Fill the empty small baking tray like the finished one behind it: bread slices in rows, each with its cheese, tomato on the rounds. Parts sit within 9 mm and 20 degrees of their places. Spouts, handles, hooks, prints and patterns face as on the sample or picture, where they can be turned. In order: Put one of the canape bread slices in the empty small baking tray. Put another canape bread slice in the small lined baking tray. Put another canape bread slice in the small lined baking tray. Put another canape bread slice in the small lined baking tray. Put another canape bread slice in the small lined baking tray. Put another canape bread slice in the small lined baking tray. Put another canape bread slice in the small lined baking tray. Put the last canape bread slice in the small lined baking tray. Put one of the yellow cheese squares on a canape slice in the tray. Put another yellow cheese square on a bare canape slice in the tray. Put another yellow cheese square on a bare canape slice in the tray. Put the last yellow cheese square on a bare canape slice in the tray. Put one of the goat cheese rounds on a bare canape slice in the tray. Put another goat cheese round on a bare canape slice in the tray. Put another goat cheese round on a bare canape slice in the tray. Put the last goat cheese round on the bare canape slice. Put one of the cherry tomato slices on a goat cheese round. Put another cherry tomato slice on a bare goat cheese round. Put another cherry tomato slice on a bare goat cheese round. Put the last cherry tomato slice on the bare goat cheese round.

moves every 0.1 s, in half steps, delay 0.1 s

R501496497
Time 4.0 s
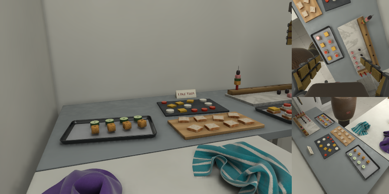C515 R648511460500600499512501599132e665377380

B503499500
B510498500
B519496500
B528494500
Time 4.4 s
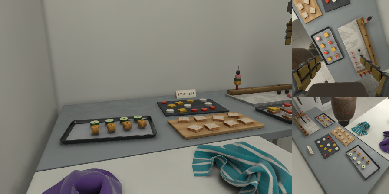C515 R646511461500600499512501599132e663377380

R496500500 B535492500
B539490500
B542490500
B542490500
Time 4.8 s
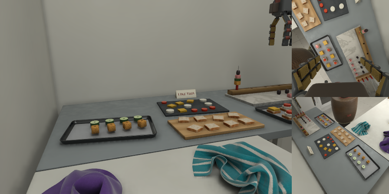C515 R630512467500600499512501599132e649377386

B539491500
B535492500
B528494500
B520495500
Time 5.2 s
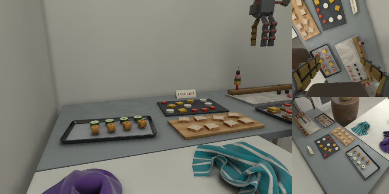C515 R614512472500600499512501599132e633377391

B510497500
hold
hold
hold
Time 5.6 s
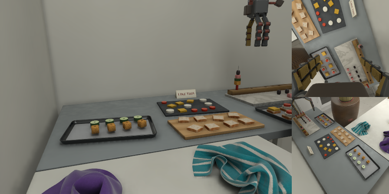C515 R611511474500600499513501599132e628377393

hold
R496498500
hold
hold
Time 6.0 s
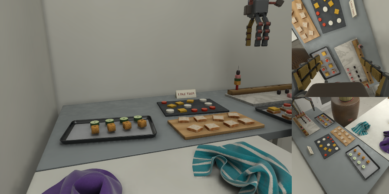C515 R610512474500600499512501599132e628377393

hold
hold
R500496496
R489494492
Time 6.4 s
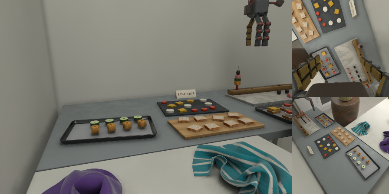C515 R610511474500600499512501599132e628377393

R476492483502500499460
R451498468502498499460
R431506453501498502460
R417510447501496502500
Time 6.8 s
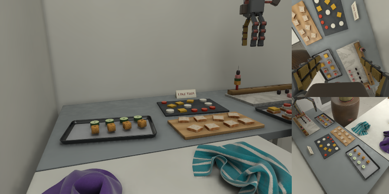C515 R602511469501600500512500599132e626377391

R412512442
R411512443499494503460
R412512442499494503460
R412512442499494503460
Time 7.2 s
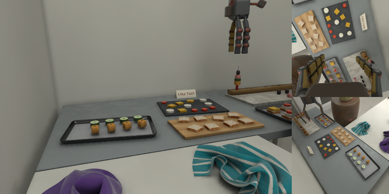C515 R583515457501600501509499600105e620376386

R412512442499494503460
R411514443499496503460
R409514444499496503460
R412516445499494503460
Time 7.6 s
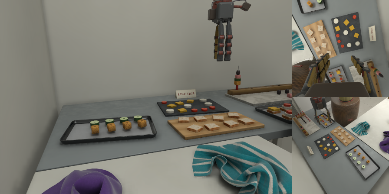C515 R564518444501600501505499600075e613378384

R413518444499494503460
R412518442499496503460
R411518443499496503468
R411520443499494503500
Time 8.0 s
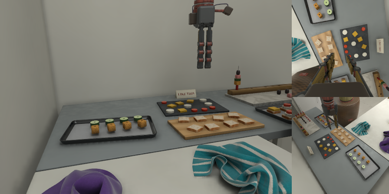C515 R544523432501600501502499600039e604380383

R412522445497494504500
R413524444497494504500
R413524444499496503500
R412526445499496503500
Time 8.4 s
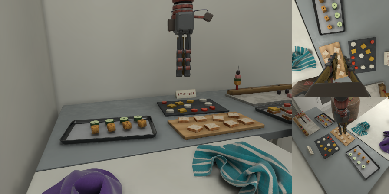C515 R525528420501600500497500600020e592385382

R412526447499494503500
R414528446499494503500
R414530446499496503500
R414530446499496503500
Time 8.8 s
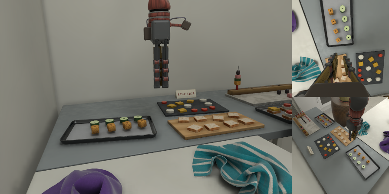C515 R506535408501600500494500600020e578392380

R414532446499494503500
R415532447499494503500
R413532448
R416534449499496503500
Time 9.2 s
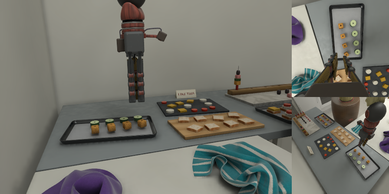C515 R487543397501600500490500600020e564401376

R421538451
R432538459
R450536470499498503500
R473526484
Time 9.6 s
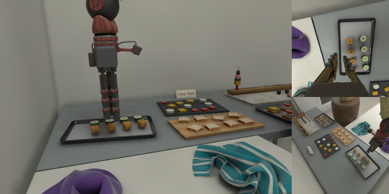C515 R471552386501600500488500599020e552413371

R490516494
R500506500
R503500501501500502500
hold
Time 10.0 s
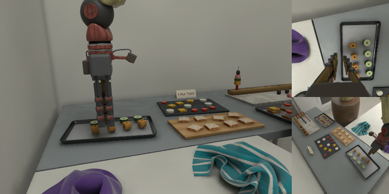C515 R468555385500600500488500599020e548417370

hold
hold
hold
R504494503
R504492505
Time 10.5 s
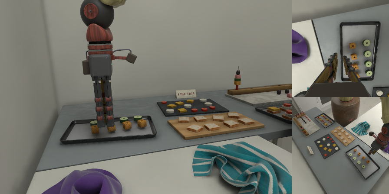C515 R468555385500600500488500599020e548417370

R504494503
hold
hold
R504512503500502500500
R507530505
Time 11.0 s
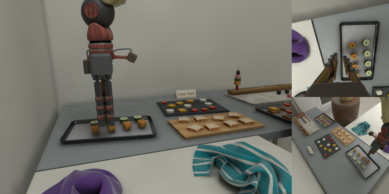C515 R468555385500600500488500599020e549417370

R507544505
R504546503500502500480
R503534501
R503518501
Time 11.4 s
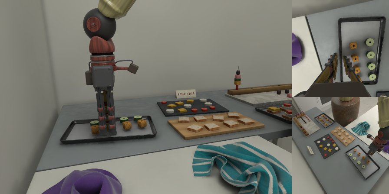C515 R469564386500600500489500599020e546423371

R503504501
hold
hold
hold
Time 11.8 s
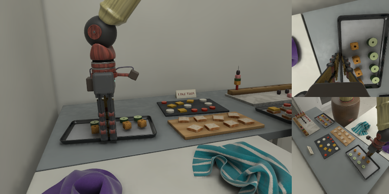C515 R469567386500600500489500599008e545424372

hold
hold
R504496500
R508496498498498501500
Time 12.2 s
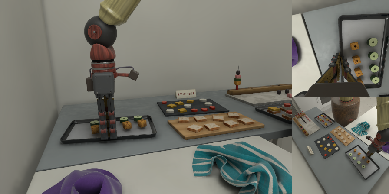C515 R469567386500600500489500599003e545424372

R513496496498494501500
R517496494500492500500
R520496491500492500500
R522496490500490500500
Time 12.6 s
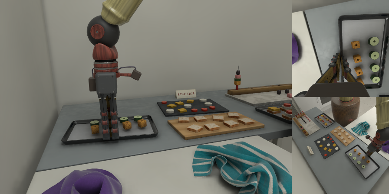C515 R471567385500600500486500599003e546423371

R522496490500490500500
R523498491500490500500
R521498492500492500500
R519498493500492500500
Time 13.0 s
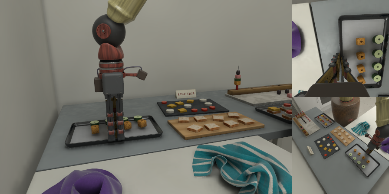C515 R475567383500600501479499598003e548420370

R515498495499494498500
R510498497497496499514
R506498499
hold
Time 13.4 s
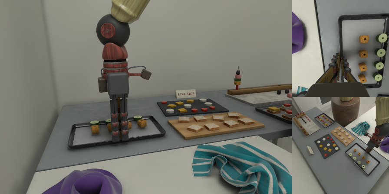C515 R478566382500600500475500597003e549419370

hold
hold
hold
hold
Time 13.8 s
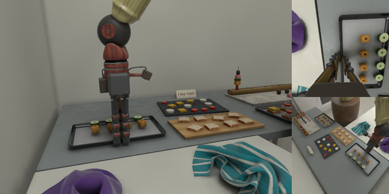C515 R478567382500600500475500597018e549419370

hold
hold
hold
R503496501500500500480
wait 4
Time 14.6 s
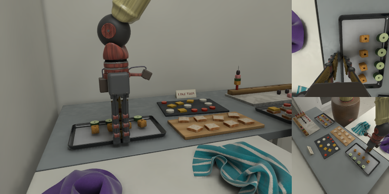C515 R478567382500600500475500597018e549419370

hold
hold
hold
hold
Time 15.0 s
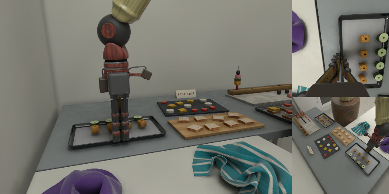C515 R478567382500600500475500597003e549419370

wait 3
R502498499
R504498498
R505498497500498500500
R507498497500498500514
hold
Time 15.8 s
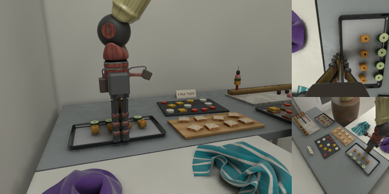C515 R478567381500600500474500597003e549419369

hold
hold
hold
hold
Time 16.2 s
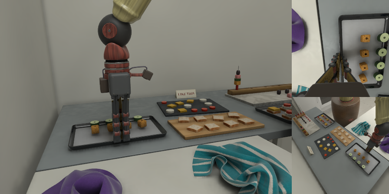C515 R479567381500600500474500597006e549419369

hold
hold
hold
hold
R503478501
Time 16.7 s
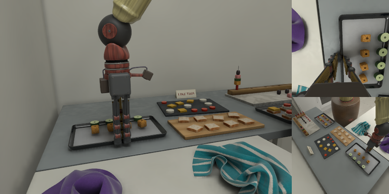C515 R479567381500600500474500597020e549419369

R505458502500500500530
R519438511
R539430521
R564436536500502500500
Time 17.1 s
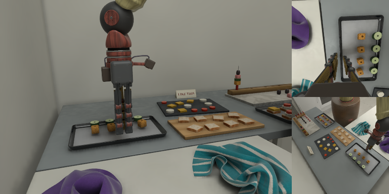C515 R481558382500600500474500597021e553413369

R585452548
R595472555
R596482556500502500500
R597492555
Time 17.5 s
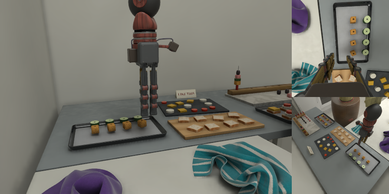C515 R499549393499600500475500597049e566401373

R597494555501502497500
R600500556501502497500
R600504556
R599508555501502497500
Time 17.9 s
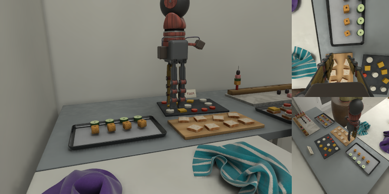C515 R520548405499600500476500597050e578395379

R594514553
R581522545502502499500
R564526536
R537522522
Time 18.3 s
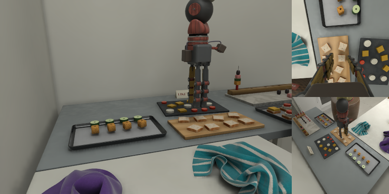C515 R539552416499600500478500598050e586393386

R517518507
hold
hold
hold
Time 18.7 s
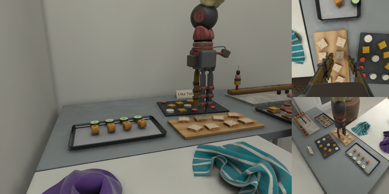C515 R542556418500600500478500597050e586395389

hold
R502498499
hold
R501498497
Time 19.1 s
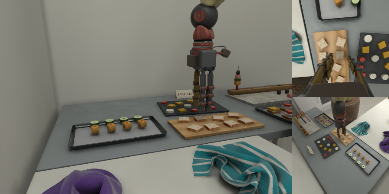C515 R543556418500600500478500597050e586395389

R500498496
hold
hold
hold
R501510497
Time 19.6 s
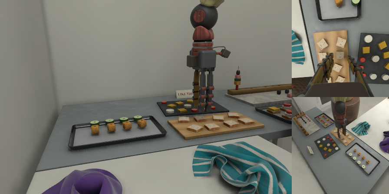C515 R542556418500600500478500598050e586395389

R502524495500502500500
R502524495
R501514497
R504504498
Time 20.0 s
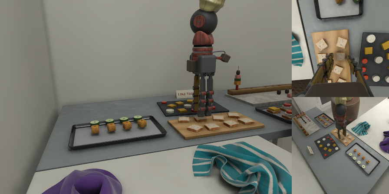C515 R542560417500600500479500598050e583398390

hold
hold
R501498497
hold
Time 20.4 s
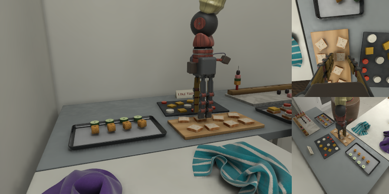C515 R543561417500600500479500598050e583398390

hold
R503512501
R503526501500498500500
R502526499
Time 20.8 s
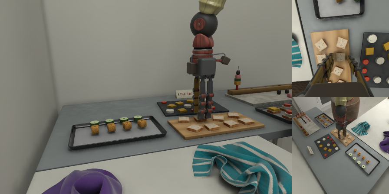C515 R542562417500600500479500598050e582399391

R500514500
R500506500
hold
hold
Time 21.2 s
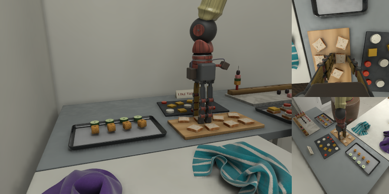C515 R543566417500600500478501597051e580402392

R502500499501500502490
R502494499501500502490
R502494499500500500490
hold
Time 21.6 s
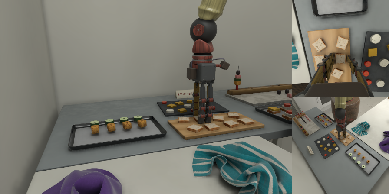C515 R542566417500600499478501597050e581402392

hold
hold
R501496497501500502494
hold
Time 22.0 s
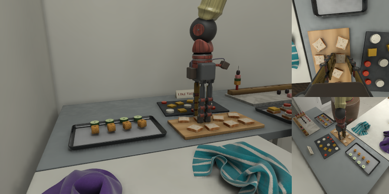C515 R543566417500600499478501597041e581401392

R502496499
R502496499
hold
hold
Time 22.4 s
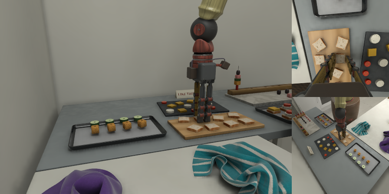C515 R543565417500600500478500597038e581401392

hold
hold
R501494497
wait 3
R502488499
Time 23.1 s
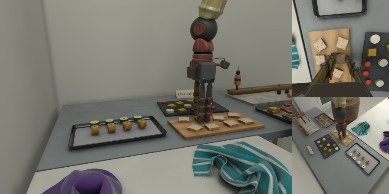C515 R542565417500600500478500597038e581401392

R504474498
R504456498
R504448498
R502454499
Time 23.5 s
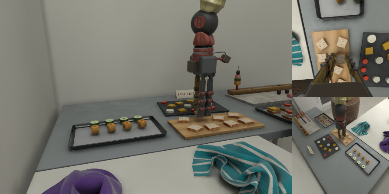C515 R543559417499600500478500597038e584398390

R502468499
R499482498
hold
R502496499
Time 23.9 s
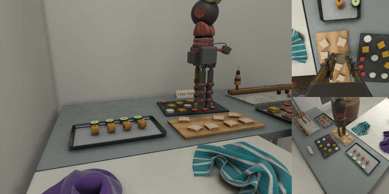C515 R542553417500600500478500597038e587393387

hold
hold
hold
hold
R485492496
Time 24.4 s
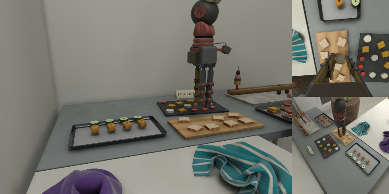C515 R543553417500600500478500597038e588393387

R466486494
R442484490
R422486484
R405484483
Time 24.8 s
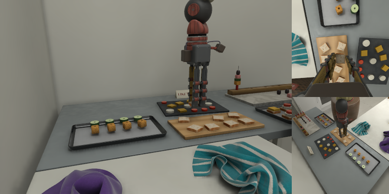C515 R535551416500600500478500597038e585394386

R403484482500498500500
R402484485
R402488485
R402490485
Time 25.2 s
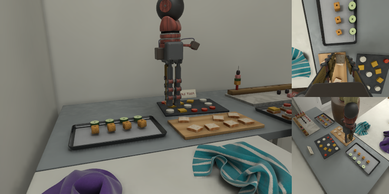C515 R514549413501600500477500597038e574398384

R401492483499498503500
R401494483
R402496485501498502500
R402500485
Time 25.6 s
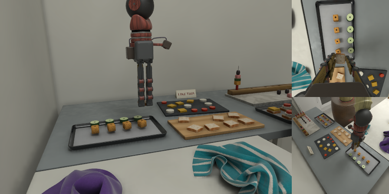C515 R492548409501600500476501597038e563405382

R401504483
R402506485
R402508485499498503500
R405512486
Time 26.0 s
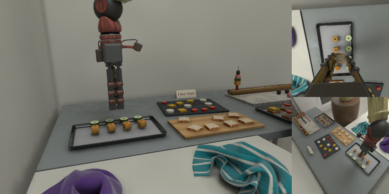C515 R469549406501600500475500597038e550417381

R409516486
R425520487
R445522491
R471518496
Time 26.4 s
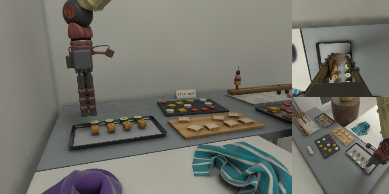C515 R449554402501600500475501597038e539432380

R490512498
R500504500
hold
hold
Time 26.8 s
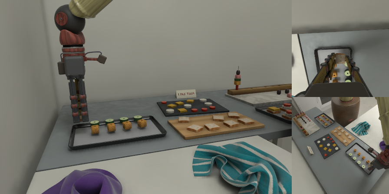C515 R445557402500600500475501597038e536438379

hold
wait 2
R504496500
hold
R503496501
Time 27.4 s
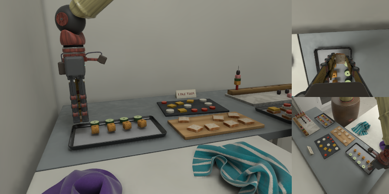C515 R445557402500600500475500597038e536438379

hold
hold
R502512499
R501526497
R501538497500498500500
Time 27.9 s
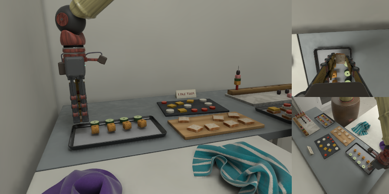C515 R445558402500600500475500597038e536439380

R502538499501498502504
R504530500
R504514498
R502502499
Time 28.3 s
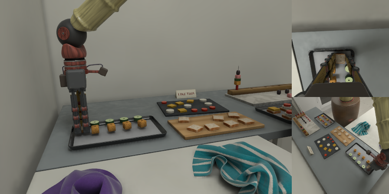C515 R445567402500600500474500596038e535444380

hold
hold
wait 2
R503492501
R503490501500500500460
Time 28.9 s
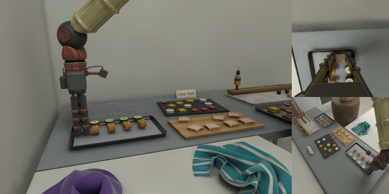C515 R445568402500600500474500596042e534445380

R502486499500500500460
R504486498500500500460
hold
R503494501500500500460
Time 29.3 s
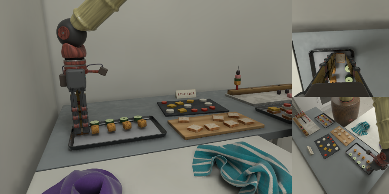C515 R445566402500600500474500596040e535443380

hold
R503496501
R509498500
R513496500
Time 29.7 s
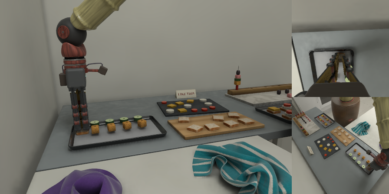C515 R445566402500600500474500596008e535443380

R516494501
R516494501
hold
hold
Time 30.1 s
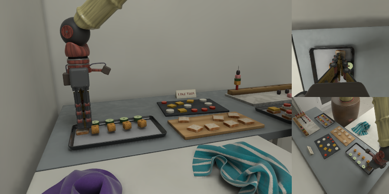C515 R448565402500600500474500596000e536441380

hold
hold
R503502501
R503508501500502500500
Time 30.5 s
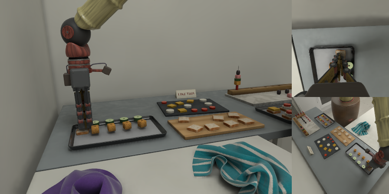C515 R448566402500600500474500596000e536441380

R504510500
R502508499
hold
hold
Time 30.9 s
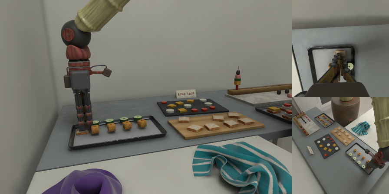C515 R448567402500600500475500597000e536442380

R504504498
hold
R506504499
R517504503
R529504506
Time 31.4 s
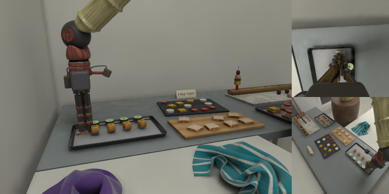C515 R448567402500600500475500597000e536442380

R539504508
R542504509
R542504509
R540504510
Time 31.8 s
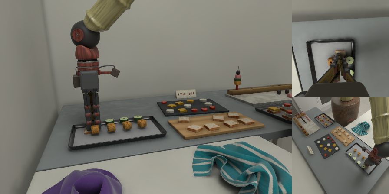C515 R454567404499600500475500597000e538437381

R540504510
R542504509
R541504507
R541504507
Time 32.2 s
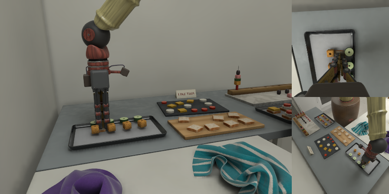C515 R462567406499600500475500597000e542433382

R542504509
R542504509
R542504509
R540504510
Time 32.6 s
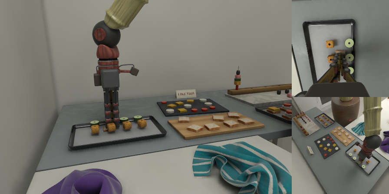C515 R469567408499600500475500597000e545428383

R539504508
R541506507
R542506509
R542506509
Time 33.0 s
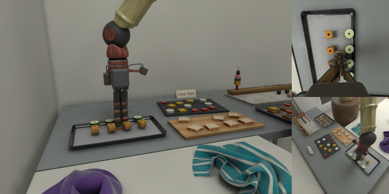C515 R476567410499600500475500597000e548425385

R542504509
R541504507
R541506507
R541506507
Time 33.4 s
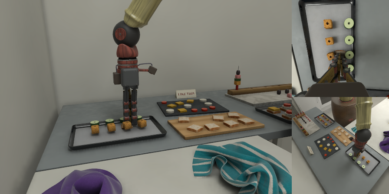C515 R483567412499600500475500597000e552421386

R544506508
R542504509
R541504507
R543506506
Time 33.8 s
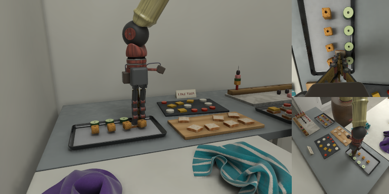C515 R490567414499600500475500597000e555418388

R536506505
R528504502
R518504500
R514504498
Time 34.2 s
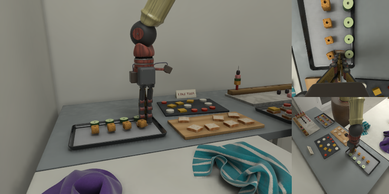C515 R495567415499600500475500597000e558416389

R512494497
R507484497
R504466498
R502454499500498500540
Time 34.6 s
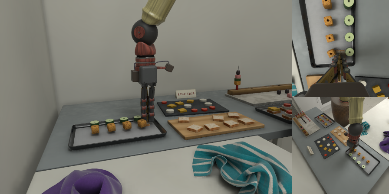C515 R497566415500600500475500597000e559415388

R502454499500500500540
R502464499500500500540
R500474500500500500540
R502484499499500498540
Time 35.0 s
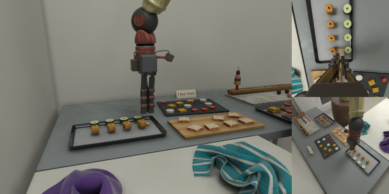C515 R497557415500600500474500597008e562410387

R502490499500500500538
hold
hold
hold
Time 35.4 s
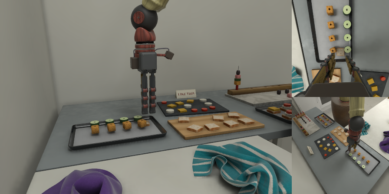C515 R497556415500600500474500597043e563408387

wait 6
R501496497
hold
hold
hold
R511486495
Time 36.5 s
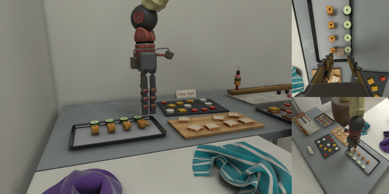C515 R496556415500600500474500597050e563408387

R526476490
R553474481
R580480473500498500500
R598486469
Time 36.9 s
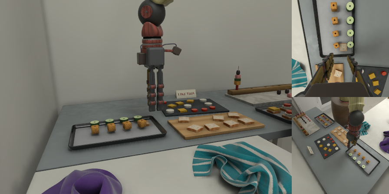C515 R504552412499600500474500597050e567404385

R603490466499498498500
R605496465
R603502466
R603510464499498498500
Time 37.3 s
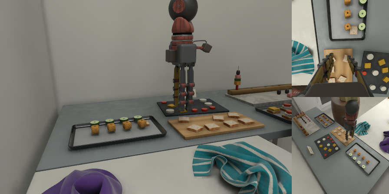C515 R527551405499600500473500596050e579395381

R599520466
R577536475
R550546485
R525538492
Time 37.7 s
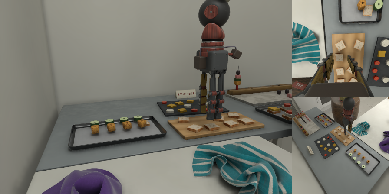C515 R545557399499600500472500596050e586392379

R508522498
R502508499
R504500498500498500500
hold
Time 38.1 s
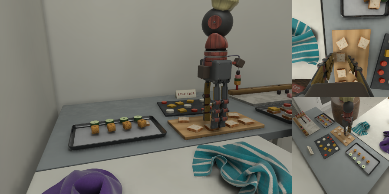C515 R547562398500600500472500596050e584396381

hold
R501506502
R503514501500500500488
R504514500
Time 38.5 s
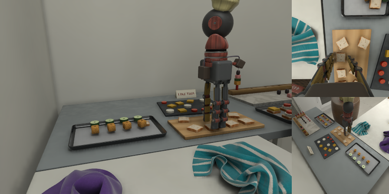C515 R547563399500600500471500596050e583396381

R502506499
R502502499
hold
hold
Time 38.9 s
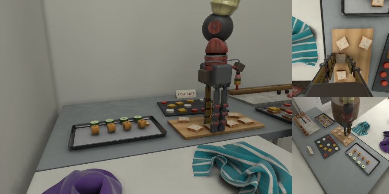C515 R548565399500600500471500596038e582398382

hold
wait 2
R502486499
R502474499
R502458499
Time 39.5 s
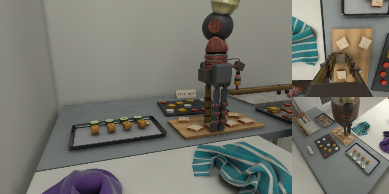C515 R547564399500600500471500596038e582397382

R502448499
R501452502
R504466500
R502482499
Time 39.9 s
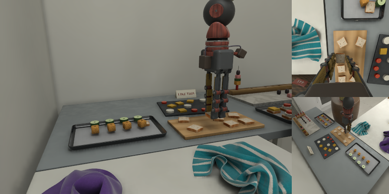C515 R548554399500600500471500596038e588391379

hold
hold
hold
hold
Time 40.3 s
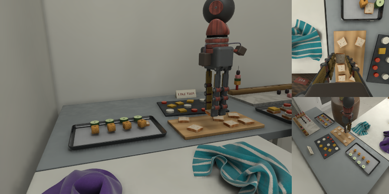C515 R548553399500600500471500596038e590390378

R485492501
R465486501
R436484502
R415486503
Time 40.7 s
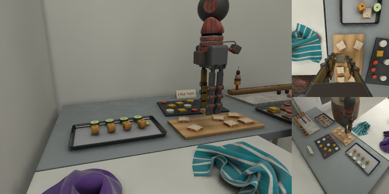C515 R542552399500600500471501596038e588390378

R402486503
R399484502
R397484503501502502500
R398486504
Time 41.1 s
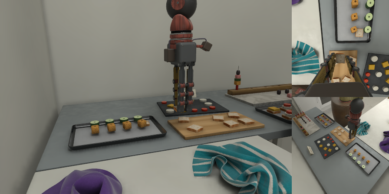C515 R520549399501600500472501596038e579394377

R398490504
R397492503
R397494503501502502500
R397496503
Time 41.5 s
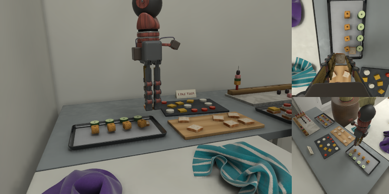C515 R497548400501600500472500596038e567401378

R397500503
R398504504
R398506504
R397508503499502503500
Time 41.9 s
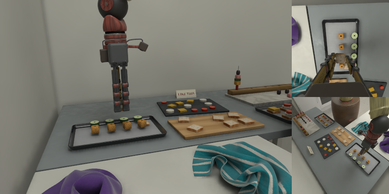C515 R474549401501600500473500596038e554411378

R398512504
R402516504
R419522503
R441524502
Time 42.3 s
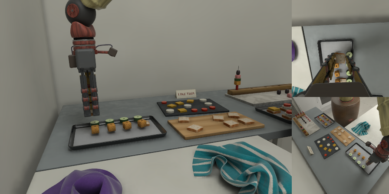C515 R451553401501600500474501597038e541428379

R467518500
R487510500
R500504500
hold
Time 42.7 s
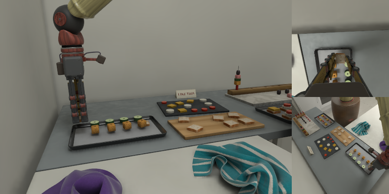C515 R444557401501600500474500597038e536438379

hold
hold
hold
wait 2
R504510500500506500500
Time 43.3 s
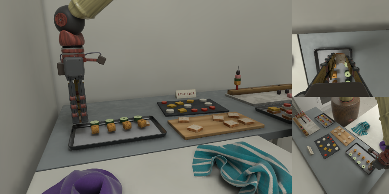C515 R444558401500600500474500597038e536438379

R507526501500510500500
R507538501500510500500
R504538500501508502504
R504528500
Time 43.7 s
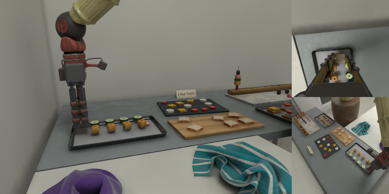C515 R445563402500600500479500598038e535442380

R503512501
R503502501
hold
hold
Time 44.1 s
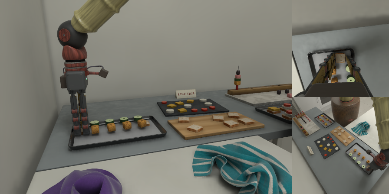C515 R445568402500600500481500598042e535444380

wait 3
R502492499
R502490499500500500460
R502486499500500500460
R504486500500500500460
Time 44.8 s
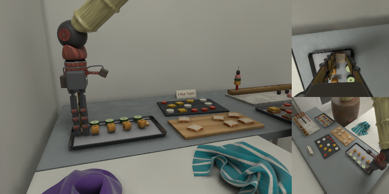C515 R445567402500600500481500598042e535444380

hold
R502494499500500500460
R502496499500492500500
R503496501500486500500
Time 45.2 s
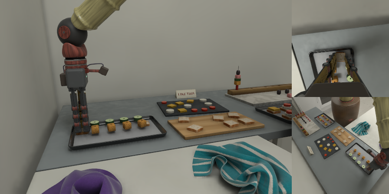C515 R445566402500600500481500598025e535443380

R507496501500490500500
R512496501
R513496500
R512496501
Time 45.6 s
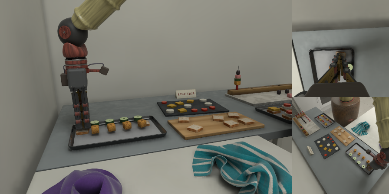C515 R446566402500600500474500597000e535442380

R507496501
hold
hold
R504502500
R504508500
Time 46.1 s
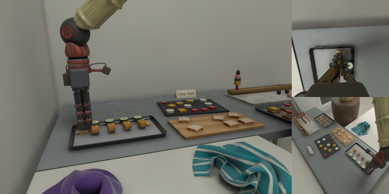C515 R447566402500600500474500597000e536441380

R504510500
R502508499
R502506499
hold
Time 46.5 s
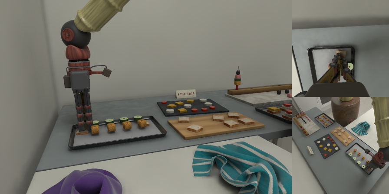C515 R448567402500600500474500597000e536442380

hold
R515504504
R528504507
R539504508
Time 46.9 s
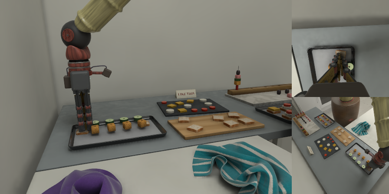C515 R448567402500600500474500597000e536442380

R542504509
R539504508
R539506508
R539506508
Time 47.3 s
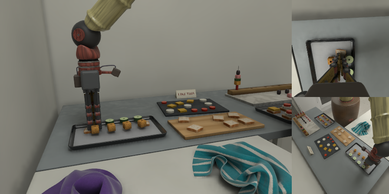C515 R455567404499600500474500597000e539436381

R539504508
R539504508
R539504508
R539504508
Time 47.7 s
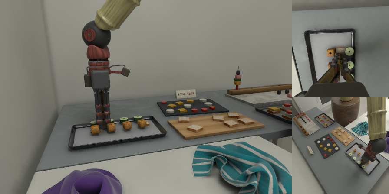C515 R462568406499600500474500597000e542432382

R540504510
R498498501500500500500
hold
R500496500
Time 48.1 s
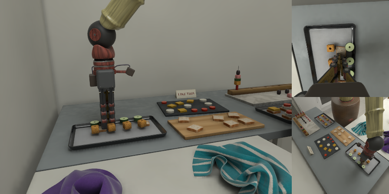C515 R465567406499600500474500597000e543430383

hold
hold
R502494499502500499540
R502490499502500499495
R502486499
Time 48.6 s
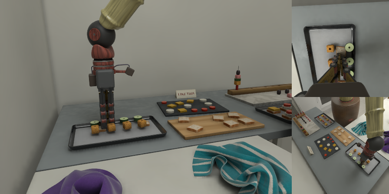C515 R465567407500600500474500597000e543430383

R502486499
R502490499
hold
R502494499500508500500
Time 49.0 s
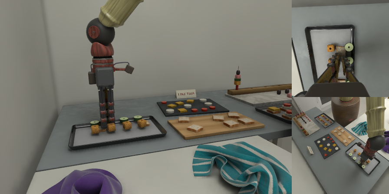C515 R464566407500600501474499597009e544429382

R500496500500514500500
R495496498500510500500
R489496496
R484496494
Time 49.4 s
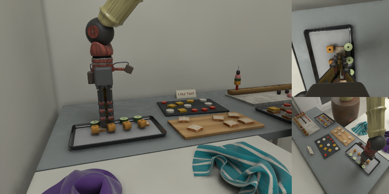C515 R464565406500600501481499598000e543429382

R485498496
R492496497
hold
hold
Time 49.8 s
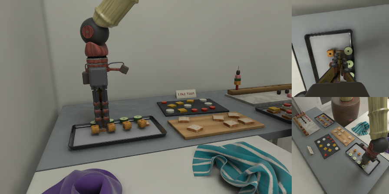C515 R461565406500600501481499598000e542431382

hold
R502504499
R502510499498500501500
R502512499
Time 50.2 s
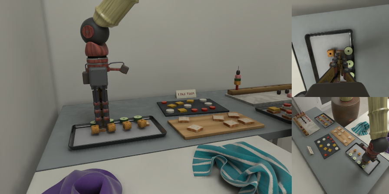C515 R461566406500600501481499598000e542432382

R503508501
R502504499
hold
hold
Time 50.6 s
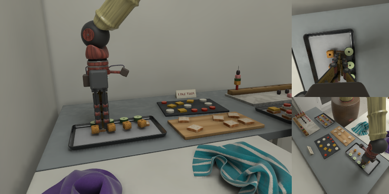C515 R461568406500600500481500598000e541433382

R503504501500498500500
R505506502500494500500
R512506503500492500500
R523506507500494500500
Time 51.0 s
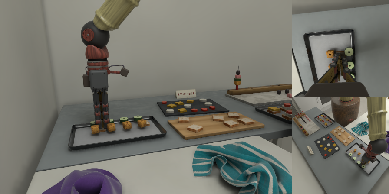C515 R461568406500600500478500598000e541433382

R530506508500494500500
R535506508
R535506508502498499500
R532506507
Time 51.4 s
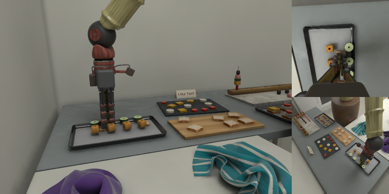C515 R465567407499600500475500597000e543430383

R532506507
R532506507
R532506507
R532506507499500498500
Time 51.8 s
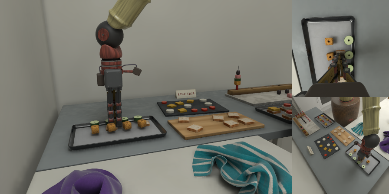C515 R471568409499600500475499597000e546427384

R532506507
R532506507
R534506506
R532506507
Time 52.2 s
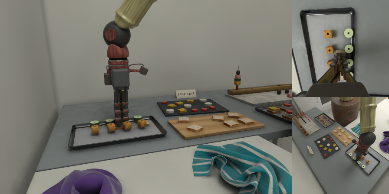C515 R476567410499600500475500597000e548425385

R529506504
R524506504
R516506501
R511504499
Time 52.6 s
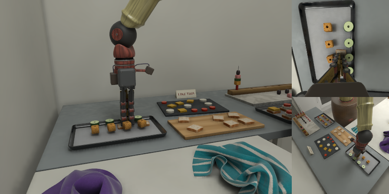C515 R480568411499600500475500597000e550423386

R508494498
R508482498
R504462500
R502448499500500500540
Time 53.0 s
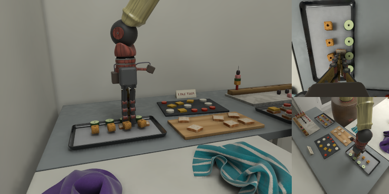C515 R481566411500600500475500597000e551421386

R502452499500500500540
R502464499500500500540
R502478499500500500540
R502486499500500500540
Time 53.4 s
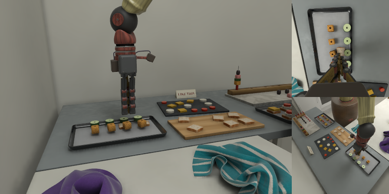C515 R481557411500600500475500597000e554415385

R502492499500500500540
R502494499500500500540
hold
hold
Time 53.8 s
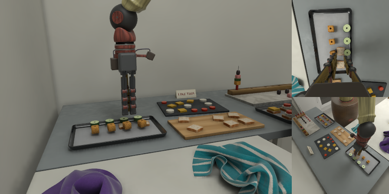C515 R481556411500600500474500597029e555414384

hold
hold
hold
R511488499
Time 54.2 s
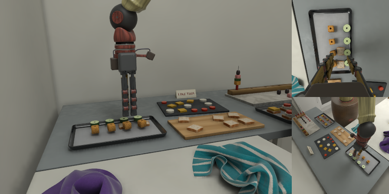C515 R481556411500600500474500597048e555414384

R523478502500504500500
R551476505500510500500
R576480506500516500503
R592486507500520500500
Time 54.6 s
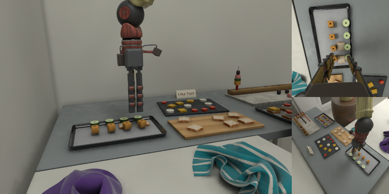C515 R489553412500600500479500598048e559410384

R599490508500522500500
R604496508499522498500
R601502507499522498500
R599514508499522498500
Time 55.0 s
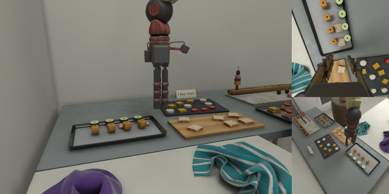C515 R510551414499600500496500600051e570401385

R592522507499522498500
R569536505499514498500
R541542503501508497500
R518536500
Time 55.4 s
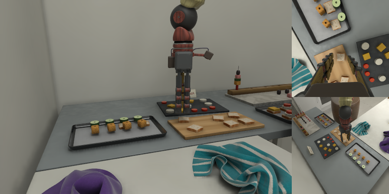C515 R527558416499600499509501600051e577399388

R504520500
R502506499
hold
hold
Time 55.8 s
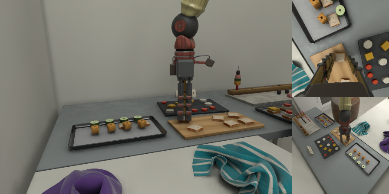C515 R528562416500600500510500599051e575402389

hold
R503504496
R503512496501500502486
R504512498
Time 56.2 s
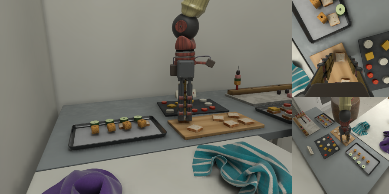C515 R529563416500600500510500599051e575403390

R502508499
hold
hold
hold
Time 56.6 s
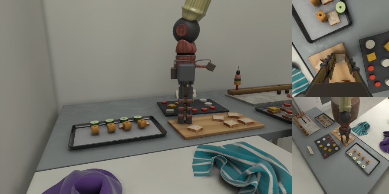C515 R529565416500600500510500599038e574404390

hold
hold
hold
R502486499
R504474498
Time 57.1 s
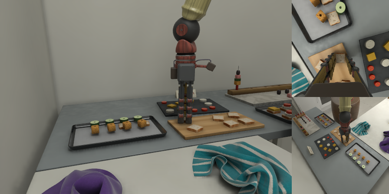C515 R529565416500600500510500599037e574404390

R504456498
R504448498
R500452500
R502466499
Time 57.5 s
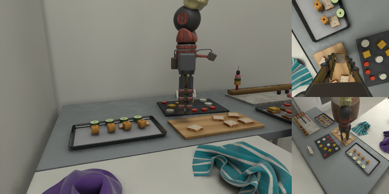C515 R529556416499600501510500599037e578399388

R502482499
hold
hold
hold
R482490495500498500500
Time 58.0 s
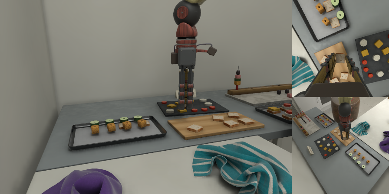C515 R529553416500600500510500599037e580396387

R461486492
R432484488500494500500
R410486483500488500500
R396484481500486500500
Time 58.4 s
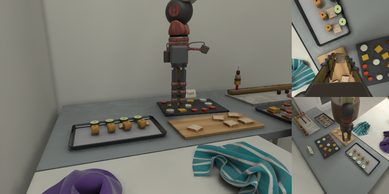C515 R520552414500600500508500600037e576397386

R393484480498484501500
R393486480499484503500
R396490481501486502500
R396494481501486502500
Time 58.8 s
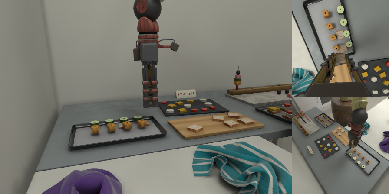C515 R497549410500600500496500600037e565404383

R391496481499484503500
R391502481499484503500
R394506482501486502500
R396510481501486502500
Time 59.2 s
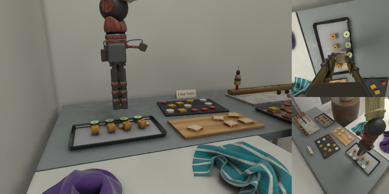C515 R473549406501600500485500599037e552415381

R397514483499486503500
R413520486499490503500
R435524489501494502500
R463520493
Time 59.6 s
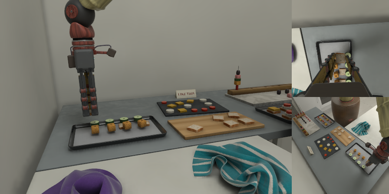C515 R450553402501600500475501597037e540431380

R486514498500500504500
R498504501
R503498501
hold
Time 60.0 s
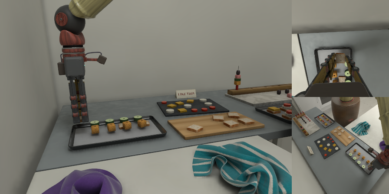C515 R445557401500600500474500597037e536438379

hold
hold
hold
R504496500
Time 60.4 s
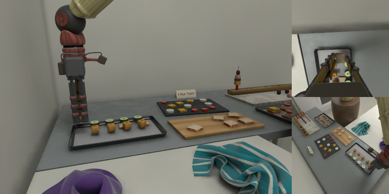C515 R445557401500600500474500597037e536438379

R504504500
R504518500
R503532501
R502540499
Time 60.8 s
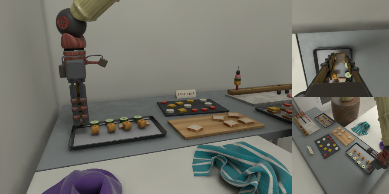C515 R445560402500600500474500597037e536439379

R502536499500500500505
R504522498
R503506501
hold
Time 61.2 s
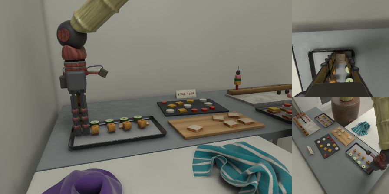C515 R445568402500600500474500597037e534444380

hold
hold
hold
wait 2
R502492499
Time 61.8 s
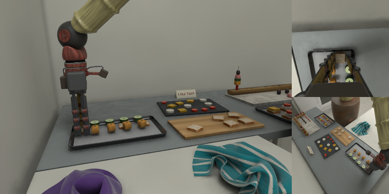C515 R445568402500600500474500597042e534444380

R502488499500500500460
R504486498500500500460
R504486500500500500460
hold
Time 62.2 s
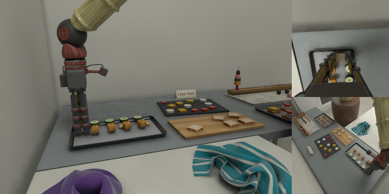C515 R445566401500600500474500597042e535443380

hold
R502496499500500500460
R502496499
R507496501
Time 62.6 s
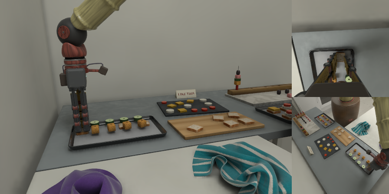C515 R445565402500600500474500597020e535443380

R512496501
R513496500
R513496500
hold
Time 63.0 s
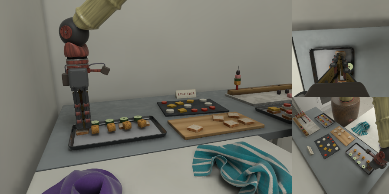C515 R447566402500600500474500597000e536442380

R504496500
hold
hold
R503502501
R503508501
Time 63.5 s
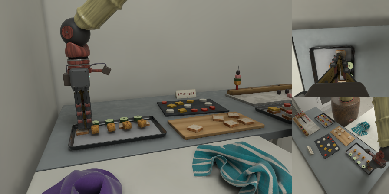C515 R447566402500600500474500597000e536441380

R504510498
R502508499
hold
hold
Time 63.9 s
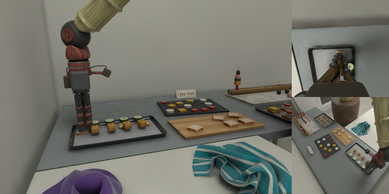C515 R448567402500600500474500597000e535442380

hold
R514504502
R525504506
R533504509
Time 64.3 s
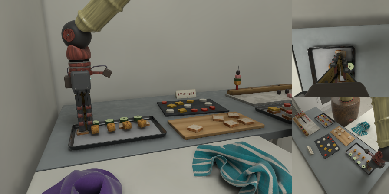C515 R448567402500600500474500597000e536442380

R537504507
R533504509
R533504509
R532504507
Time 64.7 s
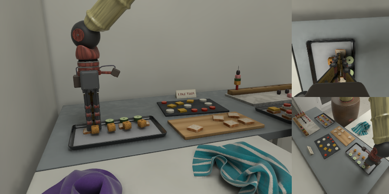C515 R454567404499600500474500597000e538437381

R534504506
R535504508
R533504509
R534506506
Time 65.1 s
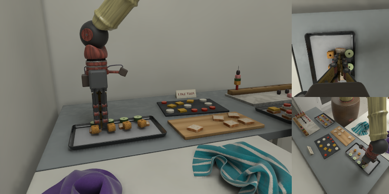C515 R460567406499600500474500597000e541433382

R532506507
R528502507
R525502506
hold
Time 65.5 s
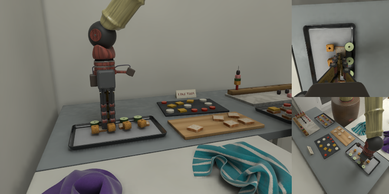C515 R466568407499600500474500597000e543430383

R509502500
R506492499
R504480500
R502462499
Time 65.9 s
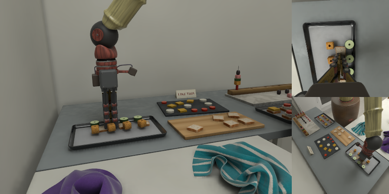C515 R467567407500600500474500597000e544429383

R502448499500500500540
R502452499500500500540
R500464500500500500540
R502478499500500500540
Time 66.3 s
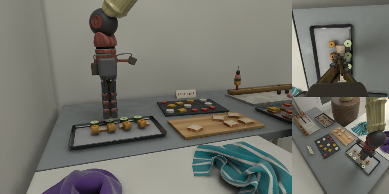C515 R467558407500600500474500597000e547424383

R502484499500500500540
R502490499500500500540
R502494499500500500540
R503496501500500500533
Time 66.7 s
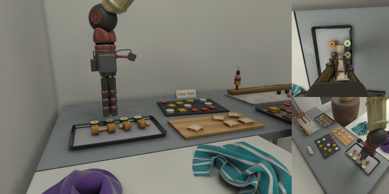C515 R467556407500600500474500597020e548422382

hold
hold
hold
hold
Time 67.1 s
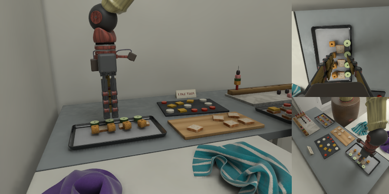C515 R467556407500600500474500597048e548422382

R487502495500500500460
R473506491500500500460
R476508492500500500460
R489508496
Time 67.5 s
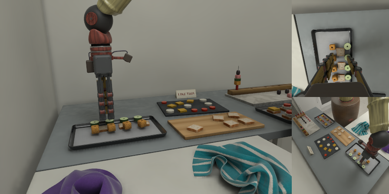C515 R463557406500600500474500597048e545424382

R499504498
R502498499501500502460
R502496499501500502461
R502496499
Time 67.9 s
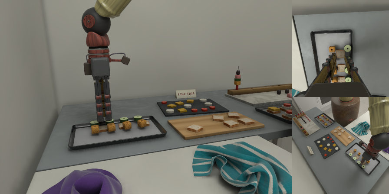C515 R462559406500600500474500597027e544426382

hold
hold
hold
hold
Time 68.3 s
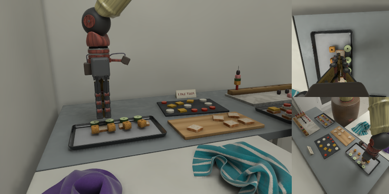C515 R462559406500600500474500597000e544426382

R503506501
R503516501
R502524499
R502524499
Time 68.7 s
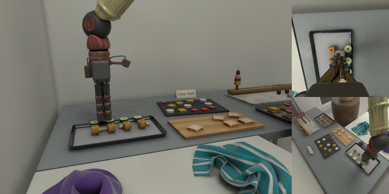C515 R462561406500600500474500597000e544427382

R504520498
R502510499
R502500499500500500500
hold
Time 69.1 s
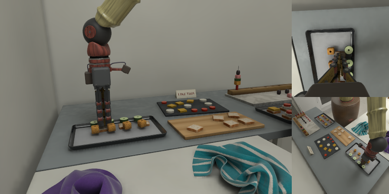C515 R462566406500600500474500597000e543430382

hold
R502502499
R502508499
R503510501
R503510501
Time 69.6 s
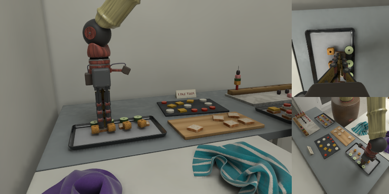C515 R462567406500600500474500597000e542431382

hold
hold
hold
R512504501
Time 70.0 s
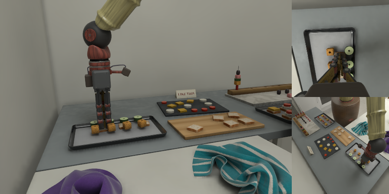C515 R462568406500600500474500597000e542432383

R519504502
R523504502
R521504501
hold
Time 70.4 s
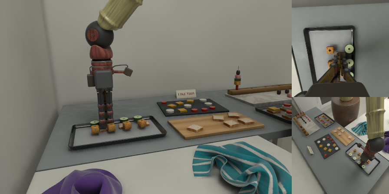C515 R464568407500600500474500597000e543431383

hold
R506494499
R506480499
R504462500
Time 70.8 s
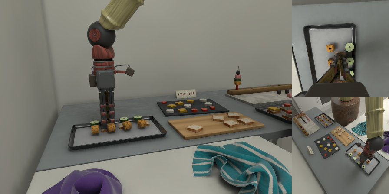C515 R465568407500600500474500597000e543430383

R503448501500500500540
R503452501500500500540
R502464499500500500540
R502476499500500500540
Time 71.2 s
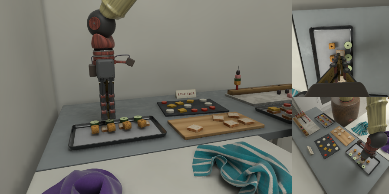C515 R465559407500600500474500597000e546424382

R502486499500500500540
R502492499500500500539
hold
hold
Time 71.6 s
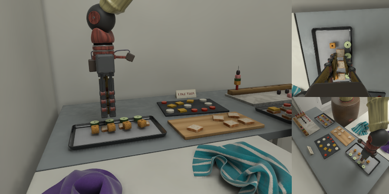C515 R465556407500600500474500597027e547422382

hold
hold
R513488498500502500500
R527478496500506500500
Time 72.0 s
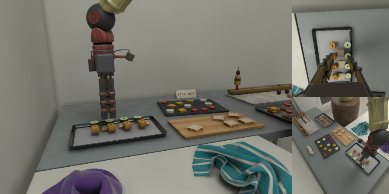C515 R465556407500600500474500597048e547422382

R550474494500516500500
R570480489500528500500
R581484488500534500503
R581486488499536498503
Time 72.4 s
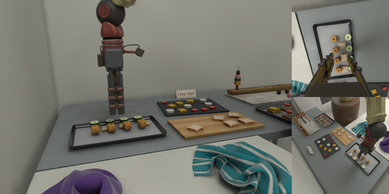C515 R475552405499600500486500599048e553414381

R581490488499536498503
R583494487499536498503
R583494487499536498500
R583496487499536498500
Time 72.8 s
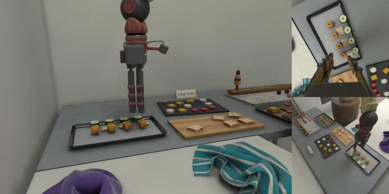C515 R493550403500600500514500599051e563405379

R583498487499536498500
R583502487500536500500
R583504487500536500500
R583508487499536498500
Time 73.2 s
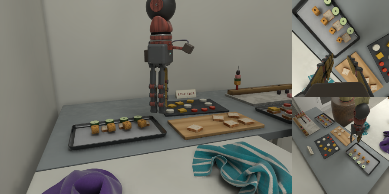C515 R510550400499600500540500591051e572398378

R581514488499536498500
R578522487499536498500
R564534490500526500500
R548542493500514500500
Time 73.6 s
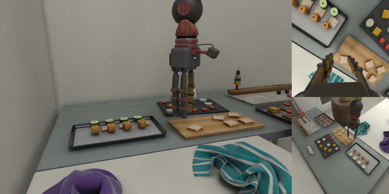C515 R528554398500600500564500577051e579395377

R527536496
R508520498
R502506499
hold
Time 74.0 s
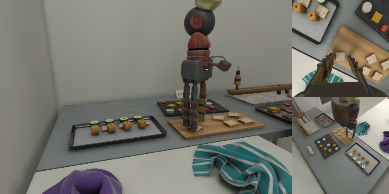C515 R534562397500600500569500573051e577398379

hold
hold
R501506502500502500500
R499514503500502500486
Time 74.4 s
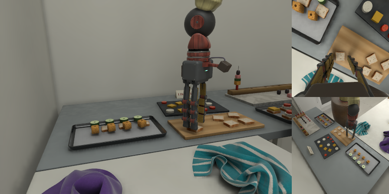C515 R534562397500600500569500573051e577398379

R501514502
R503508501
R503502501
hold
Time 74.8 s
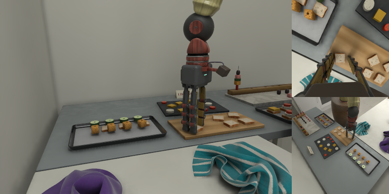C515 R534565397500600500569500572051e575400380

hold
hold
hold
hold
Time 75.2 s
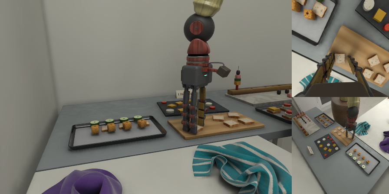C515 R534565397500600500569500572049e575400380

hold
hold
R502486499
R502474499
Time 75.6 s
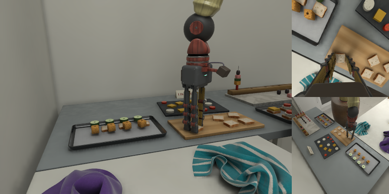C515 R534565397500600500569500572038e575400380

R502458499
R504448498
R502452499
R502466499
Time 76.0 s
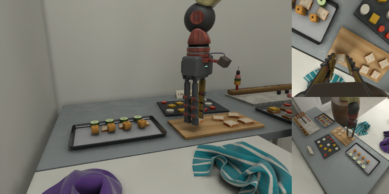C515 R534557397500600500569500572038e580395378

R503484501
hold
hold
R502496499
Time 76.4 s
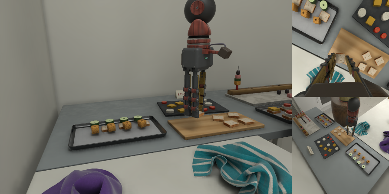C515 R534553397500600500569500572038e583393377

R499496498
R485492501498498501500
R466488503498494501500
R437486503500484500500
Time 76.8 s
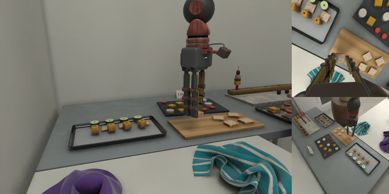C515 R533553397500600500569500573038e582393377

R414484506500472500500
R402484504500466500500
R401484505500464500500
R402486504501462502500
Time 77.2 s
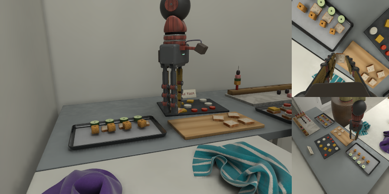C515 R515550398500600499555500584038e574396377

R402488504501462502500
R401492507501464502500
R401496505501464502500
R401498505499462503500
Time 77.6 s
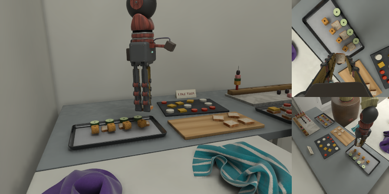C515 R493549399501600500529500596038e563403377

R401500505499462503500
R401504507501464502500
R403508506501464502500
R402510504501464502500
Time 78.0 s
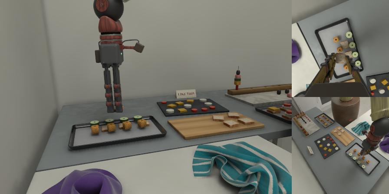C515 R471550400501600499500501600038e551415378

R405514505499466503500
R418520506500476504500
R437524503502486504500
R465520501
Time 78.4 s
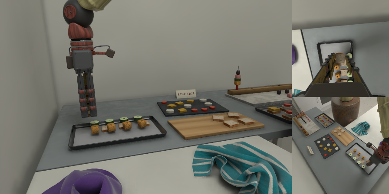C515 R450554401501600499477501597038e539432379

R487514500
hold
hold
hold
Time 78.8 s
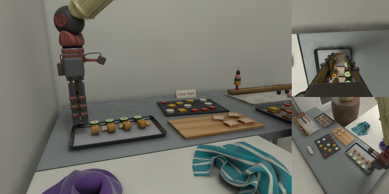C515 R445558401501600500474500597038e536438379

hold
hold
hold
hold
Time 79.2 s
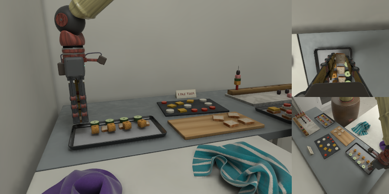C515 R445558402500600500474500597038e536438379

R504510500
R504526500
R504540500
R503538501500500500504
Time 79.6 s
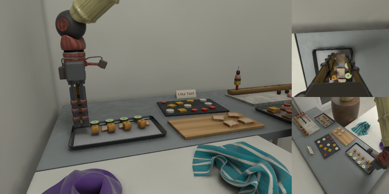C515 R445562402500600500474500597038e536440379

R504528500
R502512499
R504502498
hold
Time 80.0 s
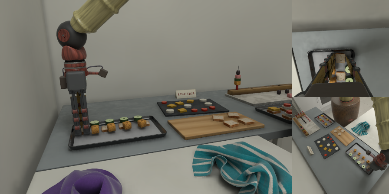C515 R445568402500600500474500597042e534445380

hold
R503498501
hold
hold
hold
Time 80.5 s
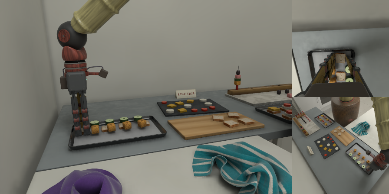C515 R445568402500600500474500597042e534445380

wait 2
R502492499
R502488499500500500460
R502486499498500501460
R504486500498500501460
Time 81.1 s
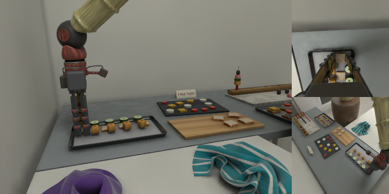C515 R445567402500600500474500597042e534444380

R504490500500500500500
hold
R502498499500500500460
hold
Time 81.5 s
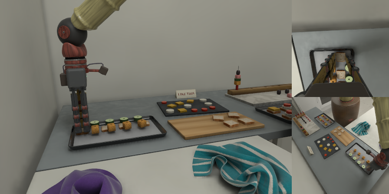C515 R445566402500600499474501597034e535443380

R504496500
R507494501
R508496503
hold
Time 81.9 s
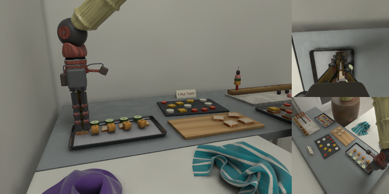C515 R446566402500600499474501597000e535443380

R504496500
hold
hold
hold
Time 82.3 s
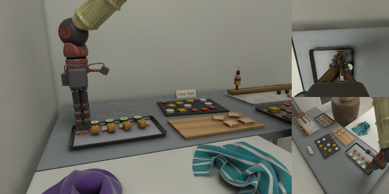C515 R446566402500600499474501597000e535442380

R503502501
R503508501
R504510498
R502508499
R504506498
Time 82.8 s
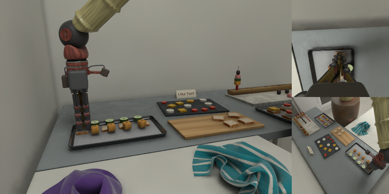C515 R446567402500600499474501597000e535443380

hold
hold
R510504502
R517504503
R520504506
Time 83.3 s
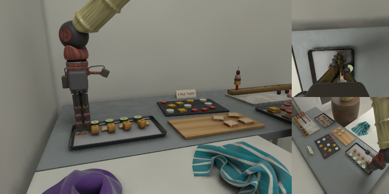C515 R446567402500600499474501597000e535444380

R518506505
hold
R507504501
R507494501
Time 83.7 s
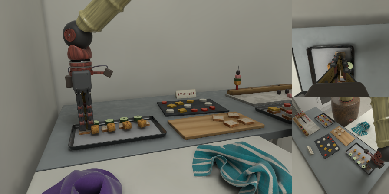C515 R448567403500600499474501597000e536442381

R507482501
R504464500
R504450498500500500540
R504452498500500500540
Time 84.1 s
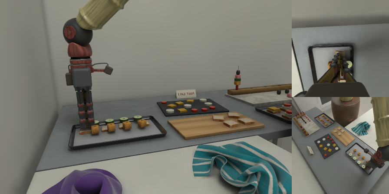C515 R449564403500600499474501597000e537439381

R502464499502500499540
R503476501502500499540
R502486499500500500540
R502492499500500500540
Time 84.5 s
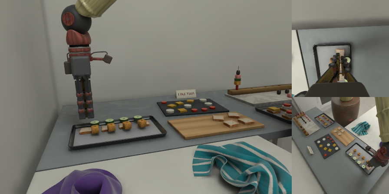C515 R449557403500600500474500597006e538434380

R503494501500500500534
hold
hold
hold
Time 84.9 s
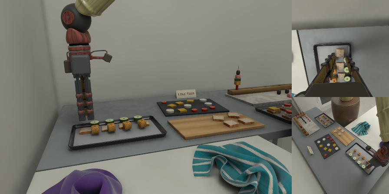C515 R449556403500600500474500597041e538434380

R513486498500502500500
R527478500500504500500
R555476503500510500500
R581484503498518501500
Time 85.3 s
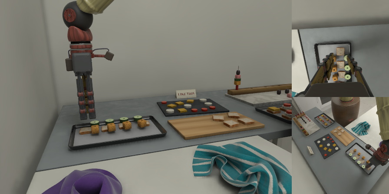C515 R451554403500600500476500597048e540430380

R597486503498528501500
R603486502499534498500
R603490502499536498500
R604492504499536498500
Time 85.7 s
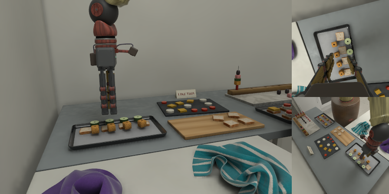C515 R471551404499600500495500600048e551416380

R604492504499536498500
R604492504499536498500
R606492503501536497500
R606494503501536497500
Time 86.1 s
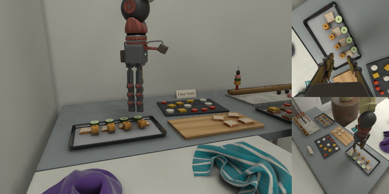C515 R493550405499600499522501597048e563405381

R603496502499536498500
R604496504499536498500
R604498504499536498500
R606500503499536498500
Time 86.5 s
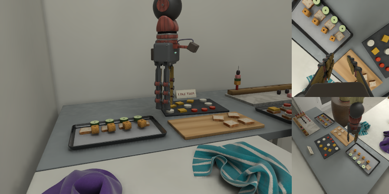C515 R516549406499600500548501588048e575396381

R606500503499536498500
R603502502501536497500
R603504502501536497500
R604506504500536500500
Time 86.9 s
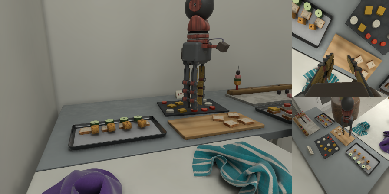C515 R538550407499600499571501571048e587391381

R604506504500536500500
R606508503501536497500
R603516502501532497500
R597524503499528498500
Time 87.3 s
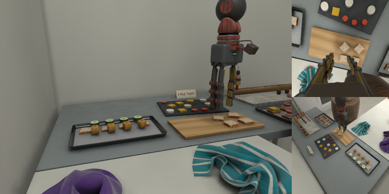C515 R561552408499600500587501549048e598387382

R579532502499520498500
R555538503
R529532500
R509520500502500499500
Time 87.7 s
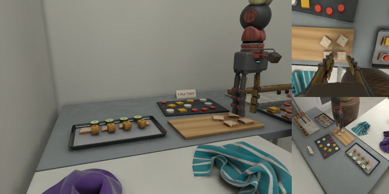C515 R578559408499600499594501535048e601390387

R502508499
hold
hold
R502496499500500500495
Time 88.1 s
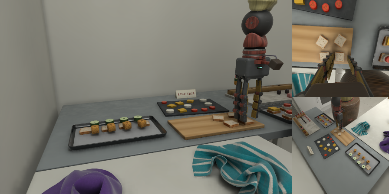C515 R579562408500600500594500535048e600392389

hold
hold
hold
hold
hold
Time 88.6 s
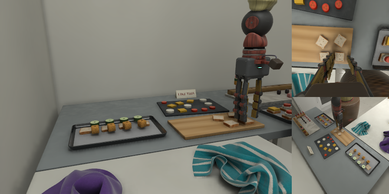C515 R579562408500600500594500535045e600392389

hold
hold
R496506502500502500500
R494512505500504500494
R495514504500504500500
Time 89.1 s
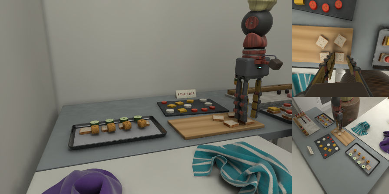C515 R579563408500600500594500535043e599393390

R499508503
Re499506498
R503498496
R503498496
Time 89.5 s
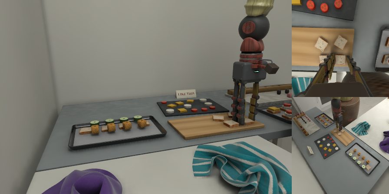C515 R578565409500600500594500533041e598395391

hold
hold
hold
hold
R502488499
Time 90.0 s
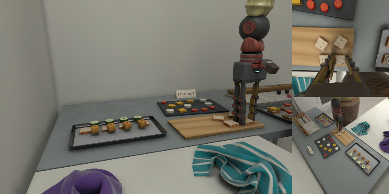C515 R578565409500600499594500533038e598395391

R502474499
R502458499
R502448499
R504454498
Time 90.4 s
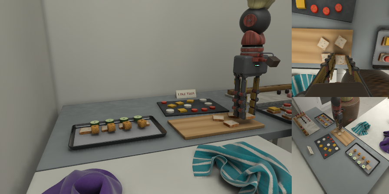C515 R578559409500600500594500533038e601391388

R502466499
R502482499
hold
hold
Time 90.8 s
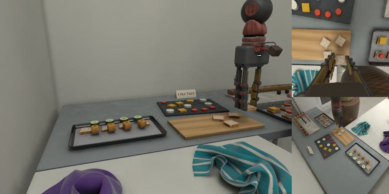C515 R578553409500600500594500533038e606386384

hold
hold
R485492496
R465488492500496500500
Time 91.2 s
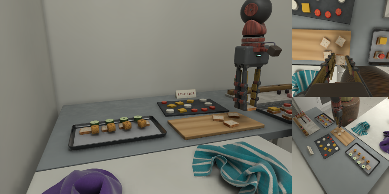C515 R578553409500600499594500533038e606386384

R439488487500486500500
R419490483500476500500
R407490482501470502500
R405488481501466502500
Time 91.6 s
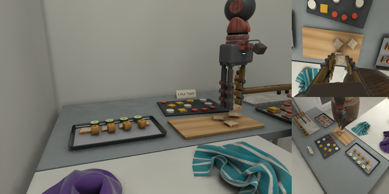C515 R563551407501600500589499545038e600387381

R406488480498464501500
R407490482498462501500
R405492483499462503500
R405492483499464503500
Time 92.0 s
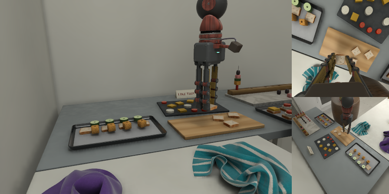C515 R542550403501600500574499567038e590389379

R405490483499464503500
R407492482499464503500
R406494480499464503500
R407496482501464502500
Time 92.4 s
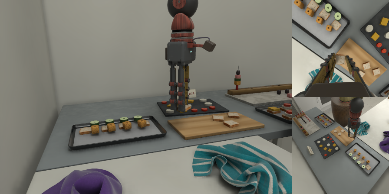C515 R521549399501600500553500585038e580393377

R405496483501464502500
R405498483498464501500
R405498483499464503500
R408500484501464502500
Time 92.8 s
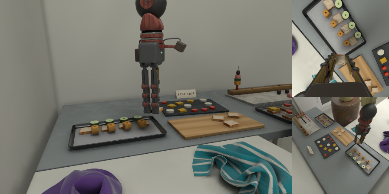C515 R500549395501600500528500596038e568400375

R407500482501464502500
R407504482499464503500
R407504482499464503500
R408504484501464502500
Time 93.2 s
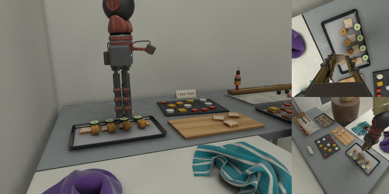C515 R479550391501600500500500600038e557409373

R406508485501466502500
R408512484499470503500
R422518486499480503500
R442520490
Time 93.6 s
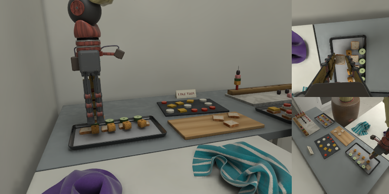C515 R458553387501600500476500597038e545422372

R469516495501498502500
R488510499
hold
R503500501
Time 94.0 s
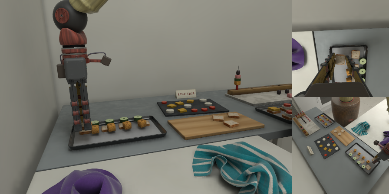C515 R451557386501600500474500597038e539430371

hold
hold
hold
hold
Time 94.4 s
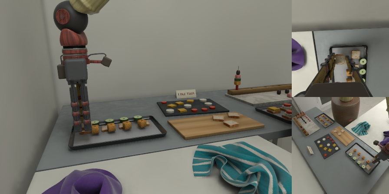C515 R451558386500600500474500597038e539430371

R504494503
hold
R504496503
hold
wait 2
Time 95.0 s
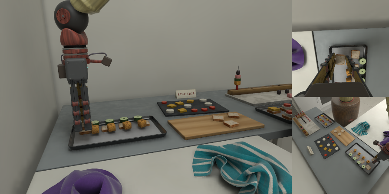C515 R451557386500600500474500597038e539430371

R503510501
R503526501
R503538501
R500538500498500501504
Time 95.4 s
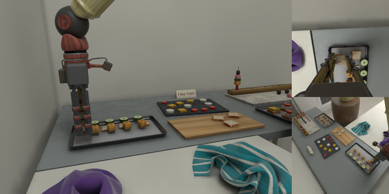C515 R451562386500600500474500597038e539432371

R503528501
R503514501
R503502501501500502500
hold
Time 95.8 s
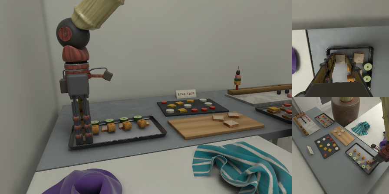C515 R451568386500600499474501597042e537436372

hold
hold
hold
R503482501
R504464500500500500510
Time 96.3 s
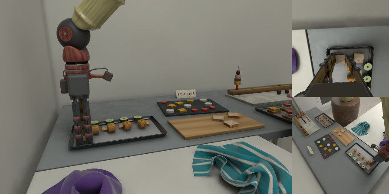C515 R451568386500600500474500597042e537436372

R507446501
R517442503500504500500
R543446506500512500500
R571456510500520500500
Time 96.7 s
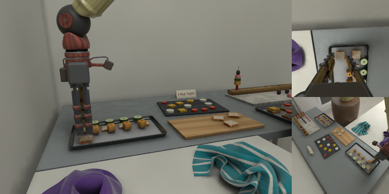C515 R453558386499600500475500597045e540429371

R586466512500530500500
R588474513499534498500
R590482512499536498500
R589486515499536498500
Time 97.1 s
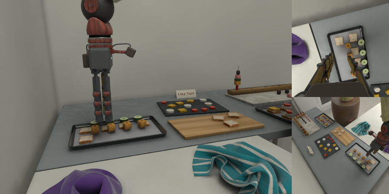C515 R470551389499600500495500600052e551414372

R591488514499536498500
R590490512499536498500
R593492513499536498500
R593492513499536498500
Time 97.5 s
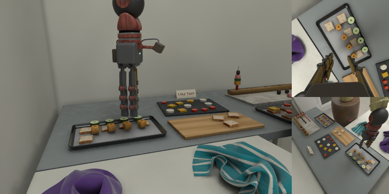C515 R489549392499600500523500597052e562404373

R590494512499536498500
R590496512499536498500
R593500513499536498500
R591500514500536500500
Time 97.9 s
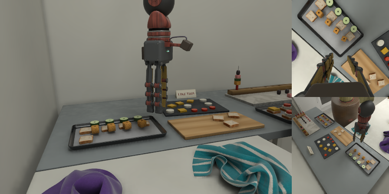C515 R509548395499600500549501587052e573397375

R590502512499536498500
R590502512501536497500
R591506514501536497500
R590508512500536500500
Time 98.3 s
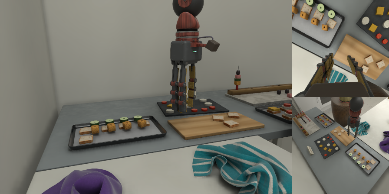C515 R528549398499600500571501570052e583392376

R590510512500536500500
R590512512499536498500
R590518512499534498500
R588526513501532497500
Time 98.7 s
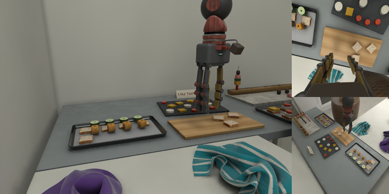C515 R548551401499600499588501548052e592389378

R573536509501522497500
R552540506502510499500
R528532502
R510518502
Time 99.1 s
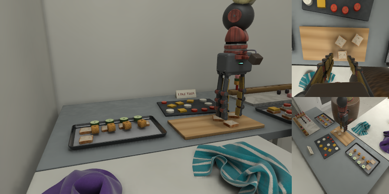C515 R564559403500600500595501533052e594391383

R502508499
hold
hold
hold
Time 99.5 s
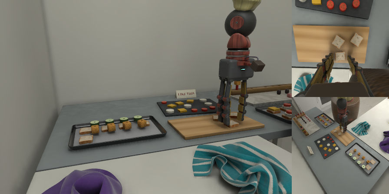C515 R565562403500600500595500533052e592393384

hold
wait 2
R501498497
hold
hold
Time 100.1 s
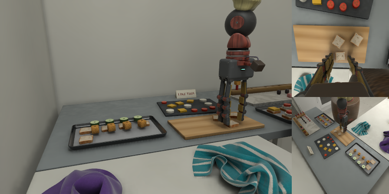C515 R565562403500600500594500533052e592393384

hold
R501506502
R501514502500500500486
R501512502
R500506500
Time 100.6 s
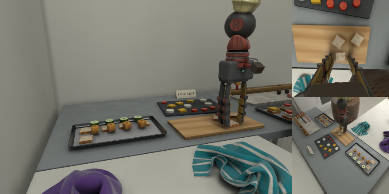C515 R564564403500600500594500533052e591395385

R502502499
hold
hold
hold
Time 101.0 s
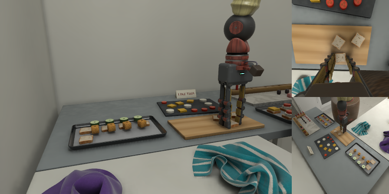C515 R564565403500600500594500533039e590396386

hold
hold
R502486499
R502474499
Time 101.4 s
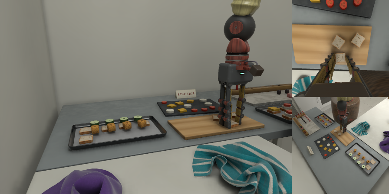C515 R564565403500600500594500533038e590396386

R502458499
R502448499
R502452499
R502466499
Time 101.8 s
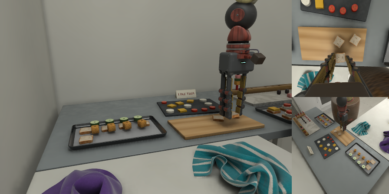C515 R564556403500600500594500533038e596390382

R502484499
R500494500
hold
hold
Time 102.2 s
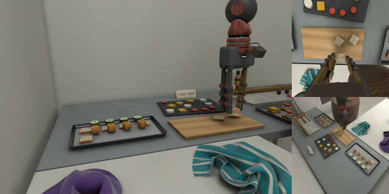C515 R564553403500600500594500533038e598387380

R485492496
R462486494
R431484491498502501500
R409484486498504501500
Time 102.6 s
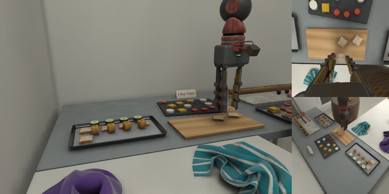C515 R558552402500600500595500533038e597387379

R397484483500504500500
R392484483500504500500
R395486484499506503500
R393488485499506503500
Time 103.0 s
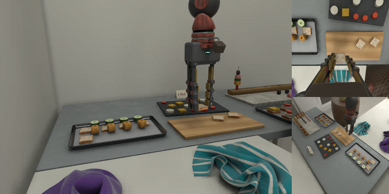C515 R535549399501600500596499529038e587390377

R393492485499506503500
R390494484499506503500
R392498483
R393500485499504503500
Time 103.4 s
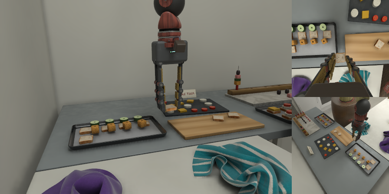C515 R511548395500600500597500525038e575395375

R393504485499506503500
R393508485499506503500
R393512485501506502500
R397516485
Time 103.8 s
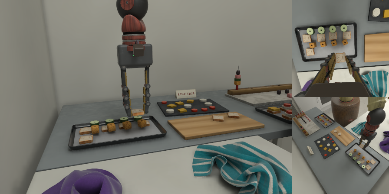C515 R487550392501600500598499521038e561405374

R413520489499502503500
R434524492499502503500
R463520496
R486514498
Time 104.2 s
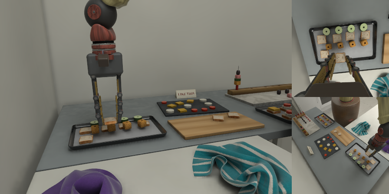C515 R469556389501600500598499519038e549417373

R498504501
hold
hold
hold
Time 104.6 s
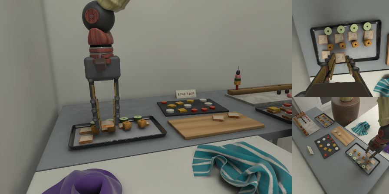C515 R468557389500600500598500519038e547419373

hold
hold
hold
R504496503
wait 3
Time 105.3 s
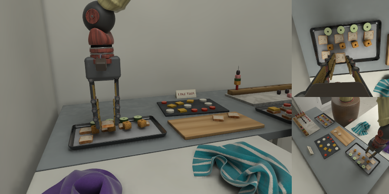C515 R468558389500600500598500519038e548419373

R503510501
R502526504
R502536504
R502536504501500502505
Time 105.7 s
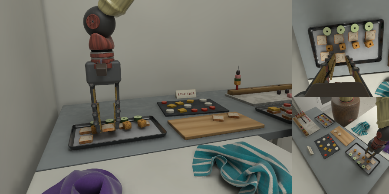C515 R468562389500600500598500519038e546421373

R503526501
R504514500
R502502499
hold
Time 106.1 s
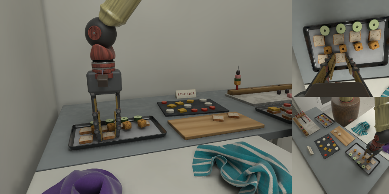C515 R468567390500600500598500519040e545425374

hold
hold
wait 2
R503480501
R504462500500500500508
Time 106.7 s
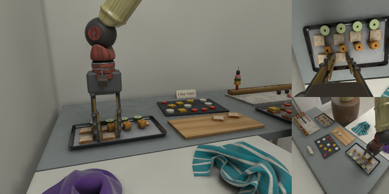C515 R468567390500600500598500519043e545425374

R508448503
R520444506499498498500
R545446516500490500500
R573456523500482500500
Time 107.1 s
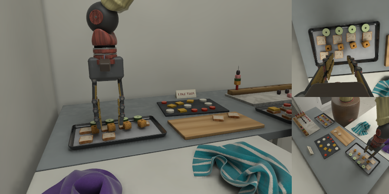C515 R471556391499600500598501521051e549419373

R595468528499474498500
R601474531499468498500
R604482532499466498500
R603486535502466499500
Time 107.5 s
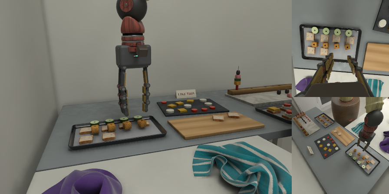C515 R491550397499600499591501541051e561406376

R605490534502468499500
R606492531501468497500
R604494532501466497500
R604496532501466497500
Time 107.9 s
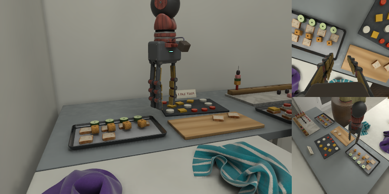C515 R514548404499600500578501562051e574397379

R606500531501468497500
R604502532501468497500
R604504532501466497500
R604506532502466499500
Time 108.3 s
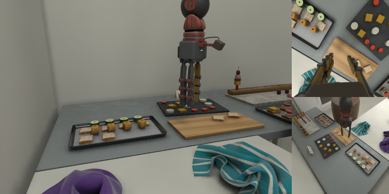C515 R536549411499600499560501580051e585392383

R604510532502468499500
R604514532501468497500
R603520531501468497500
R598528529501472497500
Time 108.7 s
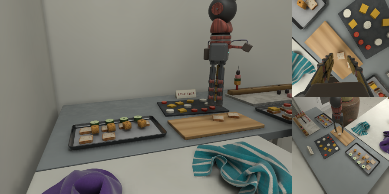C515 R559552419499600499538501592051e596389387

R578538525502482499500
R555542518502490499500
R528534509
R510522502
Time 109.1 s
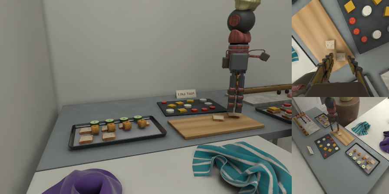C515 R574560423499600499526501596051e600393395

hold
R502500499
hold
hold
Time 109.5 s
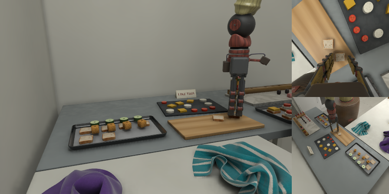C515 R574562424499600500526501596051e599395397

hold
hold
R500496496
hold
R500498496
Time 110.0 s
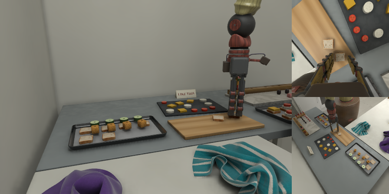C515 R574562423499600500527501596051e599395396

R501498497
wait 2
R501504497
R499512498500502500487
R499514498
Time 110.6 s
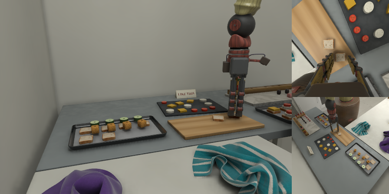C515 R574563423499600500527501596051e598395397

R501508497
hold
hold
R502496499
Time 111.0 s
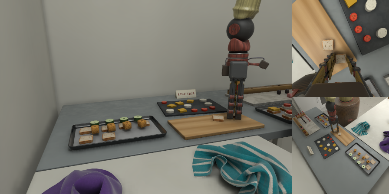C515 R573566423500600499527501596039e597397398

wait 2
R502498499500500500497
R502498499500500500496
R501498497500500500509
hold
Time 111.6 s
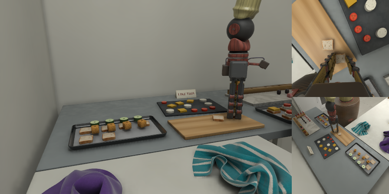C515 R574565423500600499527501596038e597397398

R501496497502500499490
R502486499502500499510
R502474499
R504458498
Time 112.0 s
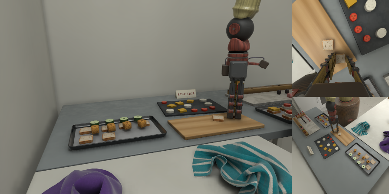C515 R573565423500600500527500596038e597396397

R503448496
R501452497500500500495
R503466496
R500482500
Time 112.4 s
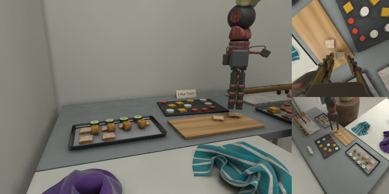C515 R574555423500600500527500596047e602390392

hold
R502498499
hold
hold
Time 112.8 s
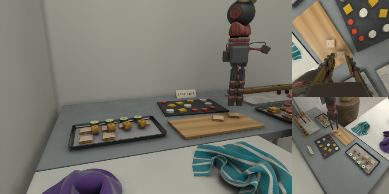C515 R573553423500600500527500596038e603389391

hold
R502510499501500502514
R502524499
R502532499
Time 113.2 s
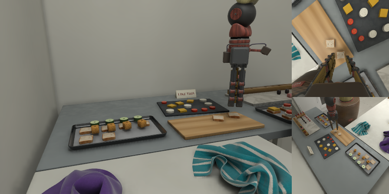C515 R574555423500600500527500596038e603389392

R501532502500498500500
R504524498
R504512498
hold
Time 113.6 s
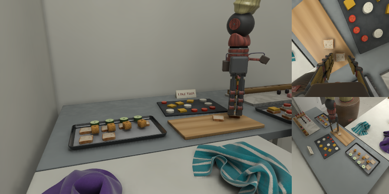C515 R574562424500600500527500596052e599394396

hold
hold
R502506499
R504516498500502500486
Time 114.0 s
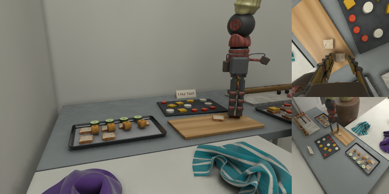C515 R574562424500600500527500596052e599395396

R503514496
R501508497
hold
hold
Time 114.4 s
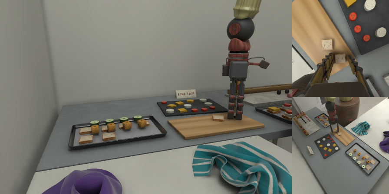C515 R574566424500600500527500596051e597397398

hold
hold
R502498499500500500497
hold
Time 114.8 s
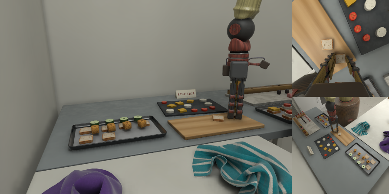C515 R574566424500600500528500596038e597397398

hold
hold
R501486497
R501474497
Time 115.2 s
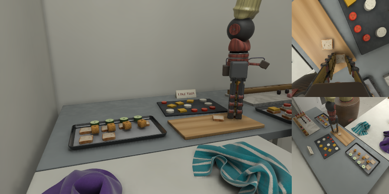C515 R574565424500600500528500596037e597397398

R502458499
R504448498
R502452499
R503466496
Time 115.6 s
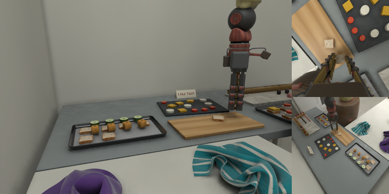C515 R574556424500600500528500596036e601391394

R500482500
hold
R501498497
hold
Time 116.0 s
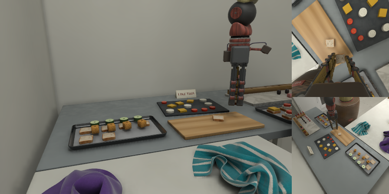C515 R574554424500600500528500596036e603389391

hold
hold
R487492495500502500500
R468486489500506500500
R442484481500514500500
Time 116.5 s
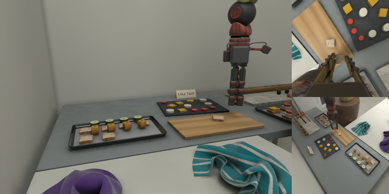C515 R573553423500600500528500596036e603389391

R423484473500524500500
R412484469501532502500
R409484468499536503500
R409486468499536503500
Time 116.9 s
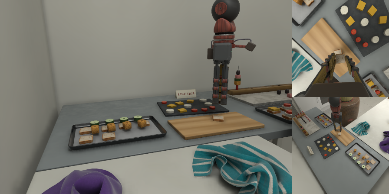C515 R557550418500600500544499590036e596389387

R408486471499536503500
R408490471498536501500
R408492469498536501500
R408494469499536503500
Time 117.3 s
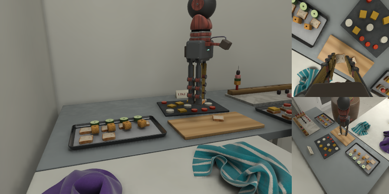C515 R537548412501600500566499575036e587391383

R409498468499536503500
R408500471499536503500
R408502471499536503500
R408506471499534503500
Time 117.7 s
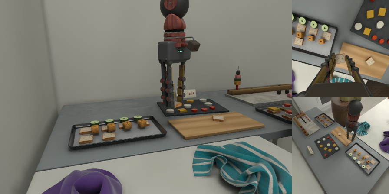C515 R516549405501600500584499554036e576396380

R408508471499534503500
R411512472499534503500
R414514472499532503500
R428520475499522503500
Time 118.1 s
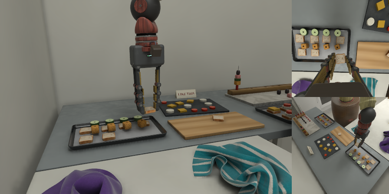C515 R496551399501600500595499530036e564404377

R445522482499512503500
R469518490
R489512496
R500504500
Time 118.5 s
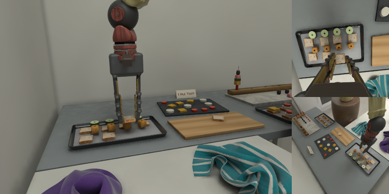C515 R483556394501600500598499519036e555412376

hold
hold
hold
hold
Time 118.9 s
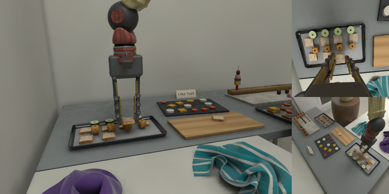C515 R483557394500600500598500519036e555412376

hold
R503496501
R504496503
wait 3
R502512499500502500500
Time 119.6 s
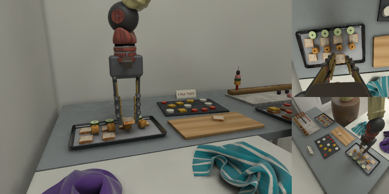C515 R483557395500600500598500519036e555412376

R502526499500504500500
R503538501500504500500
R503538501500504500507
R503528501
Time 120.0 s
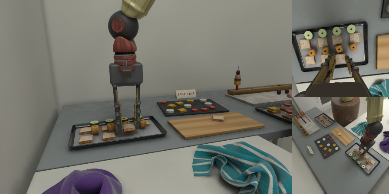C515 R483564395500600500599500517036e553416377

R502514499
R502502499
hold
hold
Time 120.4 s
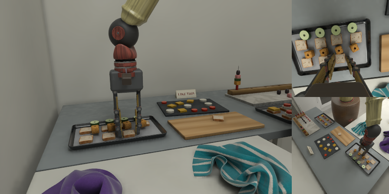C515 R483567395500600500599500516043e551419377

hold
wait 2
R503482501
R503464501500500500508
R505448502
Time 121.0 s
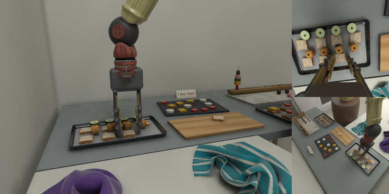C515 R483565395500600500599500516043e552418377

R514442502500496500500
R536446510500486500500
R561456517500478500500
R577468523500470500500
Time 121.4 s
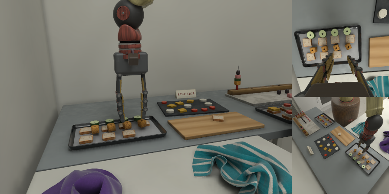C515 R488554396500600500597500523051e558409376

R580478524500466500500
R583486525501466497500
R583490525501464497500
R583490525501464497500
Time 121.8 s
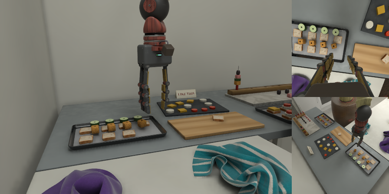C515 R506550401499600500589501547051e569400378

R585494524502466499500
R584496522500466500500
R585498521499464498500
R585500524501464497500
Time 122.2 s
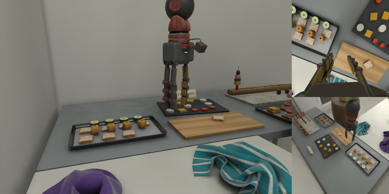C515 R524550407499600499573501568051e579395381

R585504524501464497500
R585508524502464499500
R582510523502466499500
R582518523501466497500
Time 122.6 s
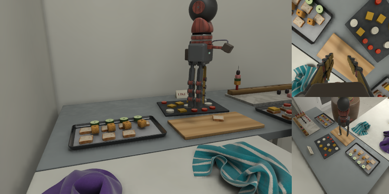C515 R542551412499600499552501586051e587392384

R578524520501468497500
R563534516502478499500
R543540511502488499500
R522532505
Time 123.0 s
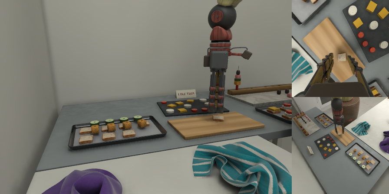C515 R557558417499600499534501594051e592393389

R507520501
R502506499
hold
hold
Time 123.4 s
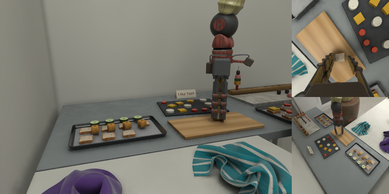C515 R558562417500600500533500595051e590396392

hold
hold
R499498498
hold
R501496497
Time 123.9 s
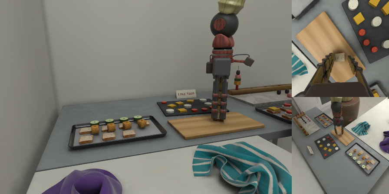C515 R558562417500600500533500594051e590396392

hold
hold
R501506497
R499514498500502500486
R499514498
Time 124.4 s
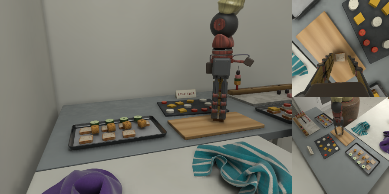C515 R558563417500600500533500594051e590396392

R501508497
hold
R504498498
hold
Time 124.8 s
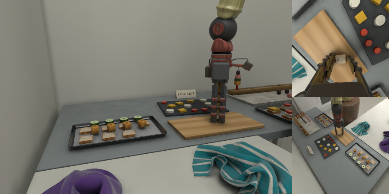C515 R558565417500600500534500594046e588398393

hold
hold
hold
R501486497
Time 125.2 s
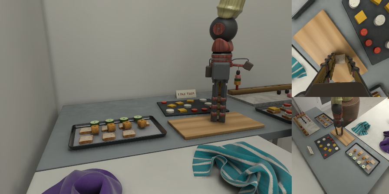C515 R558565417500600500534500594038e588398393

R501474497
R502458499
R504448498
R502452499
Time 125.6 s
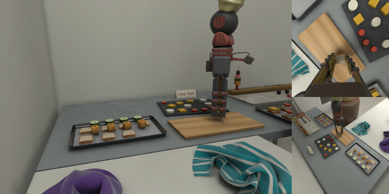C515 R558559417500600500534500594038e591395391

R503466496
R502482499
hold
R500498500
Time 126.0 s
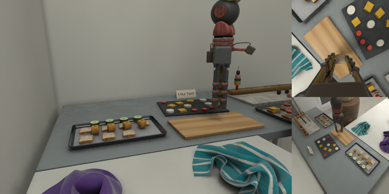C515 R558553417500600500534500594038e595390387

hold
hold
R488490494500492500500
R472486489500484500500
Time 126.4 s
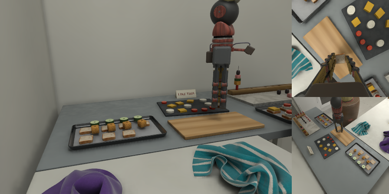C515 R558553417500600500533500594038e595390388

R465488488500474500500
R467492487500466500500
R468492489501464502500
R468492489501464502500
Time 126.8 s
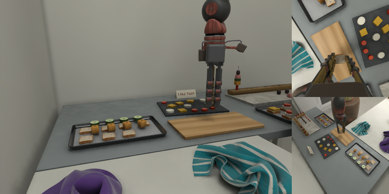C515 R550551414500600500512500599038e592390386

R470492488498464501500
R470492488498464501500
R469492490500464500500
R469494490500462500500
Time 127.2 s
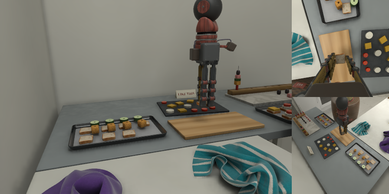C515 R543550412500600500485500599038e589391384

R470494488500462500500
R468494489501464502500
R468494489501464502500
R470494488500464500500
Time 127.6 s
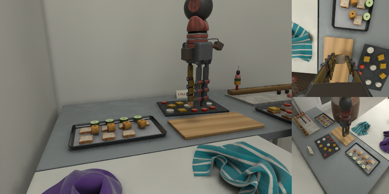C515 R536550410500600500457500591038e586392383

R468494489500464500500
R469496490501464502500
R469498490499464503500
R471498490498464501500
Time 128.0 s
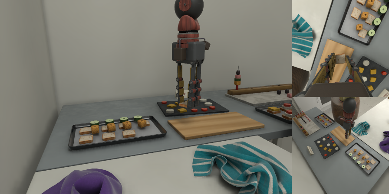C515 R528549408500600500434500575038e582393381

R471496490500464500500
R468496489501462502500
R468498489501462502500
R468498489500464500500
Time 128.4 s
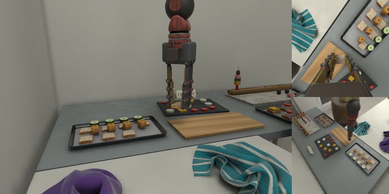C515 R521550405500600500416500554038e579395381

R468500489500464500500
R471502490500464500500
R469500490501464502500
R469500490501464502500
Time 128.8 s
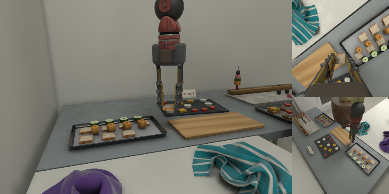C515 R514550403500600500404500528038e574397380

R470500488500464500500
R471502490500464500500
R469504490500464500500
R468506489499464503500
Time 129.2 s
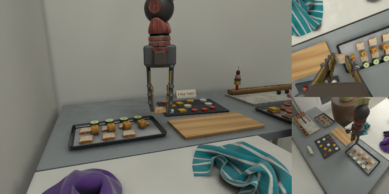C515 R507551401500600500400500501038e570400379

R463514487499470503500
R464520489500480500500
R476520492500490500500
R489514496
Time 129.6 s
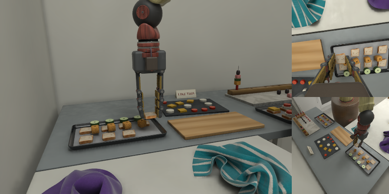C515 R499555398501600500402501481038e564404378

R499504498
R502498499
hold
hold
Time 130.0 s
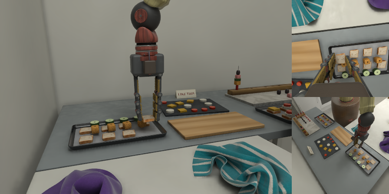C515 R498557398500600500402500481038e562406378

hold
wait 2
R502512499
R504526498
R504538498
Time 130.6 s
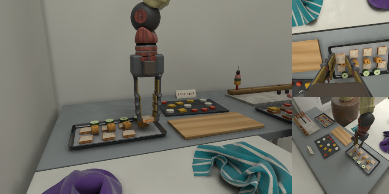C515 R498558398500600500402500481038e562407378

R500538500500500500505
R504530498
R502514499
R502502499501500502500
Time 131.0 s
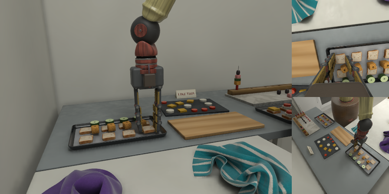C515 R498567398500600499402500481038e558412379

hold
hold
hold
hold
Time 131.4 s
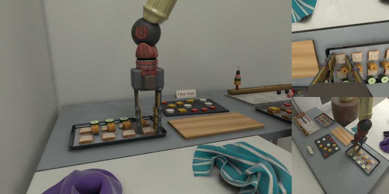C515 R498567398500600500402500481038e558413379

hold
hold
hold
R503482501
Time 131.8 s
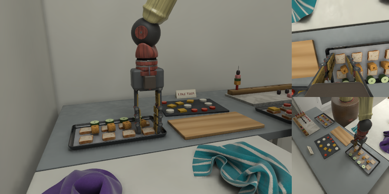C515 R498567398500600500402500481043e558413379

R503464501
R506444504500504500500
R511436510500510500500
R518446520500522500500
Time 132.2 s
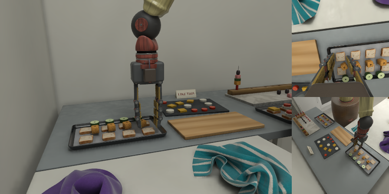C515 R498561398500600500402500482043e561408379

R522462527500532500500
R524476533499536498500
R526482536499536498500
R529486537500536500500
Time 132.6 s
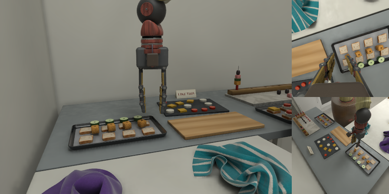C515 R502552404500600500400500503043e567402380

R529488537500536500500
R531492536500536500500
R529492537500536500500
R529494537502536499500
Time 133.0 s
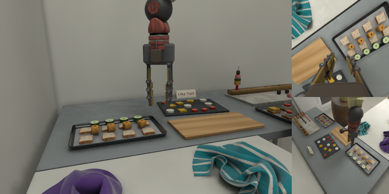C515 R508550412499600499405500530043e571400384

R529494537502536499500
R531496536500536500500
R531496536500536500500
R531498536500536500500
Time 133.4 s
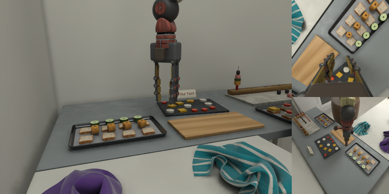C515 R514549421499600500417500555043e574399388

R529498537500536500500
R528500535500536500500
R528500535502536499500
R528502535502536499500
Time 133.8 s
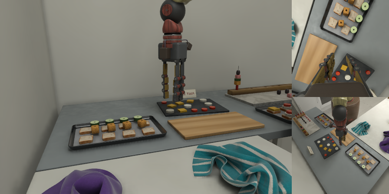C515 R520550429499600499435500576043e577399393

R529502537500536500500
R530504535500536500500
R530508535500534500500
R529516537502528499500
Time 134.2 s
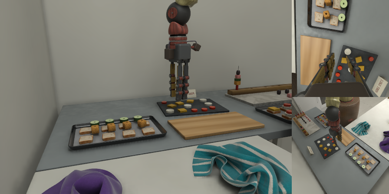C515 R526551437499600499459500591043e580400397

R528522535502520499500
R519520522
R511514508
hold
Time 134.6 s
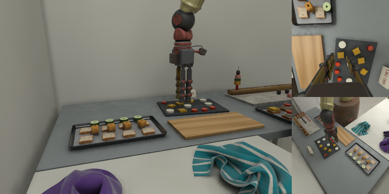C515 R531556445500600499473500596043e580403403

R501498497
hold
hold
R502510499
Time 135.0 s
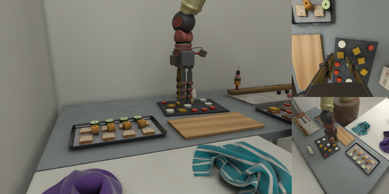C515 R531557445500600500473500596043e580404403

R499524498
R501524497
R501514497
R503506496
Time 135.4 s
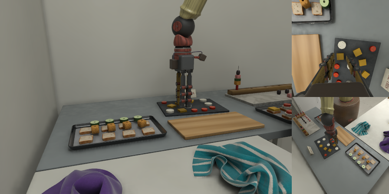C515 R531561445500600500473500596043e578406404

hold
hold
hold
R504510498
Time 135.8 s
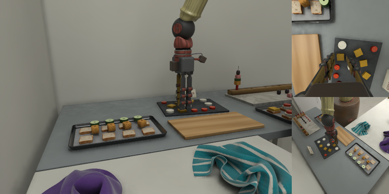C515 R531563445500600500473500596043e578407405

R504522498
R504524498
R502516499
hold
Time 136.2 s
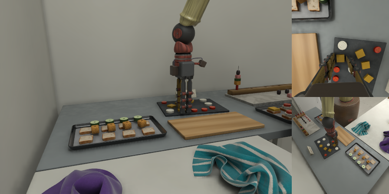C515 R532567445500600500473500596043e576410406

R501504497500500500497
R501504497500500500497
hold
R501504497501500502500
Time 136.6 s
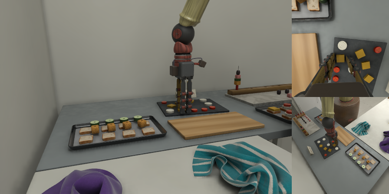C515 R532567445500600499473501596042e576410407

hold
hold
R502498499501500502490
R502494499501500502490
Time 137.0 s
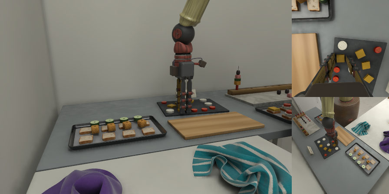C515 R532567445500600499473501596040e576410407

R502492499501500502490
R503492496500500500497
R503494496
hold
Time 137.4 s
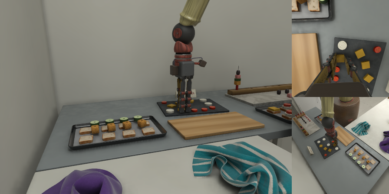C515 R532566445500600499473501596029e577410406

hold
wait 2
R501486497
R501472497
R502456499
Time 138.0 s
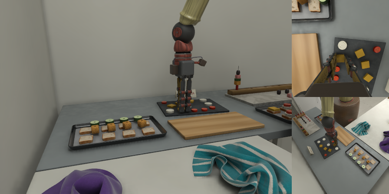C515 R531565445500600499473501596029e577409406

R504448498
R504452498
R503466496
R499482498
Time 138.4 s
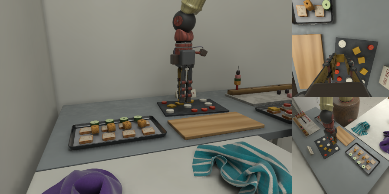C515 R532556445500600499473500596029e581403403

hold
hold
R504496498
hold
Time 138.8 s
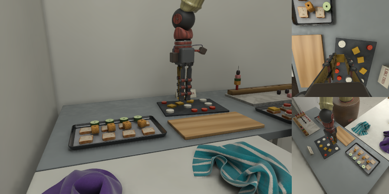C515 R531555445500600499473501596029e581402402

hold
hold
R503496496
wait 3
R492484493503504501500
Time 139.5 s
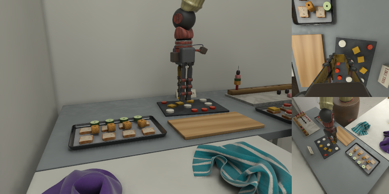C515 R532554445500600499473501596029e581402402

R482472486503510501500
R472472478500522500500
R463480473500532500500
R458486471500536500500
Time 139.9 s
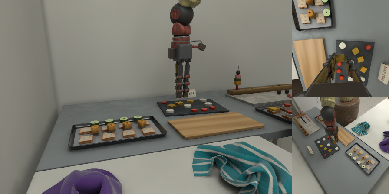C515 R528550442500600500482500598029e581400399

R458486473498538501500
R460488472499538503500
R460490472501536502500
R461492470500536500500
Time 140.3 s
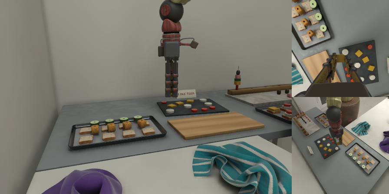C515 R519548436500600500510500600029e577400396

R459492471498536501500
R458494473498536501500
R460494472500536500500
R459494471501538502500
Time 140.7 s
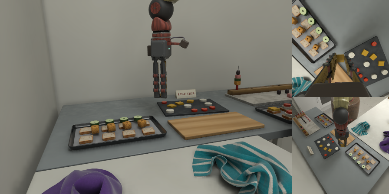C515 R509548430500600500537500593029e572402393

R459496471499538503500
R460496472499536503500
R460498472500536500500
R459500471500536500500
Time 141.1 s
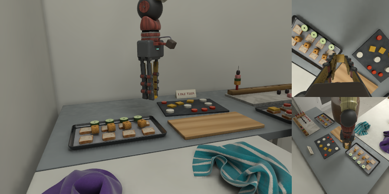C515 R500547425500600500561500579029e568404390

R458500471499536503500
R460502472499536503500
R460502472500536500500
R462506472500538500500
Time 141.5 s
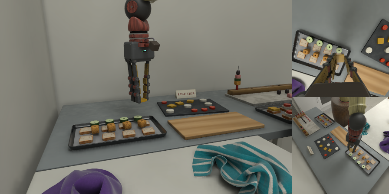C515 R491548419500600500581500559029e563407387

R458508471499536503500
R458516473499528503500
R461522474500518500500
R475520481500510500500
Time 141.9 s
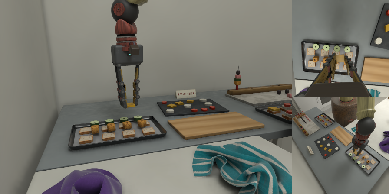C515 R481551413500600500593500537029e556412385

R491514491
R501504497
hold
hold
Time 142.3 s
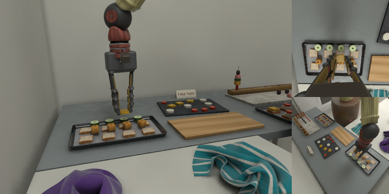C515 R478555410500600500595500532029e553416384

R502498499
hold
hold
hold
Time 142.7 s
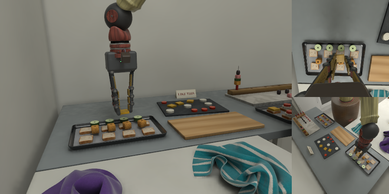C515 R478555410500600500595500532029e553416384

R501496502
hold
hold
hold
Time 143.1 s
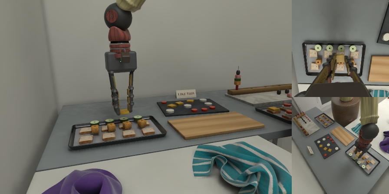C515 R478555411500600500595500532029e553416384

R504512498501504502500
R504526498501508502500
R504538498500510500500
R500536500500508500504
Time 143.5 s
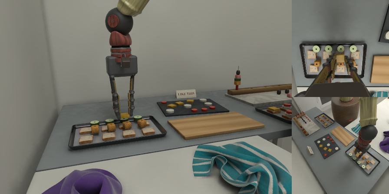C515 R478559410500600500596500529029e552418384

R502528499
R502514499
hold
hold
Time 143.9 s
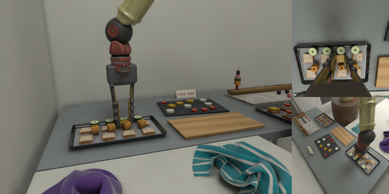C515 R478565410500600500596500526030e550422385

hold
hold
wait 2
R502482499
R503466501500500500509
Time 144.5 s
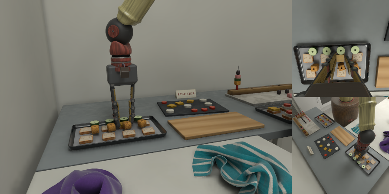C515 R478565410500600500596500526033e550422385

R510456506
R521454516500502500500
R540458537500508500500
R560464556500512500500
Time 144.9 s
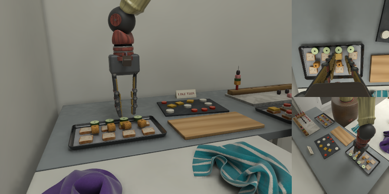C515 R481556413500600500597500525036e554416385

R571474566500518500500
R574480571500522500500
R574486571499522498500
R576488570499522498500
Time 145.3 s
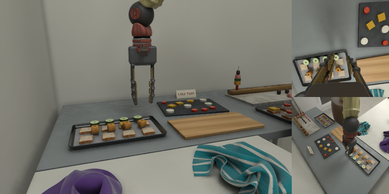C515 R496552428499600500599501511042e563409392

R576490570502522499500
R576492570502522499500
R575494568502520499500
R575498568499520498500
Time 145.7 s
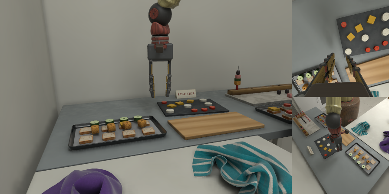C515 R512550444499600500600501494042e572406400

R576502570499522498500
R576506570502522499500
R575508568502522499500
R575510568502522499500
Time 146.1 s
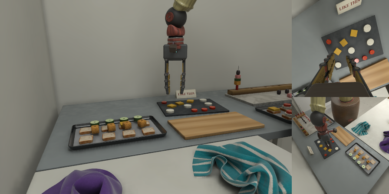C515 R528552460499600499598501478042e580405408

R574518567502520499500
R570528562502518499500
R552536548502512499500
R533538533502506499500
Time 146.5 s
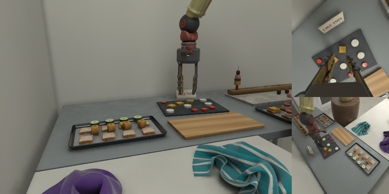C515 R543557474499600499593501464042e586408418

R518530514
R506516504
R501504497
hold
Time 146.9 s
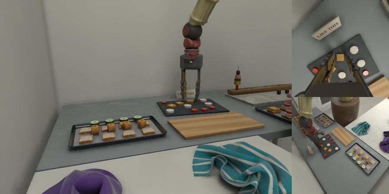C515 R546564478499600500593500463042e587413422

hold
R502496499
R502498499
R501506497
R499512498500502500486
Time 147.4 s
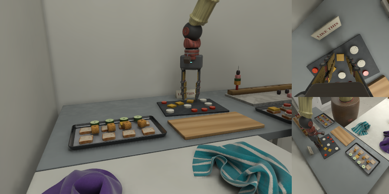C515 R546564478500600500593500463042e587414422

R499512498
R502506499
hold
hold
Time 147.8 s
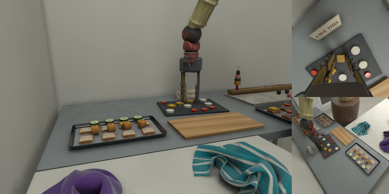C515 R546567478500600500592500462039e586416423

R501496497
hold
hold
hold
R503486496
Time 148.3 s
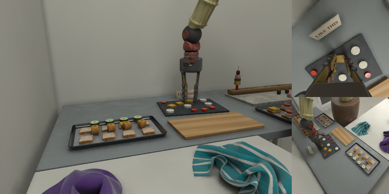C515 R546567478500600500592500462029e586416424

R503474496
R502456499
R502446499
R502450499
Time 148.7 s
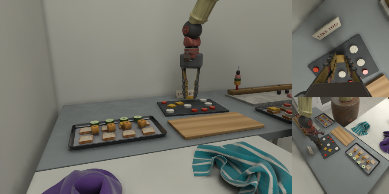C515 R546560478499600500592501462029e587412422

R501466497
R501482497
hold
hold
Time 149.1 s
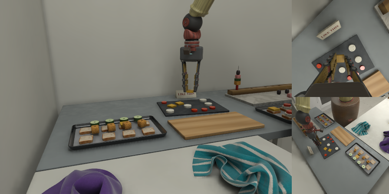C515 R546555478500600500592500462029e589408419

hold
R494484492500498500500
R481472483
R459468466500494500500
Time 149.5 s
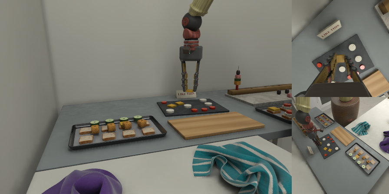C515 R544553477500600500593500463029e589408419

R440474449500490500500
R425478440500486500500
R419480437500484500500
R418482435500484500500
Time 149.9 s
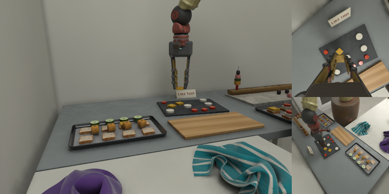C515 R530548466500600500596500471029e584405412

R420484434500482500500
R420486434499482503500
R418490435499482503500
R418490435498482501500
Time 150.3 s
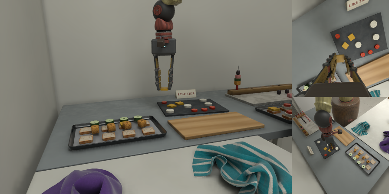C515 R512546452500600500599500483029e575405404

R418492435498482501500
R418494435499482503500
R418496435501484502500
R420498434500484500500
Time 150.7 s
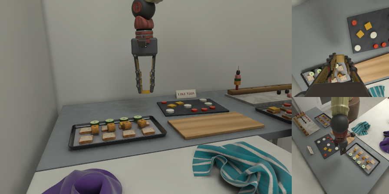C515 R494545438500600500600500497029e566408397

R418500435498482501500
R418504435499482503500
R418504435499482503500
R420506434501482502500
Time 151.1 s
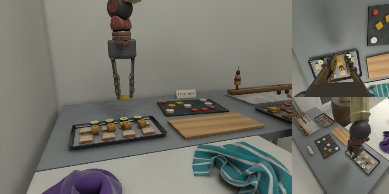C515 R475546424500600500599500510029e556414391

R418510435501484502500
R421512436499484503500
R424516439499486503500
R436520449499490503500
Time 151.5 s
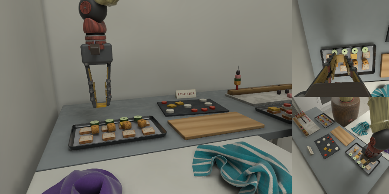C515 R457549410500600500597500523029e545424384

R452522461
R474518479
R492512493
hold
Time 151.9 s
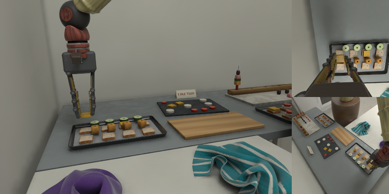C515 R448555403500600500597500526029e539433380

R502498499500500500500
hold
hold
hold
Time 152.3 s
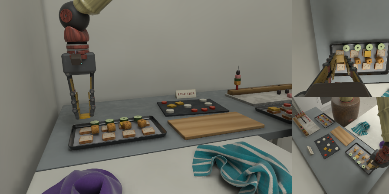C515 R448555402500600500597500526029e538434380

hold
R505496502
hold
hold
hold
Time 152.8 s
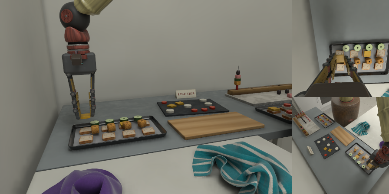C515 R448555403500600500597500526029e538434380

R503510501
R504526503
R505538502
R503538501501500502504
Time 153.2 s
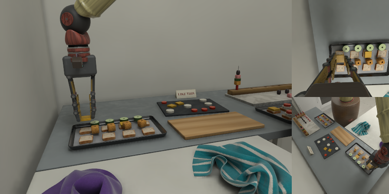C515 R448558403500600500597500526029e538436380

R502526499
R502512499
hold
R503498501
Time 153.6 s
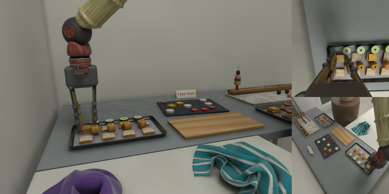C515 R448565403500600500597500526032e536440380

hold
hold
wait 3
R502494499
hold
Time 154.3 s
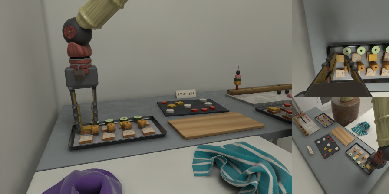C515 R448565403500600500597500526033e536440380

hold
R502496499
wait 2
R502480499
R504464500500500500509
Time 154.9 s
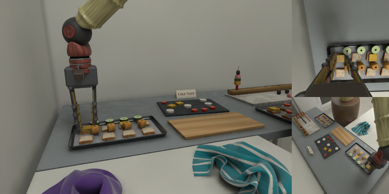C515 R448565403500600500597500526033e536440380

R512452507
R528454518500504500500
R549458537500514500500
R569468551499524498500
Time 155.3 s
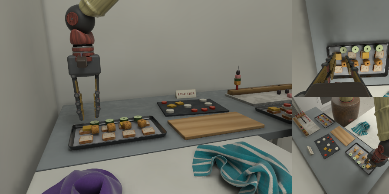C515 R452556406499600500597501523035e540433381

R579476558497532499500
R579480560498536501500
R579486560500538500500
R579490558501538497500
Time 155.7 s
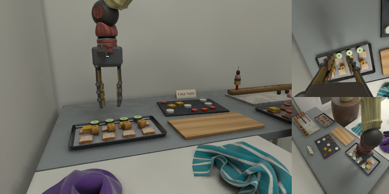C515 R468551419499600500600501499042e549421387

R579492558501536497500
R580494557499536498500
R580494557500538500500
R579498558500538500500
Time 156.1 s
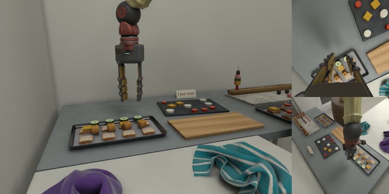C515 R485550432499600499596501471042e558414394

R579502558501536497500
R579504558501536497500
R578506556500536500500
R578510556500536500500
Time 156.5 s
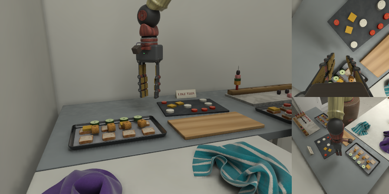C515 R502551445499600500584500445042e566411401

R578516556502536499500
R576524552502534499500
R563536543501524497500
R544540532501512497500
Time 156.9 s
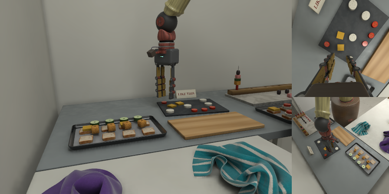C515 R518556457499600500567500425042e573410408

R522534514
R508520503
hold
R501498497501500502500
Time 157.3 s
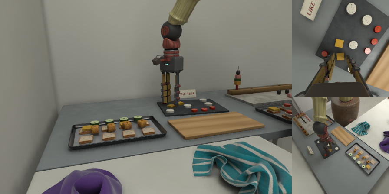C515 R522564461500600500564500423042e574415413

hold
hold
hold
hold
hold
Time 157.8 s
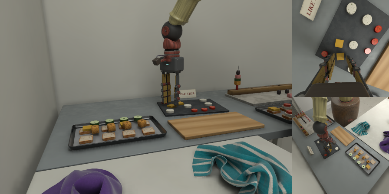C515 R522564461499600500564500423042e574415413

R500496496
hold
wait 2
R502504499
R501512497500498500486
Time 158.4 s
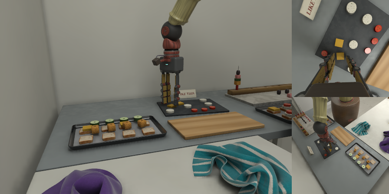C515 R522564460499600500564500423042e574415413

R501512497
R500506500
hold
R503498496
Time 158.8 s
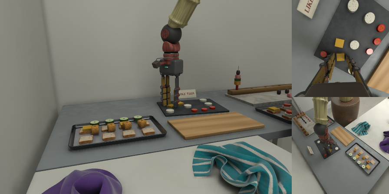C515 R522566461500600500565500424041e573417414

hold
hold
hold
hold
R502486499
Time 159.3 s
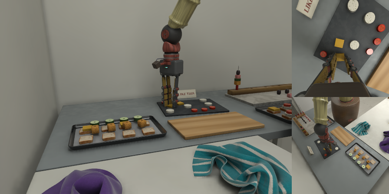C515 R522567460500600500565500424029e573417414

R502472499
R502456499
R503446496
R503452496
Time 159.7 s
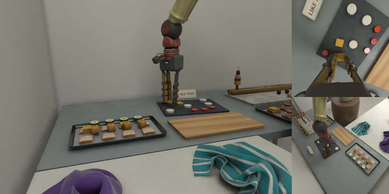C515 R522560461499600500565500424029e574414412

R503466496
R501482497
hold
hold
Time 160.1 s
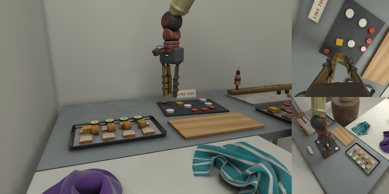C515 R522555460499600500565500424029e576409410

hold
R496484491500498500500
R488472479500494500500
R471468458500484500500
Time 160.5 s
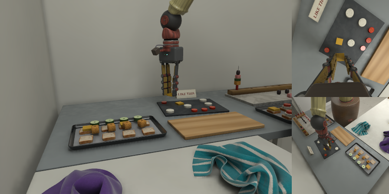C515 R521553459500600500566500425029e576409410

R457474438500474500500
R448480427502468499500
R447482426500466500500
R447486426500464500500
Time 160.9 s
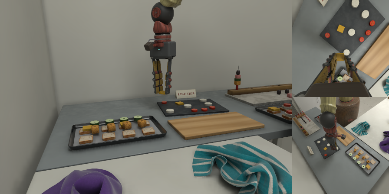C515 R511548446500600500580500439029e573405402

R448488427498464501500
R447490426498464501500
R447492426500464500500
R446494424500464500500
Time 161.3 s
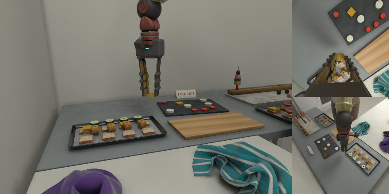C515 R499547430500600500593500463029e568405394

R444496425498464501500
R445498427498464501500
R447502426499464503500
R447504426499464503500
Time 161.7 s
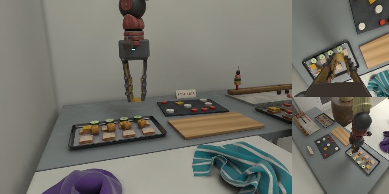C515 R487547414500600500600500490029e562407386

R447506426500464500500
R447512426500464500500
R449516429498466501500
R455520439498476501500
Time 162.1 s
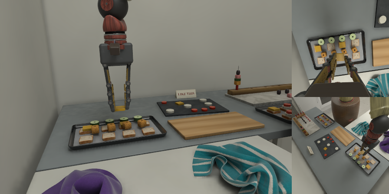C515 R475550398501600500598499518029e554411378

R464522453499488503500
R482520471
R495512489
R502504499
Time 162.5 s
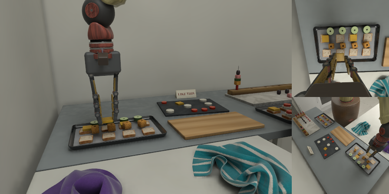C515 R468555389500600500597500526029e549417373

hold
hold
hold
hold
R502498504
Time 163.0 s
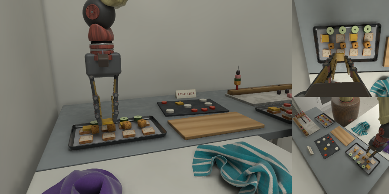C515 R468555389500600500597500526029e548418373

hold
R504496503
hold
hold
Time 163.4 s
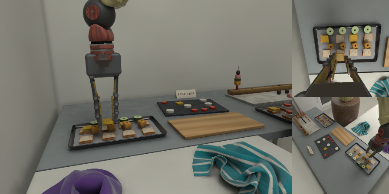C515 R468555389500600500597500526029e548418373

R501512502
R500526504
R501536506
R502536504500500500504
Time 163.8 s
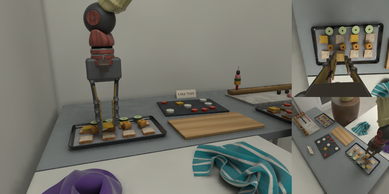C515 R468559390500600500597500526029e547420373

R504528500
R502514499
hold
R503498501
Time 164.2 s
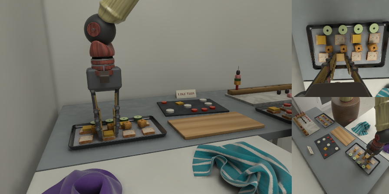C515 R468565390500600500597500526033e545424374

hold
hold
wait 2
R502480499
R503462501500500500509
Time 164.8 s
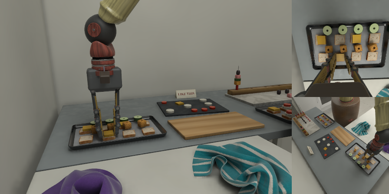C515 R468565390500600500597500526033e545424374

R510452511
R525456524
R542460546500498500500
R558466565500496500500
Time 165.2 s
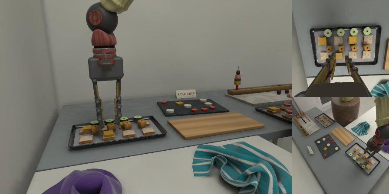C515 R470557392500600500597500526033e549418375

R567474579500494500500
R570480582500494500500
R573486583501494497500
R571488584501494497500
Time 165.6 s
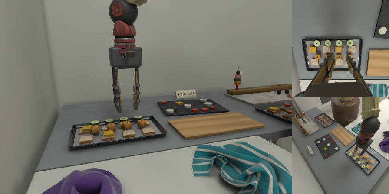C515 R483552408499600500596501530042e558410383

R570492582502494499500
R572492581502494499500
R574496580501494497500
R570498582502494499500
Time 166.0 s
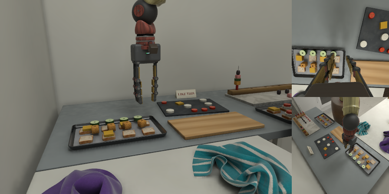C515 R499550427499600500594501534042e566406392

R570502582502494499500
R572504581502494499500
R571508579502494499500
R571512579502494499500
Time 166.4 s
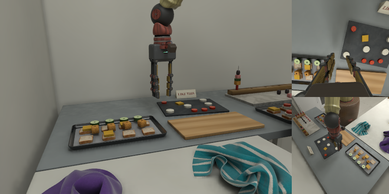C515 R514551445499600500592501538042e573405401

R570518577501494497500
R567526575501494497500
R553536559502496499500
R537540540
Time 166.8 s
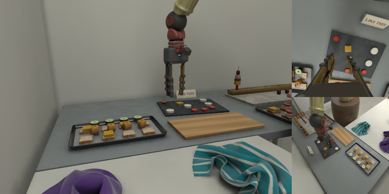C515 R529556463500600499590501543042e579409412

R520532519
R507518505
R501506497
hold
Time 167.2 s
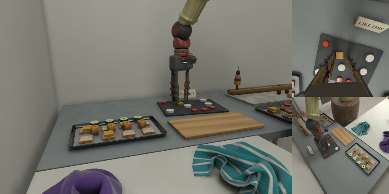C515 R534563469500600499590500543042e580414417

hold
hold
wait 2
R500496496
hold
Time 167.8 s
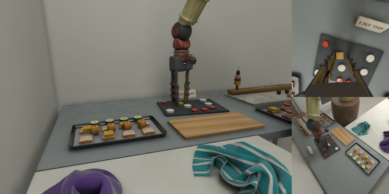C515 R533564469500600500590500543042e580414417

hold
hold
R499504498
R498512496500500500486
R500512496
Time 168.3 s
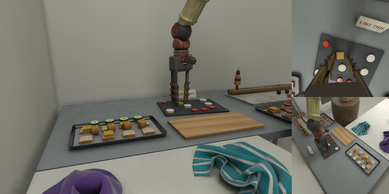C515 R533564468500600500590500543042e579414417

R501506497
hold
R503498496
hold
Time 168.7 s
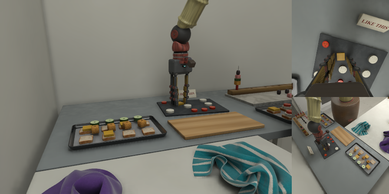C515 R533567468500600500590500543040e578416418

hold
hold
R502496499
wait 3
R501486497
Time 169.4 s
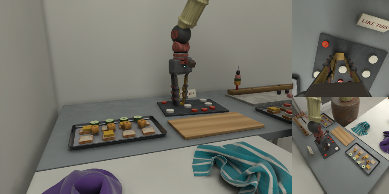C515 R533567468500600500590500543029e578416418

R501472497
R501456497
R504448498
R502450499
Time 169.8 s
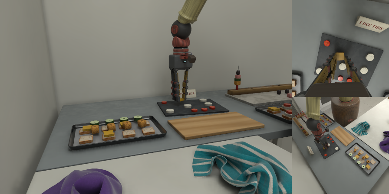C515 R533560468500600500590500543029e580413416

R502464499
R501482497
hold
hold
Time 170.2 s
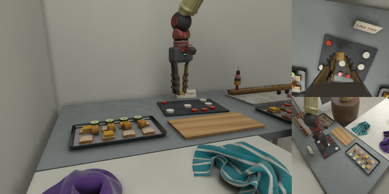C515 R533555468500600500590500543029e582408414

hold
R498482487
R491470476500502500500
R477468451500504500500
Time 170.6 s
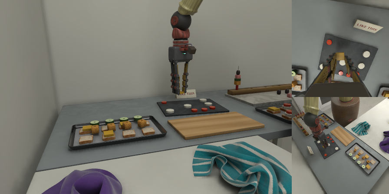C515 R532553467500600500590500543029e582407414

R465472426500506500500
R459478409500506500500
R454482404500506500500
R453486403498508501500
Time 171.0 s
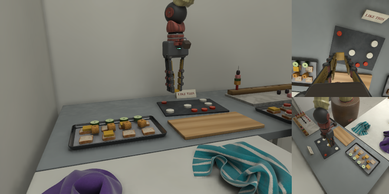C515 R524548450500600500592500539029e580402404

R453490403498508501500
R454494404498508501500
R453496403499508503500
R453500403499508503500
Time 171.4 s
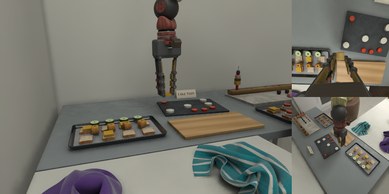C515 R514547429500600500594500533029e576400393

R453506403498508501500
R454512404498508501500
R456516408498506501500
R465520422498504501500
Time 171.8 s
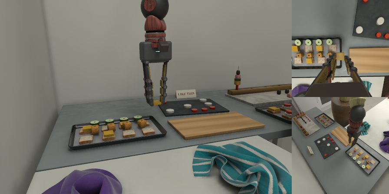C515 R503549408500600501596500528029e570400383

R473524440
R484520468
R494514487
R499506498
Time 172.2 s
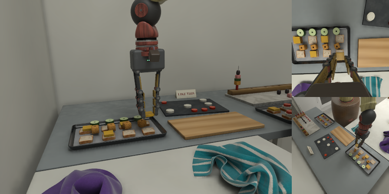C515 R498554397500600500596500526029e564404377

R503500501
hold
hold
hold
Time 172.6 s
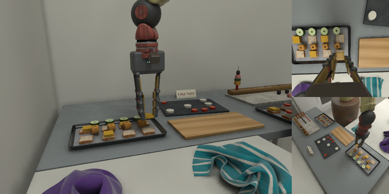C515 R498555397500600500596500527029e563404377

hold
hold
R503496501
hold
R503498501
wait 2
R500510500
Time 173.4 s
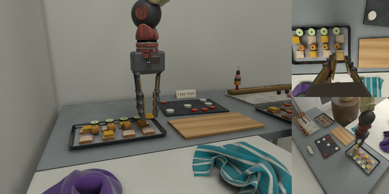C515 R498555398500600500596500527029e563405377

R502526499
R502538499
R500538500500502500504
R502528499
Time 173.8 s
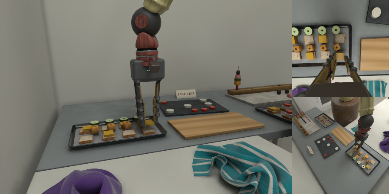C515 R498562397500600500596500526029e561408378

R504516498501500502500
hold
hold
R503496501
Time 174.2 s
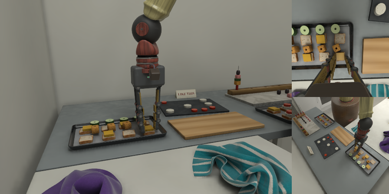C515 R498565397500600500597500526033e559411379

hold
hold
hold
R502482499
R503466501500500500511
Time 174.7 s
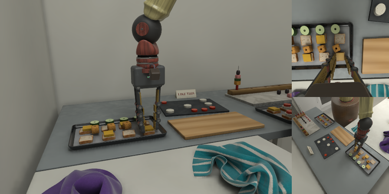C515 R498565397500600500597500526033e559411379

R507450510
R514448524
R525454552
R539468577
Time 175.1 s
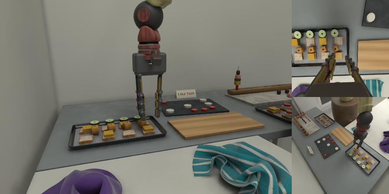C515 R500555401499600500597501526038e564405379

R543480590
R547490593
R547496595
R547502593
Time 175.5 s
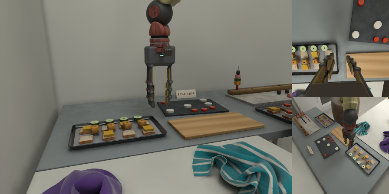C515 R509552421499600499597501526044e570402388

R545512589
R542522584
R532536562
R520542537
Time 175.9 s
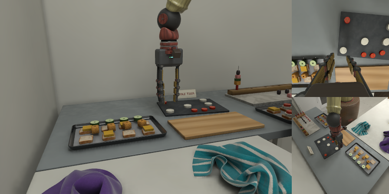C515 R518556440499600499597501526044e574405399

R511536513
R503520501
R501506497
hold
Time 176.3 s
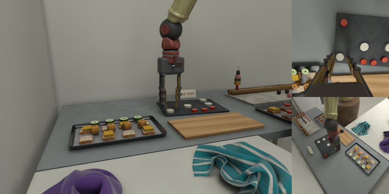C515 R520563444500600499597501526044e572410404

hold
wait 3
R501496497
R500496496
hold
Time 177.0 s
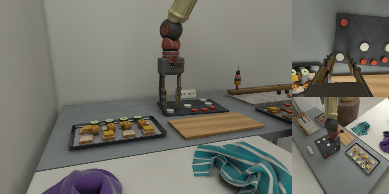C515 R520563444500600500597501526044e572411404

hold
hold
R500504500
R497512499500500500486
R499514498
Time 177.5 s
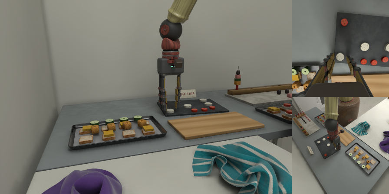C515 R519564443499600500597501526044e572411404

R501508497
hold
hold
hold
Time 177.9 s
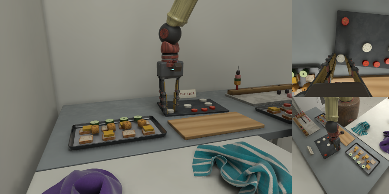C515 R519566443500600500597500526031e570413405

hold
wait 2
R502486499
R502472499
R502456499
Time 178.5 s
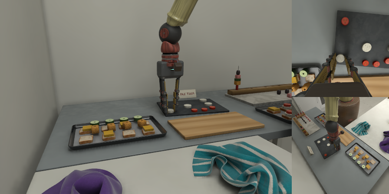C515 R519566443500600500597500526031e571412405

R503448496
R501452497
R501466497
R502482499
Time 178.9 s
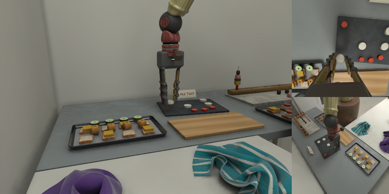C515 R519556443499600500597501526031e574406402

R502492499
hold
hold
R494484492
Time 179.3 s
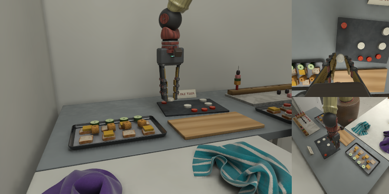C515 R519554444500600500597500526031e575405402

R481472483500498500500
R456468468500492500500
R436474453500488500500
R420480445500486500500
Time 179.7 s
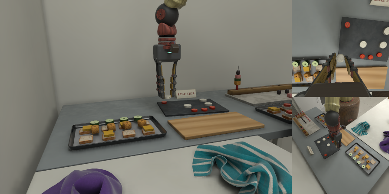C515 R514550440500600500596500529031e574404399

R414484441500484500500
R412488442500484500500
R414492441500484500500
R416498440499484503500
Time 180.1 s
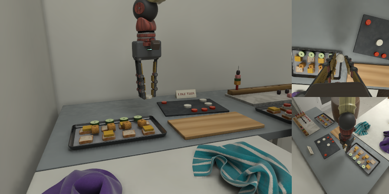C515 R495547428501600500592499539031e565407392

R413500439499484503500
R414508441501484502500
R417512442501486502500
R433520452498490501500
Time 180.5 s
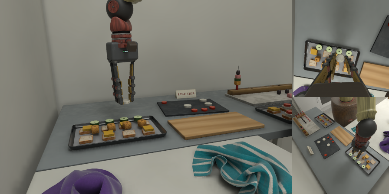C515 R476548415501600500586499550031e554414385

R450524464499494503500
R475522481
R492514493
R500504500
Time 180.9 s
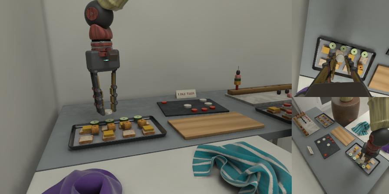C515 R464554407501600500584499555031e547422382

hold
hold
hold
hold
hold
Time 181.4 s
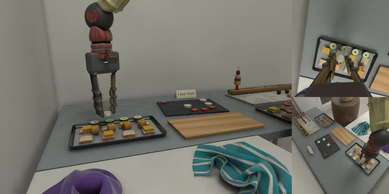C515 R464555407500600500584500555031e546423382

R504496503
hold
hold
hold
R502512499500498500500
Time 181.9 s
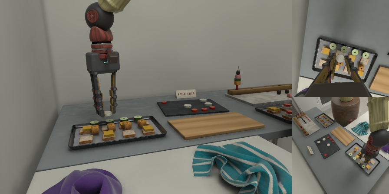C515 R464555407500600500584500555031e547423382

R504526498500496500500
R504538498500494500500
R500536500500496500505
R504528498
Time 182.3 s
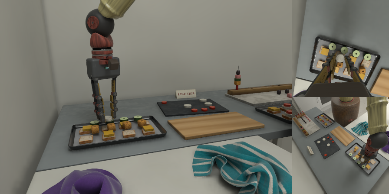C515 R464561407500600500582500557031e545426383

R502512499
R502502499
hold
hold
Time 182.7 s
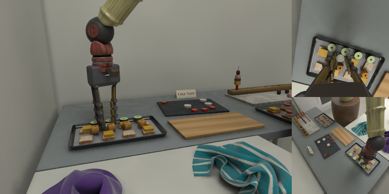C515 R464565407500600500582500557032e544429383

hold
hold
hold
R504480498
R505462502500498500508
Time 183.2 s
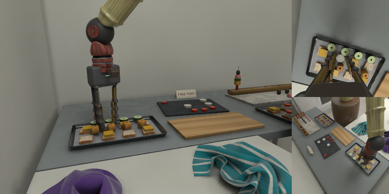C515 R464565407500600500582500557036e544429383

R515450508
R534450519500496500500
R557458537500484500500
R577466550500472500500
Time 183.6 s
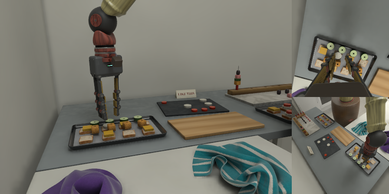C515 R467557409500600500581500559036e548422383

R588476558500466500500
R588480560499462498500
R588488558501462497500
R588490558501462497500
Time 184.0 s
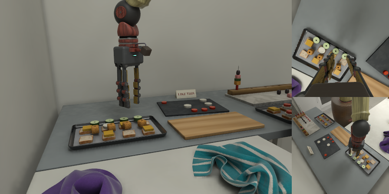C515 R485551421499600499564501577044e559412389

R589494557501462497500
R590494559502462499500
R589500557502462499500
R589502557502462499500
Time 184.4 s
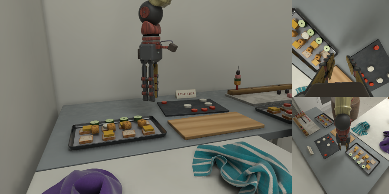C515 R504550434499600500539501592044e569406396

R589506557501462497500
R588510558501462497500
R587516556502462499500
R583524553502464499500
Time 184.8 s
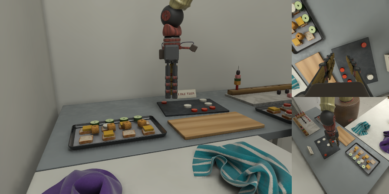C515 R523552448500600499511501599044e578404403

R570534544502474499500
R550542531502486499500
R526534517502494499500
R508522503
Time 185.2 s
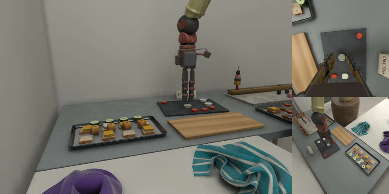C515 R538560458499600499492501600044e583407411

R501508497
hold
hold
hold
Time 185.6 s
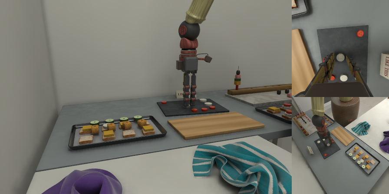C515 R539563458500600500491500600044e582409413

hold
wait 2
R500496496
hold
hold
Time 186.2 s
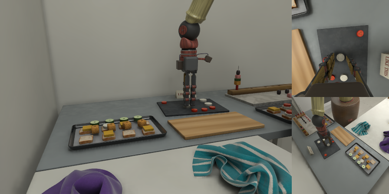C515 R539563458500600500491500600044e582409412

hold
R502504499
R504512498500500500486
R504514498
R502508499
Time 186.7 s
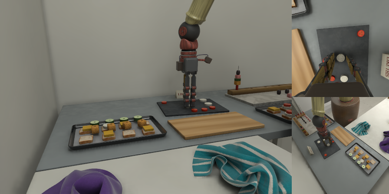C515 R539565458500600500491500600044e582410413

hold
hold
hold
hold
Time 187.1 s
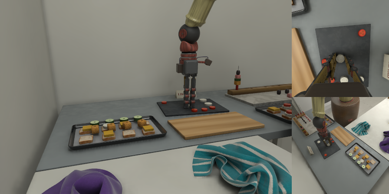C515 R539566458500600500491500600031e581411414

hold
hold
R501486497
R501472497
R502456499
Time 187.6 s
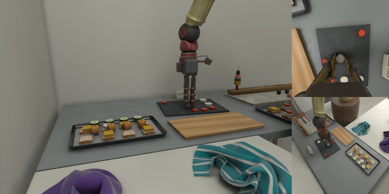C515 R539565458500600500491500600030e581410413

R503448496
R503452496
R501466497
R502482499
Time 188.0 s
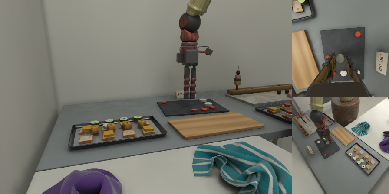C515 R539555458500600500491500600030e585404410

hold
hold
hold
R493482490500496500500
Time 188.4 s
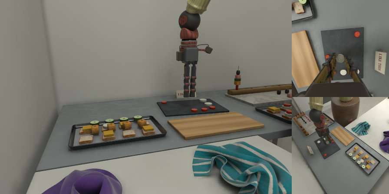C515 R539555458500600500491500600030e585403409

R484470481500488500500
R476472474500476500500
R471480467500468500500
R466486465500464500500
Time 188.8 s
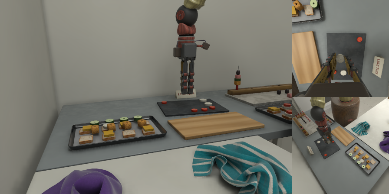C515 R535550454500600500478500598030e585401406

R466488465500462500500
R468490465500462500500
R468490465500464500500
R467492463500464500500
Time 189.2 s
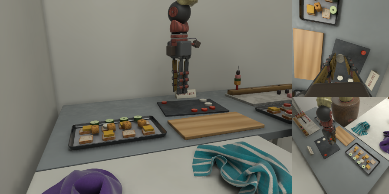C515 R527548447500600500452500588030e581400402

R466494465500462500500
R466494465500462500500
R466494465499464503500
R466494465499464503500
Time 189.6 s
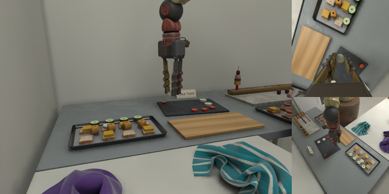C515 R519548439501600500429501570030e578400398

R466496465500462500500
R466496465500462500500
R465498464500464500500
R468500465500464500500
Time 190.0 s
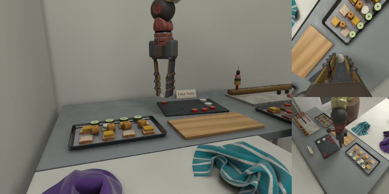C515 R511548432500600500412500548030e574401394

R468502465500464500500
R466500465499462503500
R468502465499462503500
R468504465500464500500
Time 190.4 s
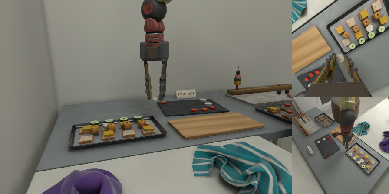C515 R504549425500600500402500521030e569403391

R468508465500466500500
R463516464501472502500
R466522465501480502500
R477520475498488501500
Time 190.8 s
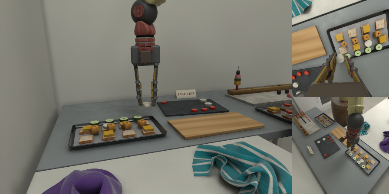C515 R496552417500600500400500498030e564406387

R492514488
R501506497
hold
hold
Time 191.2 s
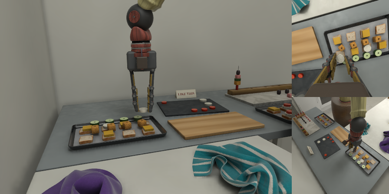C515 R494555415500600500400500494030e561409387

hold
R504512498
R504526498
R504536498
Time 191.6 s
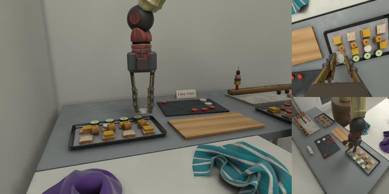C515 R494557415500600499400500494030e561410387

R502536499503500501505
R502528499
R502512499
R502502499
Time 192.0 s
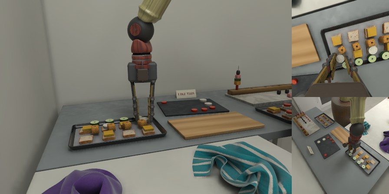C515 R494565415500600500400500494030e558415388

hold
hold
hold
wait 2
R502482499
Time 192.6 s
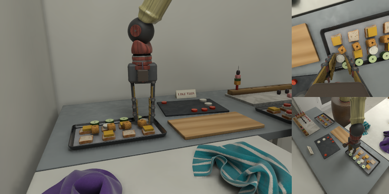C515 R494565415500600500400500494036e558415388

R504466500500502500508
R510456506
R520454515500502500500
R539458535500510500500
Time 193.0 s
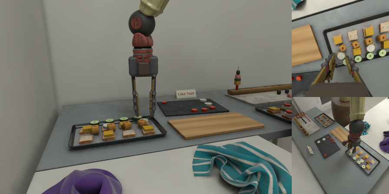C515 R495558416500600501400500495036e560411387

R558466552497520499500
R570474564497530499500
R572480568500534500500
R572484568502534499500
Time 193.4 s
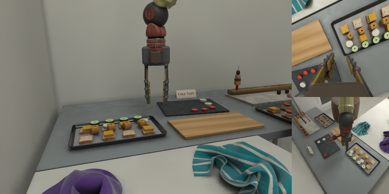C515 R508552428500600499401500513044e569405392

R574488567502534499500
R574490567502536499500
R574494567499536498500
R572496568499536498500
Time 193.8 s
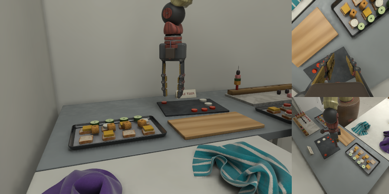C515 R523550443499600500408499538044e578401399

R574498567502534499500
R574502567502534499500
R574504567502536499500
R574508567502536499500
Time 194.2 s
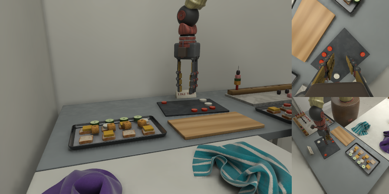C515 R539551459499600499421500562044e586401407

R571510566502534499500
R570518564501534497500
R567526561501530497500
R553534546502520499500
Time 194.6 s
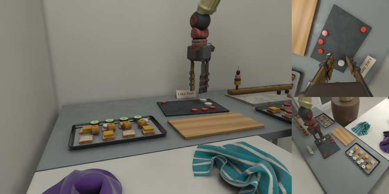C515 R554555473500600499440501580044e592404416

R536538529502510499500
R518530514
R504518505
R499506498
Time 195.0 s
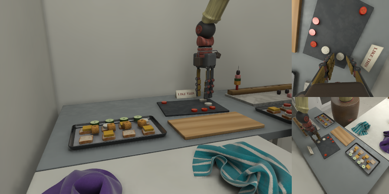C515 R561563480500600499446501584044e595410424

hold
Re502508495
hold
hold
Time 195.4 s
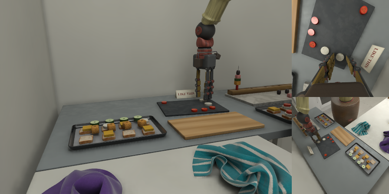C515 R561563480500600500446500584044e594411424

R503504496
R504512494501500502487
R504514494
R503506496500500500500
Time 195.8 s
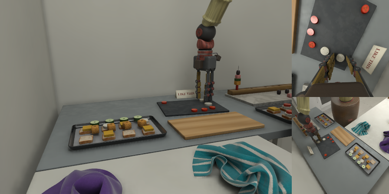C515 R561565479500600500446500584044e594412424

R502500499
hold
R501498497
hold
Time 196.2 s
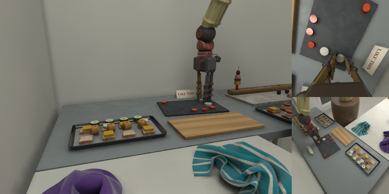C515 R561566479500600500445500584031e594413425

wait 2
R501486497
R501474497
R502456499
R504446498
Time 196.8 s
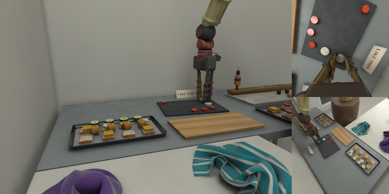C515 R561564479500600500445500584031e594411424

R502450499
R501466497
R501482497
R502492499
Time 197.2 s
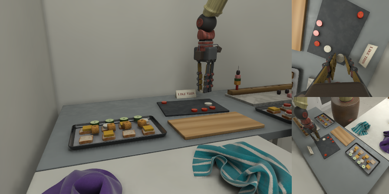C515 R561555479500600500445500584031e597405420

hold
hold
hold
R490488489
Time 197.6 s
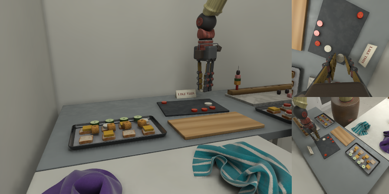C515 R561554479500600500445500584031e597405420

R475480476
R453480458
R437484442
R426486433
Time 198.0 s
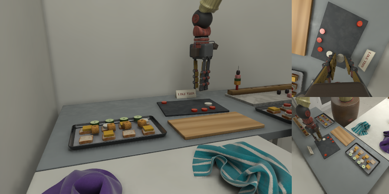C515 R553552473500600500446500584031e594403416

R421488431
R420490430
R420490430
R420490430
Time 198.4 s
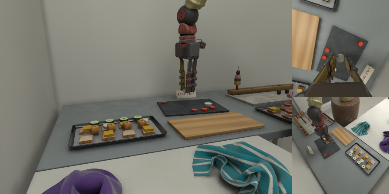C515 R536550458501600500446500584031e586402408

R420490430
R420492430
R420492430
R420494430
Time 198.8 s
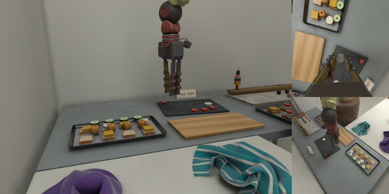C515 R518549443501600500446500584031e577402400

R420496430
R420496430
R420496430499500503500
R420498430
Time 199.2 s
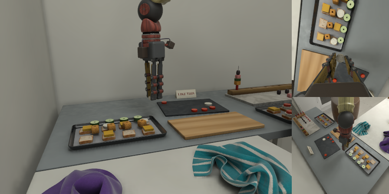C515 R500548427501600500446500584031e568405392

R420500430
R420500430
R420502430
R423504431
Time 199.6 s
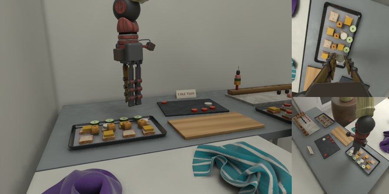C515 R482549412501600500446500584031e559410385

R421504431
R421508431
R422514433
R428526437
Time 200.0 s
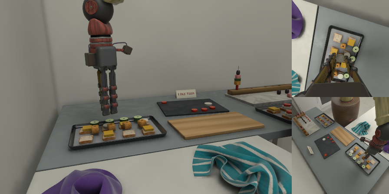C515 R464551397501600500446500584031e549418377

R438538445
R462544467
R484544485499500503504
R497532499
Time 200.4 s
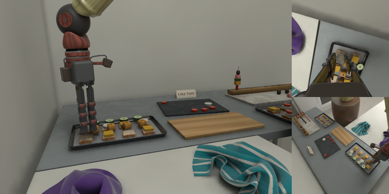C515 R452561387501600500445500584031e540430372

R504518503
R504506503
hold
R501498502
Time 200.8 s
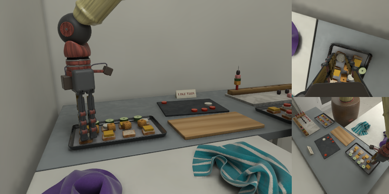C515 R452565387500600500445500584035e538434372

hold
hold
hold
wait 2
R505496502
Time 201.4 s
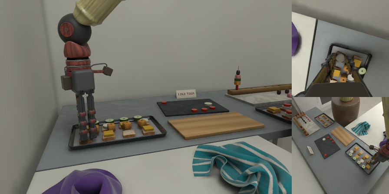C515 R452565387500600500445500584035e538434372

hold
R504496503
hold
hold
R503480501
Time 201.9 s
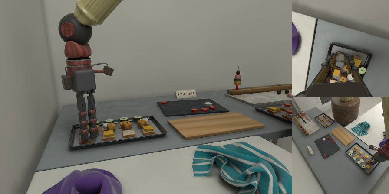C515 R453565387500600500445500584035e538434372

R505462502500500500509
R516452510
R535454521500504500500
R557462537500514500500
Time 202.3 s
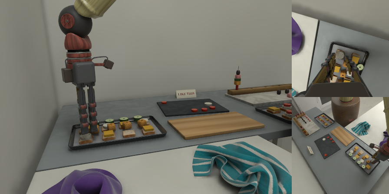C515 R454559388500600500445500584035e540429372

R575470551500526500500
R582480556499534498500
R579486553499536498500
R576490552500538500500
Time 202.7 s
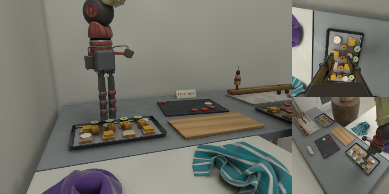C515 R468553398499600500461500592044e550417377

R578490552500538500500
R580492551499538498500
R578492552499538498500
R578494552501538497500
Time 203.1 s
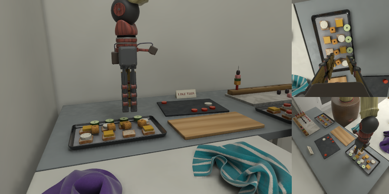C515 R485551409499600500489500599044e559410383

R578494552502538499500
R580496551500538500500
R578494552500538500500
R578496552501538497500
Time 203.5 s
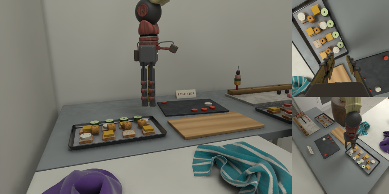C515 R501551421499600500518500598044e568404389

R577498550501538497500
R577498550500538500500
R578498552500538500500
R580500551501538497500
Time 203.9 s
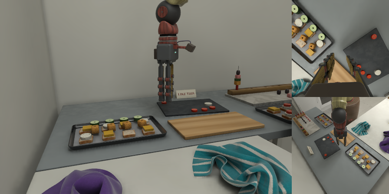C515 R518551432499600500546501589044e576401395

R579502549501538497500
R577502550502538499500
R577502550502538499500
R579504549500538500500
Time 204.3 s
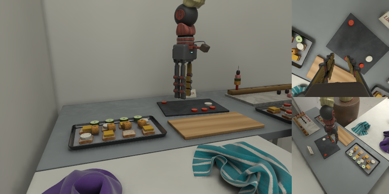C515 R535552444499600500569501572044e584399401

R579508549500538500500
R578512552502536499500
R578518552501534497500
R567530543501524497500
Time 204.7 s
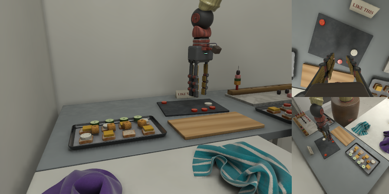C515 R552554456499600500587501549044e592400408

R550538531502512499500
R527534516
R511520504
R501508497
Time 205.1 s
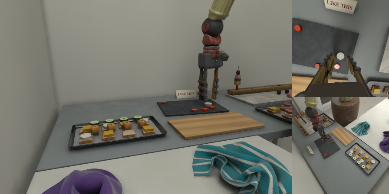C515 R563562463499600499592501538044e596404415

hold
hold
hold
hold
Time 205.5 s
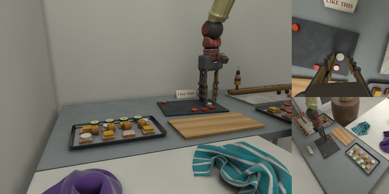C515 R563563463500600500592500539044e595405416

hold
R500496496
hold
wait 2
R500506500
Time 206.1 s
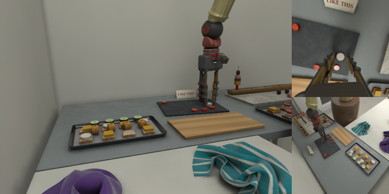C515 R563563463500600500592500539044e595405415

R498514501500500500486
R497514499
R500508500
hold
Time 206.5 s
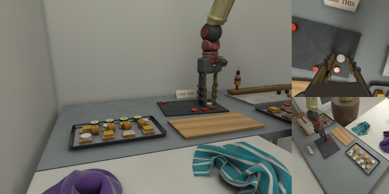C515 R562566463500600500592500539044e594407417

hold
R501496497
hold
hold
hold
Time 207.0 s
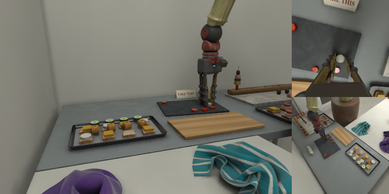C515 R562566463500600500592500539031e594408417

R502486499
R502472499
R501456497
R503448496
R503452496
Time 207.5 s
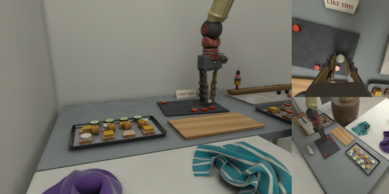C515 R562562463500600500592500539031e595404415

R503466496
R502482499
hold
hold
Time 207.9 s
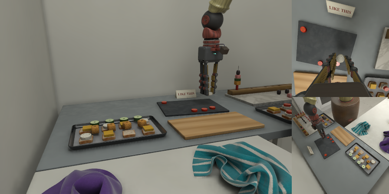C515 R562554463500600500592500539031e597400412

R501496497
hold
hold
hold
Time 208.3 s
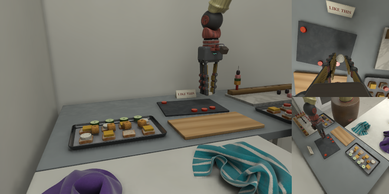C515 R562554463500600500592500539031e597400412

R493484490
R480474481
R457470461
R439474443
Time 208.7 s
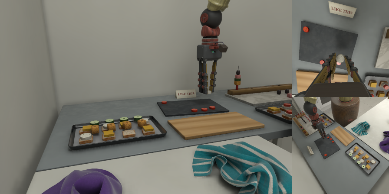C515 R560552462500600500592500539031e597398410

R426476433
R420480430498502501500
R419484428
R419486428
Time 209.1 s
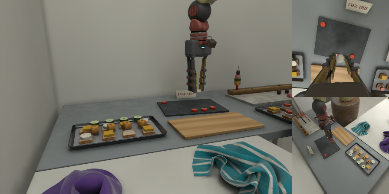C515 R544547448500600500592500538031e590396401

R419488428
R418490426
R418494426499502503500
R418498426
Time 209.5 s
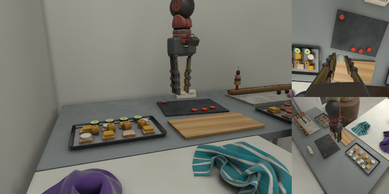C515 R526545432501600500592499538031e582396393

R419502428
R417504429498502501500
R418506426
R419508428
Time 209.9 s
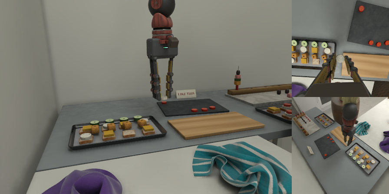C515 R508546417501600500593499537031e572399385

R420512430
R423518431
R434522441499502503500
R450524455
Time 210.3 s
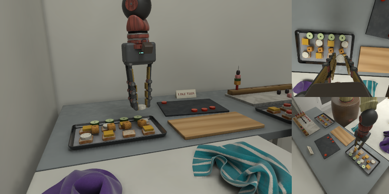C515 R490550401501600500593499536031e562406378

R470520474
R489514490
R499506498
hold
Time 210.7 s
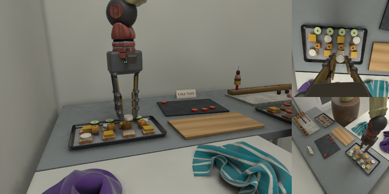C515 R482555394500600500593500536031e556411375

hold
hold
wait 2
R504496503
hold
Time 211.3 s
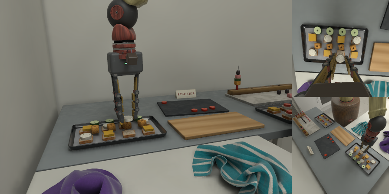C515 R482555394500600500593500536031e556411375

hold
hold
R503512501500506500500
R502528504500514500500
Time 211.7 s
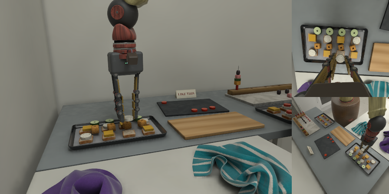C515 R483555395500600500594500535031e556411376

R502538504500514500500
R501536502500510500505
R503528501500506500500
R503514501
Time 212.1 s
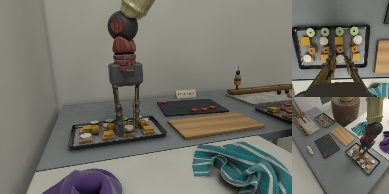C515 R483564395501600500596500526031e553416377

hold
hold
R502496499
hold
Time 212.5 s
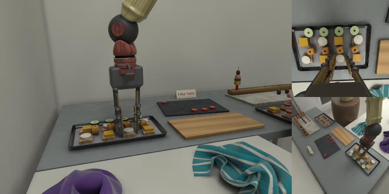C515 R483565395500600500597500526036e552417377

hold
hold
R503482501
R504466503
R507454510
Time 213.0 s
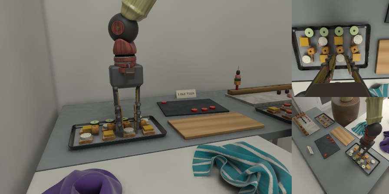C515 R483563395500600500597500526036e552417377

R514454524500498500500
R523458553500490500500
R534466577500484500500
R541474591500478500500
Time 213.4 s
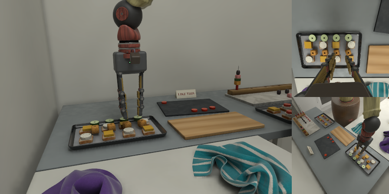C515 R486554403500600500595500531036e557411379

R546482596500474500500
R546486596502474499500
R545490594502474499500
R542492593502474499500
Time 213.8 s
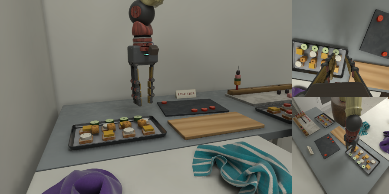C515 R495551424499600499588501548036e563408389

R543496595502474499500
R543498595502472499500
R543502595502472499500
R544506592502474499500
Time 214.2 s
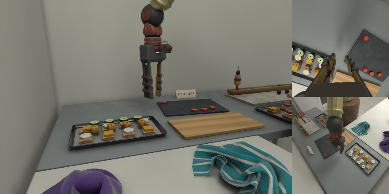C515 R504551445499600499576501565036e568409400

R544510592502474499500
R543516590502474499500
R541526585502476499500
R531534565502484499500
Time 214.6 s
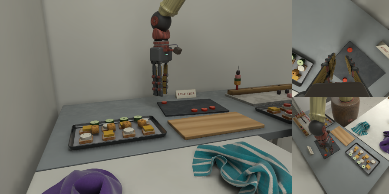C515 R513555466500600499561501579036e572414412

R521538543
R511532519504498500500
R504518503
R501504497
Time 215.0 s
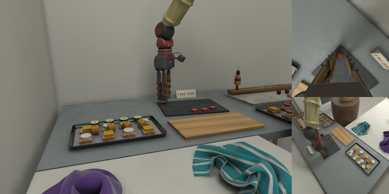C515 R517563475500600500557500582036e572421419

hold
hold
hold
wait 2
R500496496
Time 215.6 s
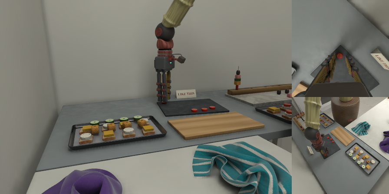C515 R517564475500600500557500582036e572422419

R499496494
hold
hold
hold
R503504496
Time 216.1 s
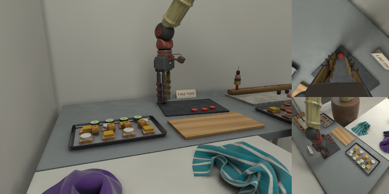C515 R517564474500600500557500582036e572422419

R502512495
R500512496498500501500
R499506498
hold
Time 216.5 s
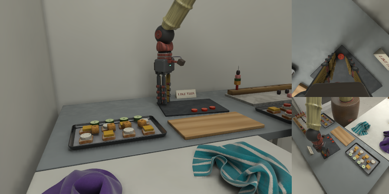C515 R517566474500600499557501582036e571423420

hold
R503494496502500499489
hold
hold
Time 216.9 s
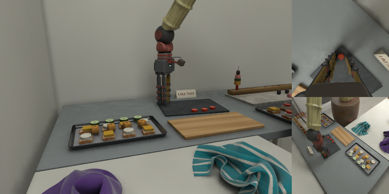C515 R517567473500600500557500582036e571424420

hold
R502496499
hold
hold
hold
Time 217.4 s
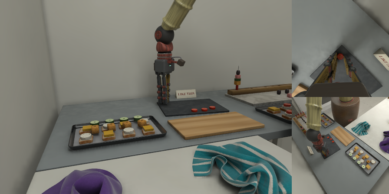C515 R517567474500600500557500582025e571424420

hold
R501486497
R502474499
R502456499
R503446496
R503452496
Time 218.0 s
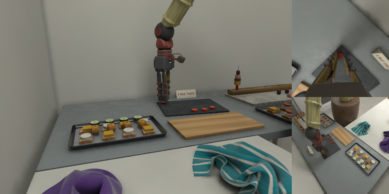C515 R517562474500600500557500582025e572420419

R503466496
R502482499
hold
hold
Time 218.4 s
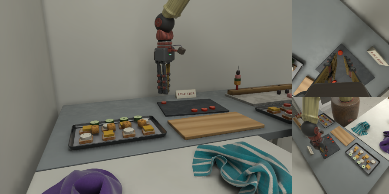C515 R517554474500600500557500582025e574416417

hold
R501508497501500502512
R501522497
R501532497
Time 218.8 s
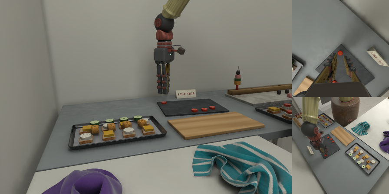C515 R516555474500600500557500582025e574417417

R500532500
R501524497
R501510497500500500500
R503500496
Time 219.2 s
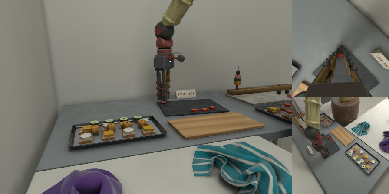C515 R516563474500600500557500582035e572421419

hold
hold
hold
R503506496
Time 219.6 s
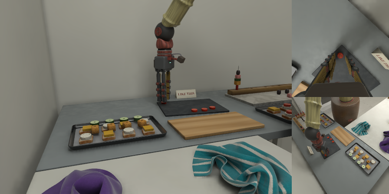C515 R517563474500600500557500582037e572421419

R503514496
R503514496
R501506497
R501500497
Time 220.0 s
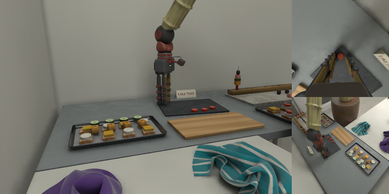C515 R517567473500600500557500582037e571423420

hold
R502496499500500500487
hold
hold
hold
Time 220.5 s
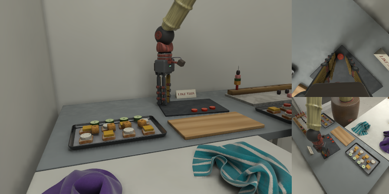C515 R517567473500600500557500582037e571424420

hold
hold
hold
hold
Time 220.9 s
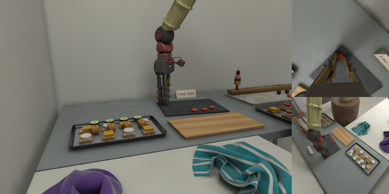C515 R517567473500600500557500582025e571424420

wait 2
R503486496
R503472496
R502454499
R502446499
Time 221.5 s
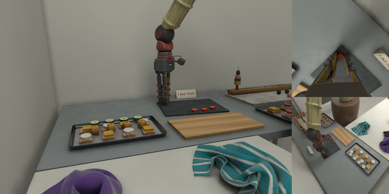C515 R517564473500600500557500582024e571422419

R503452496
R503466496
R501482497
hold
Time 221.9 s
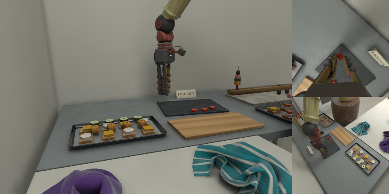C515 R517555473500600500557500582024e574416417

hold
hold
hold
R498480492501502502500
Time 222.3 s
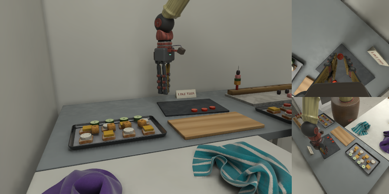C515 R517555473500600500557500582024e574416417

R489466481
R471460458500508500500
R456464437499514498500
R444472425500516500500
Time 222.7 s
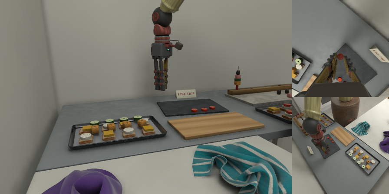C515 R512549467500600500561500579024e573413413

R440478420500518500500
R439484418498518501500
R439486418498518501500
R439490418498518501500
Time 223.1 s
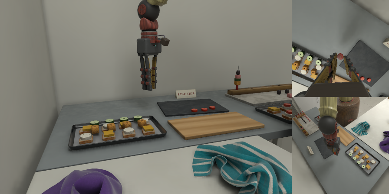C515 R499545450500600500571500571024e568410404

R438492417501518502500
R440496416501518502500
R440500416498518501500
R439504418498518501500
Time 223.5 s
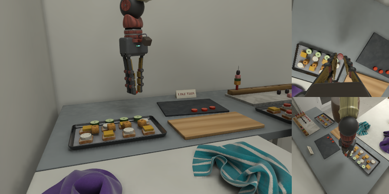C515 R485544432500600501580500560024e561410394

R439508418498518501500
R439512418499518503500
R443516423499516503500
R454520436498510501500
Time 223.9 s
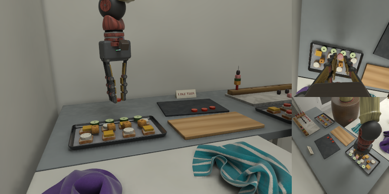C515 R471547414500600500587500549024e553415386

R466522452
R483520473499502503500
R495512489
hold
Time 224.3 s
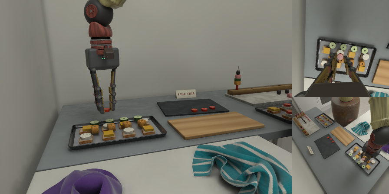C515 R464553406500600500589500545024e548421381

R503498501
hold
hold
hold
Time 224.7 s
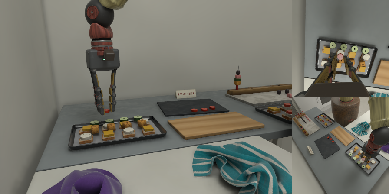C515 R464553406499600500589501545024e547421381

hold
R503496501
R505496502
hold
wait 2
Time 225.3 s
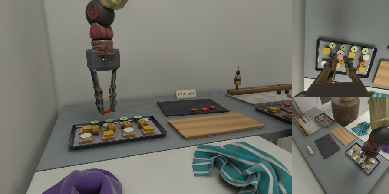C515 R465553406499600500589501545024e548421381

R502512499502496499500
R502526499502494499500
R502538499500496500500
R500538500500496500504
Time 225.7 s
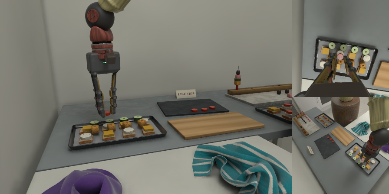C515 R465556406500600500588500547024e546423381

R502528499500498500500
R502512499
R504502498
hold
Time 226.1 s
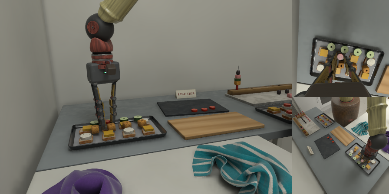C515 R464563406500600500587500549024e545427382

hold
hold
hold
hold
R503482501
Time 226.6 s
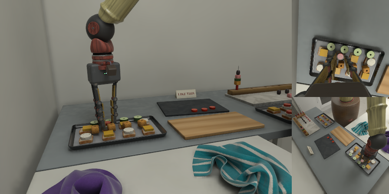C515 R465563406500600500587500549028e544427382

R505464502500500500509
R524452508500498500500
R546452518500494500500
R561460526500482500500
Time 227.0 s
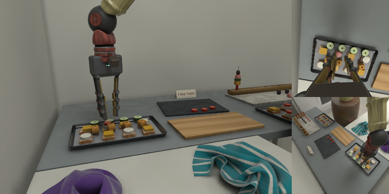C515 R468556407500600500587500550028e547422382

R567470528500470500500
R568482527499464498500
R564486527499464498500
R564490527501464497500
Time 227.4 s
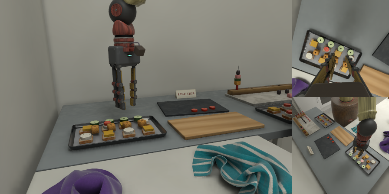C515 R482551413499600500573501568037e556412385

R564490527502464499500
R566492526500464500500
R568494525500464500500
R567494528502464499500
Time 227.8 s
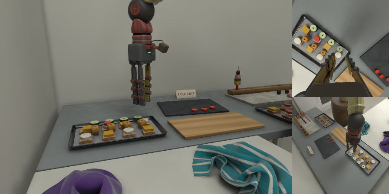C515 R496550419499600499552501585037e564406388

R566494526501464497500
R566496526501464497500
R566498526502464499500
R566500526502464499500
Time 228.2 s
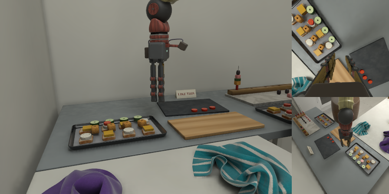C515 R510549426499600500527500596037e571402391

R566500526499464498500
R566502526499464498500
R566506526502464499500
R565506524502464499500
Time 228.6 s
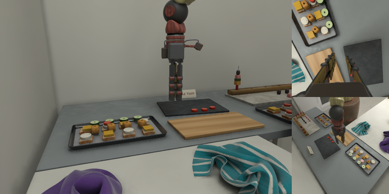C515 R524550432500600499500501600037e578399394

R565504524502464499500
R565508524502464499500
R565512524502464499500
R564518527502464499500
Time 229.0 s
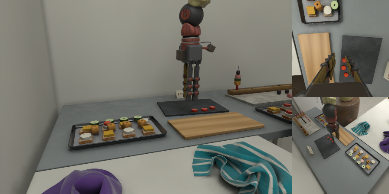C515 R538553438499600500472500596037e585398398

R563522525501466497500
R557532522501476497500
R544538517500486500500
R526532508
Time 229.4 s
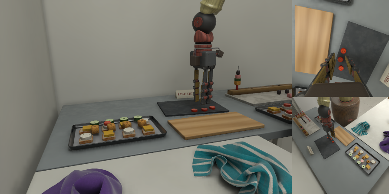C515 R551559444500600499452501588037e589399403

R509518500
R501506497
R501500497
hold
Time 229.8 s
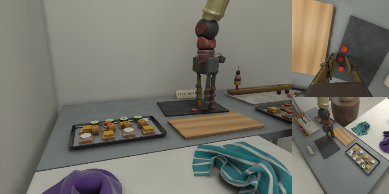C515 R552563444500600499451500587037e588403406

hold
R502504499
R500512500502500499500
R500514500
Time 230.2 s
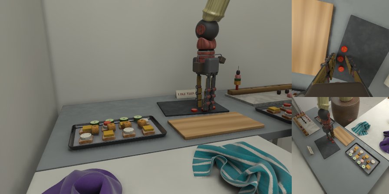C515 R553565444500600500451500587037e588403407

R501506497
R501500497
hold
R502496499500500500487
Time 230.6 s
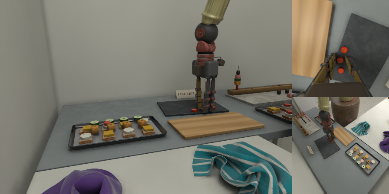C515 R552567445500600500451500587037e587405407

hold
hold
hold
hold
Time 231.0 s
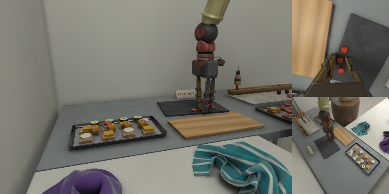C515 R552567445500600500451500587032e587405408

hold
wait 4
R500498496
hold
Re505506496
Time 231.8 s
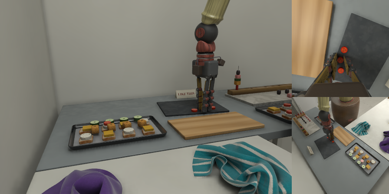C515 R552567445500600500451500587025e587405407

hold
hold
hold
R502486499
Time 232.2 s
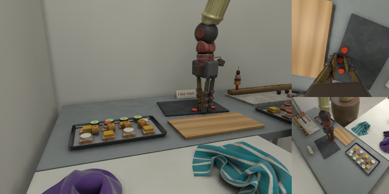C515 R552567444500600500451500587024e587405407

R504472498
R503456496
R503448496
R501452497
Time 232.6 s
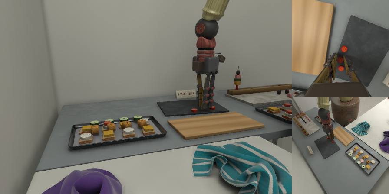C515 R552562444500600500451500587024e589402405

R502466499
R502482499
hold
hold
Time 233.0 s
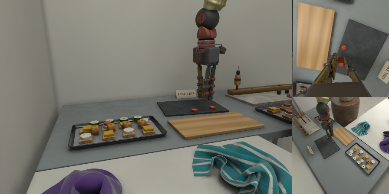C515 R552555444500600500451500587024e592397402

hold
R492484493501498502500
R482472486501494502500
R463470478500482500500
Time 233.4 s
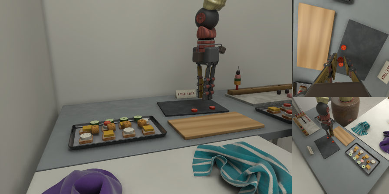C515 R552554444500600500451500587024e592397401

R446476470500472500500
R437482466500468500500
R436486464500466500500
R436488464500464500500
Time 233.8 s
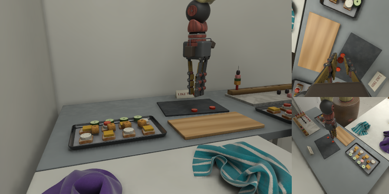C515 R541549438500600500436500577024e588395396

R437488466500464500500
R436492464498466501500
R434494465499466503500
R434496465501464502500
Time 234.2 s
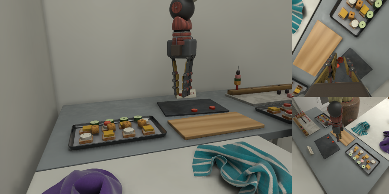C515 R526547431501600500418500557024e582397392

R436498464500464500500
R436500464498466501500
R436504464499466503500
R437510466501466502500
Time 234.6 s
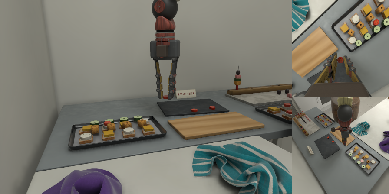C515 R512548423501600500406501533024e574400389

R437514466501466502500
R442528468498472501500
R451542472498482501500
R470548483501492502500
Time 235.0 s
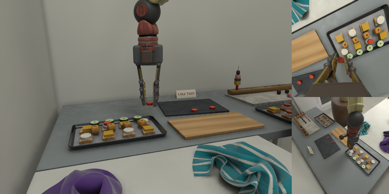C515 R498552416501600500400501509024e565406386

R488544493501498502504
R501530497
R504516498499500503500
R502504499
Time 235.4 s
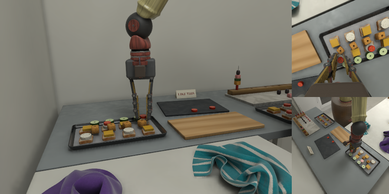C515 R493562414501600500400501505024e559414387

hold
hold
hold
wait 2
R504482500
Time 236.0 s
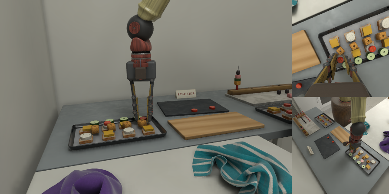C515 R493563414500600500400500505028e558414387

R507464501500500500508
R520450508500504500500
R537450518500510500500
R546462527500522500500
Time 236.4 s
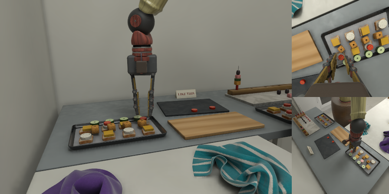C515 R495557415500600500400500506029e562410386

R549476528500532500500
R550488530500536500500
R551490529500538500500
R553492528499536498500
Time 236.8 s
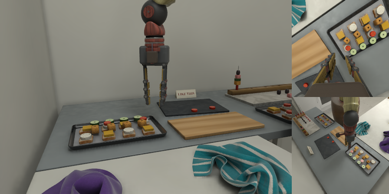C515 R505552421499600500404499527036e569404389

R551494529501536497500
R552498526502536499500
R551498527500538500500
R553498528500538500500
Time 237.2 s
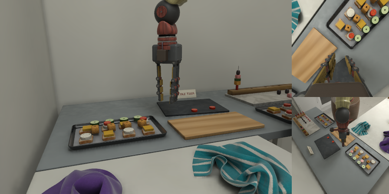C515 R516551427499600500415500553036e575401392

R551498529500536500500
R551500527500536500500
R551504527501536497500
R552508526501536497500
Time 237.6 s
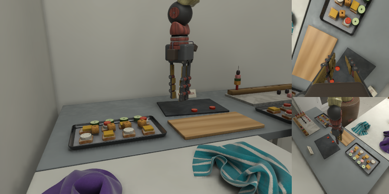C515 R527551434499600500434500575036e581399395

R551508527500536500500
R549510528500538500500
R548518526502536499500
R541532520502526499500
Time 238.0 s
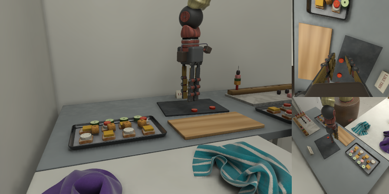C515 R538554440500600499457500590036e585399400

R532542516500516500500
R520534508500508500500
R508520503
R501506497
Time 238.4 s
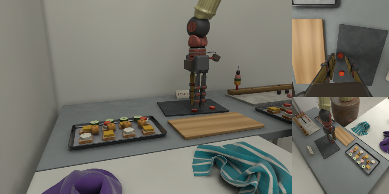C515 R545562444500600499471501596036e585404405

hold
hold
R502496499
R502498499
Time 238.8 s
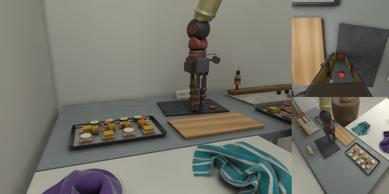C515 R545563444500600500470500596036e585405405

R503504496
R503512496
R501512497
R501508497
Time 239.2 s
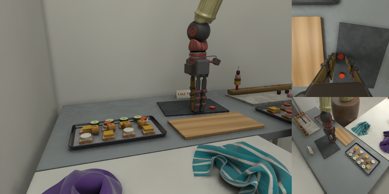C515 R545566444500600500470500596036e584406406

hold
hold
R502494499500500500488
R502496499
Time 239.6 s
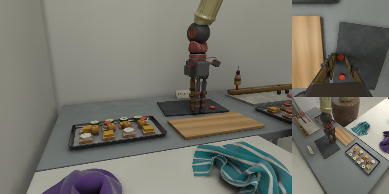C515 R545567444500600500470500596036e583407407

hold
hold
hold
hold
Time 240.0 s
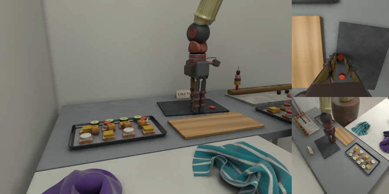C515 R545567444500600500470500596025e583407407

hold
hold
R501486497
R501472497
R501456497
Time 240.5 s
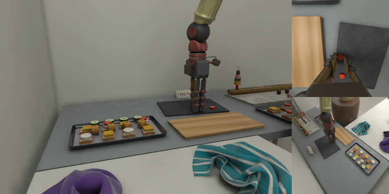C515 R545565444500600500470500596025e584406406

R503448496
R504452498
R502466499
R500482500
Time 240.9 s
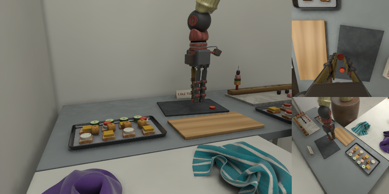C515 R545556444500600500470500596025e587400403

hold
hold
hold
R501508497502490499512
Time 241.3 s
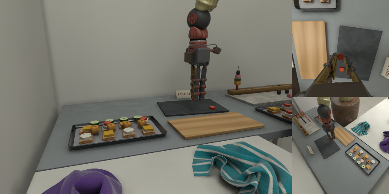C515 R545555444500600500470500596025e588399402

R498522496502478499500
R496532497500476500500
R496530500501480502500
R497522499
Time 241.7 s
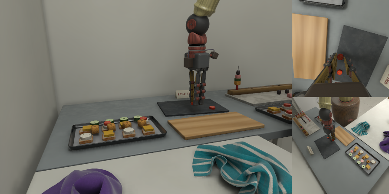C515 R544560444500600500457500590025e586402404

R501512497
hold
R501498497500500500500
hold
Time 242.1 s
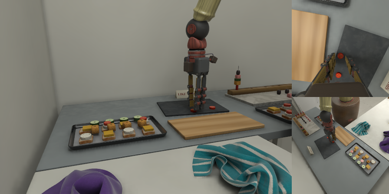C515 R544563444500600500455500589037e584404405

hold
R502506499
R502514499
R502514499
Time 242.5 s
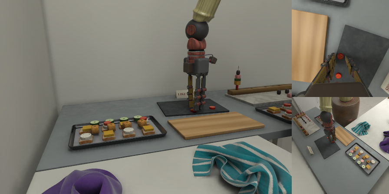C515 R544565444500600500455500589037e584405405

R502508499
hold
hold
R503498496500500500487
hold
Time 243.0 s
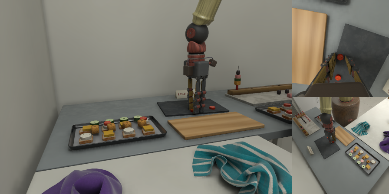C515 R544567444500600500455500589037e583407406

R502496499
hold
hold
hold
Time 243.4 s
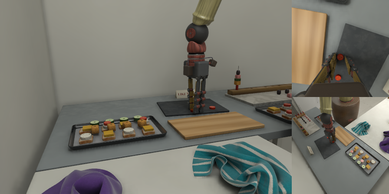C515 R544567444500600500455500589029e583407406

hold
hold
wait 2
R501486497
R501474497
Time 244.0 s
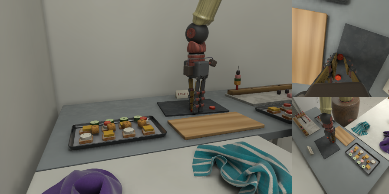C515 R544567444500600500455500589024e583407406

R501456497
R502448499
R502452499
R504466498
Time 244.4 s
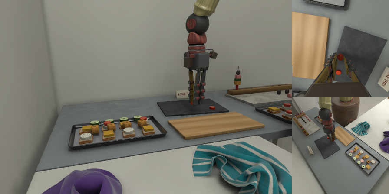C515 R544558444500600500455500589024e586402403

R501482497
R499492498
hold
hold
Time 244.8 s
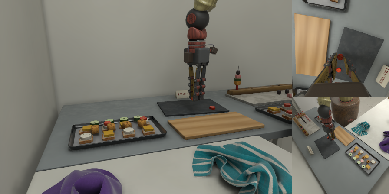C515 R544555444500600500455500589024e587399402

hold
R494484492
R480472485501498502500
R455468471501494502500
R434472454500492500500
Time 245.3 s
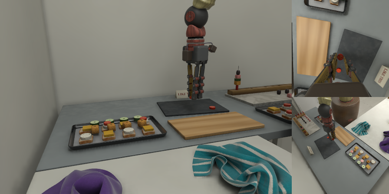C515 R541552443500600500454500589024e587398400

R417476447500490500500
R412480445500486500500
R411484443500486500500
R411486443498486501500
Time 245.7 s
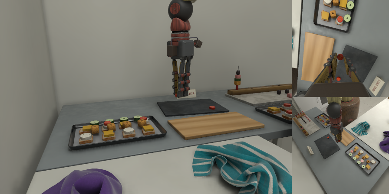C515 R524548432500600501447500585024e580398393

R412488442498486501500
R411490443499486503500
R410492441499488503500
R410496441499488503500
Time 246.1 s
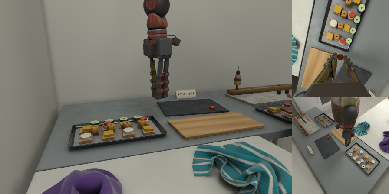C515 R504546420500600500439500579024e571401387

R411500443501486502500
R411502443500486500500
R411504443498486501500
R412508445499486503500
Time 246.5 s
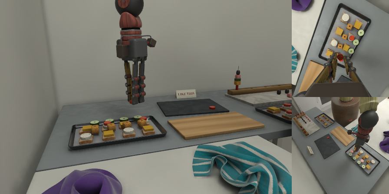C515 R484546407501600501431500573024e560407381

R412514445499488503500
R414518446499488503500
R420530449499490503500
R431542458499494503500
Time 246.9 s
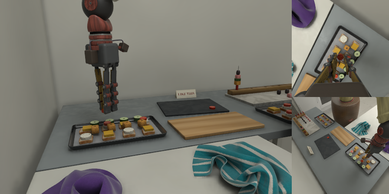C515 R464550395501600500424500565024e548418375

R456550472
R481548489501498502505
R497534499
R504518503499500503500
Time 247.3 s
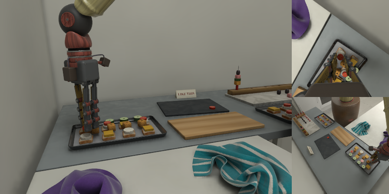C515 R453560388501600501422500563024e540431372

R504506503
hold
hold
hold
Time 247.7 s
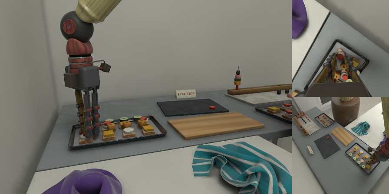C515 R453563388500600500422500563029e539432372

hold
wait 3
R504496503
hold
hold
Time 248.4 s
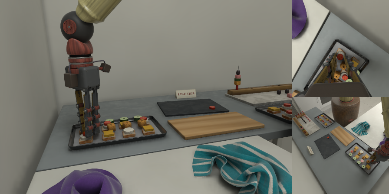C515 R454563389500600500422500563029e539432373

hold
R503480501
R508464503500500500508
R524452513
R547452524500502500500
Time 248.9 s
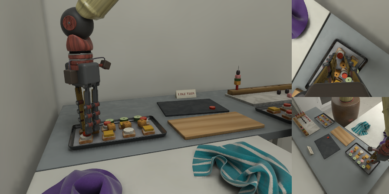C515 R454560389500600500422500563029e540430373

R569456538500508500500
R587466547500514500500
R594478553499516498500
R594484553499518498500
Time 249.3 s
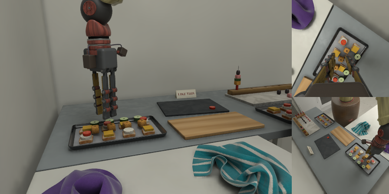C515 R468551396499600500426499567037e550417376

R594488553499518498500
R595490550499518498500
R595490550502518499500
R596492552502518499500
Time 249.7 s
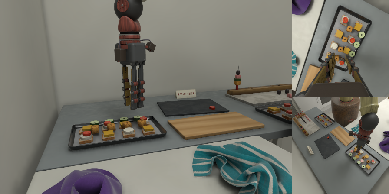C515 R488549408499600500436500577037e561407382

R596494552499520498500
R594496553499520498500
R593498551501518497500
R595500550501518497500
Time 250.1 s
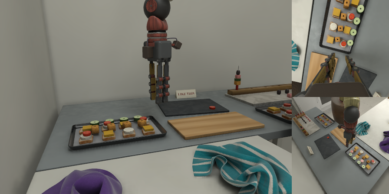C515 R508548419499600500448500585037e572400387

R595504550502518499500
R595504550502518499500
R595506550501518497500
R595510550501518497500
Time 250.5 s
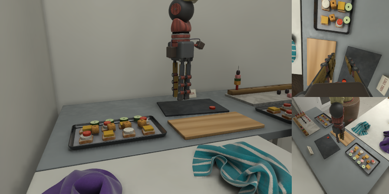C515 R529549431499600500460500592037e583397393

R593512551502518499500
R592514549502518499500
R592520549501518497500
R587528547501516497500
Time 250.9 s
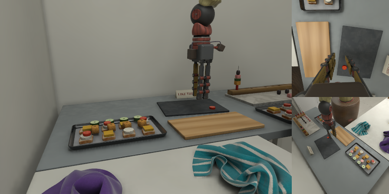C515 R549552442499600500473500596037e592396400

R569536538502510499500
R548540526502504499500
R526532512
R508520503
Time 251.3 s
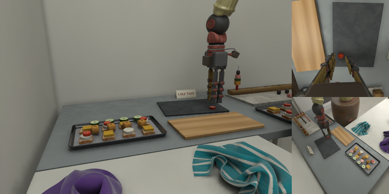C515 R564560451499600500481500598037e596400408

R501508497
hold
hold
R502496499
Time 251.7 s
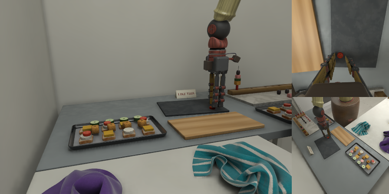C515 R565564451500600500481500598037e595402410

hold
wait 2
R500496496
hold
R501498497
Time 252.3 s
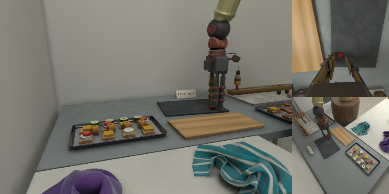C515 R565563451500600500481500598037e595402410

hold
hold
R499504498
R498512496
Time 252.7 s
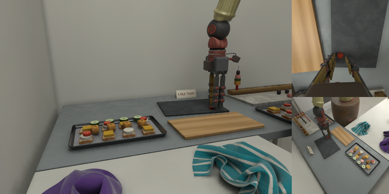C515 R565564451500600500481500598037e595402410

R498512496
R499506498
hold
R504498498
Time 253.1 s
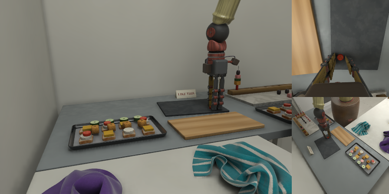C515 R564566451500600500481500598037e594404411

R504496498500500500487
hold
hold
hold
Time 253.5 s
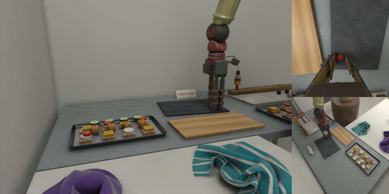C515 R564567451500600500481500598037e594404411

R501498497
hold
hold
hold
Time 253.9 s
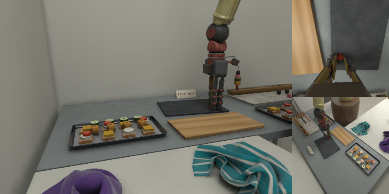C515 R564567451500600500481500598025e594404411

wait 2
R502486499
R502472499
R501456497
R503448496
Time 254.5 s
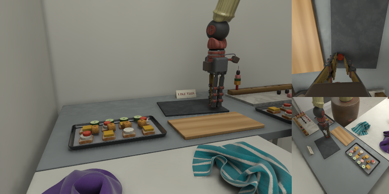C515 R564563451500600500481500598024e595402410

R501452497
R502466499
R502482499
hold
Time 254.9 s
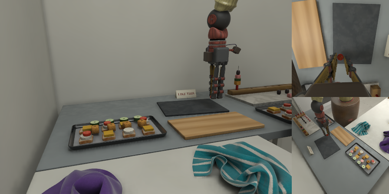C515 R565555451500600500481500598024e598397406

hold
hold
hold
R500510496500500500512
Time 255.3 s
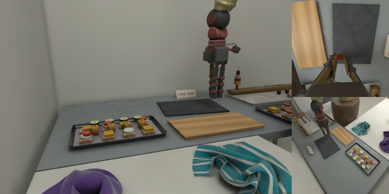C515 R564555451500600500481500598024e598396406

R498524496
R496532497
R496532497
R498522496
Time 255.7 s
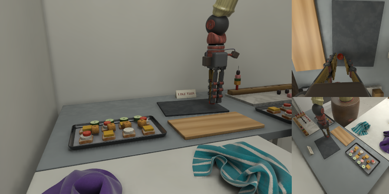C515 R564561451500600500481500598028e596400408

R499510498501500502500
hold
hold
hold
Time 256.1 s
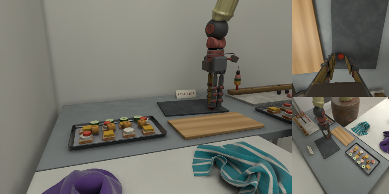C515 R563563451500600500481500598036e594402410

R504506500
R505514502
R504514503
R501508502
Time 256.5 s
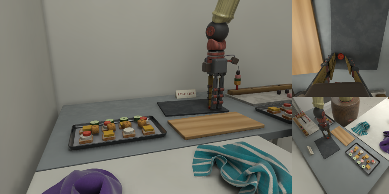C515 R564566451500600500481500598036e594403411

hold
R503498496
hold
R501498497500500500487
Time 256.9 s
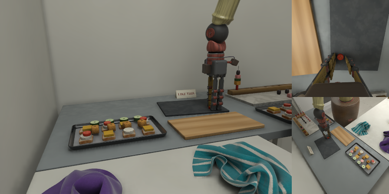C515 R564567451500600500481500598036e594404412

hold
hold
hold
hold
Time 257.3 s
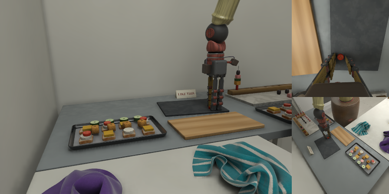C515 R564567451500600499481501598034e593405412

hold
hold
R502496499
hold
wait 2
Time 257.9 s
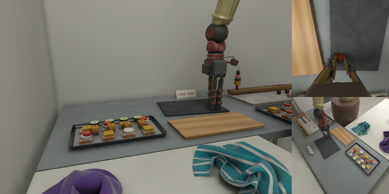C515 R564567451500600500481500598024e594405412

R501486497
R502474499
R502456499
R503446496
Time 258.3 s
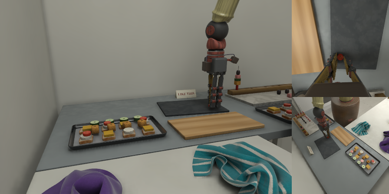C515 R564564451500600500481500598024e594403411

R503452496
R502466499
R502482499
hold
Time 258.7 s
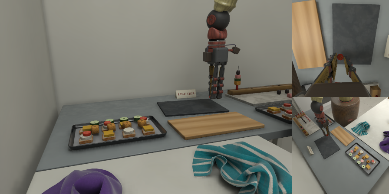C515 R564555451500600500481500598024e598397406

R501498497
hold
hold
hold
R491484491500502500500
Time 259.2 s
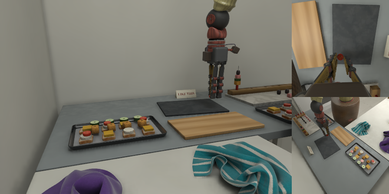C515 R564555451500600500481500598024e598397406

R478472482500504500500
R454468464501512502500
R433472448501520502500
R418476439500526500500
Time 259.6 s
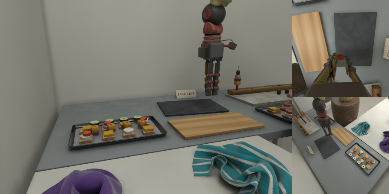C515 R556550446500600500487500599024e597394402

R412480436500530500500
R411484434498532501500
R411486434498532501500
R412490436499530503500
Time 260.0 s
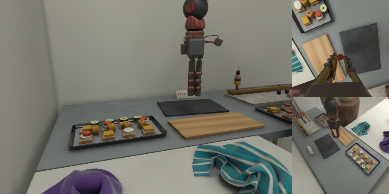C515 R537547432501600500510499599024e589393393

R411494434499530503500
R410496432499532503500
R408500433499532503500
R409504435499530503500
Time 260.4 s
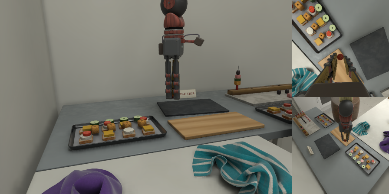C515 R517546418500600501533499594024e579395386

R411508434496530502500
R411512434496532502500
R413516438499530503500
R419530441499524503500
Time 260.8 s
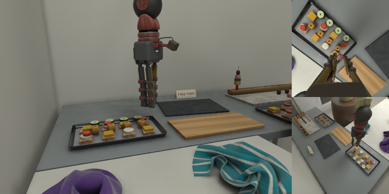C515 R497549404501600500554499584024e567401380

R428542446499518503500
R451550466499510503500
R477550484499504503505
R496538495499500503500
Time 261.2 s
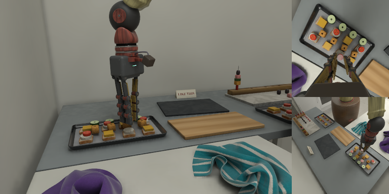C515 R484559394501600500563499578024e556411376

R502520499
R503506501
R501500502
hold
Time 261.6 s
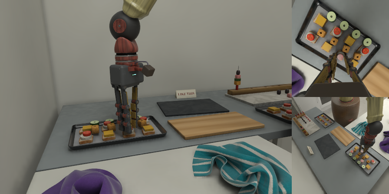C515 R484563394500600500563500578029e553415376

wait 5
R503496501
hold
hold
R503484501
R503466501500500500540
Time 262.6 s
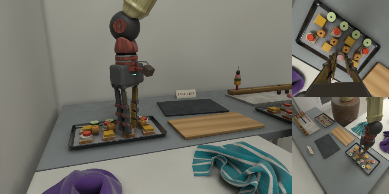C515 R484563394500600500563500578029e553415376

R503442501500500500540
R503426501500500500540
R497410504500500500540
R492408506500500500540
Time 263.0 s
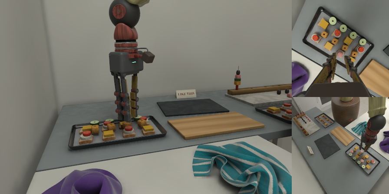C515 R484552394499600500563500578029e558409375

R489420510499500498540
R491438509499500498540
R492458506500500500540
R495474504500500500540
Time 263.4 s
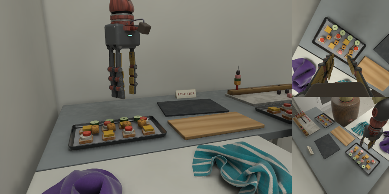C515 R481536396500600500563500578052e563401374

R501488502500500500540
R503494501500500500540
R503498501500500500540
R502498499500500500540
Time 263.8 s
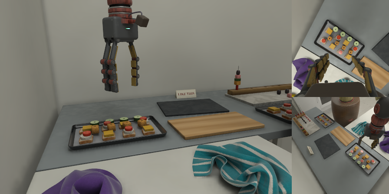C515 R481533396500600500563500578087e564400374

R502496499500500500536
hold
hold
R503498501
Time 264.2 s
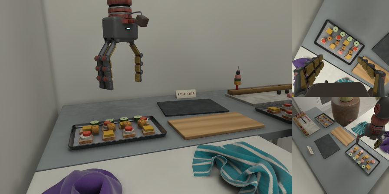C515 R481533396500600500563500578122e563400374

hold
hold
hold
hold
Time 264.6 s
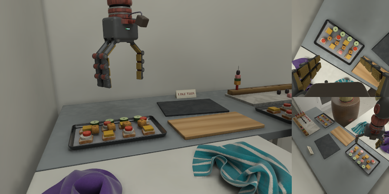C515 R481533396500600500563500578132e563400374

hold
hold
hold
hold
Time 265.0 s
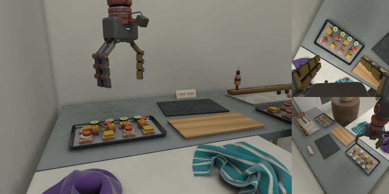C515 R481533396500600500563500578132e563400374

hold
hold
hold
hold
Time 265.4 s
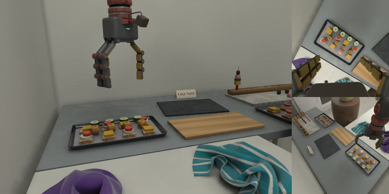C515 R481533396500600500563500578132e563400374

done
